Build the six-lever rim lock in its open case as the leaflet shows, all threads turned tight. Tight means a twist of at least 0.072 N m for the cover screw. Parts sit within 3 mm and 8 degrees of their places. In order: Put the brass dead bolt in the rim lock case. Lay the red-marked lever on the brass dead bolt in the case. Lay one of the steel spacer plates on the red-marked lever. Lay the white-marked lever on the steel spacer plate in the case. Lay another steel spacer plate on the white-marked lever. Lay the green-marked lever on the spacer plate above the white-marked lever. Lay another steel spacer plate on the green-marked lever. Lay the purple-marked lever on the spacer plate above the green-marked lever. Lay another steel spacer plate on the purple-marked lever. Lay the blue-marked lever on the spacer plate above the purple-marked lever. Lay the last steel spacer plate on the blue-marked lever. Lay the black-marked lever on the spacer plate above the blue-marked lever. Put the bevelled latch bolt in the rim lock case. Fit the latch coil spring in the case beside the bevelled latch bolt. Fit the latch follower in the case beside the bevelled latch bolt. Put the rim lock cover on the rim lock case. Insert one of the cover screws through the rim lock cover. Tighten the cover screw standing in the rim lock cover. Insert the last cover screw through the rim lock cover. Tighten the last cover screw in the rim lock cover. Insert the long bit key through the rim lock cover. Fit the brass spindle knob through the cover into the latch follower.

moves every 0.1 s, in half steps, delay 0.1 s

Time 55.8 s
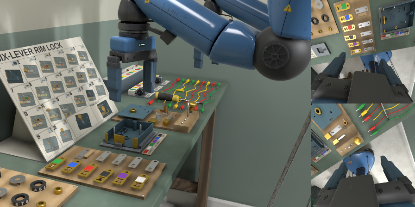C518 R541556529500600500567500574094e606518487 L485556435500600500567500574094e551522396

hold
B502499503
B507498512
B514495524
B521493535
B526491543
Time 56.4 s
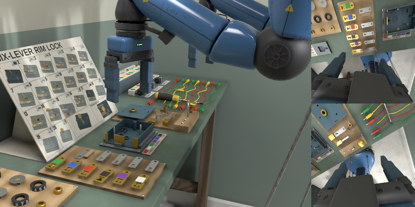C518 R534556529499600500563500577094e602518490 L483556432500600500563500578094e550522397

B530491550
B533490554
B534490556
B533490556
B530491552
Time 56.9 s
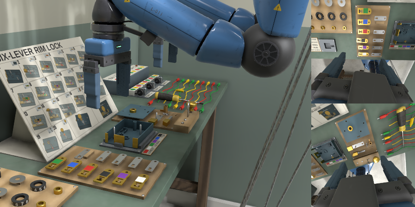C518 R500556528500600500545500589094e574518504 L471556421500600500544500590094e545522401

B526491545
B521493537
B515495527
B509497515
hold
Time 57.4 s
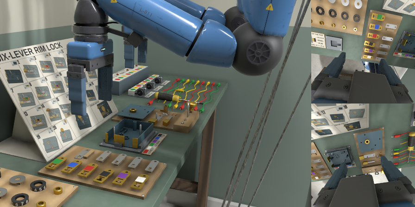C518 R481556523500600500533500594094e557518509 L466557414501600500533500594094e542522403

hold
hold
hold
hold
hold
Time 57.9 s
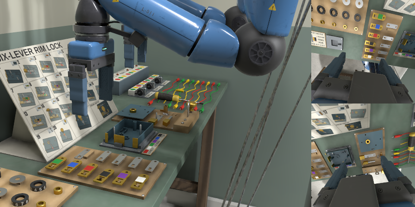C518 R482556522500600500533500594094e558518509 L467556413500600500533500594094e542522403

R513506507501476502500 L496502516501476502500
R530508512502446507500 L495502530502450507500
R546508515506422510500 L495502544503428511500
R555508518510406511500 L495502554507412512500
R559508519512398511500 L495502561513402514500
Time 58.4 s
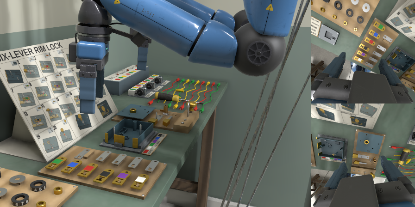C518 R490558526493600502479496598094e570521507 L465557423493600501482498598094e543522404

R557504518514398510500 L495502563516402512500
R554498515518404509500 L496500559518410509500
R549494510519412507500 L498500551519420507500
R536496505516434504500 L501500537517440506500
R522496503510460502500 L503500523512460503500
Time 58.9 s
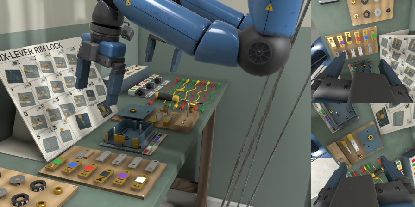C518 R503558529482598506417481552094e586523504 L464558437482598505421483559094e545522404

R512496503506480501500 L501500513506480501500
hold
hold
hold
R496522491499498496460 L499522496499498496460
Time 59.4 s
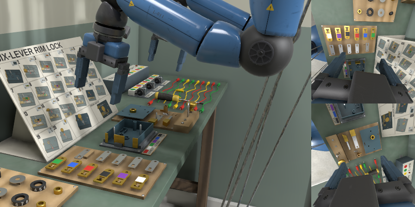C518 R505557530480598507411479540094e590522502 L464558439480598507415480548094e546522404

R494546482496496491460 L498548491498494491460
R490568475495496486460 L495572486497488487460
R487582470496494484500 L494590484496486484500
R485590468496492484500 L494598484496486484500
R485588468496492484460 L494596484496486484460
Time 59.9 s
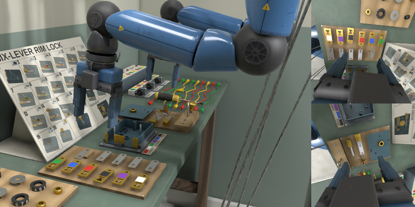C518 R503574524491600503407490536074e587522504 L464576436491600503409491540075e544522404

R485580468495494486465 L495588480497488487460
R487570470496496491500 L493576480498492491473
R489550477497498495500 L494554484499496496500
R492530484 L493532488
R496514491 L498514493
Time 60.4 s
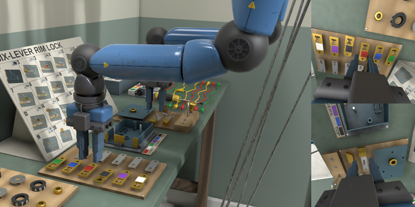C518 R499593516501600500406501533032e578522505 L461596431500600500406500533027e536522407

R500504498
hold
hold
L500500500
hold
R500508500
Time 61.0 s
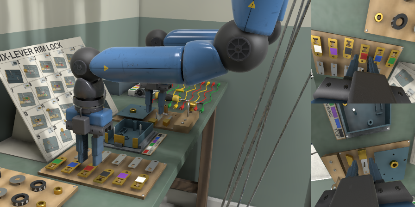C518 R499594516500600500406500533032e577522505 L461597431500600500406500533027e536522407

R500522500
R498530501
R498530501500502500500
R500522500
R500510500
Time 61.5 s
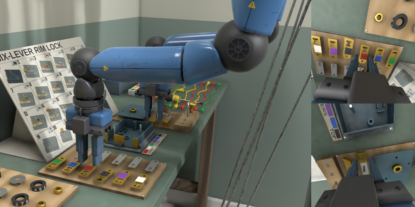C518 R499600516501600500406501533032e575522505 L461597431500600500406500533027e536522407

hold
hold
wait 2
R502500500
R502500499
hold
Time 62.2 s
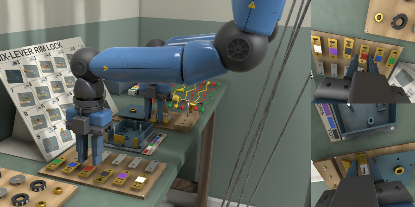C518 R499601516500600500406500534032e575522505 L461597431500600500406500533027e536522407

hold
hold
R500500500500500500468
hold
hold
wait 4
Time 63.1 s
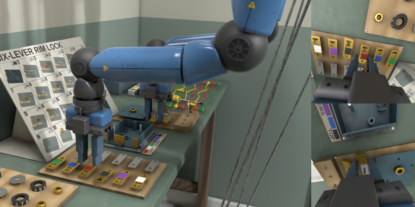C518 R499601516500600500406500534023e575522505 L461597431500600500406500533027e536522407

hold
R502488500
R502470500
R499456496
R495446488
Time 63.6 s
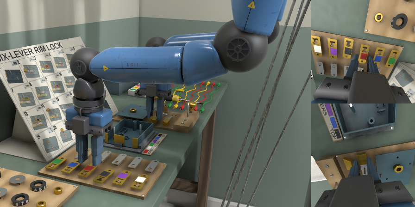C518 R499597516500600500406500534023e577522505 L461597431500600500406500533027e536522407

R487452468
R476474437
R469490418500498500500
R468496412
R467498409
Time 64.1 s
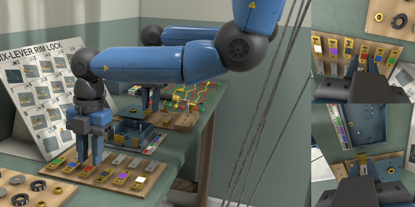C518 R494589501500600500406500533023e572522503 L461597431500600500406500533027e536522407

R467500409
R469502416
R472504423
R478506437
R486506457
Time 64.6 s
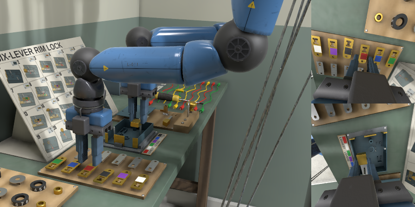C518 R485590478500600500406500533023e561519498 L461597431500600500406500533027e536522407

R491504477
hold
R500500500
hold
hold
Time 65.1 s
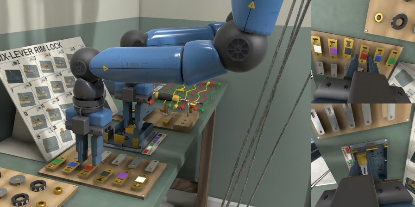C518 R484591473500600500406500533023e559519496 L461597431500600500406500533027e536522407

R500506500
R498514500
R498514500
R500512500
R500510500
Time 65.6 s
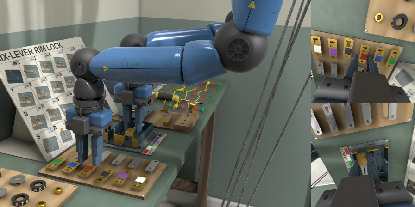C518 R484594473500600500406500533023e558518496 L461597431500600500406500533027e536522407

R500510502502500500500
R500504500
hold
hold
hold
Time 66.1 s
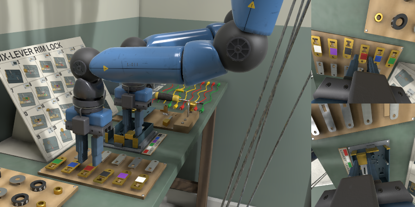C518 R483596473500600501405500533023e558518496 L461597431500600500406500533027e536522407

R500512500
R500524500
R500526500
R500522500
R502512500
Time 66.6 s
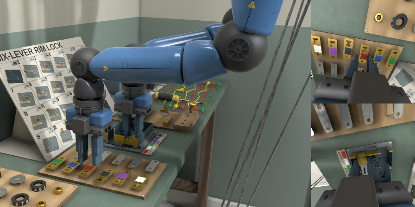C518 R484601473500600501405500533023e556518496 L461597431500600500406500533027e536522407

hold
hold
R500502500500500500510
R500502500500500500503
R500490500
R500472500
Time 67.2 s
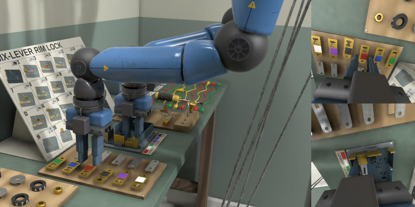C518 R484601473500600501405500533024e556518496 L461597431500600500406500533027e536522407

R501456504500506500500
R507448512500516500500
R517454531500540500500
R529474557500574500500
R538488573500596500500
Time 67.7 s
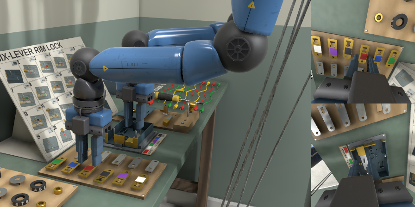C518 R485590477500600500412500547026e561519498 L461597430500600500406500533027e536522407

R542490580500604500500
R540490580500604500500
R541492578500604500500
R541492576502604500500 L500492500
R541490576502602500500 L500478500
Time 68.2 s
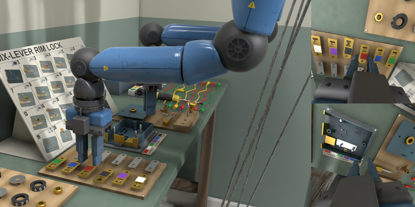C518 R496587498500600499488501599026e575522504 L461597431500600500406500533027e536522407

R541490578500602500500 L500480500500498500500
R541490578500604500500 L500498500
R539490577500604498500 L500512500
R539490577502602499500 L500518500
R539490577502602499500 L500514500
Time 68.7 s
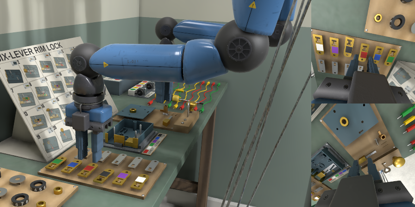C518 R508584522500600499582500557026e586523504 L461596431500600500405500532027e536522407

R541492578500602500500 L500506500
R539492577502594500500
R539492575502580499500
R534494564500554498500
R522498546500526500500
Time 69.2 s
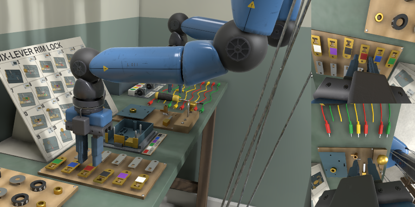C518 R519582543500600500597500475026e587522502 L461597431500600500405500532027e536522407

R512500528502508500500
hold
hold
hold
R500498500500500500500
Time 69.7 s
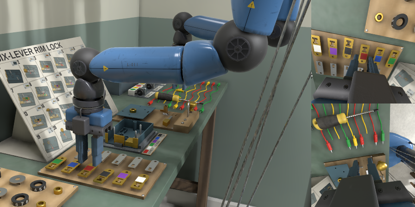C518 R521582548500600500595500468026e587522502 L461597431500600500405500532027e536522407

L500502500
R500500500 L500510500
L499516498
L499516498
L500514500
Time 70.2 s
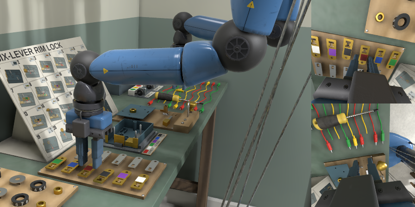C518 R521582548500600500595500468026e587522502 L461600430500600500405500532027e535521407

L502508500498500500500
hold
L500498500500500500500
hold
hold
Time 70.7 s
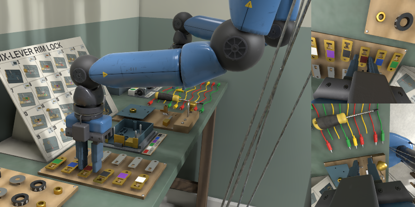C518 R521582548500600500595500468026e587522502 L461601430500600500405500532027e534521407

hold
hold
L500500498
hold
hold
hold
L500500500500500500473
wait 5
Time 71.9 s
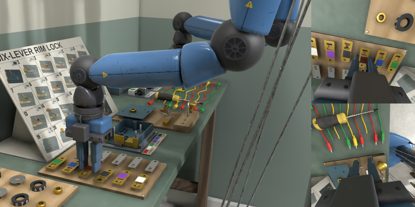C518 R521582548500600500595500468026e587522502 L461601430500600500405500532023e535521407

L501486502
L504462507
L514452526
L527456556
L541472578
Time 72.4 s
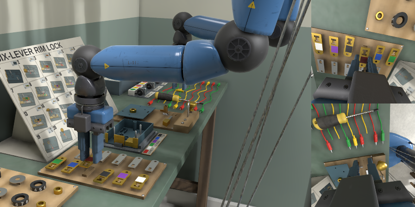C518 R521582548500600500595500468026e587522502 L462595433500600500405500532022e537522407

L546488590
L545498593
L545500593
L547502594
L547500594
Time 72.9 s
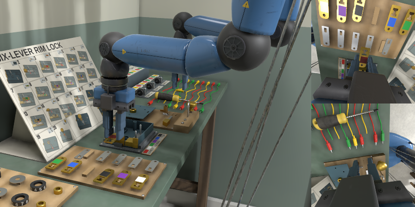C518 R521582548500600500595500468026e587522502 L475591459500600499405500532022e537521412

L546502591
L541506584
L534506570
L523506549
L512506526
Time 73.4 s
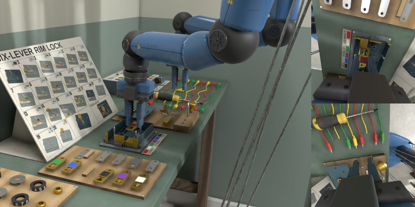C518 R521582548500600500595500468026e587522502 L485592480500600499405500532022e535520419

L504502509
hold
hold
L501506496
L503514497502500500500
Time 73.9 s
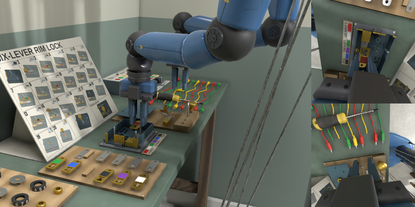C518 R521582548500600500595500468026e587522502 L487593484500600500405500532022e534519421

L503518497
L500518498
L500520500
L500522500
L500522500
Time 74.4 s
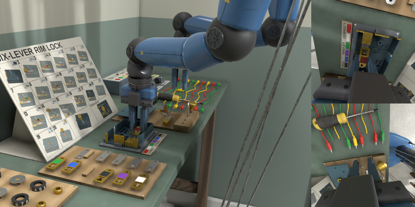C518 R521582548500600500595500468026e587522502 L487599483500600500405500532022e534519422

L500520500
L500512500
hold
hold
L500498500500500500510
L500498500500500500504
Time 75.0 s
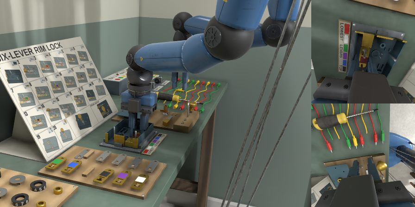C518 R521582548500600500595500468026e587522502 L487602483500600500405500532022e533519422

hold
hold
L500496500
L500480500
L501464496
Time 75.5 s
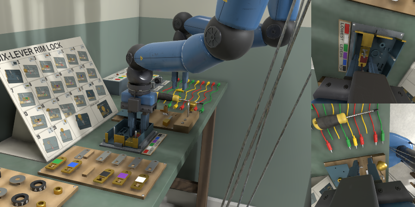C518 R521582548500600500595500468026e587522502 L487600483500600500405500532026e534519422

L503454486
L507454471
L514472442
L521492413
L522500400
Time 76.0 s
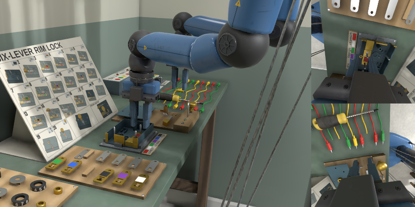C518 R521582548500600500595500468026e587522502 L490591474500600501405500532026e539521414

L522502400
L522502400
L521504404
L521514415
L518526426
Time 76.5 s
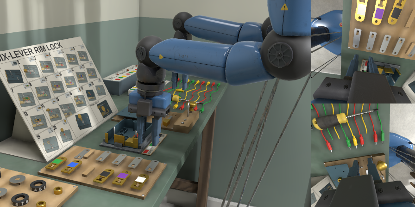C518 R521582548500600500595500468026e587522502 L497593445500600501405500532026e558522395

L511526447
L506520468
L503512486
L501504496
hold
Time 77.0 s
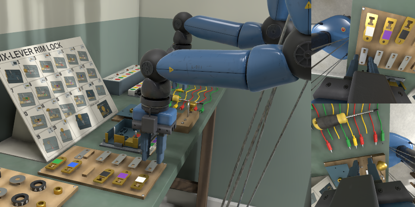C518 R521582548500600500595500468026e587522502 L498597437500600501405500532026e563521393

hold
L500508500
L500518500
L498518500
L498514500498502500500
hold
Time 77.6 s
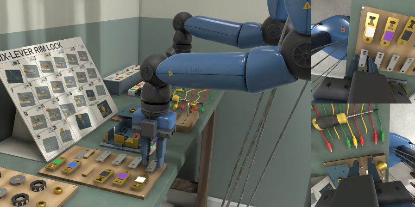C518 R521582548500600500595500468026e587522502 L498601436500600500405500532026e562521393

hold
hold
L502500499500500500473
hold
L500500500
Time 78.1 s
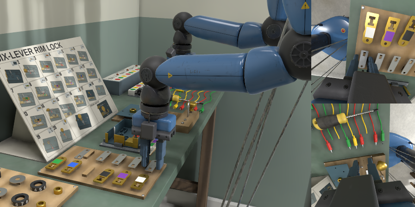C518 R521582548500600500595500468026e587522502 L498601436500600499406501533018e562521393

hold
hold
hold
L500486502
L498464508
L493452527
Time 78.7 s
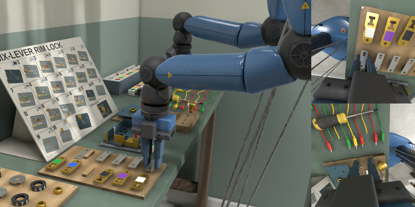C518 R521582548500600500595500468026e587522502 L498600437500600500406500533017e562521393

L486458558
L480472584
L479488596
L477496601
L475500601
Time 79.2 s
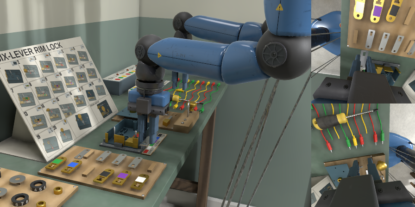C518 R521582548500600500595500468026e587522502 L493591456500600499406501533017e548523403

L476502597
L480504590
L484506572
L488506551
L493504527502498500500
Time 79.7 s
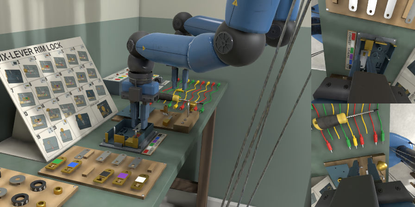C518 R521582548500600500595500468026e587522502 L488593480500600499406501533017e535520419

L498502510
hold
hold
hold
L500506498500502500500
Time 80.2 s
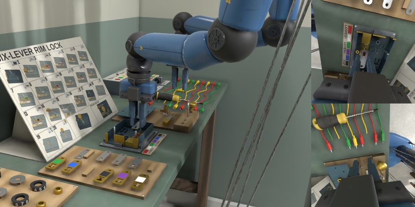C518 R521582548500600500595500468026e587522502 L487593482500600500405500532017e535520420

L500514498
L500516498
L500516498
L500520498
L500522498
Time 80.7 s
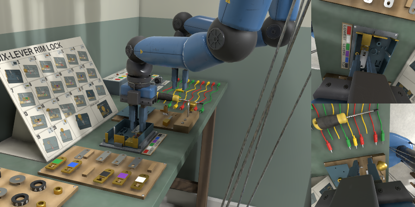C518 R521582548500600500595500468026e587522502 L487597482500600500406500533017e535520420

L500522500
L500518500
L500510500
hold
hold
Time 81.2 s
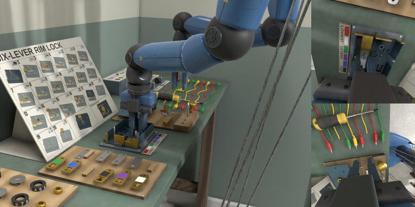C518 R521582548500600500595500468026e587522502 L487602482500600500406500533017e534519422

L500500498502500500510
hold
L500500498500500500500
hold
L500496500
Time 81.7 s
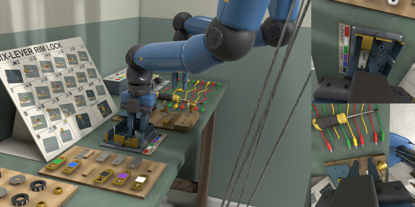C518 R521582548500600500595500468026e587522502 L487602482500600500406500533027e534519421

L500478502
L500460498
L503454480
L504460458
L505476427
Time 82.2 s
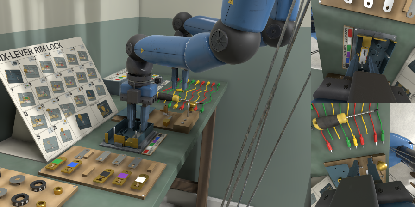C518 R521582548500600500595500468026e587522502 L487593479500600500406500533027e536520418

L505492404
L507500395
L508500393
L507500395
L507502395
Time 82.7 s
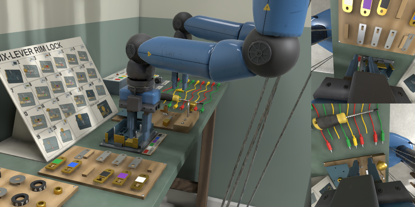C518 R521582548500600500595500468026e587522502 L489591452500600501406500533027e548523402

L507502395
L505502396498498501500
L505514402
L504524415
L505526439
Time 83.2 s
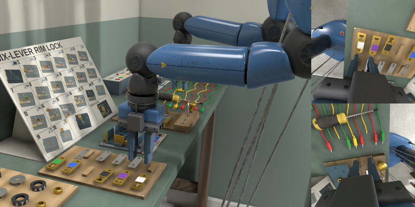C518 R521582548500600500595500468026e587522502 L492594423500600501405500532027e566521396

L500524465
L499514485
L499504496
hold
hold
L500510500
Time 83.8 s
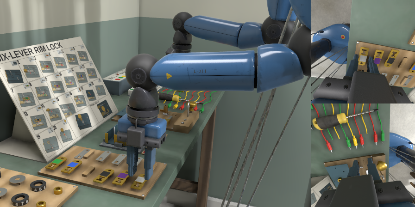C518 R521582548500600500595500468026e587522502 L492597418500600500405500532027e567520397

L500520500
L500520500500502500500
L500514498
L500508500
hold
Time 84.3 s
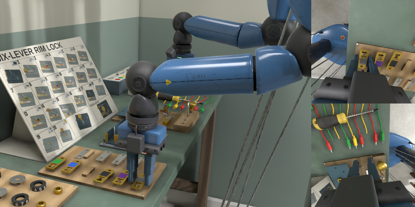C518 R521582548500600500595500468026e587522502 L492601418500600500406500533027e566521398

hold
hold
L500498500500500498472
hold
L500500500
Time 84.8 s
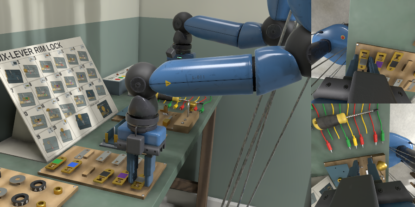C518 R521582548500600500595500468026e587522502 L492602418501600500406500533027e566521398

hold
hold
hold
L500488502
L499468504
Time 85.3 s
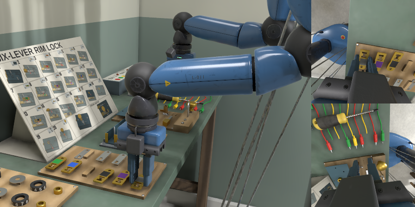C518 R521582548500600500595500468026e587522502 L492601418501600500406501533022e566521398

L499454522
L498454551
L496468575
L494486591
L493498597
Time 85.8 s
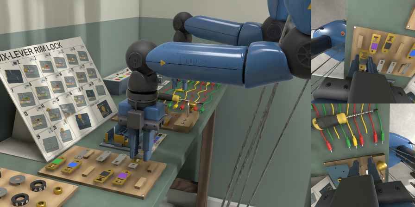C518 R521582548500600500595500468026e587522502 L491591431500600500406500533022e563521396

L493500597
L495500598
L495500598
L493500597
L493500597
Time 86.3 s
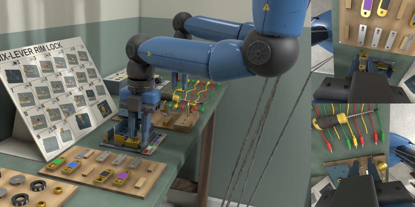C518 R521582548500600500595500468026e587522502 L489592460500600499406501533022e545522405

L494502593
L496506583
L496508567
L497506547
L498504524
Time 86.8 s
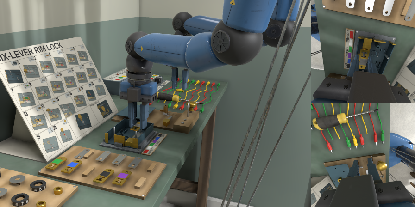C518 R521582548500600500595500468026e587522502 L487593480501600500406501533022e537521417

L500502508
hold
hold
L498508500
L498518500501500502500
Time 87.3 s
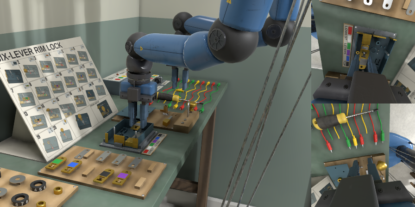C518 R521582548500600500595500468026e587522502 L487594482501600500406500533022e535520420

L500522498
L500524498
L500524500
L500522500
L500512500
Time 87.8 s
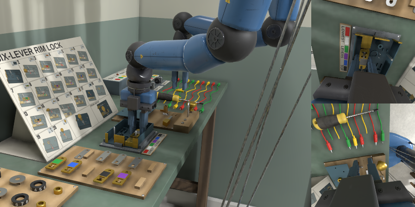C518 R521582548500600500595500468026e587522502 L487600482500600501406499533022e535520420

hold
hold
L500500498500500500510
L500500498500500500504
hold
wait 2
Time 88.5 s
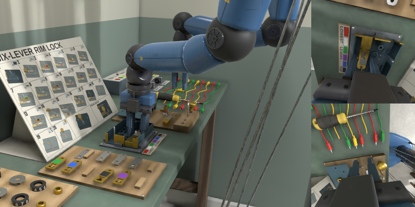C518 R521582548500600500595500468026e587522502 L486601482499600501406499533032e534520421

hold
L500496500
L500478502
L500460498
L501456478
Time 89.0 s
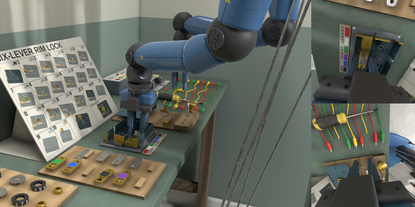C518 R521582548500600500595500468026e587522502 L487599481499600501406499533026e535520420

L501462453
L502478424
L501492403
L501500393
L501504395498498500500
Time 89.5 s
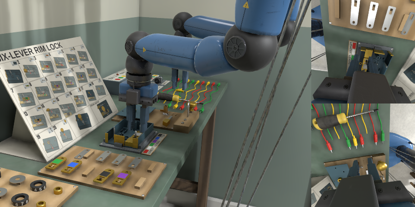C518 R521582548500600500595500468026e587522502 L487591466500600501406499533026e543522409

L501514403
L502524416
L502526441
L500522465
L499512485
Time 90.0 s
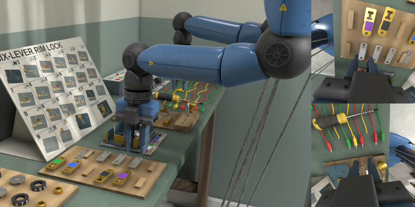C518 R521582548500600500595500468026e587522502 L488596442500600501405500532026e554522399

L499504496
hold
hold
L500508500
L500518500
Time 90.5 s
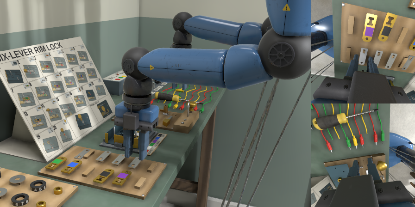C518 R521582548500600500595500468026e587522502 L488598440500600500405500532026e554522399

L500518500
L500514500
L500508500
hold
hold
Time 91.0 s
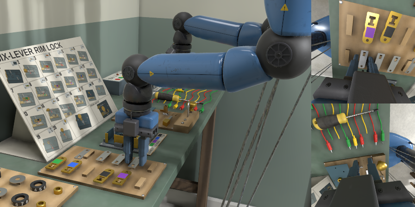C518 R521582548500600500595500468026e587522502 L488601440500600500405500532026e554522399

L500500500500502500473
hold
hold
hold
hold
hold
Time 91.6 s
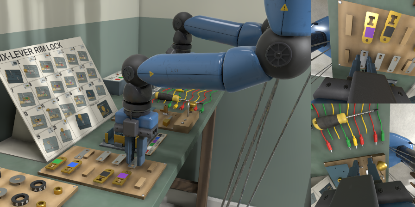C518 R521582548500600500595500468026e587522502 L488601440500600500406500533017e554522399

L500496500
L501478502
L502458511
L499454537
L499460564
L500476584
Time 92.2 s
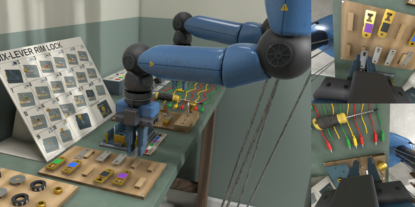C518 R521582548500600500595500468026e587522502 L488593446499600500406499533017e551522400

L499492595
L499500597
L499502595
L499504586
L500506574
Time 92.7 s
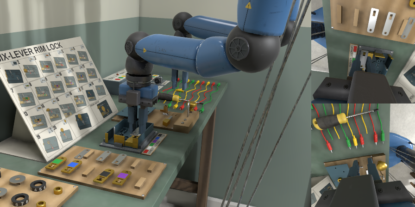C518 R521582548500600500595500468026e587522502 L487592471500600499406500533017e539521414

L501506556
L500504535
L498502516
hold
L500500500
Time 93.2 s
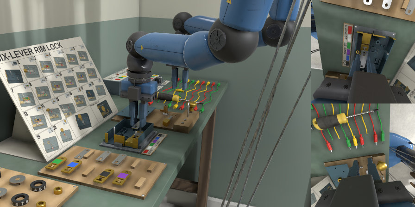C518 R521582548500600500595500468026e587522502 L487593482500600500406500533017e535520420

hold
hold
L500508498
L500518498
L500522498
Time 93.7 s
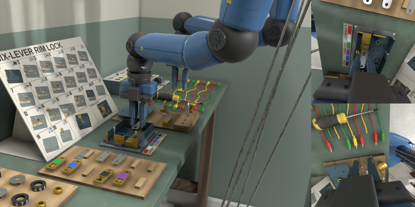C518 R521582548500600500595500468026e587522502 L487594482500600500406500533017e535520420

L500522498
L500522500
L500522500
L500514498
hold
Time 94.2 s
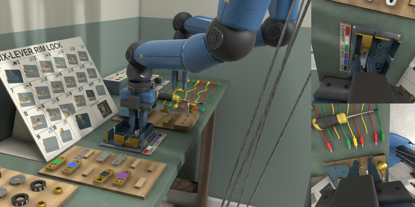C518 R521582548500600500595500468026e587522502 L487600482500600500406500533017e534519421

hold
L502500499500500500510
hold
hold
hold
L500500500
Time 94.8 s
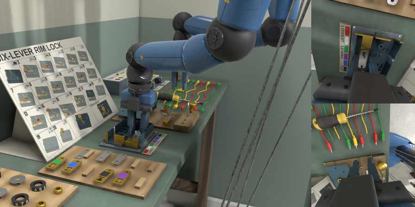C518 R521582548500600500595500468026e587522502 L487601482500600500406500533027e534520421

hold
L500488500
L500470500
L490458491
L472460472
L452472453
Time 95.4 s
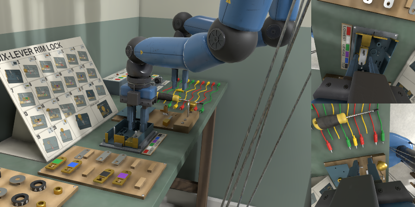C518 R521582548500600500595500468026e587522502 L485594480500600500406500533027e535520419

L435488437
L425498428
L424500426
L423500428
L423498428
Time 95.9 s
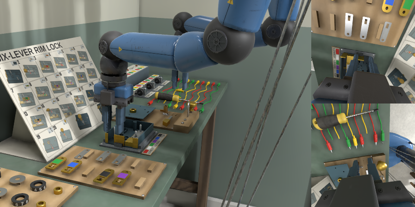C518 R521582548500600500595500468026e587522502 L469592464500600501406500533027e532520415

L423498428
L425500428498498501500
L428506431
L433518436
L448524450
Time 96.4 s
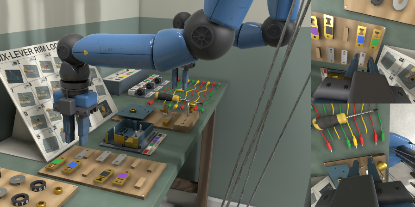C518 R521582548500600500595500468026e587522502 L448592444500600500405500532027e521517414

L466524469
L483516484
L493506494
L500500500
hold
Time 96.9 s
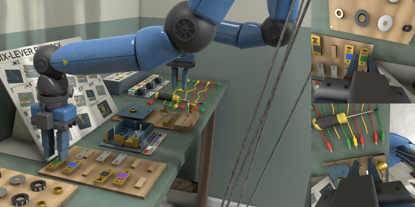C518 R521582548500600500595500468026e587522502 L440597436500600500405500532027e513515413

hold
L500510500
L500520500
L500520500
L500514502
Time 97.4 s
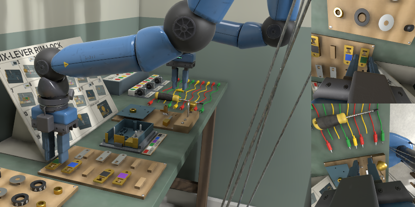C518 R521582548500600500595500468026e587522502 L440600436500600500405500532027e512514414

L500508502
hold
hold
hold
L502500499500500498472
hold
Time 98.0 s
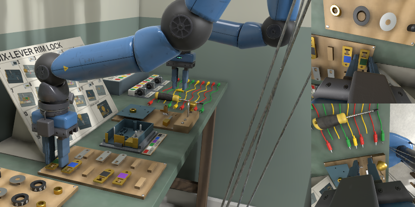C518 R521582548500600500595500468026e587522502 L440602436500600500405500532027e511514414

L500498500
hold
hold
hold
L501488502
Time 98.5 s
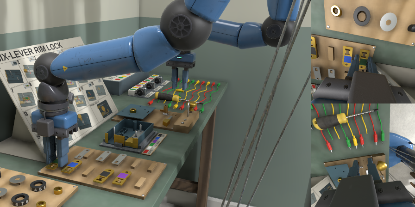C518 R521582548500600500595500468026e587522502 L440602436500600500405500532022e511514414

L503466505
L519454517
L540454537
L559468554
L567486562500502500500
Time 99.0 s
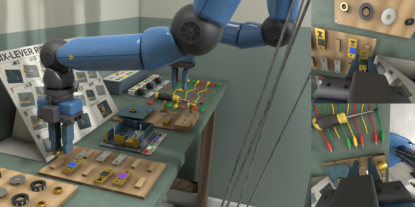C518 R521582548500600500595500468026e587522502 L444593440500600500405500532022e518516414

L572498567
L572500569
L572500567
L572500567
L572500567
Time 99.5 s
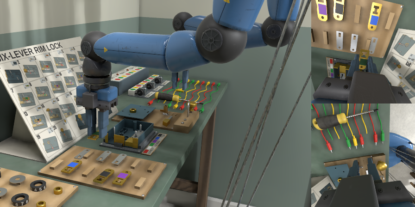C518 R521582548500600500595500468026e587522502 L463591459500600500406500533022e529520415

L572500567
L569502564
L562508558
L550510547
L533508533
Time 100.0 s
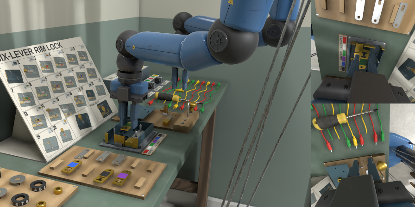C518 R521582548500600500595500468026e587522502 L484592478500600499406500533022e535520419

L518504519
hold
hold
L500500500
hold
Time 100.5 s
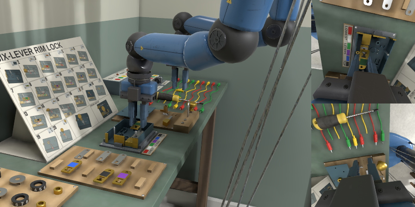C518 R521582548500600500595500468026e587522502 L487593482500600500406500533022e535520420

L500504500
L498512500
L498518500
L500520500502500500500
L500520500
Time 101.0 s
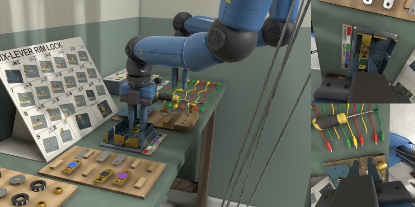C518 R521582548500600500595500468026e587522502 L487597482500600500406500533022e535520420

L500522500
L500516500
hold
hold
L500500500500500500510
L500500500500500500504
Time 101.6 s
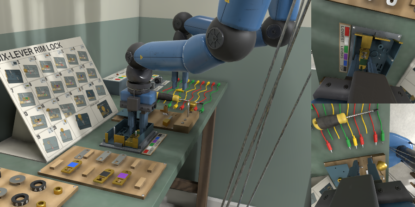C518 R521582548500600500595500468026e587522502 L487600482500600501406500533022e534520421

hold
hold
hold
L502500499
L502496500
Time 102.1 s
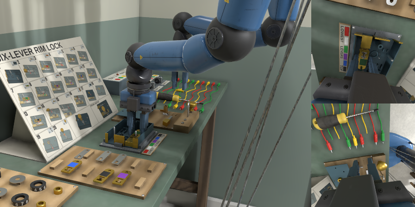C518 R521582548500600500595500468026e587522502 L487601482500600501406500533026e534520421

L500480500
L499464496
L494460476
L487466453
L483480428
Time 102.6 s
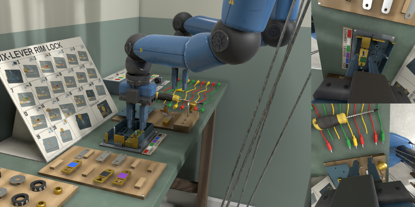C518 R521582548500600500595500468026e587522502 L486593478500600501406500533026e536520418

L478494412
L476502404498498500500
L474504405
L477514416
L481524427
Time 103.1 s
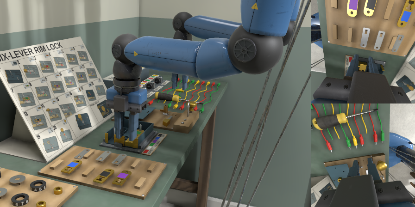C518 R521582548500600500595500468026e587522502 L480592454500600501405500532026e543522407

L488526450
L493520469
L497512487
L499504496
hold
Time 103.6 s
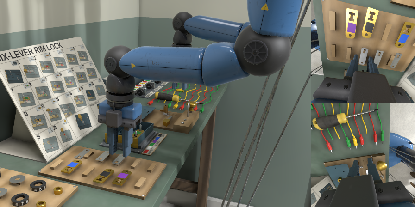C518 R521582548500600500595500468026e587522502 L478598444500600500405500532026e545522404

hold
L500508500
L500518500
L500518500
L498512500
L498508500
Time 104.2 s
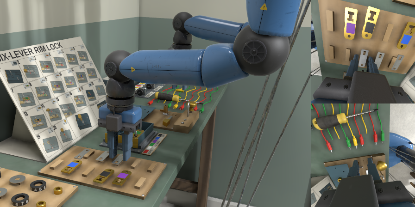C518 R521582548500600500595500468026e587522502 L478601444500600500405500532026e544522405

L500502500
hold
hold
L500500500500500502473
hold
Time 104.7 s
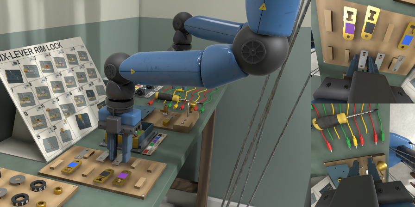C518 R521582548500600500595500468026e587522502 L477601444500600500405500532026e544522405

hold
hold
hold
hold
L500496500
L501478502
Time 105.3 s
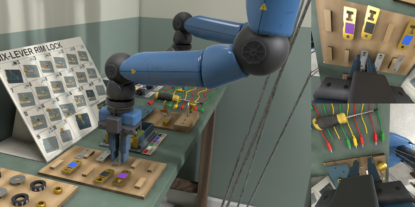C518 R521582548500600500595500468026e587522502 L477601444499600500405499532017e545522405

L504460509
L509456531
L515460557
L520474577
L522490586
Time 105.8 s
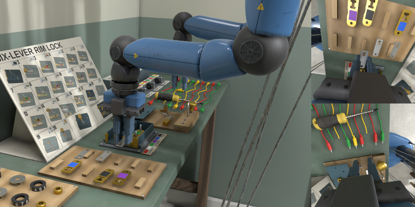C518 R521582548500600500595500468026e587522502 L480592453499600500405499532017e544522405

L524500588
L522502588
L519504581
L518506568
L515508549
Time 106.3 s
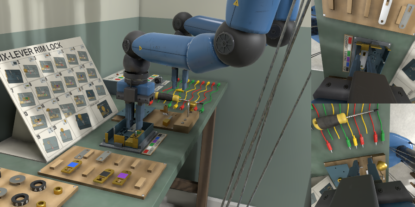C518 R521582548500600500595500468026e587522502 L485592476499600499405499532017e537521415

L509506531
L502502515
hold
hold
hold
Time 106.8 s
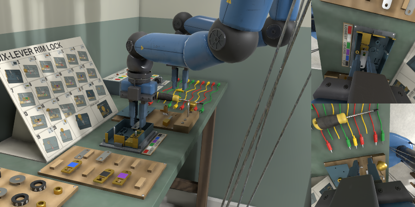C518 R521582548500600500595500468026e587522502 L487593482499600500405499532017e535520420

hold
L502508500500502498500
L502516500
L500518500
L500518498
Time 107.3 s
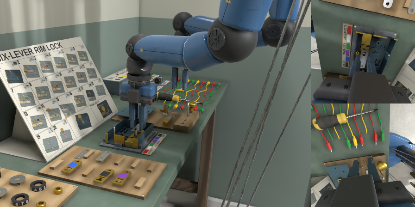C518 R521582548500600500595500468026e587522502 L487596482500600500406500533017e535520420

L500518500
L500518500
hold
L502502499
hold
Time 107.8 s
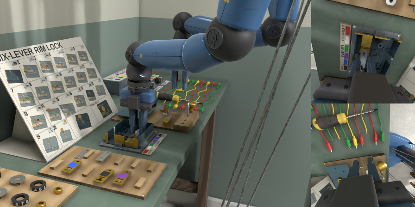C518 R521582548500600500595500468026e587522502 L487599482500600500406500533017e534519421

hold
L500500500500500498510
hold
hold
hold
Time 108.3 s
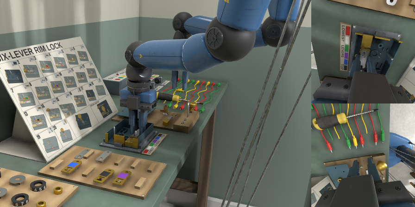C518 R521582548500600500595500468026e587522502 L487600482501600500406501533019e534519421

hold
hold
L500496500
L500482500
L501466494
L499462471
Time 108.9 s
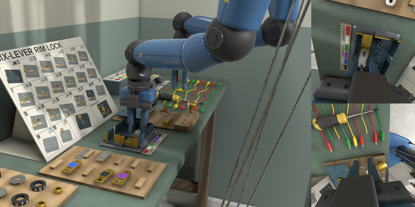C518 R521582548500600500595500468026e587522502 L487597482501600500406501533027e535520420

L495470445
L492484422
L490496407
L491500403
L491500403
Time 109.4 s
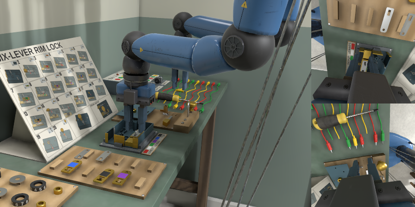C518 R521582548500600500595500468026e587522502 L485592463501600501406501533027e544522407

L488500404
L488500404498500501500
L490502405
L490506405
L490514413
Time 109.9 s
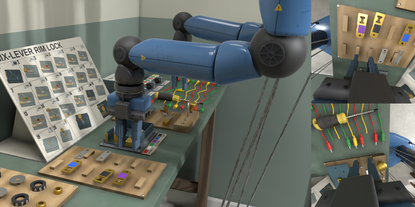C518 R521582548500600500595500468026e587522502 L483592437501600501406500533027e554522400

L493524428
L493526451
L497522470
L497510487
L499502496
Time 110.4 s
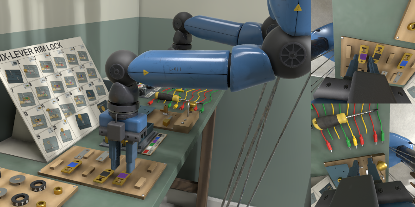C518 R521582548500600500595500468026e587522502 L481597422501600501406500533027e556522400

L500500500500498500500
hold
hold
L500508500
L500518500500500502500
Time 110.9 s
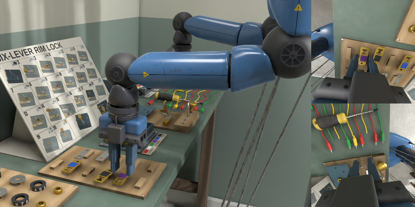C518 R521582548500600500595500468026e587522502 L482597422501600500405501532027e556522400

L499518498
L500514498
L500508500
hold
hold
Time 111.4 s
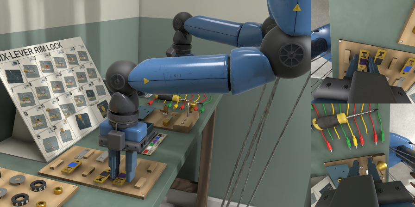C518 R521582548500600500595500468026e587522502 L481601422500600500405500532027e556522400

L500500500500502500472
hold
hold
hold
hold
hold
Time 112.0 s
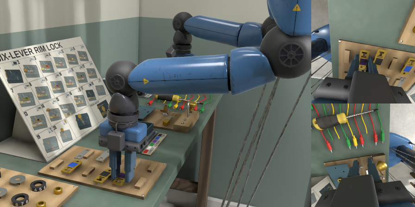C518 R521582548500600500595500468026e587522502 L481602422500600500406500533023e556522400

L500494500
L501474504
L502454515
L506452545
L508464576
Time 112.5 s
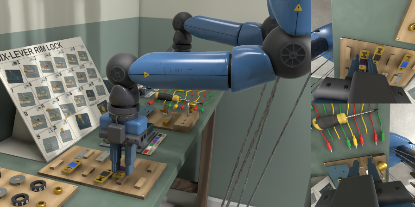C518 R521582548500600500595500468026e587522502 L482596423500600500406500533022e557522400

L509480597
L509494605
L511500608
L511500608
L511500608
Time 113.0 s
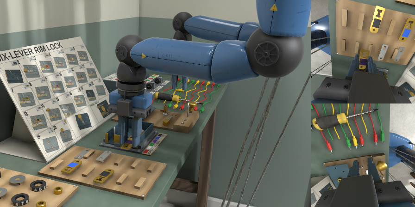C518 R521582548500600500595500468026e587522502 L484591451500600499406500533022e546522404

L511500606
L511504599
L509508591
L506510567
L504508542
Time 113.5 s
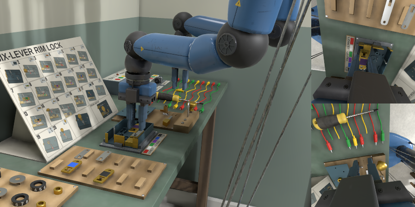C518 R521582548500600500595500468026e587522502 L487593478500600499406500533022e536520418

L502504519
hold
hold
hold
hold
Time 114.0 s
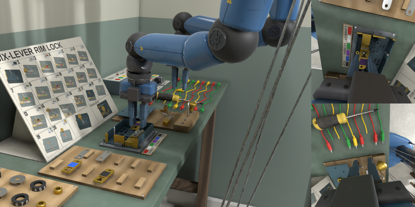C518 R521582548500600500595500468026e587522502 L487594482500600500406500533022e535520420

L500506500
L500514500
L500518500
L500516500
L500516500
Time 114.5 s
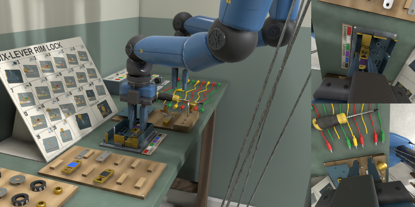C518 R521582548500600500595500468026e587522502 L487596482500600500406500533022e535520420

L500516500
L500510500
hold
hold
L500500498500500500510
L500500498500500500504
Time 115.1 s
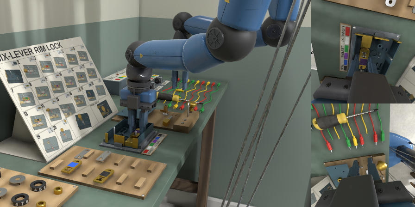C518 R521582548500600500595500468026e587522502 L487599482500600500406500533022e534520421

hold
hold
L502488500
L502470500
L493464486
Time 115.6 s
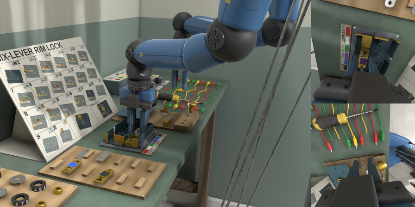C518 R521582548500600500595500468026e587522502 L487598482500600500406500533026e535520420

L476468463
L463478440
L455490423
L452498418
L450502418
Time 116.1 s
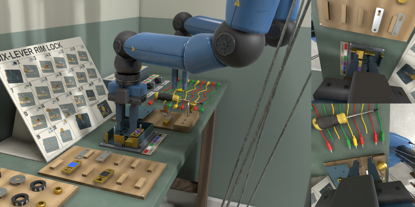C518 R521582548500600500595500468026e587522502 L479591467500600500406500533026e537521414

L453510423
L459520430
L470524447498498501500
L479522466
L488516483
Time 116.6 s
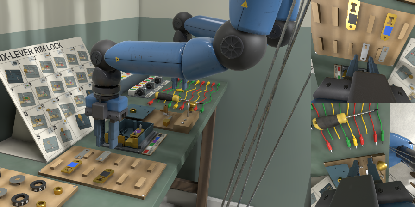C518 R521582548500600500595500468026e587522502 L468596448500600500405500532026e536521410

hold
L500500500500500500500
hold
hold
L500510498
L500518498500502500500
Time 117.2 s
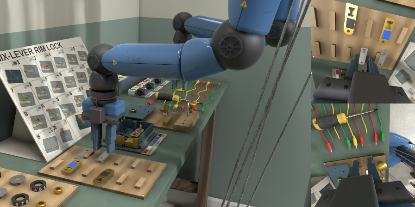C518 R521582548500600500595500468026e587522502 L467597448500600500405500532026e535521410

L500518498
L500514500
L502508500
hold
hold
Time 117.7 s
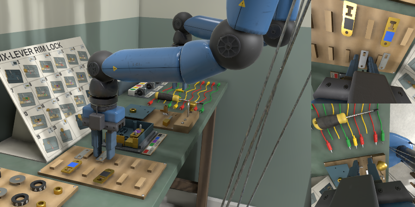C518 R521582548500600500595500468026e587522502 L467601447500600500406500533026e535521410

L500500500
L500500500500500500473
hold
hold
hold
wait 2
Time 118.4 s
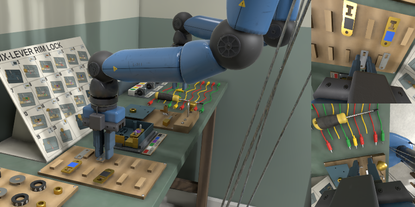C518 R521582548500600500595500468026e587522502 L467601447500600500406500533018e535521410

L500496500
L501480502
L506462508
L518454527
L531458551
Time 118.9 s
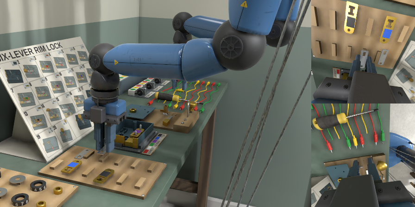C518 R521582548500600500595500468026e587522502 L468596449500600500406500533017e536521410

L541474570
L545492577
L546500579
L546502579
L542504572
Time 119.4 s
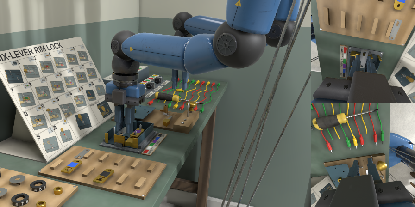C518 R521582548500600500595500468026e587522502 L481592471500600499406500533017e536521415

L536506562
L528508544
L518506527
L509504513
hold
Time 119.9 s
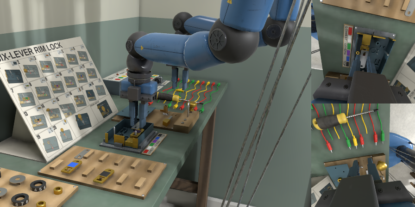C518 R521582548500600500595500468026e587522502 L487593482500600499406500533017e535520420

hold
L498498500
hold
hold
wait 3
L498506501
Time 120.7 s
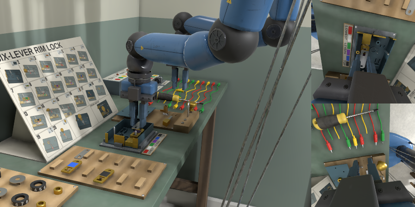C518 R521582548500600500595500468026e587522502 L487593482500600500406500533017e535520420

L498514501
L500516502
L500514500502500500500
L500514500
L500514500
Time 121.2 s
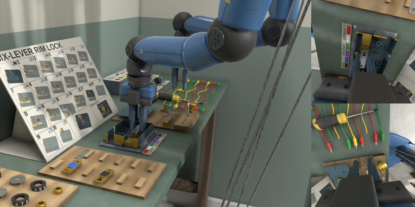C518 R521582548500600500595500468026e587522502 L487596482500600500406500533017e535520420

L500508500
L500502500
hold
hold
L500500500500500500510
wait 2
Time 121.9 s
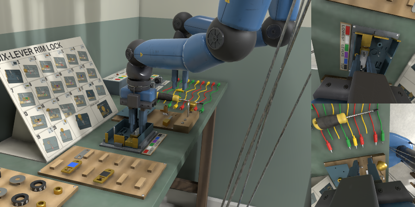C518 R521582548500600500595500468026e587522502 L487598482500600500406500533017e534520421

hold
hold
hold
L500490498
L500472498
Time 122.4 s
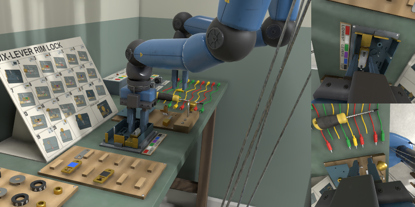C518 R521582548500600500595500468026e587522502 L487598482500600500406500533027e534520421

L489464485
L469472459
L454484437
L446494427
L442498424
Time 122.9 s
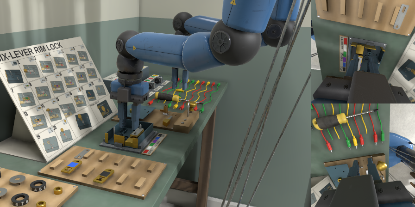C518 R521582548500600500595500468026e587522502 L479592472500600501406500533027e535521416

L442500424498498500500
L442500424
L442500424
L443502422
L442502424
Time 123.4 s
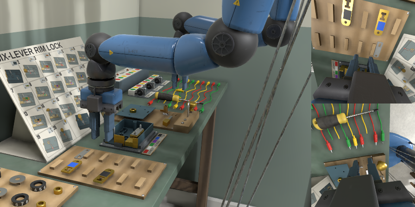C518 R521582548500600500595500468026e587522502 L464592451501600501405500532027e533521412

L445508429
L452520437
L462526452
L477520470
L489514485
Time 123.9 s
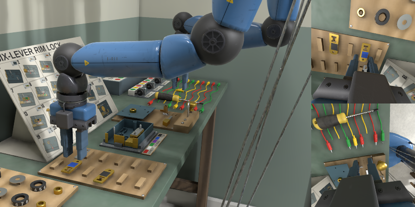C518 R521582548500600500595500468026e587522502 L451597433501600501405500532027e525519410

hold
hold
hold
L500500500
L500504500
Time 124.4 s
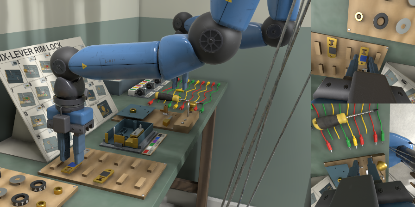C518 R521582548500600500595500468026e587522502 L450597433500600500405500532027e524519410

L500514498
L500518498
L500516500
L500512500
hold
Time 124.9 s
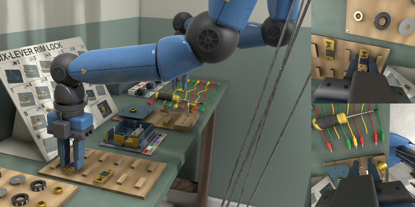C518 R521582548500600500595500468026e587522502 L450601432500600500405500532027e523519410

hold
hold
L502500500500502500472
hold
hold
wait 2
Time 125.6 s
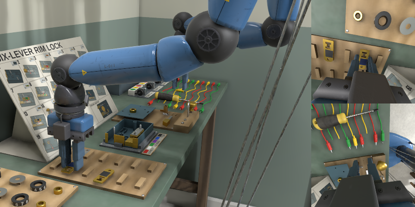C518 R521582548500600500595500468026e587522502 L450602432500600500406500533023e523519410

hold
L502486500
L505462505
L519450525
L539456551
L555472571
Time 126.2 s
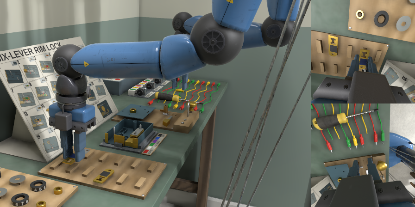C518 R521582548500600500595500468026e587522502 L452595435500600500406500533022e526519410

L562488581
L565498586
L563500586
L565500586
L565500586
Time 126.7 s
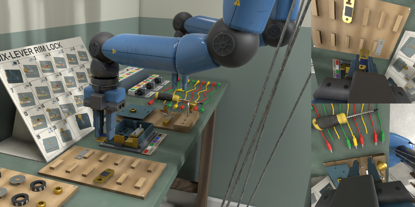C518 R521582548500600500595500468026e587522502 L468591457500600500406500533022e534521412

L562502583
L559506578
L548510563
L532508545
L519506525
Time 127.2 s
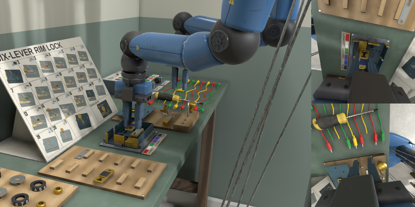C518 R521582548500600500595500468026e587522502 L485593480500600500406500533022e535520419

hold
hold
hold
L500506500
L498512500
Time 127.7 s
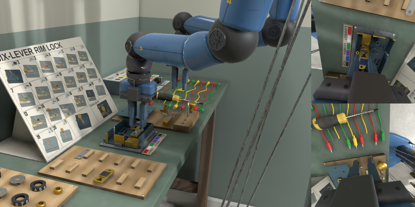C518 R521582548500600500595500468026e587522502 L487593482500600500406500533022e535520420

L498514501
L500514500
L500514500500498502500
L500512500
hold
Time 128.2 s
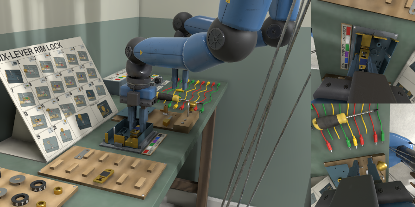C518 R521582548500600500595500468026e587522502 L487597482500600500405500533022e535520420

hold
L500500500
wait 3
L500500500500500500510
L500500500500500500504
hold
hold
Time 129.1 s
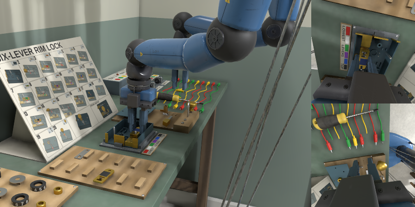C518 R521582548500600500595500468026e587522502 L487598482500600500405500533022e534520421

hold
L500500498
L500490498
L499472498500502500500
L486464488500520500500
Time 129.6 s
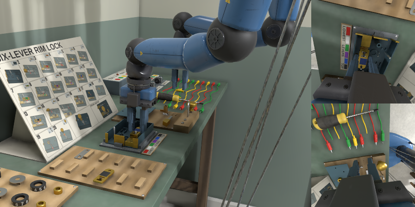C518 R521582548500600500595500468026e587522502 L486595481500600500406500533026e535520420

L466472471500552500500
L449486457500578500500
L440494450500590500500
L437498447500596500500
L437500447498596501500
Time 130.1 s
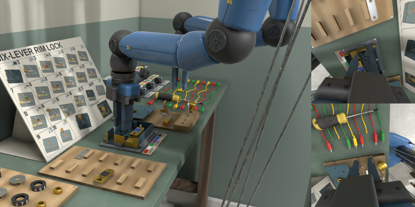C518 R521582548500600500595500468026e587522502 L475591471500600501442499582026e533520417

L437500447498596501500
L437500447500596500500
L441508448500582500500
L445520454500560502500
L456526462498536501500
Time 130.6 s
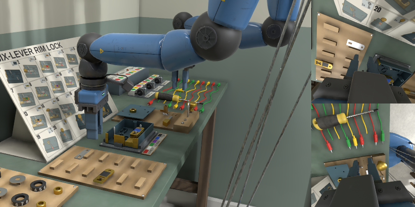C518 R521582548500600500595500468026e587522502 L458593457500600501521499598026e526519416

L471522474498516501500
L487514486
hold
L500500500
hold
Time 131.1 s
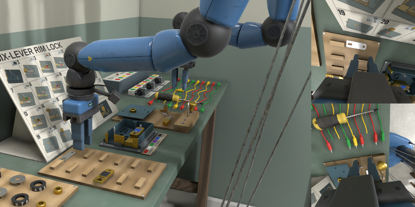C518 R521582548500600500595500468026e587522502 L452597452500600500532500595026e521517417

hold
L494500499500478500500
L490500498502456500500
L486498497502436500500
L485500494500422500500
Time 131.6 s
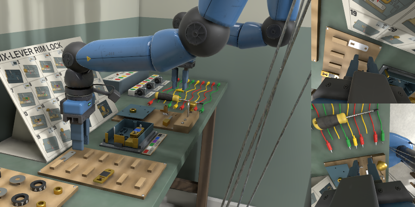C518 R521582548500600500595500468026e587522502 L451597452500600501503500600026e520517417

L483500492500416498500
L483498494500414498500
L483500494500414500500
L483500494500414500500
L483500494500420500500
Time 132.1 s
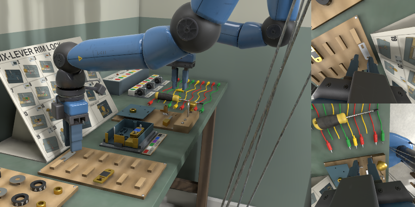C518 R521582548500600500595500468026e587522502 L446597450500600500429500571026e515515418

L485498494500428500500
L491500496500446500500
L492498498500466502500
L496498499500484500500
L500500500500494500500
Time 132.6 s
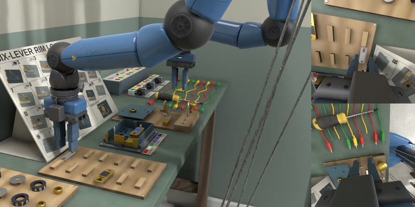C518 R521582548500600500595500468026e587522502 L443597449500600500406500534026e513514418

hold
hold
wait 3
L502500499
hold
hold
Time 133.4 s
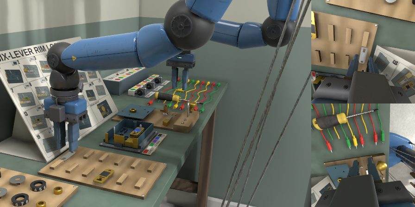C518 R521582548500600500595500468026e587522502 L444598449500600500406500533026e513514418

hold
L500510500
L498522500
L498526500
L500522500
hold
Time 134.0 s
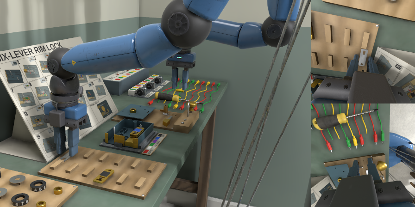C518 R521582548500600500595500468026e587522502 L443602448500600500406500533026e511513419

L500502500
hold
hold
L500500500500500500473
hold
hold
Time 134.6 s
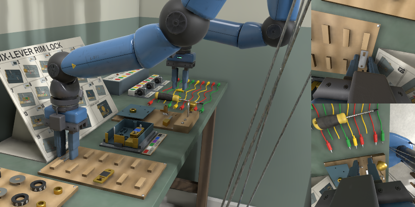C518 R521582548500600500595500468026e587522502 L443603449500600500406500533026e511513419

hold
hold
hold
L502494500
L501476502
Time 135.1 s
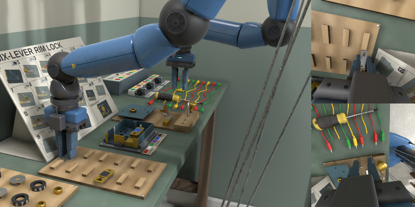C518 R521582548500600500595500468026e587522502 L443603449500600500406500533017e511513419

L505454505
L528446519
L553452536
L570470550
L578490558
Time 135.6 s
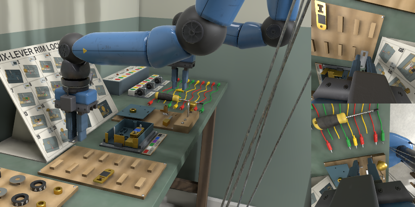C518 R521582548500600500595500468026e587522502 L453591456499600500406499533017e522517418

L582500561
L582502561
L582502559
L580502559
L575502555
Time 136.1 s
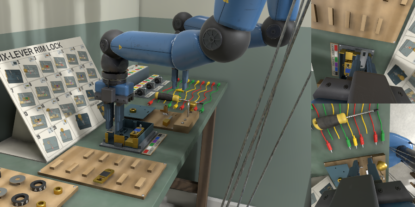C518 R521582548500600500595500468026e587522502 L473591471499600500406500533017e531519418

L568506550502500499500
L551508537
L532508522
L514504510
L503500503
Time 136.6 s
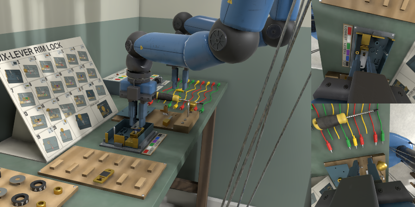C518 R521582548500600500595500468026e587522502 L487593482500600500406500533017e535520419

hold
hold
L498510500
L498520500
L500520500
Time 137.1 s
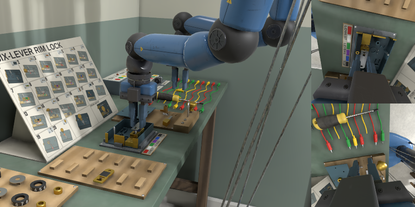C518 R521582548500600500595500468026e587522502 L487595482500600501406500533017e535520420

L500518500498500501500
hold
L500502500500500500500
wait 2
L500500500500500500510
hold
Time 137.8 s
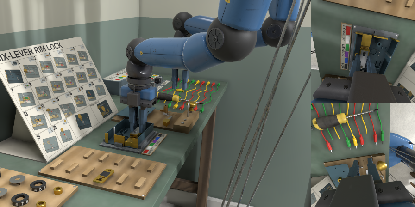C518 R521582548500600500595500468026e587522502 L487597482500600500406500533017e534520421

hold
hold
L499488496
L498468491
L492464467
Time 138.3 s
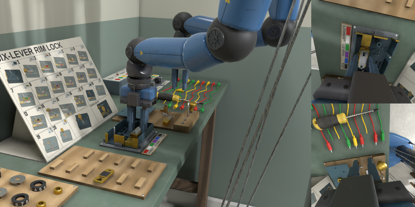C518 R521582548500600500595500468026e587522502 L487596482500600500406500533027e535520420

L480480429500502500500
L474494403500504500500
L472498396500504500500
L472500396
L472502396498502500500
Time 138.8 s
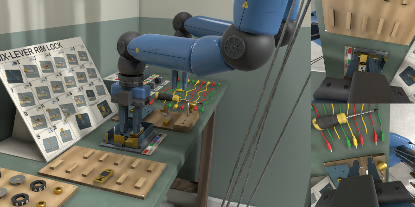C518 R521582548500600500595500468026e587522502 L481591460500600501406500535027e542522407

L471500398498504500500
L471500398
L472508403498502501500
L475520409498502501500
L479524427
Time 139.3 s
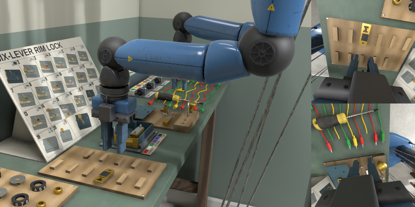C518 R521582548500600500595500468026e587522502 L474592435500600500407500537027e547523403

L487526453
L492518475
L496508491
L500500500500502500500
hold
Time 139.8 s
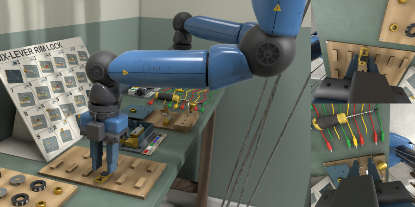C518 R521582548500600500595500468026e587522502 L471597423500600500407500538027e547523403

L500500500
L500506500
L498514500
L498520500
L500518498
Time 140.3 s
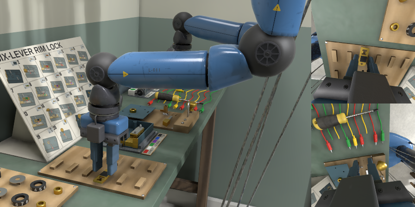C518 R521582548500600500595500468026e587522502 L471599423500600500408500539027e546523403

L500512498
hold
L500500500
hold
hold
L500500500500500500472
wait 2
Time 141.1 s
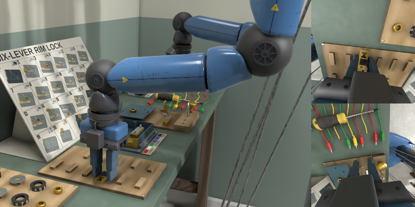C518 R521582548500600500595500468026e587522502 L471602423500600500408500539027e546522403

hold
hold
hold
L501486502
L502462509
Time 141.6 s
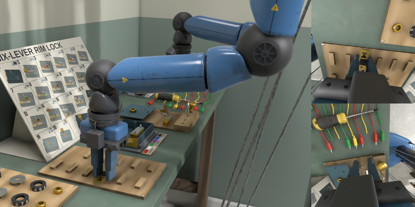C518 R521582548500600500595500468026e587522502 L471601423500600500408500539022e546522403

L509450529
L518456560500498500500
L524472586500496500500
L527488599
L528498604500496498500
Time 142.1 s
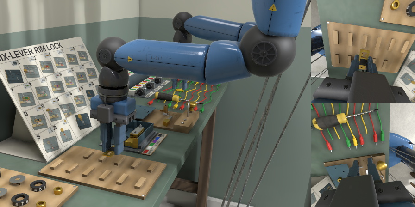C518 R521582548500600500595500468026e587522502 L476591440499600499407500537022e546522404

L530500604
L530502604502496500500
L528500604502496500500
L529502600
L526506595502498499500
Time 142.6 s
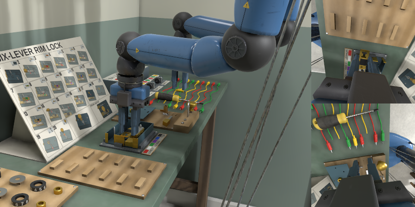C518 R521582548500600500595500468026e587522502 L483592469500600499406500534022e539521412

L520510577
L515508555500498500500
L509506529
L503502511
hold
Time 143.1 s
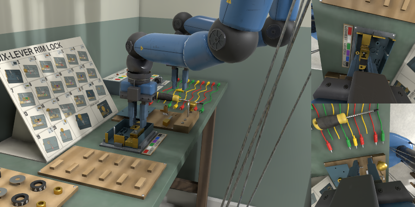C518 R521582548500600500595500468026e587522502 L487594482500600499406500533022e535520420

hold
hold
L498508500502500500500
L498514500
L500516498
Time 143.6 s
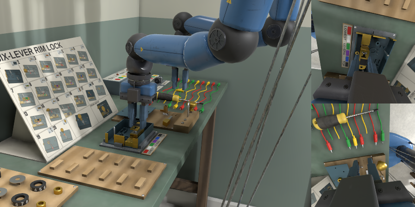C518 R521582548500600500595500468026e587522502 L487595482500600500406500533022e535520420

L500514498
hold
hold
L498500500
hold
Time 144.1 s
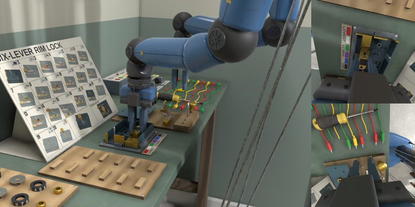C518 R521582548500600500595500468026e587522502 L487597481500600500406500533022e535520420

L500500500
R500500500500500500490 L500500500500500498510
L500500500500500498504
hold
hold
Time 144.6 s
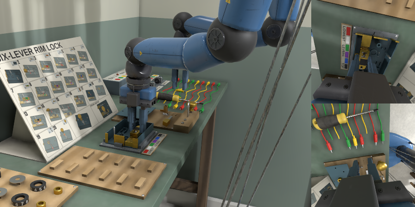C518 R521582548500600500595500468026e587522502 L487597481501600501406500533022e535520420

hold
hold
L500490498
L500470498500502500500
L497460481500510500500
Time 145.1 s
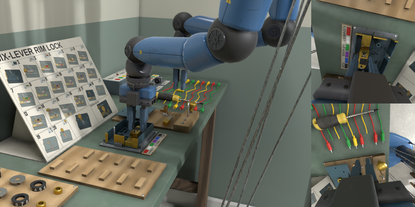C518 R521582548500600500595500468016e587522502 L487594481500600501406500533026e535520419

L490464448500524502500
L484470422500534500500
L481476411500540500500
L480480406500542500500
L480482406498542500500
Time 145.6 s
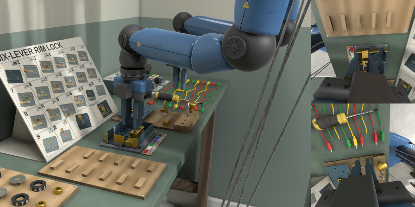C518 R521582548500600500595500468016e587522502 L482586461500600501421499561026e542522408

L479480408498542501500
L479480408498542501500
R496504491504500499500 L480480406498542501500
R492512475512500495500 L480480406500542500500
R486522455520500493500 L480482405500542500500
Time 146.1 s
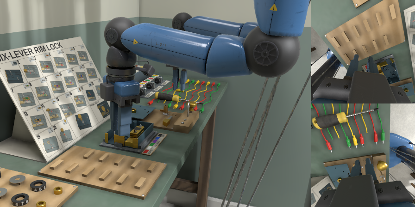C518 R520583546501600504595500468016e588522502 L477580436500600501451499587026e550523402

R480532439527502490500 L478482404498542501500
R477538433527502490500 L479484410498538501500
R478542437520500493500 L481486417498530500500
R484538449511500497500 L485492435498518500500
R488528466 L488496456498508501500
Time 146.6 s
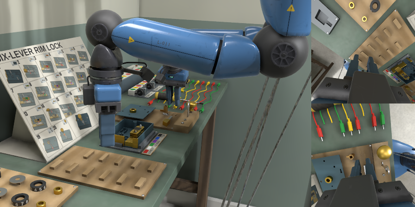C518 R515594529509596525594500467016e588522504 L473577413500600502480499598026e552522402

R492516482 L492498473
R498506493
L500500498
hold
hold
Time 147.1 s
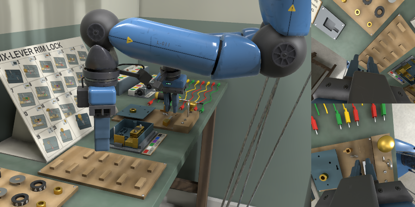C518 R514596527509597524594500467016e587522504 L472576410500600501481499598026e551522402

R500514500
R500526498
R500526498
R500522498
R502512500
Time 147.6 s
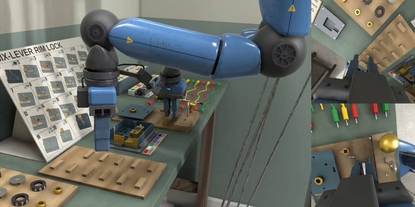C518 R514601526509597524594500467016e586523504 L472576410500600501481499598026e551522402

hold
R500500500
hold
R500500500500500500484
R500498500
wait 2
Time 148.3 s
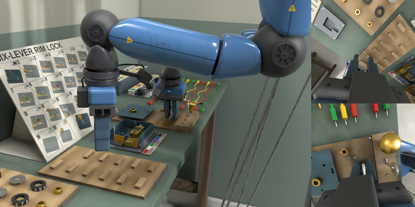C518 R514602526509597524594500467016e585523504 L472576410500600501481499598026e551522402

hold
hold
R500496500
R500478500
R497458497
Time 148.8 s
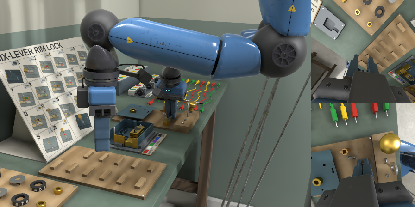C518 R514601526509597524594500467007e585523504 L472576410500600501481499598026e551522402

R485448486
R468450470
R446468450
R427488435
R421498427
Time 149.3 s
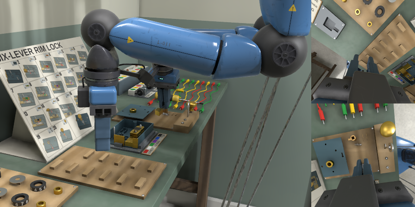C518 R505590518509597525594500467007e581522504 L472576410500600501481499598026e551522402

R421500427
R423500428
R423500428
R426502430
R435504439
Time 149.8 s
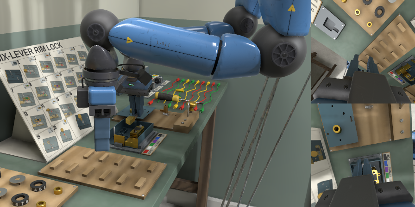C518 R484591498509596525594500467007e558518499 L472576410500600500481499598026e551522402

R451506455
R470506472
R487504486
hold
hold
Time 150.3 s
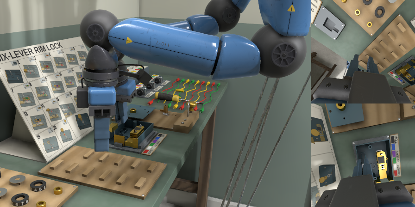C518 R474592489509597524594500467007e543512494 L472576410500600501481499598026e551522402

hold
R500508502
R498518501500498500500
R499520498
R499518494
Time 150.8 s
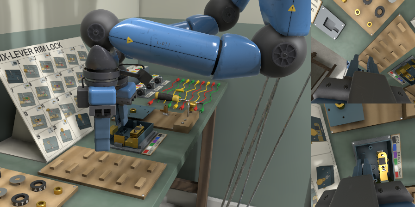C518 R474595489508597525595500468007e542511493 L472576410500600501481499598026e551522402

R502522492
R502530490
R497524495
R499518498
R500510500
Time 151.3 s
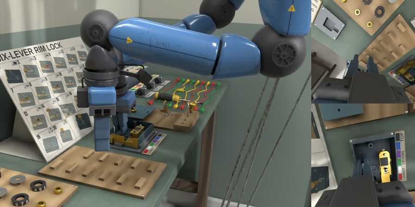C518 R474601487509597525595500468007e539509492 L471577410500600501480499598026e551523402

R502502500500500502500
hold
hold
hold
hold
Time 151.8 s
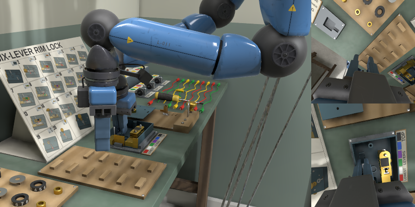C518 R474601487508597524595500468007e539509492 L472576410500600501480499598026e551522402

R500500500500500500510
R500500500500500500504
R500490500
R498472501
R498454508
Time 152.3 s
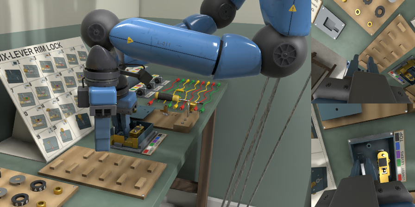C518 R475599487508597524595500468014e540511492 L472576410500600501481499598026e551523402

R505446514498500501500
R525460533495502503500
R545482558491502504500
R562496575489504503500
R565500580489504503500
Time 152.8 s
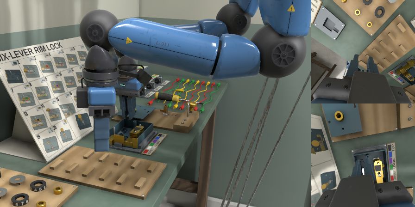C518 R481591497506598519594500467011e552517498 L472576410500600501481499598026e551522402

R563500579488504505500
R559502578488506505500
R560502576489506503500
R560500576489504503500
R558502574489504503500
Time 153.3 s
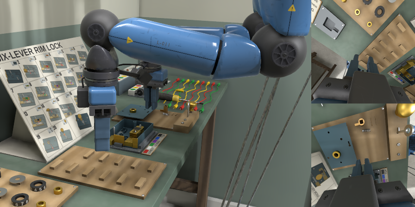C518 R498591519502600507593500462011e573522505 L472576410500600501481499598026e551522402

R555508569491504504500
R544514556493502502500
R528516536
R512514517500500500500
hold
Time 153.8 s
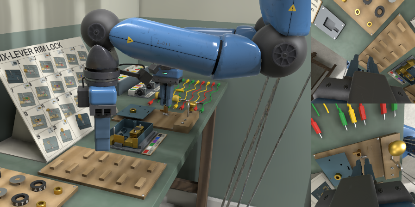C518 R509594533500600499592500460011e582523505 L472576410500600501481499598026e551522402

R500500500
hold
hold
R500504500500498500523
R500508498500496500500
R499510498500496500500
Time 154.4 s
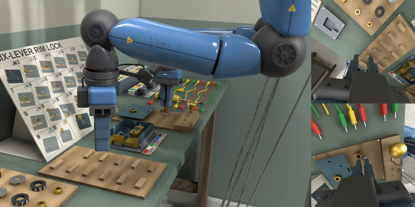C518 R509595534500600500592500461011e582523505 L472576410500600501481499598026e551522402

R499510498500496500500
R500508498500496500500
R500510498500494500500
R502514499500494500500
R500512500500496500500
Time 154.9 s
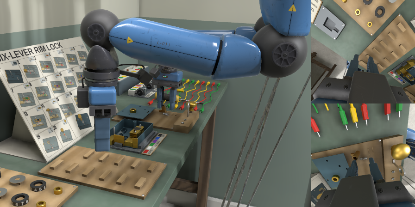C518 R509597533500600500594500465034e582522505 L472576409500600501480499598026e551522402

R499510498500496500500
R499510498500496500500
R500512498500496500500
R500516498
hold
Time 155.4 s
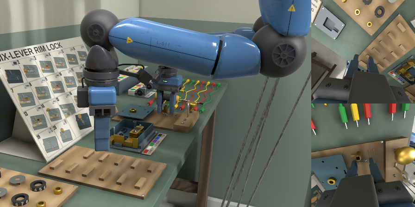C518 R509600533500600500595500469034e582522505 L472576410500600501481499598026e551522402

hold
hold
hold
R502500500500500500497
R500500500500500500496
hold
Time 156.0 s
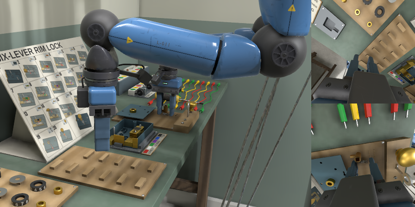C518 R509602533500600500595500469034e581522505 L472576410500600501481499598026e551522402

R500500500500500500497
hold
R502500500500500500497
hold
R500500498500500500497
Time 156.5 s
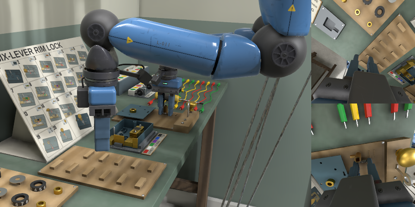C518 R509602533500600500595500469024e581522505 L472576410500600501481499598026e551522402

hold
hold
R500488500
R500470500
R493456494500490500500
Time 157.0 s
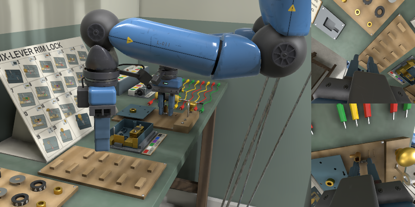C518 R509601532500600500595500469024e582522505 L472576410500600501481499598026e551522402

R484448482500476500500
R472458464500456500500
R459480449500436500500
R449496438500424500500
R448502434500420500500
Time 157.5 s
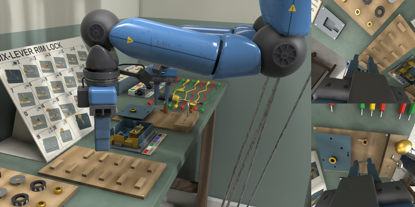C518 R502590523500600501600500508024e578522505 L472576410500600501480499598026e551522402

R448500434500418500500
R448500436498418500500
R448500436498420500500
R448498436500420500500
R450500436500428500500
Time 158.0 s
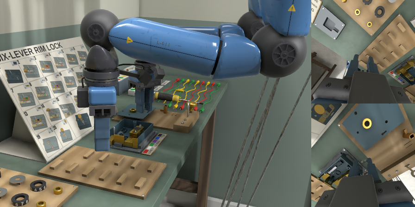C518 R489591507500600500571500571024e568521505 L472576410500600501481499598026e551522402

R450504436498446500500
R458504446498466500500
R470504462500484500500
R484502480
R496500493
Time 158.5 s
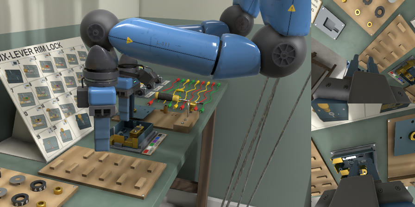C518 R476592491500600501533499594024e554517500 L472576410500600501481499598026e551522402

hold
hold
hold
R500514500
R500526500
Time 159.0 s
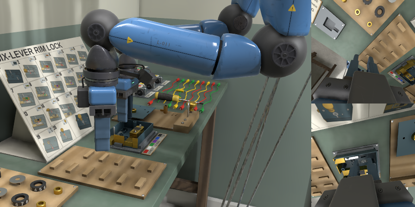C518 R476592490500600501533499594024e554517500 L472576410500600501481499598026e551522402

R498530500498500501500
R498530500
R500524500
R502514500
hold
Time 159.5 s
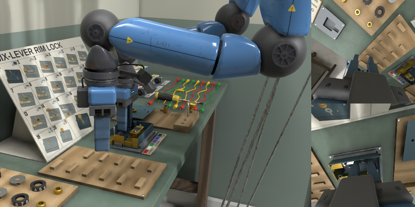C518 R476600490500600499533501594024e552516500 L472576410500600501481499598026e551522402

R500504500
hold
hold
R500502500500500500504
hold
hold
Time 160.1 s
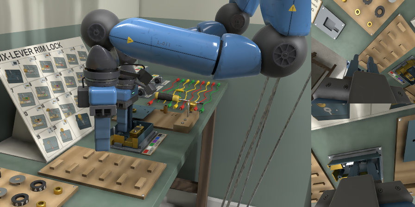C518 R476600490499600499533501594024e552516500 L472576410500600501481499598026e551522402

hold
hold
hold
R500490502
R500474502
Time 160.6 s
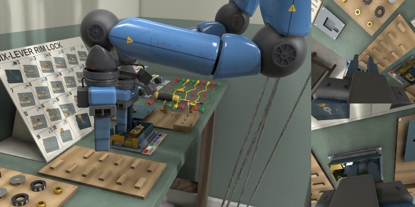C518 R476600490500600500533501594028e552516500 L472576410500600501481499598026e551522402

R504460507
R514456518
R527466540
R542484564
R551498578
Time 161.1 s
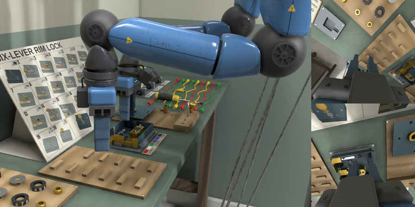C518 R480591497499600499533501594028e561519503 L472576410500600501481499598026e551522402

R554502581
R554502581
R552500581
R552500581
R553500579
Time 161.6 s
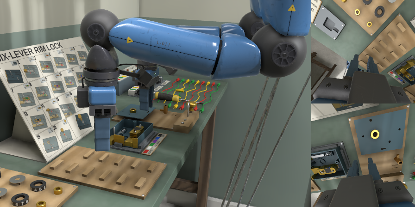C518 R493591517499600499533501594028e572522506 L472576410500600501481499598026e551522402

R551502576
R548506572
R538508557
R526508537
R513504522
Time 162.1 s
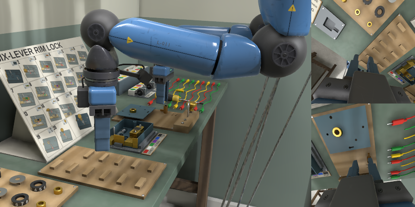C518 R507592538499600499533501594028e580522506 L472576410500600501481499598026e551522402

hold
hold
hold
hold
R500510502500510500500
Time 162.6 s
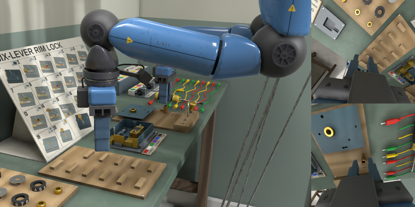C518 R508592540500600500533501594028e580522506 L472576410500600501481499598026e551522402

R500520502500516498500
R500528500500512498500
R500528500
R500518500
hold
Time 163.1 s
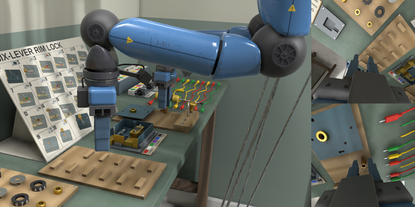C518 R508598540501600500541500591028e578522507 L472576410500600501481499598026e551522402

hold
hold
R500500500500500500472
R500500500
hold
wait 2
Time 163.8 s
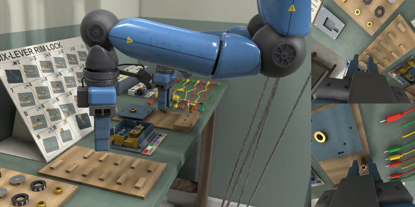C518 R508599540500600500541500591024e578522507 L472576410500600501481499598026e551522402

hold
R500488500
R500468500
R498454493
R492450482501500502500
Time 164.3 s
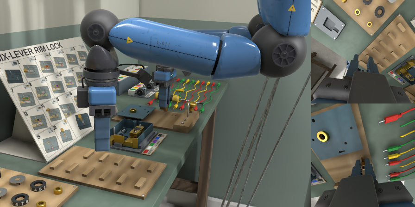C518 R507596540500600500541500591013e579522507 L472576410500600501481499598026e551522402

R479460460501498502500
R465480434501496504500
R455496417501496504500
R452502412501498506500
R452500412502498507500
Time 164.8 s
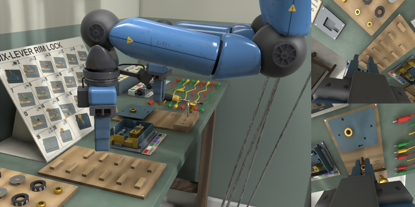C518 R501588526498600502539499592013e579522505 L472576410500600501481499598026e551522402

R454500410502496507500
R454500410501496506500
R452500410501496506500
R452500410501496506500
R452500412501496506500
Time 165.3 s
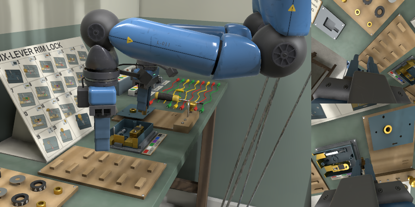C518 R488588502492600504536499593013e572522504 L472576410500600500481499598026e551522402

R455506417501496504500
R460520428501498504500
R473530450501498504500
R487532476
R498522493
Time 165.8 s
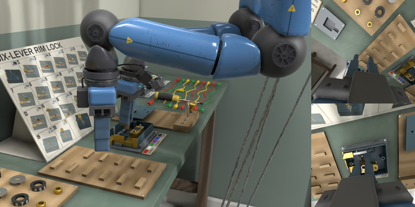C518 R477592481487599505534499594013e561519498 L472576410500600501481499598026e551522402

R500508500
hold
hold
hold
R502508500
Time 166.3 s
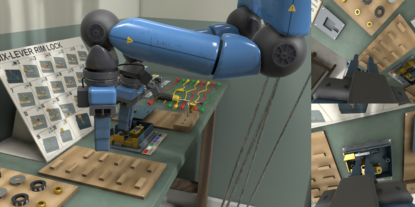C518 R477595480487599505533500594013e560519498 L472576410500600501481499598026e551522402

R502516499
R504514499
R504506499498500500500
hold
R504504499497500495500
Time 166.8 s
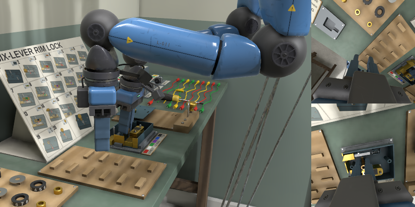C518 R477597480487599504533500594013e560519498 L472576410500600501481499598026e551522402

R502504499498500491500
R502506500497500489500
R502506500495500488500
R500506500497500489500
R500506500497500489500
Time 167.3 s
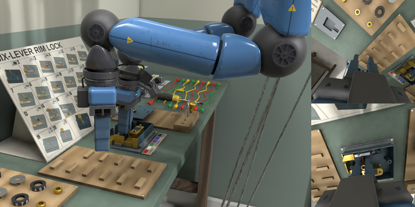C518 R477597480494600502533501594013e555518497 L472576410500600501481499598026e551522402

R500506500496500491500
hold
hold
R502504500
R501504502
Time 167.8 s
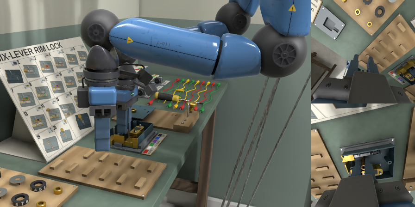C518 R476597480500600500533500594013e552516497 L472576410500600501481499598026e551522402

hold
hold
R500504500
hold
hold
R500504498
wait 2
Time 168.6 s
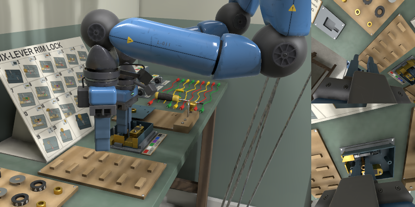C518 R476597480500600500533500594013e551516497 L472576410500600501481499598026e551522402

R502504499
R504504499
R504504501
hold
R503504503
R501504502
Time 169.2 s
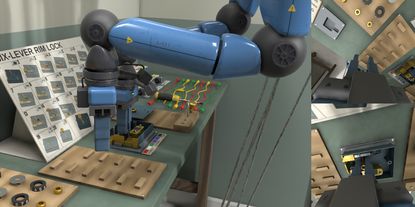C518 R476597480499600499533501594013e552516497 L472576410500600501480499598026e551522402

hold
R500504502
hold
R500506500
hold
R502506500
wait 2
R501504502
hold
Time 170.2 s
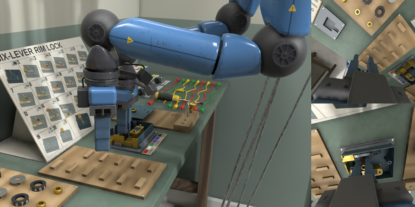C518 R476597480500600499533501594013e552516497 L472576410500600501481499598026e551522402

hold
R500500502
R498498500
hold
R499498498
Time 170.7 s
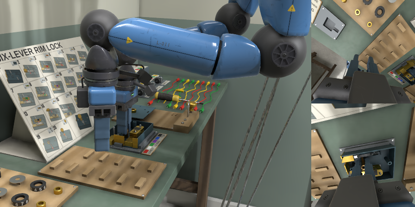C518 R476598480500600500533500594013e551516497 L472576410500600501480499598026e551522402

R499500496
R501500496
R503500497
R505500497
hold
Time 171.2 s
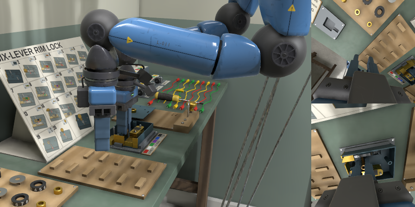C518 R476598480500600500534500594013e551516497 L472576410500600501481499598026e551522402

R506500499
R506500501
R503500503
R501500504
R499500504
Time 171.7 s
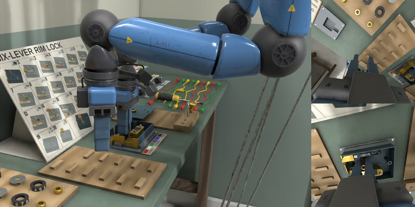C518 R477598480499600499533501594013e552516497 L472576409500600501480499598026e551522402

R498500501
R498500500
R500500498
hold
hold
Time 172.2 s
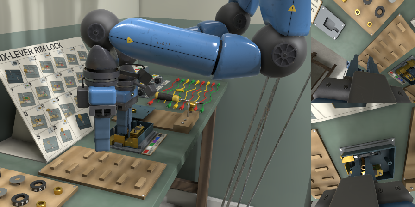C518 R477598480500600500533500594013e551516497 L472576410500600501481499598026e551522402

hold
R500500500500500500510
R500500500500500500506
hold
hold
R500490500
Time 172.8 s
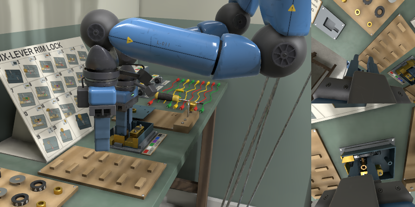C518 R477598480500600500533500594019e551516497 L472576410500600501481499598026e551522402

R502472500
R502464515
R504468544
R507480572
R508492586
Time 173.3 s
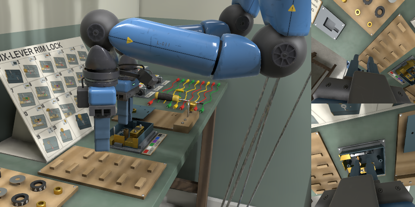C518 R477591489499600500533501594019e555518500 L472576409500600501481499598026e551522402

R508498595
R507500596
R507500596
R508500595502498500500
R507502590
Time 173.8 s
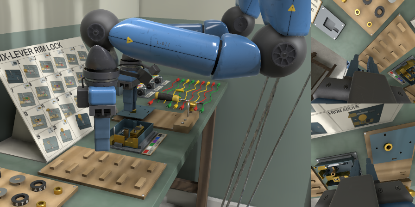C518 R479591513500600499533501594019e558519506 L472576410500600501481499598026e551522402

R507506582
R505510565
R502512544500500498500
R501510523
hold
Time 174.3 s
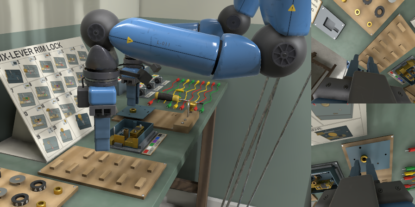C518 R480593531500600499533501595019e556518511 L472576410500600501481499598026e551522402

hold
hold
hold
R500504500500500500513
R500508500
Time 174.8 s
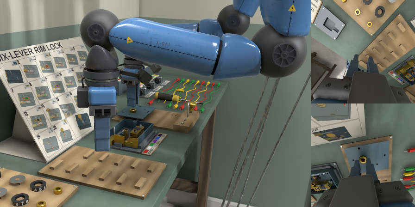C518 R480594531500600500533500595019e555518512 L472576410500600501481499598026e551522402

R500508500
R500508500
R500508500
R500510500
R500516500
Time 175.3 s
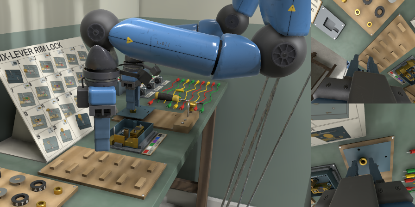C518 R480597531500600500533500595032e555517512 L472576410500600501481499598026e551522402

R502522500
R502516500
hold
R500498500501500502500
hold
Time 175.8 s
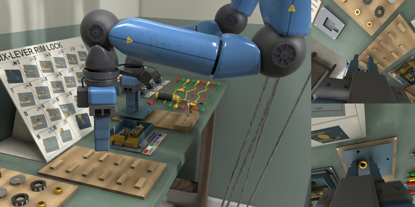C518 R480600531500600500533500595032e554517512 L472576410500600501481499598026e551522402

R500500498
R500500500500500500468
hold
hold
hold
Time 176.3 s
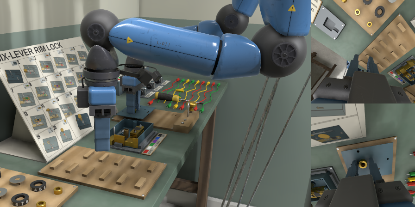C518 R480600531499600500533500595023e554517512 L472576410500600501481499598026e551522402

hold
hold
R500496498
R500480498
R499462496
R498456475
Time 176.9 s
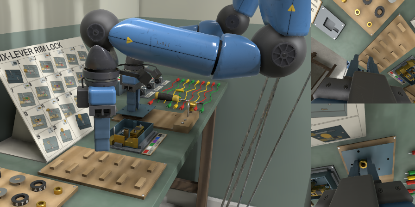C518 R480596531499600500533500595023e556518511 L472576410500600501481499598026e551522402

R499460446
R498476423
R496490408
R495498402
R495500402
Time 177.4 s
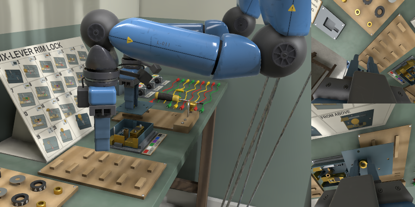C518 R479590512499600501533500595023e558519507 L472576410500600501480499598026e551522402

R495500404
R496500406
R497502413
R497502421
R496502441
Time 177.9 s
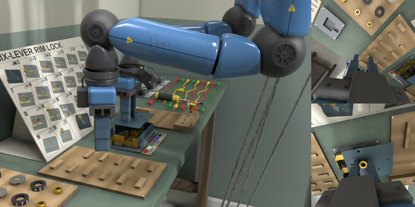C518 R478591487499600501533500595023e557518500 L472576410500600501481499598026e551522402

R498504465
R500502484
hold
hold
hold
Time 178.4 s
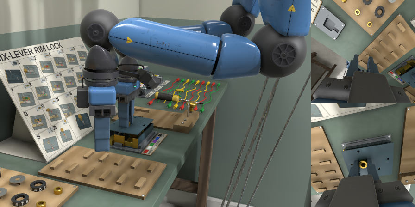C518 R478592480499600500533500595023e555517497 L472576410500600501481499598026e551522402

R500506500
R500512500
R500512500
R501508502
hold
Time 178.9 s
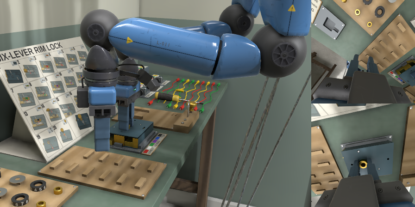C518 R478594480499600500533500595023e554517497 L472576410500600501481499598026e551522402

R500500500
hold
hold
R500500500500500500510
R500500500500500500505
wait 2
R502496500500498500500
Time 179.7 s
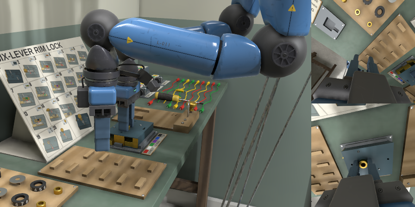C518 R478595480500600500532500595033e554517497 L472576410500600501481499598026e551522402

R511480505500490500500
R523466514500476500500
R553474529500444500500
R580490544500414500500
R594500552500402498500
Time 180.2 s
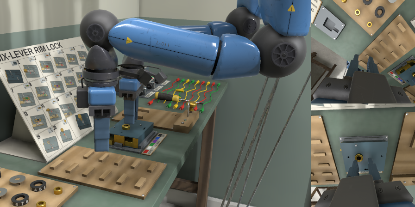C518 R486589484499600500502500600028e567521501 L471577410500600501481499598026e551522402

R596500552500398498500
R594500552500398500500
R590502551500400500500
R585508548500410498500
R576514541500424498500
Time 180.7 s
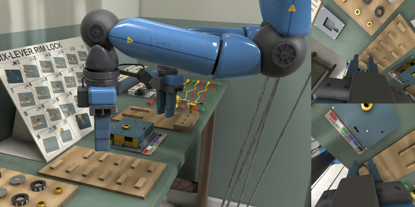C518 R512590499500600499420500560028e593522505 L472576410500600501481499598026e551522402

R554520530502452500500
R531522518502478500500
R513514507
hold
hold
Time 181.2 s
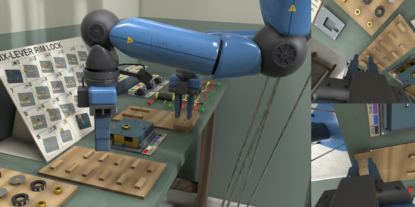C518 R522594505500600500405500532028e601521504 L472576410500600501480499598026e551522402

hold
R498512500500500500488
R497522497
R499522498
R498518500
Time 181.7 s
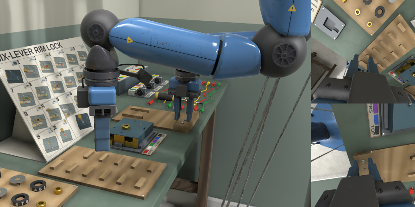C518 R522597505500600500405500533017e599521504 L472576410500600501481499598026e551522402

hold
R500502500
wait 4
R500500500500500500484
hold
hold
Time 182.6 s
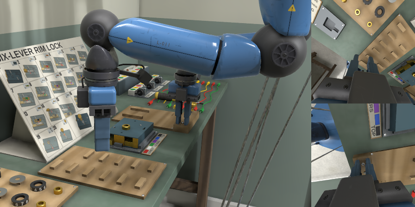C518 R521599505500600500405500533016e599521504 L472576410500600501481499598026e551522402

hold
hold
hold
R500488500
R500468500
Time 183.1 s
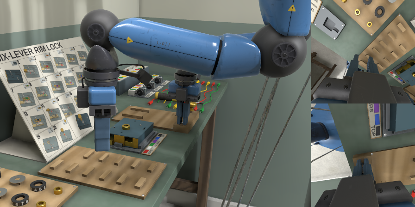C518 R521599505500600500405500533007e599521504 L472576410500600501481499598026e551522402

R494454499500492500500
R484448496500478500500
R467458492500452500500
R445480489500420500500
R432496485500400498500
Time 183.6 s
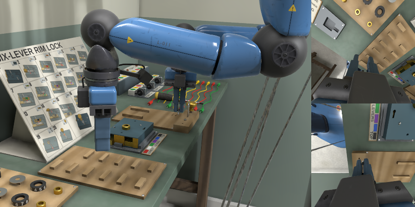C518 R514587503500600500400500496007e594522504 L472576410500600501481499598026e551522402

R426500484500396500500
R426500484498394500500
R428500484498394500500
R430502485500400502500
R430504485500408502500
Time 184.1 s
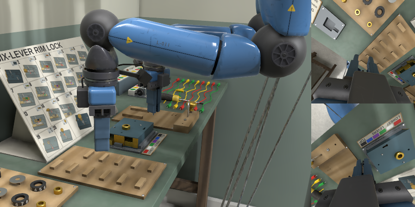C518 R494588498501600500448500414007e573522504 L472576410500600501481499598026e551522402

R437508487500430502500
R453510491500462500500
R473508493500486500500
R490504498
hold
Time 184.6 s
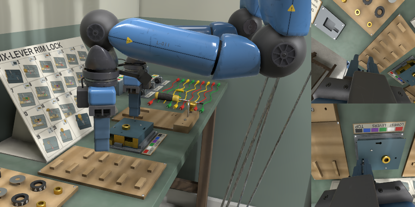C518 R483590496501600500481500402007e562520502 L471576410500600501481499598026e551522402

hold
hold
R502506500
R501512502
R501512502
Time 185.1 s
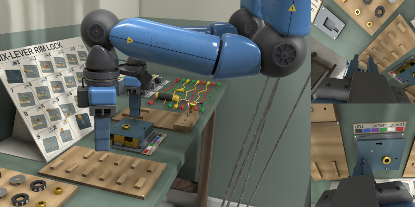C518 R484591496500600500480500402007e562520502 L472576410500600501481499598026e551522402

R502510500500500502500
hold
hold
hold
hold
R500502500
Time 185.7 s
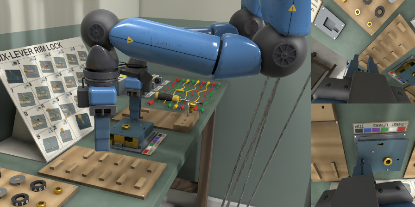C518 R484592496499600500480500402007e562520502 L472576410500600501481499598026e551522402

hold
hold
R500502498
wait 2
R502502499
hold
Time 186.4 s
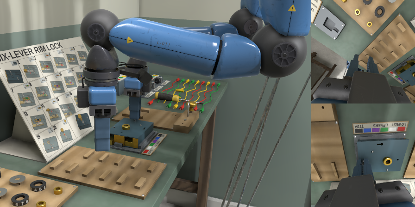C518 R484592496499600500480500402007e562520502 L472576410500600501481499598026e551522402

R502500500
R501498502
hold
R500500502
hold
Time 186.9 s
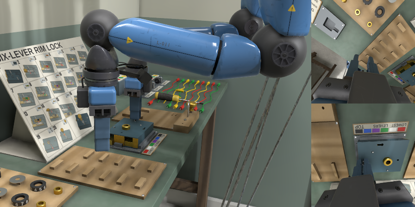C518 R484593496499600500480500402007e563520503 L472576410500600501480499598026e551522402

R497500503
R498500501
hold
R498500500
R499500498
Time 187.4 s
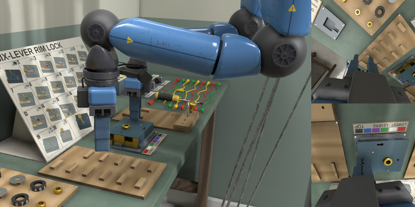C518 R484593496500600500480500402007e562520502 L472576410500600501481499598026e551522402

hold
R502500500
hold
hold
hold
R500504500
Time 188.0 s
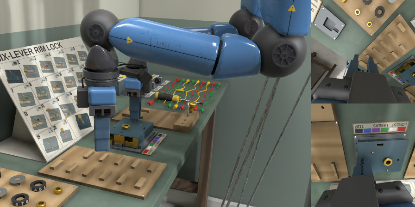C518 R484593496499600500480500402007e562520502 L472576410500600501481499598026e551522402

R500508500500508500500
R500506500500550500500
R500502502500594500500
R500500502500612500500
R500500502500616500500
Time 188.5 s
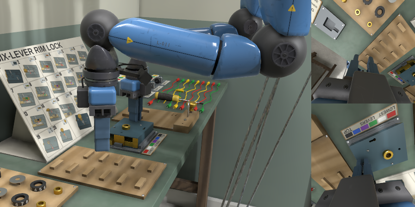C518 R484594496500600500429500429007e562520502 L472576409500600501480499598026e551522402

R501500502500616500500
R501500502500616500500
R501500502500616498500
R501500502500616498500
R501500502500618500500
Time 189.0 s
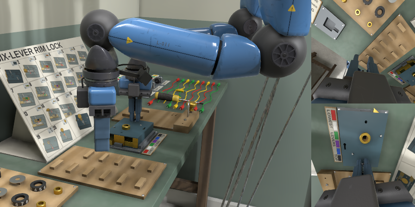C518 R484594496500600500402500521007e562520502 L472576409500600501480499598026e551522402

R501498502500618500500
R503498503500616498500
R503498503500616498500
R504498501500616498500
R504498501500616500500
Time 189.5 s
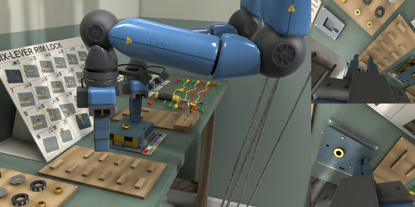C518 R484594496500600500486500599007e562520502 L471576410500600501481499598026e551522402

R504498501500616500500
R504498501500616498500
R504498501500616498500
R502498500500618500500
R502498500500618500500
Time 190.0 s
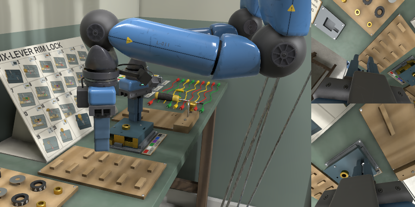C518 R484594496499600500582500557007e562520502 L472576410500600501481499598026e551522402

R502498499498616500500
R502498499498616500500
R502498499500616500500
R502498500500616500500
R500498500500616500500
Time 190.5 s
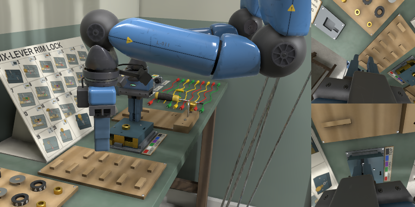C518 R484594496499600500592501462007e562520502 L472576410500600501481499598026e551522402

R500498500500618500500
R500498500500610500500
R500498500500568500500
hold
hold
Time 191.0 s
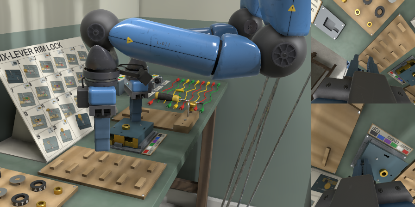C518 R484594496500600500532500405007e562520502 L472576410500600501481499598026e551522402

R500498500500500500500
hold
R500498500498500500510
R500498500498500500504
R500498500500500500500
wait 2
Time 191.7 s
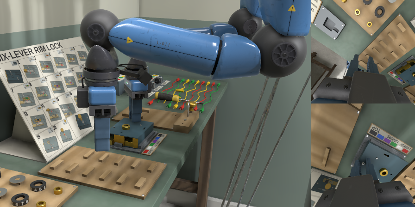C518 R484594496500600500532500405017e562520502 L472576410500600501481499598026e551522402

hold
R500500500500492500500
R502500500500454500500
R502500500500414500500
R500500500500396500500
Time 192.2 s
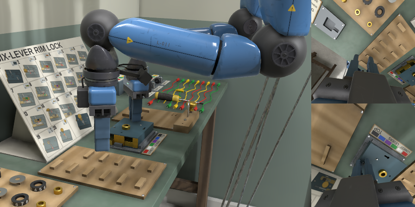C518 R484594496500600500545500411011e562520502 L472576410500600501481499598026e551522402

R500500500500392500500
R500500500500390500500
R500500500500390500500
R500498500500392500500
R500498500500392500500
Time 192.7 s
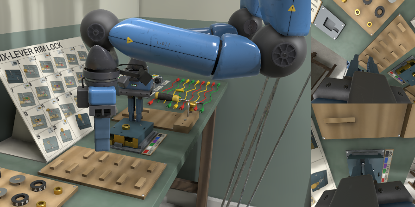C518 R484594496500600500600500502011e562520502 L472576410500600501481499598026e551522402

R500500500500392500500
R500500500500392500500
R500500500500390500500
R500500500500390500500
R502500500500392500500
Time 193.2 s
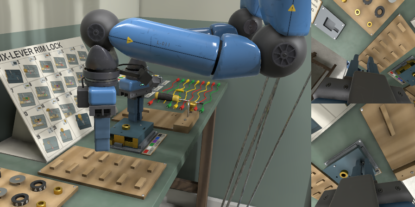C518 R484594496500600500558500582011e562520502 L472576410500600501481499598026e551522402

R502500500500392500500
R500500500500392500500
R500500500500392500500
R500498500500392500500
R500500500500390500500
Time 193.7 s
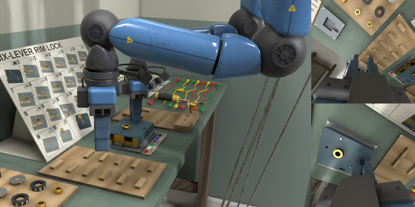C518 R484594496500600500450500587011e562520502 L472576410500600501481499598026e551522402

R500500500500390500500
R500500500500392500500
R500498500500392500500
R500500500500392500500
R500500500500392500500
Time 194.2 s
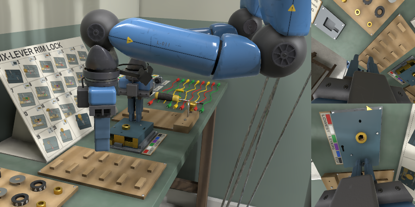C518 R484594496500600500400500502011e562520502 L472576410500600501481499598026e551522402

R500500500500392500500
R500500500500390502500
R502500500500390502500
R502500500500392500500
R500498500500400500500
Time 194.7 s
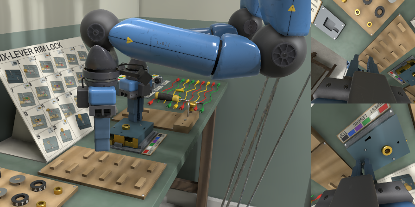C518 R484595496500600500439499421011e562520503 L472576410500600501481499598026e551522402

R500498500500438500500
R500500500500478500500
hold
hold
R500500500500500500488
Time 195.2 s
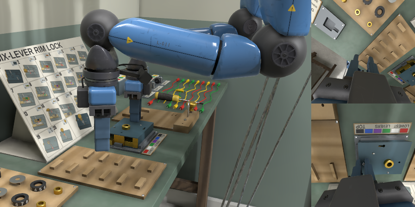C518 R484595496500600500483500401011e562520502 L472576410500600501481499598026e551522402

hold
hold
hold
R500498500500508500500
R500498500500546500500
R500498500500586500500
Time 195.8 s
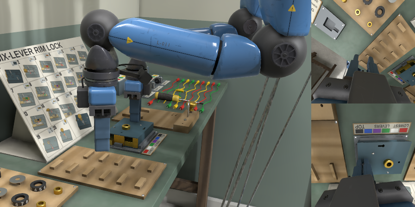C518 R484595496500600500476500403007e562520502 L472576410500600501481499598026e551522402

R502498500500606500500
R502498500500608500500
R501500502500608500500
R501500502500608500500
R501500502500610498500
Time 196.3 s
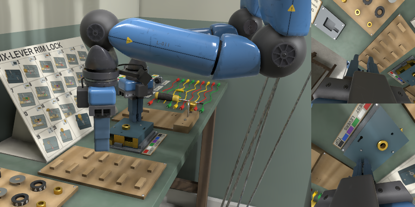C518 R484595496499600499410499457007e562520502 L472576410500600501480499598026e551522402

R502500500500610498500
R502500500500608500500
R502500500500608500500
R502500500500608498500
R502500500500608498500
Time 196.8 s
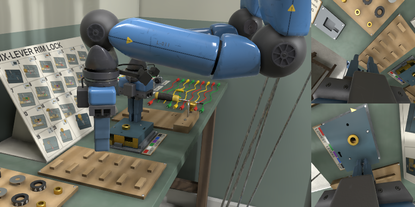C518 R484595496499600500417500556007e562520502 L472576410500600501481499598026e551522402

R502500500500610500500
R502500500500610500500
R502500500498608500500
R502500500498608500500
R502500500500608498500
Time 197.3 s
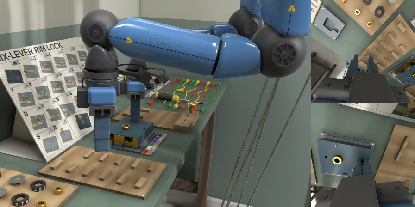C518 R484595496499600500505500600007e562520502 L472576410500600501481499598026e551522402

R502500500500608498500
R502500500500610500500
R502500500500610500500
R502500500500608500500
R502500500500608500500
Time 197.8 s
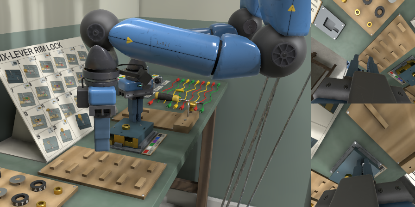C518 R484595496500600500593500537007e562520502 L472576410500600501481499598026e551522402

R502500500500608500500
R502500500500608500500
R502500500500610500500
R502500500500610500500
R502500500500608500500
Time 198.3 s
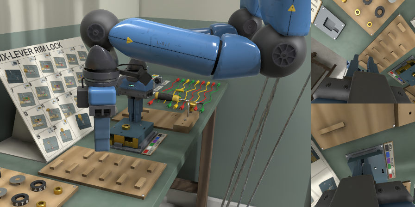C518 R484595496500600500585500447007e562520502 L472576410500600501481499598026e551522402

R502500500500600500500
R500500500500562500500
R500500500500522500500
hold
hold
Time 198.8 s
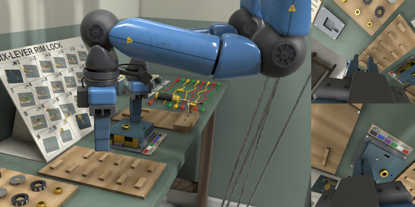C518 R484595496500600500531500405007e562520502 L472576410500600501481499598026e551522402

R502500500500500500510
R502500500500500500505
hold
hold
R500500500500492500500
R498498500500454500500
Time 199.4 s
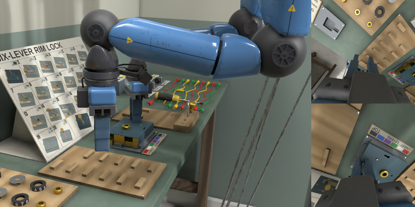C518 R484595496500600500532500405012e562520502 L472576410500600501481499598026e551522402

R498498500500414500500
R500500500500394500500
R500500500500390500500
R500498500500392500500
R500498500500392500500
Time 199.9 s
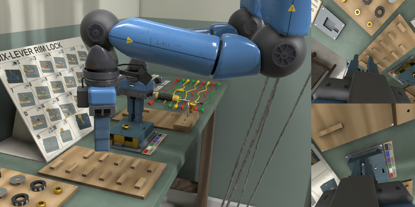C518 R484595496500600500596500471012e562520502 L472576410500600501481499598026e551522402

R500500500500390500500
R500500500500392500500
R500500500500392500500
R500500500500390500500
R500498500500390500500
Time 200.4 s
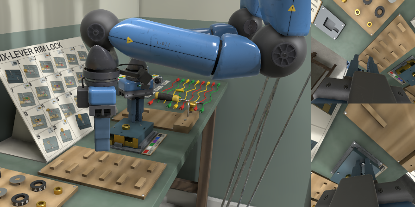C518 R484595496500600500573500568012e562520502 L472576410500600501481499598026e551522402

R500498500500392500500
R502500500500392500500
R502500500500392500500
R500498500500392500500
R500498500500392500500
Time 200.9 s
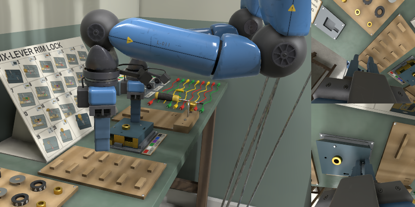C518 R484595496499600500489500599012e562520502 L472576410500600501481499598026e551522402

R500500500500390500500
R500500500500392500500
R500498500500392500500
R500498500500392500500
R500500500500392500500
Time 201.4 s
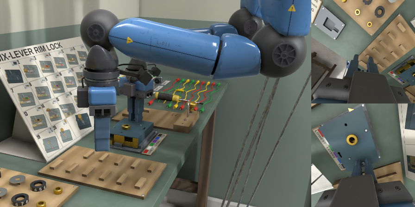C518 R484595496500600500409500542012e562520502 L472576410500600501481499598026e551522402

R500500500500390500500
R500500500500390500500
R500500500500392500500
R500500500500392502500
R500498500500392502500
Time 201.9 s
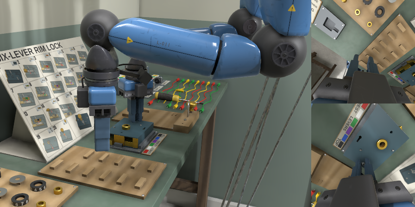C518 R484595496500600500418500443012e562520502 L472576410500600501481499598026e551522402

R502498500500392500500
R500500500500398500500
R500500500500436500500
hold
hold
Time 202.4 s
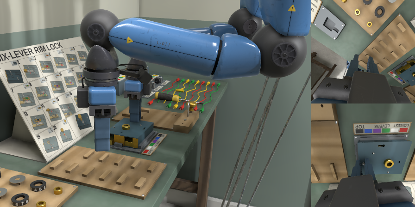C518 R484594496500600500483500401012e562520502 L472576410500600501481499598026e551522402

hold
R500500500500500500488
hold
hold
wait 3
R500498500500526500500
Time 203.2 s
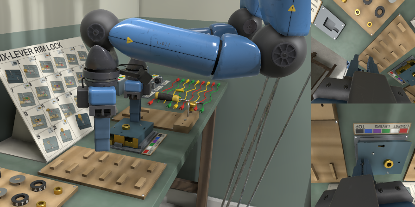C518 R484595496500600500483500401007e562520502 L472576410500600501480499598026e551522402

R500498500500568500500
R500498500500598500500
R500498500500608500500
R502498500500608500500
R501500502502608500500
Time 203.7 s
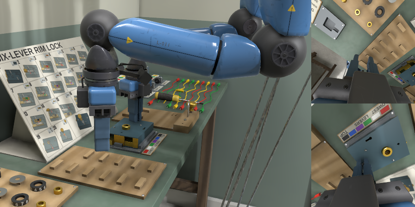C518 R484595496500600499427500432007e562520502 L472576410500600501481499598026e551522402

R501500502500608500500
R501500502500608500500
R501500502500610498500
R502500500500610498500
R502500500500608498500
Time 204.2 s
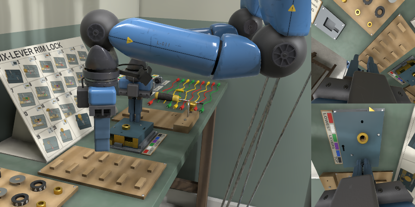C518 R484595496500600499407500538007e562520502 L472576410500600501480499598026e551522402

R502500500500608498500
R502500500500608500500
R502500500500608500500
R502500500500610498500
R502500500500610498500
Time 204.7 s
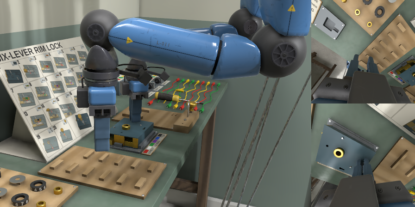C518 R484595496499600500474500597007e562520502 L472576410500600501481499598026e551522402

R502500500500608500500
R502500500500608500500
R502500500500610500500
R502500500500608500500
R502500500500608500500
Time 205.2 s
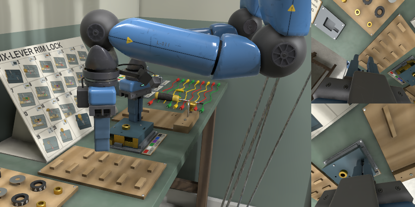C518 R484595496500600500577500563007e562520502 L472576410500600501481499598026e551522402

R502500500500608500500
R502500500498608500500
R502500500498610500500
R502500500500610500500
R502500500500608500500
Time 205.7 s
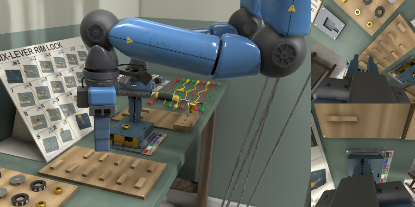C518 R484595496500600499597500476007e562520502 L472576410500600501481499598026e551522402

R502500500500608500500
R500500500500608498500
R500500500500584498500
R500500500500540500500
hold
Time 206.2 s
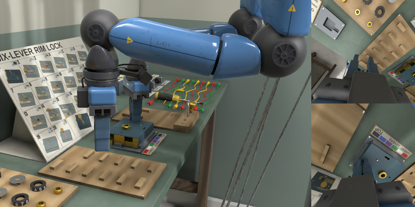C518 R484595496500600500536500407007e562520502 L472576410500600501481499598026e551522402

hold
R502500500500500500510
R502500500500500500505
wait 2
R500500500
hold
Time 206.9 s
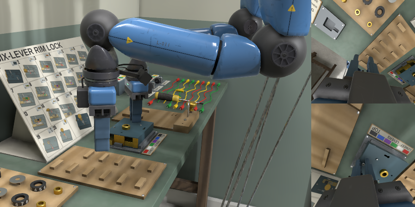C518 R484595496500600500532500405012e562520502 L472576410500600501481499598026e551522402

R498498500500492500500
R500498500500454500500
R500500500500414500500
R500500500500396500500
R500498500500392500500
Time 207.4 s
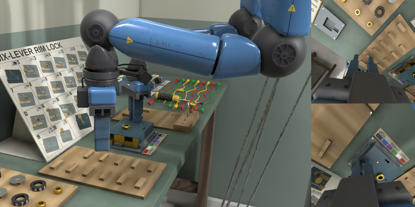C518 R484595496500600500569500428012e562520502 L472576410500600501481499598026e551522402

R500498500500392500500
R500500500500390500500
R500500500500390500500
R500500500500392500500
R500500500500392500500
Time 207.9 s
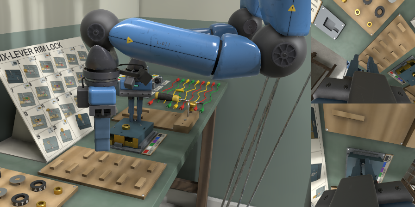C518 R484595496500600500599500513012e562520502 L472576410500600501481499598026e551522402

R502500500500392500500
R502498500500392500500
R500498500500392500500
R500500500500392500500
R500500500500390500500
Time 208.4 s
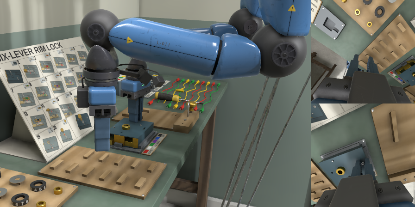C518 R484595496500600500540500592012e562520502 L472576410500600501481499598026e551522402

R500498500500390500500
R500498500500392500500
R500500500500392500500
R500500500500392500500
R500498500500392500500
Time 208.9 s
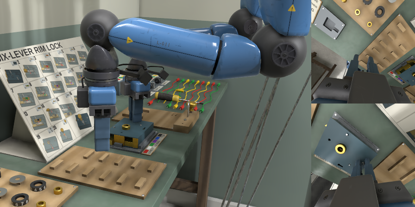C518 R484595496500600500434500575012e562520502 L472576410500600501481499598026e551522402

R500498500500390500500
R500500500500390500500
R500500500500392500500
R500500500500392500500
R500500500500392500500
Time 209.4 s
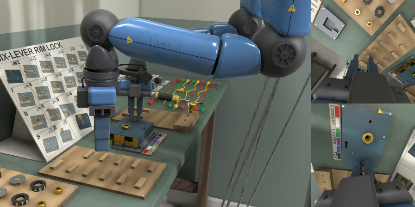C518 R484595496500600500400500491012e562520502 L472576410500600501481499598026e551522402

R500500500500390502500
R500498500500390502500
R502498500500392500500
R502500500500400500500
R500500500500438500500
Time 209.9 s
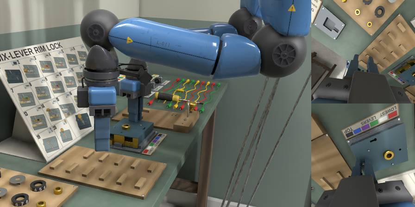C518 R484594496500600500457500410012e562520502 L472576410500600501481499598026e551522402

R500500500500478500500
hold
hold
R500498500500500500487
hold
hold
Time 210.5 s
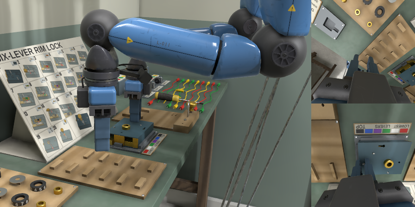C518 R484594496500600500484500401012e562520502 L472576410500600501481499598026e551522402

hold
hold
hold
R500500500500508500500
R500500500500546500500
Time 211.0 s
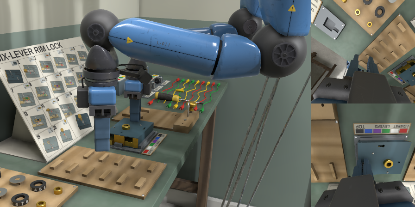C518 R484594496500600500483500401007e562520502 L472576410500600501480499598026e551522402

R500500500500588500500
R502500500500606500500
R502500500500608500500
R501500502500608500500
R501500502500608500500
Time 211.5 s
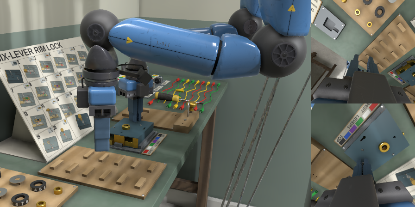C518 R484594496500600499415499448007e562520502 L472576410500600501480499598026e551522402

R501500502500608500500
R502500500500608498500
R502500500500610498500
R502500500500610500500
R502500500500608500500
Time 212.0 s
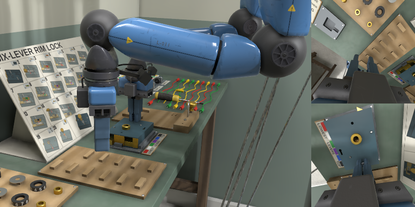C518 R484594496500600500417500556007e562520502 L472576410500600501481499598026e551522402

R502500500500608500500
R502500500500608500500
R502500500500608498500
R502502500500610498500
R502502500500610500500
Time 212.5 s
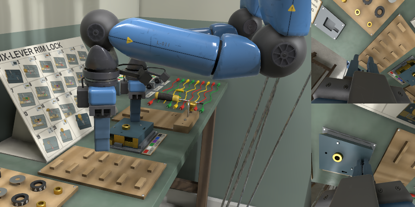C518 R484594496500600500506500600007e562520502 L472576410500600501481499598026e551522402

R502502500500608500500
R502502500500608500500
R502502500500608500500
R502502500500610500500
R502502500500608500500
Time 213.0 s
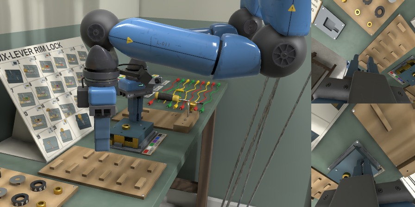C518 R484595496499600500589500546007e562520502 L472576410500600501481499598026e551522402

R502502500498608500500
R502502500498608500500
R502502500500610500500
R502502500500610498500
R502502500500608498500
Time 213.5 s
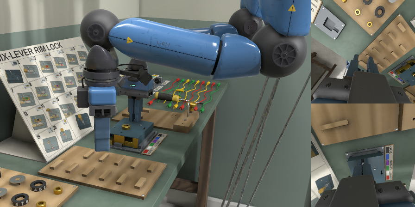C518 R484595496499600500585500447007e562520502 L472576410500600501481499598026e551522402

R502502500500608500500
R502502500500602500500
R502502500500564500500
hold
hold
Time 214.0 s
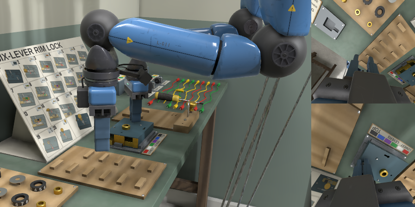C518 R484595496499600500532500405007e562520502 L472576410500600501481499598026e551522402

hold
R500502500500500500510
R500502500500500498505
hold
hold
R500498500498474501500
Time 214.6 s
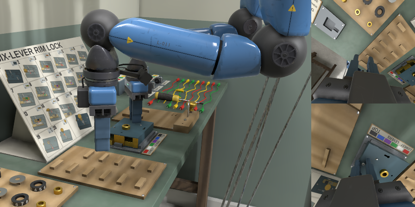C518 R484595496500600500531500405014e562520502 L472576410500600501481499598026e551522402

R500498500498430501500
R500500500500402500500
R500500500502392500500
R500500500500390500500
R500500500500392500500
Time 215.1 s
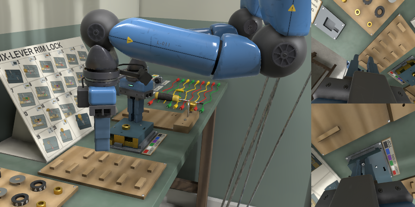C518 R484595496500600500588500453012e562520502 L472576410500600501481499598026e551522402

R500498500500392500500
R500498500500392500500
R500500500500392500500
R500500500500392500500
R500500500500390500500
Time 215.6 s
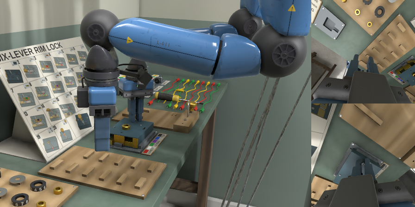C518 R484595496500600500586500551012e562520502 L472576410500600501481499598026e551522402

R500500500500390500500
R500500500500392500500
R500498500500392500500
R500498500500392500500
R500500500500392500500
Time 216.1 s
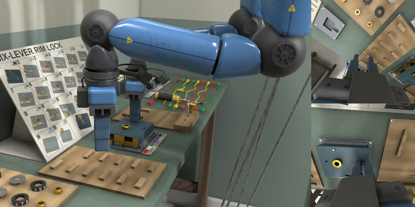C518 R484595496500600500500500600012e562520502 L472576410500600501481499598026e551522402

R500500500500392500500
R500500500500390500500
R502500500500390500500
R502500500500392500500
R500500500500392500500
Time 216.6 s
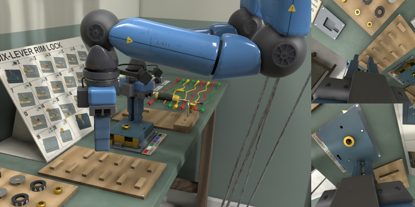C518 R484595496500600500414500551012e562520502 L472576410500600501481499598026e551522402

R500498500500392500500
R500498500500392500500
R500500500500392500500
R500500500500390502500
R500500500500390502500
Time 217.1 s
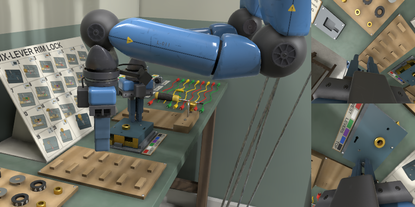C518 R484595496500600500412500452012e562520502 L472576410500600501481499598026e551522402

R500500500500392500500
R500500500500392500500
R500500500500416500500
R500500500500460500500
hold
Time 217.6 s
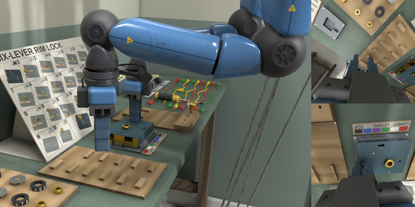C518 R484595496500600500483500401012e562520502 L472576410500600501481499598026e551522402

hold
R500498500500500500488
hold
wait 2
R502500500
R502500500
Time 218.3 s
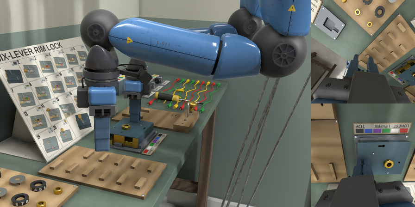C518 R484595496500600500484500401007e562520502 L472576410500600501480499598026e551522402

R502500500500508500500
R502500500500548500500
R502498500500592500500
R502498500500610500500
R502498500500614500500
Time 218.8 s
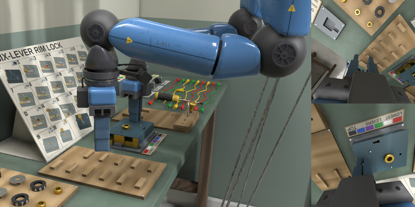C518 R484595496500600500450500413007e562520502 L472576410500600501480499598026e551522402

R502498500500614500500
R502498500500614500500
R502498500500614500500
R502498500500614500500
R502498500498614500500
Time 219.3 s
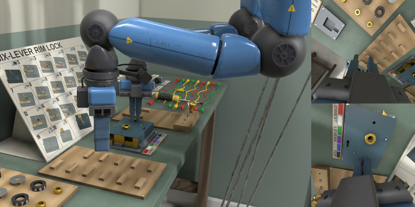C518 R484595496499600500400499504007e562520502 L472576410500600501481499598026e551522402

R502498500498616500500
R502498500500614498500
R502498500500614498500
R502498500500616500500
R500498500500616500500
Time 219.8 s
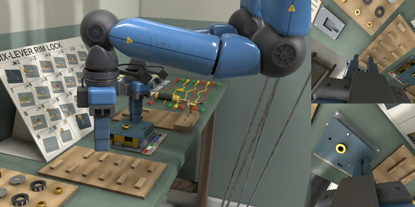C518 R484595496500600500467500594007e562520502 L472576410500600501481499598026e551522402

R500500500500616500500
R500500500500616500500
R500500500500614500500
R500500502500616500500
R500500502500616500500
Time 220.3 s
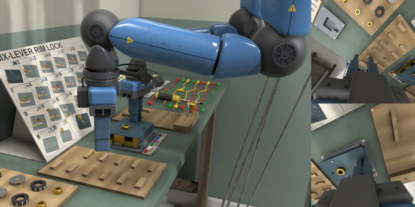C518 R484595496500600500568500574007e562520502 L472576410500600501481499598026e551522402

R501500502500616500500
R502500500500616500500
R502500500500608500500
R502500500500568500500
hold
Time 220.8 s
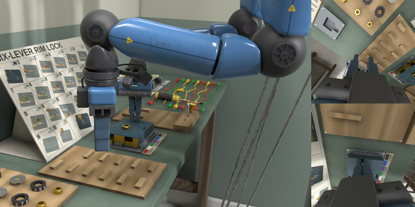C518 R484595496500600500598500481007e562520502 L472576410500600501481499598026e551522402

hold
hold
R500500500500500500510
R500500500500500500509
hold
hold
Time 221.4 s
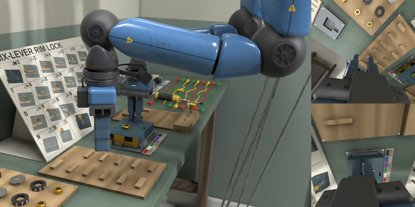C518 R484595496500600500597500476017e562520502 L472576410500600501481499598026e551522402

R504488501
R510470502
R530468512500502500500
R562484523500506500500
R585496531500506500500
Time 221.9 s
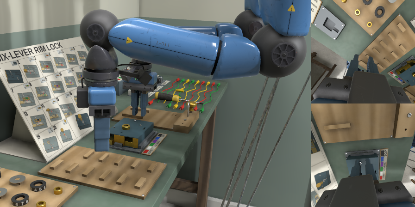C518 R491590499499600500597501475016e571522503 L471577410500600501481499598026e551522402

R592498535500506500500
R590500535500506500500
R590502535500506498500
R585506533500506498500
R575514529500506500500
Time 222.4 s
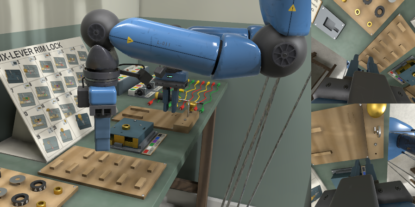C518 R513590508500600500595500470016e591522504 L472576410500600501481499598026e551522402

R558518523
R537520515
R519516507
hold
R500502500500502498500
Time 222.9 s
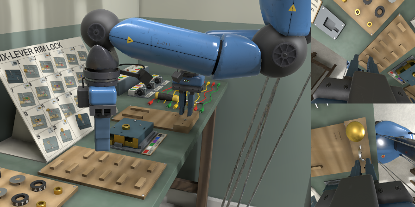C518 R525594512499600499595501468016e603521502 L472576410500600501480499598026e551522402

hold
hold
R500510500
R500520502502498500500
R498522501
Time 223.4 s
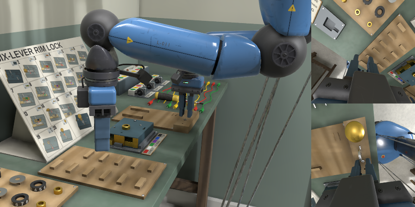C518 R525596512500600500595500467016e602521502 L472576410500600501481499598026e551522402

R498518500
R498510500
hold
hold
R500500500500500500484
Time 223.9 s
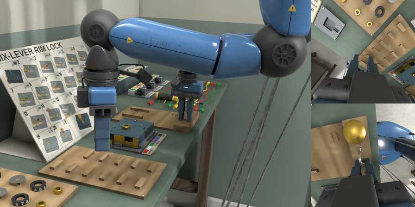C518 R524599512500600500595500468016e601521502 L472576410500600501481499598026e551522402

hold
hold
hold
hold
hold
R500488500
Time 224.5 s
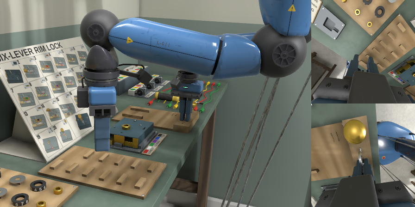C518 R524599512500600500595500468007e601521502 L472576410500600501481499598026e551522402

R500468500
R497454497500492500500
R491448494500476500500
R484460488500448500500
R474480479500418500500
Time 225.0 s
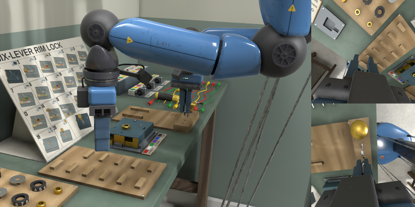C518 R523590512500600501597500476007e602521502 L472576410500600501481499598026e551522402

R467496473500400498500
R467500473499394498500
R465500473498394500500
R467500473500392500500
R467500473500392500500
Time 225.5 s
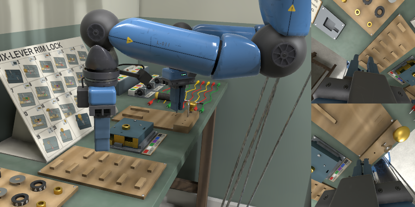C518 R515588505500600500579500562007e595522504 L472576410500600501481499598026e551522402

R467500473498394500500
R467500473498392500500
R465498473500392500500
R465498473500394500500
R467500473500394500500
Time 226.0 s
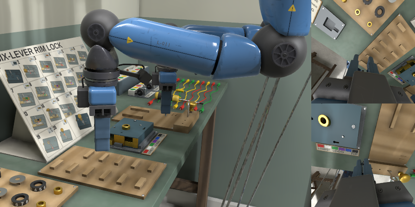C518 R505588497500600501478500597007e583523504 L472576410500600501481499598026e551522402

R467500473500392500500
R467500473500392500500
R467500473498394500500
R467498473498392500500
R465498473500392500500
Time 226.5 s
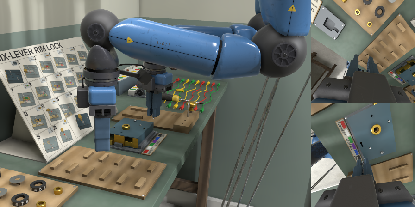C518 R496588489500600500405500532007e573522502 L472576410500600501481499598026e551522402

R467500473500394500500
R467500473500394500500
R467498473500392500500
R467498473500392500500
R467500473498392500500
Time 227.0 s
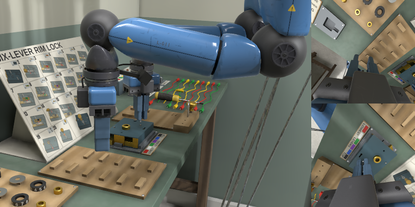C518 R488588482500600501417501444007e565520500 L472576410500600501481499598026e551522402

R465502473498396500500
R462504470500404500500
R466506471500426500500
R471510476500458502500
R481510485500484502500
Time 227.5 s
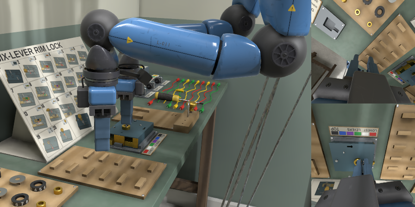C518 R477589474500600501497501400007e552516495 L472576410500600501481499598026e551522402

R491504494
hold
hold
R502506500498500500500
R500514500
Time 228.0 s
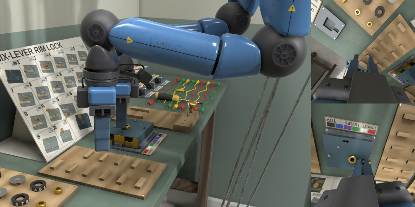C518 R475590473500600500501500400007e551516494 L472576410500600501481499598026e551522402

R500512500
R500508500
R500504500
R500504500
hold
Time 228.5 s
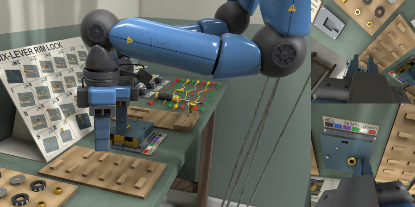C518 R475592473500600500501500400007e550515494 L472576410500600501481499598026e551522402

hold
R502502500
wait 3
R501502502
R500502502
hold
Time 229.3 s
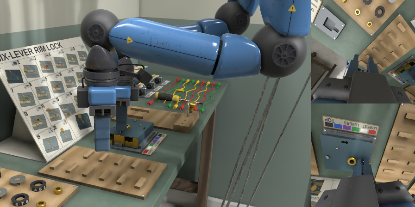C518 R476592473500600500501500400007e550516494 L472576410500600501480499598026e551522402

R498502500
hold
R499502498
hold
R500502498
hold
R502502499
hold
R504502501
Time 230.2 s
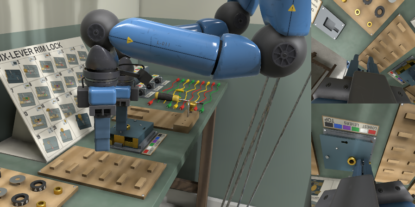C518 R475592472500600500501500400007e550515494 L472576410500600501481499598026e551522402

R501500502
R499498504
R498500501
hold
R498500500
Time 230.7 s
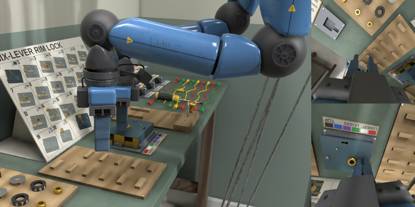C518 R476593473500600499501499400007e550516494 L472576410500600501480499598026e551522402

hold
hold
R500504500
R500508500500506500500
R500506500500546500500
R500502500500590500500
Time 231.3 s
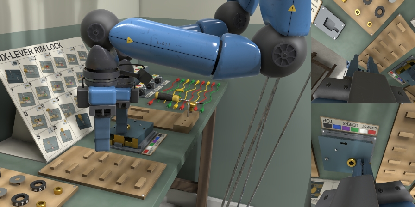C518 R476594472500600500494500400007e550515494 L472576410500600501481499598026e551522402

R500500502500610500500
R500500502500612498500
R500500502500612498500
R500500502500612500500
R500500502502612499500
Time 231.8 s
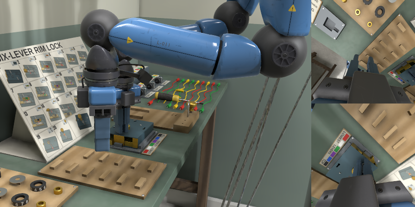C518 R475594472500600499411500454007e550515494 L472576410500600501480499598026e551522402

R501500502502612499500
R501500502502612500500
R501500502500612498500
R501500502500612498500
R501500502500612498500
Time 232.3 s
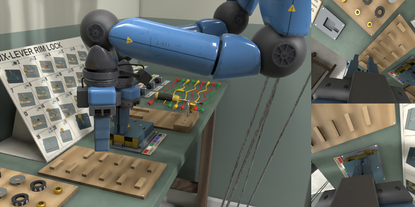C518 R475594472500600499423500564007e550515494 L472576410500600501481499598026e551522402

R503500503500612498500
R503500503502614499500
R503500503500612498500
R504498501500612498500
R504498501500612498500
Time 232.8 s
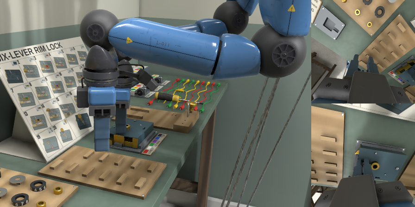C518 R475594472500600499519501598007e550515494 L472576410500600501481499598026e551522402

R504498501500612498500
R502498500500612498500
R502498500502612499500
R502498500502612499500
R502498500500612498500
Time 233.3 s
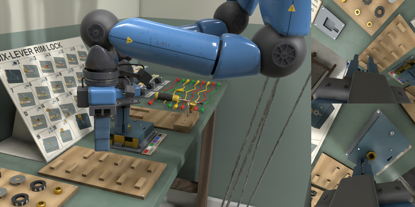C518 R475594473500600500595500531007e550515494 L472576410500600501481499598026e551522402

R502498499500612500500
R500498498500612500500
R500498498500612500500
R500498500500604500500
R500498500500566500500
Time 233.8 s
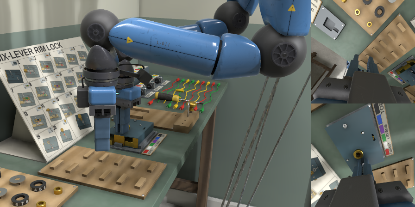C518 R476594473500600499574499433007e550515494 L472576410500600501481499598026e551522402

hold
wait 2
R498498500500500500510
R498498500500500500504
hold
hold
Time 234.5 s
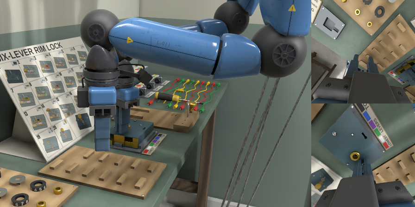C518 R476594473500600499567499426007e550515494 L472576410500600501481499598026e551522402

hold
hold
R502496500500474500500
R502486500500430500500
R502484500500400500500
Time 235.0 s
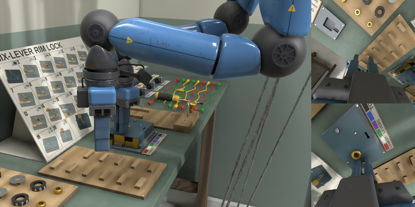C518 R475593473500600499578499437011e550515494 L472576410500600501481499598026e551522402

R500492500500390500500
R500498500500388500500
R500498500500388500500
R500500500500388500500
R500500500500388500500
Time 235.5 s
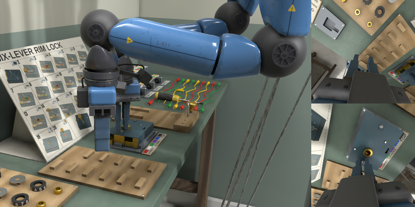C518 R475592473500600500593500536011e550515494 L472576410500600501481499598026e551522402

R500500500498388500500
R500498500498388500500
R500498500500388500500
R500500500500390502500
R500500500500388502500
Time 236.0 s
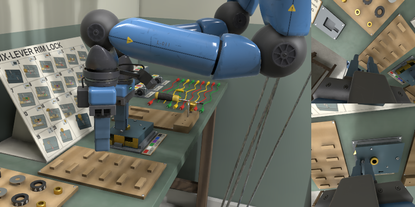C518 R475592473500600500514500599011e550515494 L472576410500600501481499598026e551522402

R502500500500388500500
R502500499500388500500
R500500500500388500500
R500500500500388500500
R500498500500388500500
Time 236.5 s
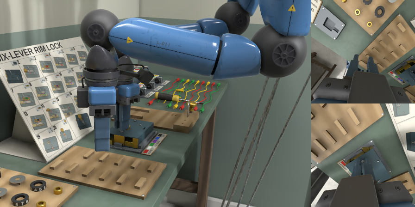C518 R475592473500600500420500560011e550516494 L472576410500600501481499598026e551522402

R500498500500388500500
R500500500500390500500
R500500500498388500500
R500500500498388500500
R500500500500388502500
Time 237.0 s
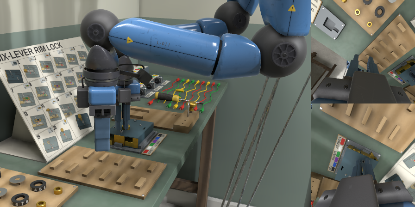C518 R475592473501600499414500450011e550515494 L472576410500600501481499598026e551522402

R500498500500388502500
R502498500500388500500
R500500500500390500500
R500506500500414500500
R500514500500458500500
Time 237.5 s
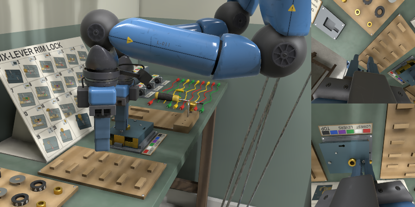C518 R475592473500600500488500401011e550515494 L472576410500600501481499598026e551522402

R500516500
hold
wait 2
R502500500500500500488
hold
hold
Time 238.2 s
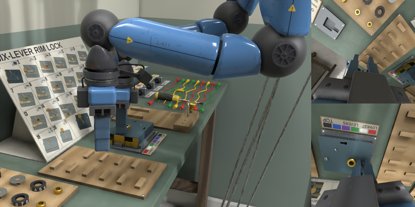C518 R475594473500600500499500400011e549515494 L472576410500600501481499598026e551522402

hold
hold
hold
R500500500500526500500
R500500500500570500500
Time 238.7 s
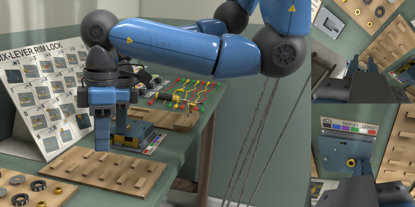C518 R475594472500600500491500400007e549515494 L472576410500600501480499598026e551522402

R500500500500602500500
R500500500500610500500
R500500502500612500500
R500500502500612500500
R500500502500612498500
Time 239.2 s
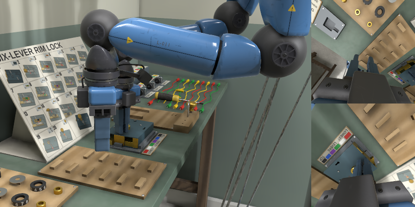C518 R475594472500600499411500455007e550515494 L472576410500600501480499598026e551522402

R500500502500612498500
R500500502502612500500
R500500502502612499500
R500500500500612498500
R502500500500612500500
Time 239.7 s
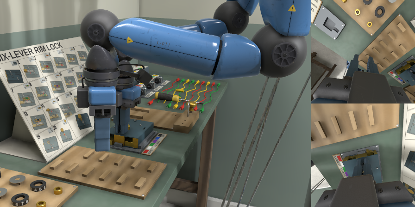C518 R475594472500600499418501557007e550515494 L472576410500600501481499598026e551522402

R502500500500612500500
R501500502500610498500
R501500502500610498500
R500500500500612498500
R500500500500612498500
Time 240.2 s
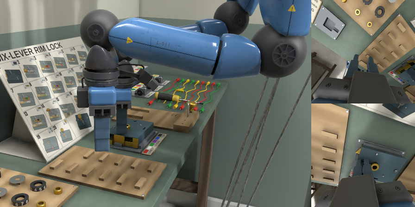C518 R475594472500600499498501600007e550515494 L472576410500600501480499598026e551522402

R500500500500612498500
R502500500502612499500
R502500500502612500500
R502500500500612500500
R502500500500612498500
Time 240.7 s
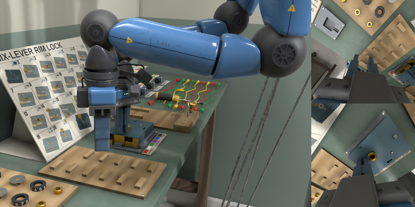C518 R475594472500600499591500540007e550515494 L472576410500600501481499598026e551522402

R500500500500612498500
R500500500500612500500
R500500500500612500500
R500500500500612498500
R500500500500586498500
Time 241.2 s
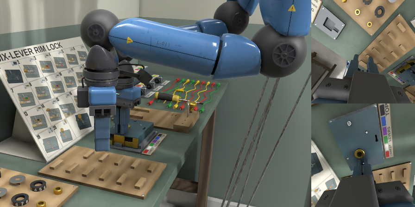C518 R475595472500600499586500448007e550515494 L472576410500600501481499598026e551522402

R500500500500540500500
R500500500500510500500
hold
hold
R500500500500500500510
R500500500500500500504
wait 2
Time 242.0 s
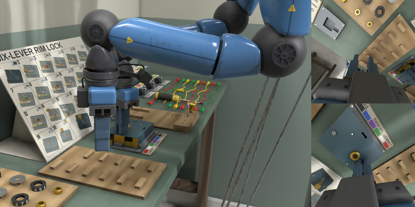C518 R475595472500600499567499426007e549515494 L472576410500600501481499598026e551522402

hold
hold
R500494500500474500500
R500484500500430500500
R502482500500400500500
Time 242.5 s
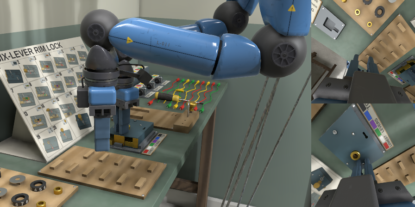C518 R475594472501600499578499437011e550515494 L472576410500600501481499598026e551522402

R500490500500390502500
R500498500500388500500
R500500500500388500500
R500498500498388500500
R500500500498388500500
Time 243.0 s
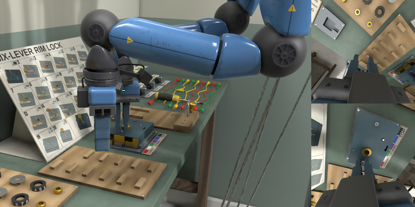C518 R475592472500600500597500525011e550515494 L472576410500600501481499598026e551522402

R500500500500388502500
R500500500500388502500
R500498500500388500500
R500498500500388500500
R500500500500388500500
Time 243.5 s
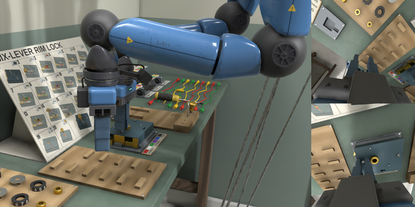C518 R475592473500600500514500599011e550515494 L472576410500600501481499598026e551522402

R502500500500388500500
R500500500500388500500
R500500500500388500500
R500498500500388500500
R500498500500388500500
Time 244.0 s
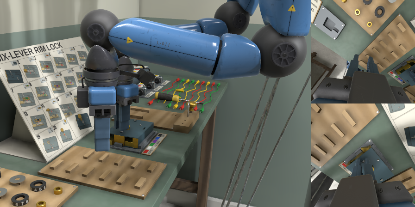C518 R475592473500600500420500560011e550515494 L472576410500600501481499598026e551522402

R500500500498388500500
R500500500498388500500
R500500500500390502500
R500500500500390502500
R502500500500388500500
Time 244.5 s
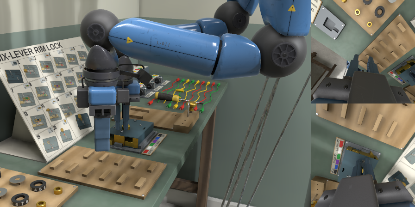C518 R475592473500600500409500460011e550515494 L472576410500600501481499598026e551522402

R500498500500388500500
R500498500500388500500
R500500500498388500500
R500506500498414500500
R500514500500460502500
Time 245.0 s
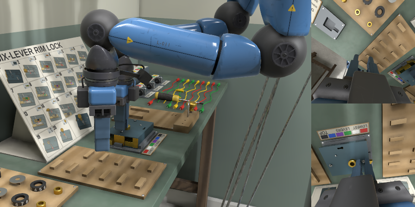C518 R475592473501600500481500402011e550515494 L472576410500600501481499598026e551522402

R502516500
R502508500500498500500
hold
hold
hold
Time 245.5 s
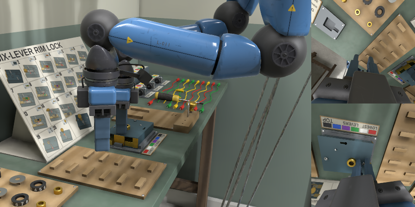C518 R476594473500600500499500400011e550515494 L472576410500600501481499598026e551522402

R500500500500502500488
hold
hold
hold
hold
hold
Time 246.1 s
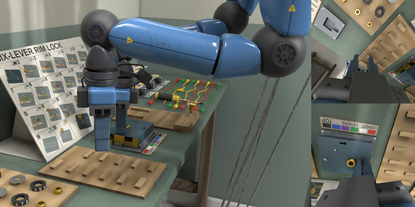C518 R475594472500600499498499400008e550515494 L472576410500600501480499598026e551522402

R500500500500524500500
R500500500500570500500
R500500500500602500500
R500500500500610498500
R500500500500610498500
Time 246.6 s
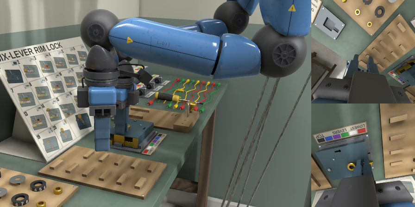C518 R475594472500600499455499411007e550515494 L472576410500600501481499598026e551522402

R501500502502612499500
R501500502502612499500
R501500502502612499500
R500500500502612499500
R500500500500612498500
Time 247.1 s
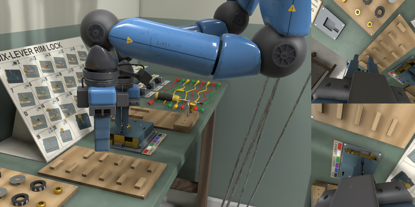C518 R475595472500600499400500496007e550515494 L472576409500600501480499598026e551522402

R500500500500612500500
R500500500500612500500
R500500500500612500500
R500500502500612500500
R500500502500612498500
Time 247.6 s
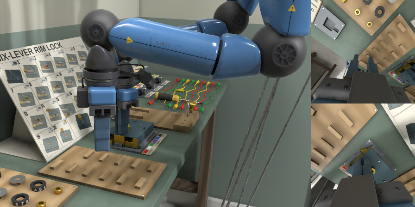C518 R475595472500600499448500585007e550515494 L472576410500600501481499598026e551522402

R500500502500612498500
R500500500500612500500
R500500500502612500500
R502500500502612500500
R502500500500610500500
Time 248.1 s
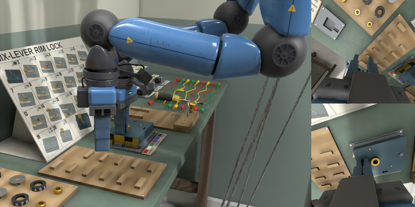C518 R475595472500600500559500581007e550515494 L472576410500600501481499598026e551522402

R502500500500610498500
R500500500500612498500
R500500500500612500500
R500500500500612500500
R500500500500612500500
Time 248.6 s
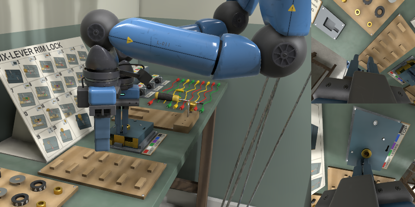C518 R475595472500600499599500488007e549515494 L472576410500600501481499598026e551522402

R500500500502612500500
R500500500502586499500
R500500500500542500500
hold
R500500500500500500500
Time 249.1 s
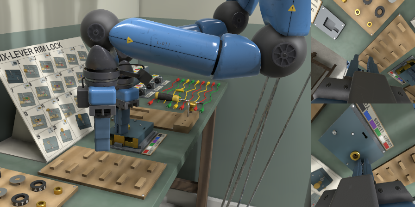C518 R475595472500600500567499426007e549515494 L472576410500600501481499598026e551522402

hold
hold
R500500500500500500510
R500500500500500500505
hold
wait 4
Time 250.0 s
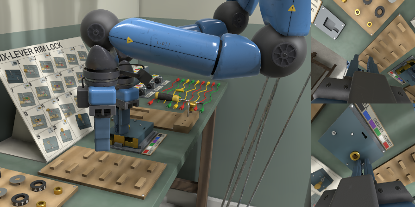C518 R475595472500600500567499426012e549515494 L472576410500600501481499598026e551522402

hold
R500494500500474500500
R502484500500430500500
R502482500500400500500
R500490500500390500500
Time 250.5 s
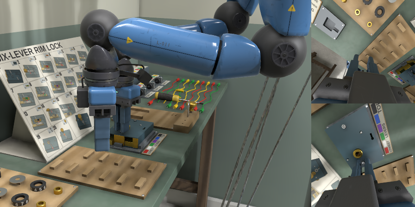C518 R476592472500600500593500463012e550515494 L472576410500600501481499598026e551522402

R500498500500388500500
R500500500498388500500
R500500500498388500500
R500498500500388500500
R500498500500388502500
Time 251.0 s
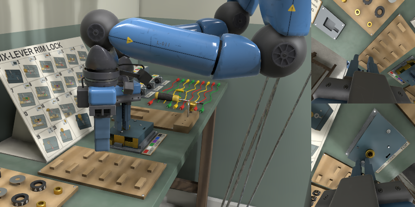C518 R476592473501600500584500555012e550515494 L472576410500600501481499598026e551522402

R500500500498388500500
R500500500500388500500
R500500500500388500500
R500500500500388500500
R500498500498388500500
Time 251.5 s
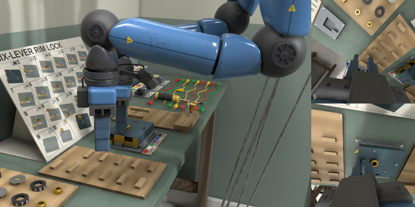C518 R476592472501600500492500600012e550515494 L472576410500600501481499598026e551522402

R500498500498390500500
R500500500500390502500
R500500500500388502500
R502500500500388500500
R500500500500388500500
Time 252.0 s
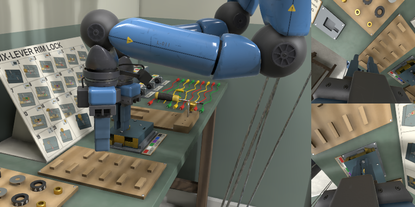C518 R475592472500600499409501542012e550515494 L472576410500600501481499598026e551522402

R500500500500388500500
R500498500500388500500
R500498500500388502500
R500500500498388501500
R502500500498388500500
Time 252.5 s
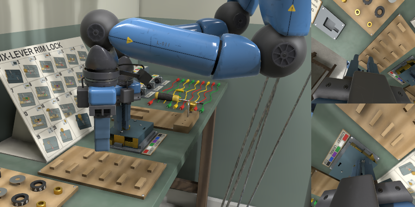C518 R475592472500600500419500441012e550515494 L472576410500600501481499598026e551522402

R500500500500388500500
R500500500500388500500
R500504500500414500500
R500514500500460502500
R500516500
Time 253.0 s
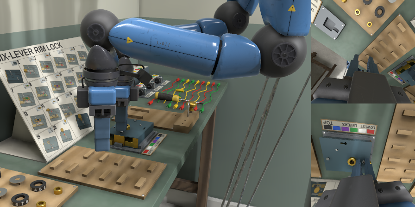C518 R475593473501600500498500400012e550515494 L472576410500600501481499598026e551522402

R502508500500500500500
hold
hold
R500500500500500500488
hold
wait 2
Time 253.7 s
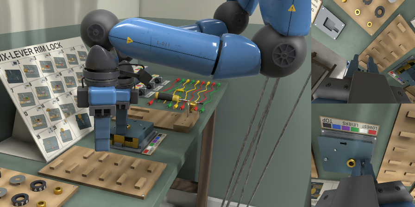C518 R476595472500600500499500400008e550515494 L472576410500600501480499598026e551522402

hold
hold
R500500500500526500500
R500500500500570500500
R500500502500600500500
R500500502500610500500
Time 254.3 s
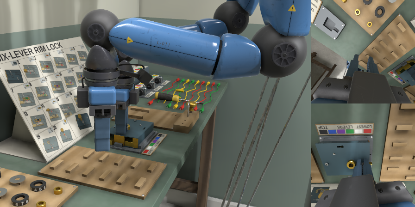C518 R476595472500600499474500403007e550515494 L472576410500600501481499598026e551522402

R500500502500612498500
R500500502502612499500
R500500502502612500500
R500500502502612500500
R500500502500612498500
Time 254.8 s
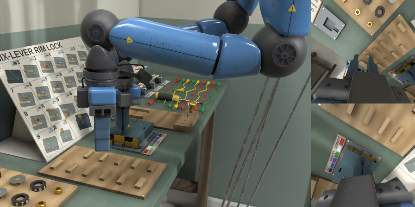C518 R475595472500600499401500485007e550515494 L472576410500600501481499598026e551522402

R501500502500612498500
R501502502500612500500
R501502502500612500500
R501502502500612498500
R501502502500612498500
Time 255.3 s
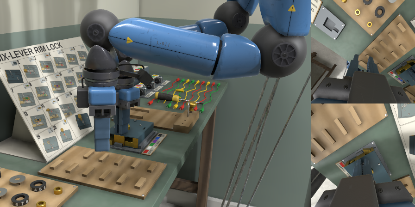C518 R475595472500600499431500573007e550515494 L472576410500600501481499598026e551522402

R501502502500612498500
R501502502500610498500
R502502500500612498500
R502502500500612498500
R502502500500612498500
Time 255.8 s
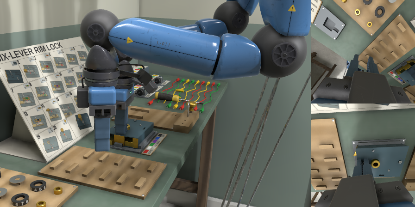C518 R475595472500600499530501595007e550515494 L472576410500600501481499598026e551522402

R502502500500612498500
R502502500502612499500
R502502500502612499500
R502502500500610500500
R500502500500610500500
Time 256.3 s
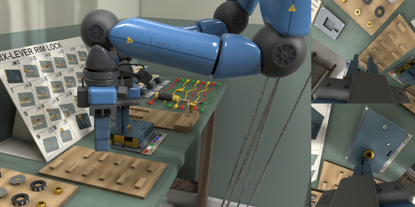C518 R475595472500600500598500519007e549515494 L472576410500600501481499598026e551522402

R500502500500612500500
R500502500500612500500
R500502500500586498500
R500502500500542498500
hold
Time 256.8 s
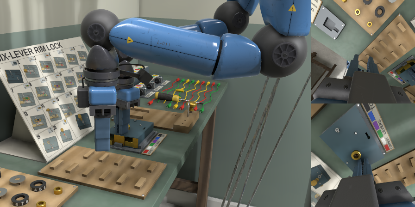C518 R476595472500600500571500429007e549515494 L472576410500600501481499598026e551522402

hold
R500502500500498500510
R500502500500498500505
hold
hold
R500500500500492500500
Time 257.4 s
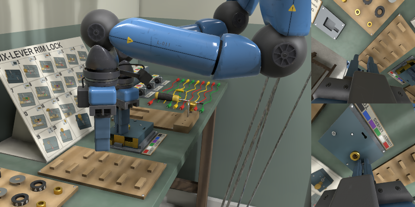C518 R475595472500600500567500426015e549515494 L472576410500600501481499598026e551522402

R500490500500452500500
R500480500500410500500
R500484500500392500500
R500494500498388501500
R502500500498388500500
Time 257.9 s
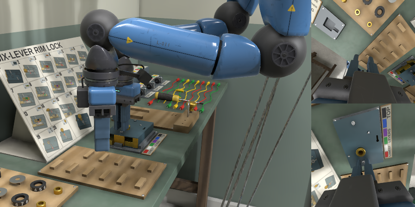C518 R475592473500600500599500484012e550515494 L472576410500600501481499598026e551522402

R500500500500388500500
R498500500500388500500
R500500500500388500500
R500498500500388500500
R500498500498388500500
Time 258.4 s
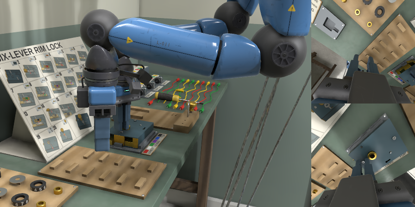C518 R475592473500600500570500572012e550515494 L472576410500600501481499598026e551522402

R500498500498388500500
R502500500500390502500
R500500500500390502500
R500500500500388500500
R500500500500388500500
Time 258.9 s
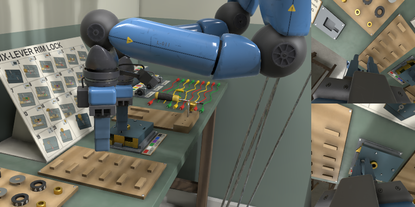C518 R475592473500600499462501592012e550515494 L472576410500600501481499598026e551522402

R500500500500388500500
R500500500500388500500
R500498500500388500500
R500498500500388500500
R500500500498388500500
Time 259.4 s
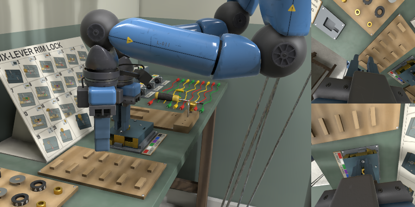C518 R475592473500600500402501522012e550515494 L472576410500600501481499598026e551522402

R502500499498388500500
R500500500500390502500
R500500500500388502500
R500500500500388500500
R500500500500388500500
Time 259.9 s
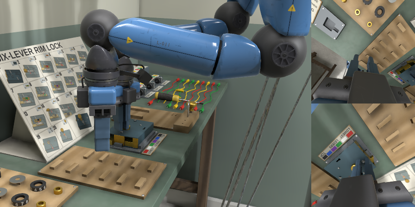C518 R475592473500600500434500425012e550515494 L472576410500600501481499598026e551522402

R500500500500396500500
R502510500498436500500
R502518500498478500500
R500512500
hold
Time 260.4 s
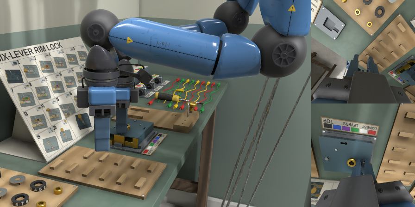C518 R476594473501600499499499400012e549515494 L472576410500600501481499598026e551522402

hold
R502500500500500500488
hold
R500500500
hold
hold
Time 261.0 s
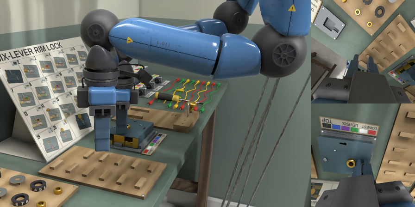C518 R476595472501600499499499400007e549515494 L472576410500600501480499598026e551522402

hold
R500500502502508500500
R500500502502548500500
R500500502502590500500
R500500502502608500500
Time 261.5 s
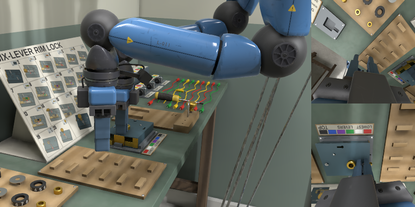C518 R476595472501600499465500406007e549515494 L472576410500600501480499598026e551522402

R500500502502612500500
R500500502502612500500
R500500502502612500500
R500500502502614500500
R500500502500614498500
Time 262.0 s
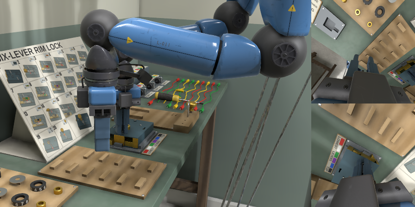C518 R475595472500600499401500485007e550515494 L472576410500600501480499598026e551522402

R501500502500612498500
R501500502502612499500
R501500502502614499500
R501500502500614498500
R501500502500612500500
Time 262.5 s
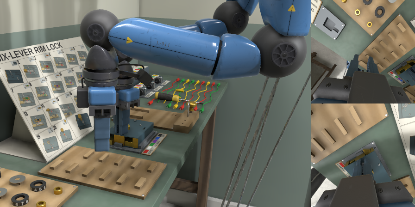C518 R475595472500600499439501579007e549515494 L472576410500600501481499598026e551522402

R501500502500612498500
R501500502500612498500
R502500500502614499500
R502500500502614499500
R502500500500612500500
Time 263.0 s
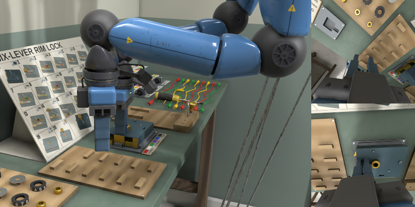C518 R475595472501600500540500592008e549515494 L472576410500600501481499598026e551522402

R502502500500612500500
R500502500500614500500
R501502502500614500500
R502502500500614500500
R502502500500614498500
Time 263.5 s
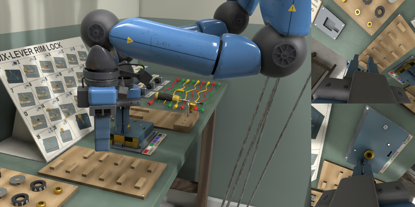C518 R475595473500600499598500521008e550515494 L472576410500600501481499598026e551522402

R502502500500612498500
R500502500500612498500
R500502500500606500500
R500502500500566500500
R502502500500524500500
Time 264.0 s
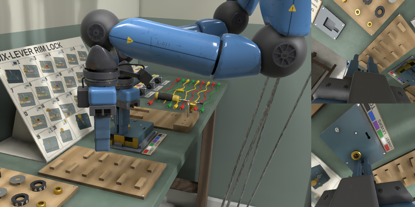C518 R475595472500600499569499428007e549515494 L472576410500600501481499598026e551522402

hold
hold
R500502500500500500510
R500502500500500500505
hold
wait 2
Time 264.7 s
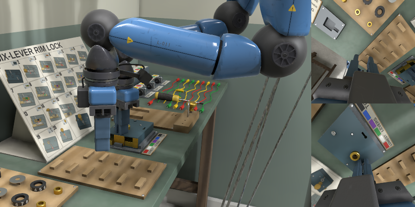C518 R476595472500600499567499426012e550515494 L472576410500600501481499598026e551522402

R500502502
R500498502
R500480502
R500460500
R501446502500494500500
R509446506500484498500
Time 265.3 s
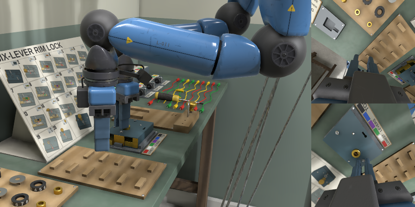C518 R476587473500600499568500427012e552516495 L472576410500600501481499598026e551522402

R524464520500450500500
R538484536500414500500
R549496545500398500500
R551500545500394500500
R549500545500392500500
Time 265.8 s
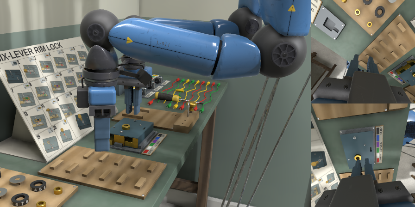C518 R486582482500600499600500494012e564520500 L472576410500600501481499598026e551522402

R549500545500392500500
R549500545500392500500
R549502543500392500500
R549502545500392500500
R549500545500392500500
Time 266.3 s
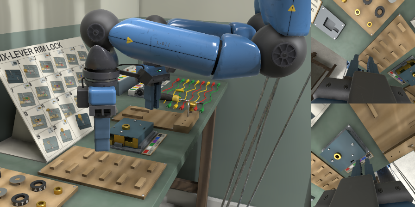C518 R498583493500600499565501576012e576522503 L472576410500600501481499598026e551522402

R547500544500394500500
R545500542502396500500
R545500542502398500500
R547500542500398500500
R547500542500396500500
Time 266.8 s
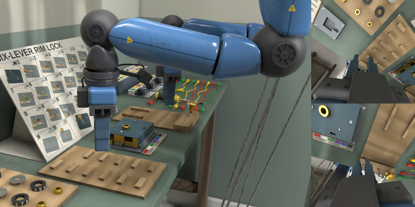C518 R512582507500600499463501593012e592522504 L472576410500600501481499598026e551522402

R545500542500396500500
R549500545500404500500
R552502548500414500500
R548502541502438500500
R536502529502470500500
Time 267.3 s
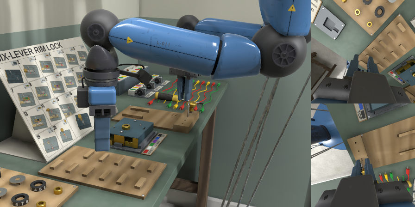C518 R524583518500600499408501540012e601521501 L472576410500600501481499598026e551522402

R519502517500490500500
hold
R500500502
hold
hold
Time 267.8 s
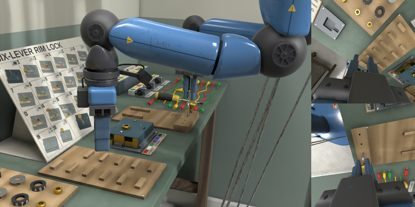C518 R528583521500600499405500532012e604520498 L472576410500600501481499598026e551522402

R500512500
R500532498502500500500
R500540498
R498536500502502500500
R498522500
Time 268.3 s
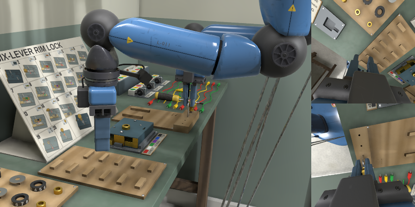C518 R528590521500600500405500532012e604520498 L472576410500600501481499598026e551522402

R500508498500500500500
hold
hold
R500500500500500500488
hold
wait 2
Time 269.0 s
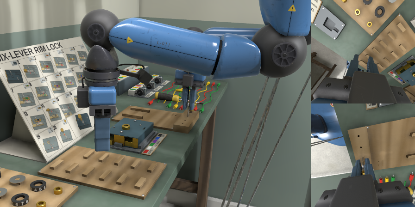C518 R527592521500600500405500533012e603520499 L472576410500600501481499598026e551522402

hold
hold
R502494500
R502476500
R500458498
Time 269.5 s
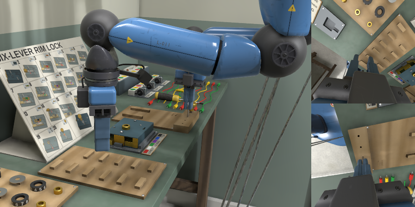C518 R527591521500600500405500533003e603520499 L472576410500600501480499598026e551522402

R495448495
R485450484
R464468462502500499500
R444486443
R436496433502500499500
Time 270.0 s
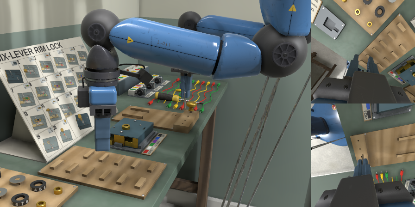C518 R522580515501600502405500533003e602521501 L472576410500600501481499598026e551522402

R435500430
R435502430500500500500
R435500428502500499500
R437500429
R438500433
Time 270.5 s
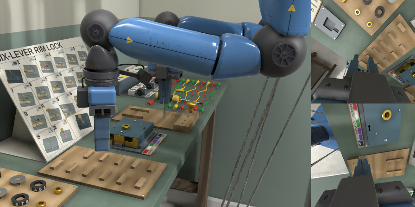C518 R503580494502600505405500533003e580522504 L472576410500600500481499598026e551522402

R441502438500500500500
R449504446502500500500
R464506462
R481506479
R492502492
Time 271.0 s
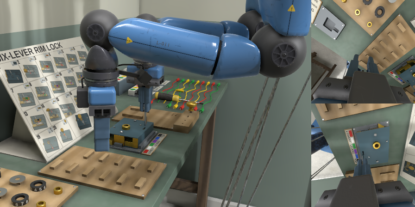C518 R491581481502600506405500533003e567521499 L472576410500600501481499598026e551522402

hold
hold
R502500500
R500502500
R500510498
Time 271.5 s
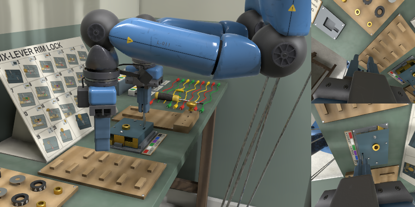C518 R491581481502600506405500533003e567521499 L472576410500600501481499598026e551522402

R502516499498502500500
R502514499
R502510500
R502506500
hold
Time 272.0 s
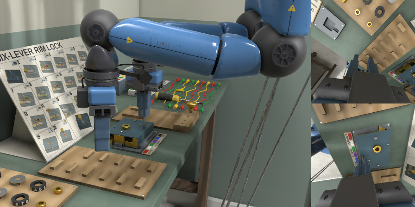C518 R491585481502600505406500533003e567521499 L472576410500600501481499598026e551522402

hold
R502512500
R502524500
R500526498
R500522498
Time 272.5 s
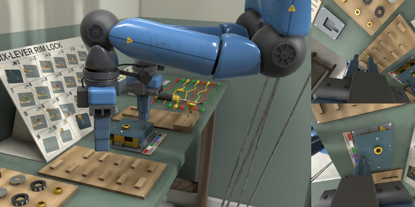C518 R491589481502600505406500533003e566521499 L472576410500600501481499598026e551522402

R500514500
hold
hold
R502500500500500500540
R502500500500500500540
R502500500500500500540
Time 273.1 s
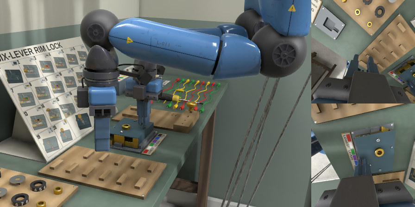C518 R491591481502600505406500533003e566521499 L472576410500600501481499598026e551522402

R502500500500500498540
R500498500500500500532
R498498500
hold
hold
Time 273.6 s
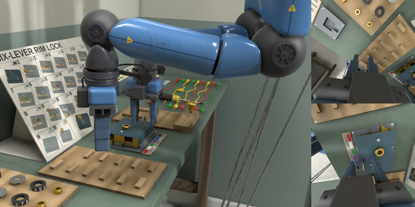C518 R491591481502600505406500533048e566521499 L472576410500600501481499598026e551522402

R500496500
R500480500
R501464502
R510456511500510500500
R521458524500524500500
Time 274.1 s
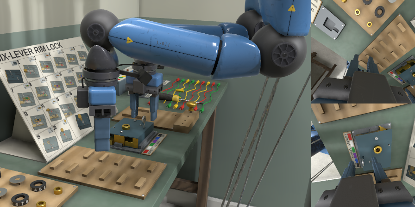C518 R491585481502600505406500534048e567521499 L472576410500600501481499598026e551522402

R538474546500542500500
R552492564500558502500
R559500572500566502500
R559502572500568502500
R559500570500566502500
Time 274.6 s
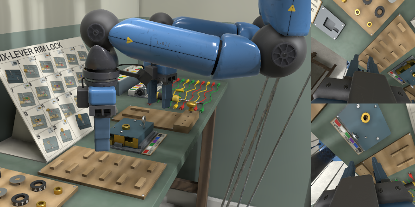C518 R503581496502600503433499575048e580522504 L472576410500600501481499598026e551522402

R559500570500566502500
R557500572500568500500
R557500572502566500500
R559500572501566502500
R557502572500566502500
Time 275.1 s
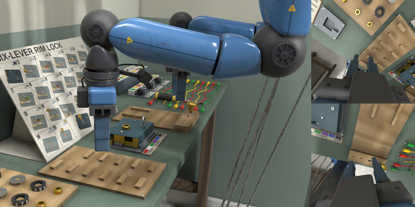C518 R521580518501600500498500600048e598521501 L472576410500600501481499598026e551522402

R552512566500556500500
R545520558502544500500
R531524541502526500500
R518522521500510500500
R506514510
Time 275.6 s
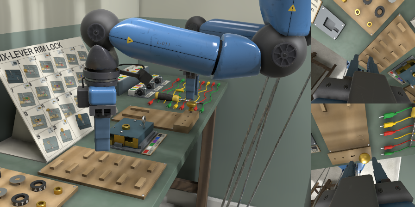C518 R531585531500600499533501594048e602520495 L472576410500600501481499598026e551522402

hold
R498500500502500500500
hold
hold
R500518500
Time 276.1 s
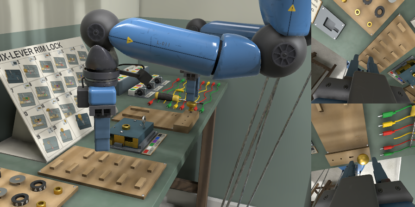C518 R531586532500600500533500594048e602520495 L472576410500600501481499598026e551522402

R500536502
R500538502
R500530500
R500518498
hold
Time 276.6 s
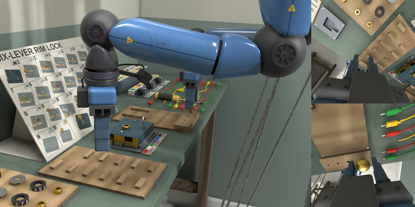C518 R531594532500600500533500594048e601521496 L472576410500600501481499598026e551522402

hold
hold
R500500500500498500460
R500500500500498500460
R500500500500500500460
R500498500500500500460
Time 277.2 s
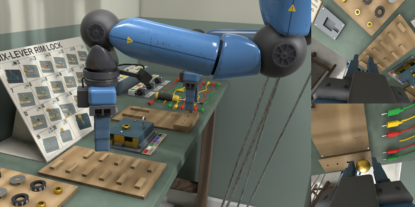C518 R531594532500600500532500595037e601521496 L472576410500600501481499598026e551522402

hold
hold
R500488500
R500466500
R498448500
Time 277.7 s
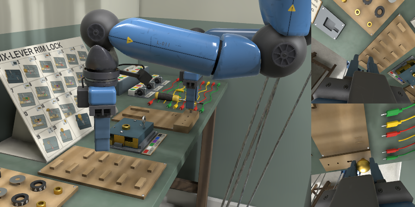C518 R531592532500600500532500595036e601521496 L472576410500600501481499598026e551522402

R497438495
R480444481
R453462456
R433480436
R423494428
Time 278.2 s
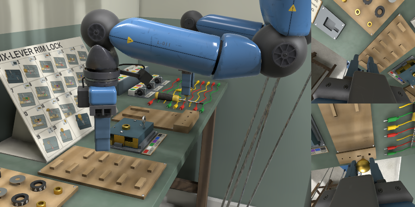C518 R522579523500600501532499595036e599521500 L472576410500600501480499598026e551522402

R420500425
R420500425
R420498425
R422498425
R422500423
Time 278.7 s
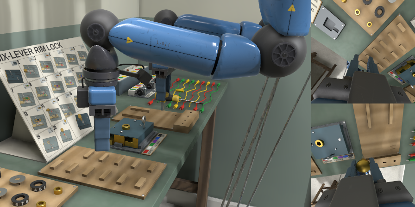C518 R503579504500600501532499595036e585523504 L472576410500600500481499598026e551522402

R420500425
R421500427
R426502430
R440506442
R460506461
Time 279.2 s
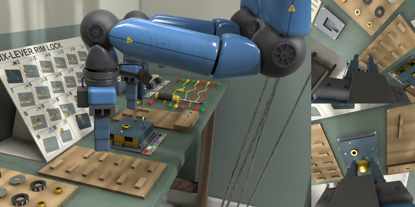C518 R481580483501600500532499595036e559519499 L472576410500600501481499598026e551522402

R478504480
R494502492
hold
hold
hold
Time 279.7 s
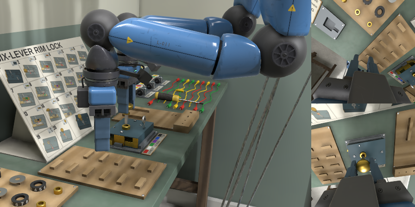C518 R478581480500600500532500595036e556518498 L472576410500600501481499598026e551522402

R498508500500502500500
R498518501502502499500
R500520502
R500518500
R500514500
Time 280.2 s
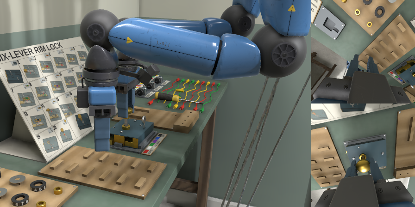C518 R478585480501600501533499594036e555518497 L472576410500600501481499598026e551522402

R502508500
R500504500
hold
R500498500
hold
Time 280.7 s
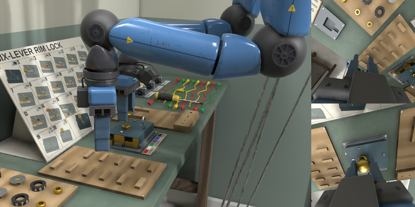C518 R478587480501600501533499594036e555517497 L472576410500600501481499598026e551522402

R502500500
R500506500
R500512500
R500514500
R500512500
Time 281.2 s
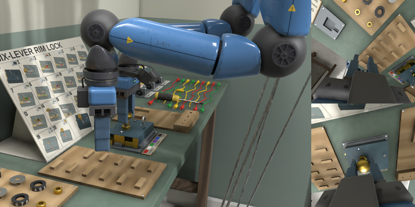C518 R478589480501600501533499594036e555517497 L472576410500600501481499598026e551522402

R500506500
hold
hold
R502500499500500500512
hold
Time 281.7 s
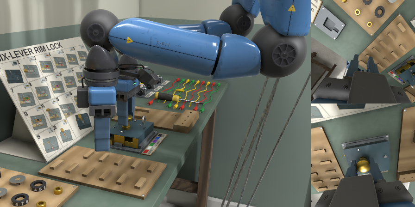C518 R478590480501600501533499594036e554517497 L472576410500600501481499598026e551522402

R500498500
hold
hold
hold
R500498500
R500482500
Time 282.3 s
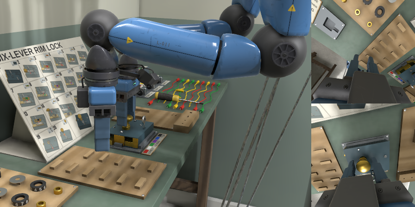C518 R478590480501600501533499594048e554517497 L472576410500600501481499598026e551522402

R500462500
R499448504
R495442513
R486444532
R480450547498500500500
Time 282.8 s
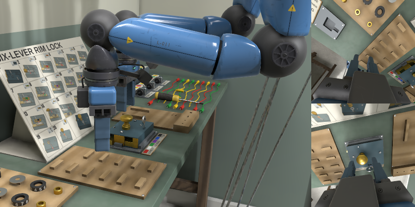C518 R477578482500600501533499594048e555518498 L472576410500600501481499598026e551522402

R481462543
R487476528
R495490513
R499498504
hold
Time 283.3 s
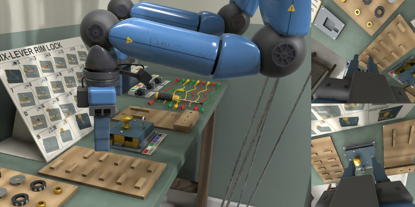C518 R473571490501600500533500594048e552517500 L472576410500600501481499598026e551522402

hold
hold
hold
hold
hold
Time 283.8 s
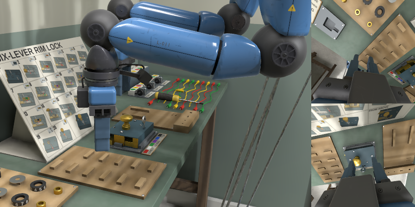C518 R473571490501600500533500594048e552517500 L472576410500600501481499598026e551522402

hold
hold
hold
hold
hold
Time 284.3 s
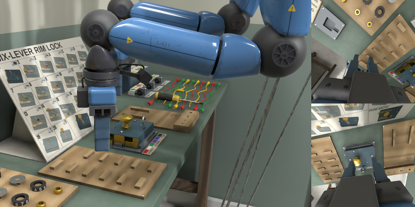C518 R473571490501600500533500594048e552517500 L472576410500600501481499598026e551522402

done
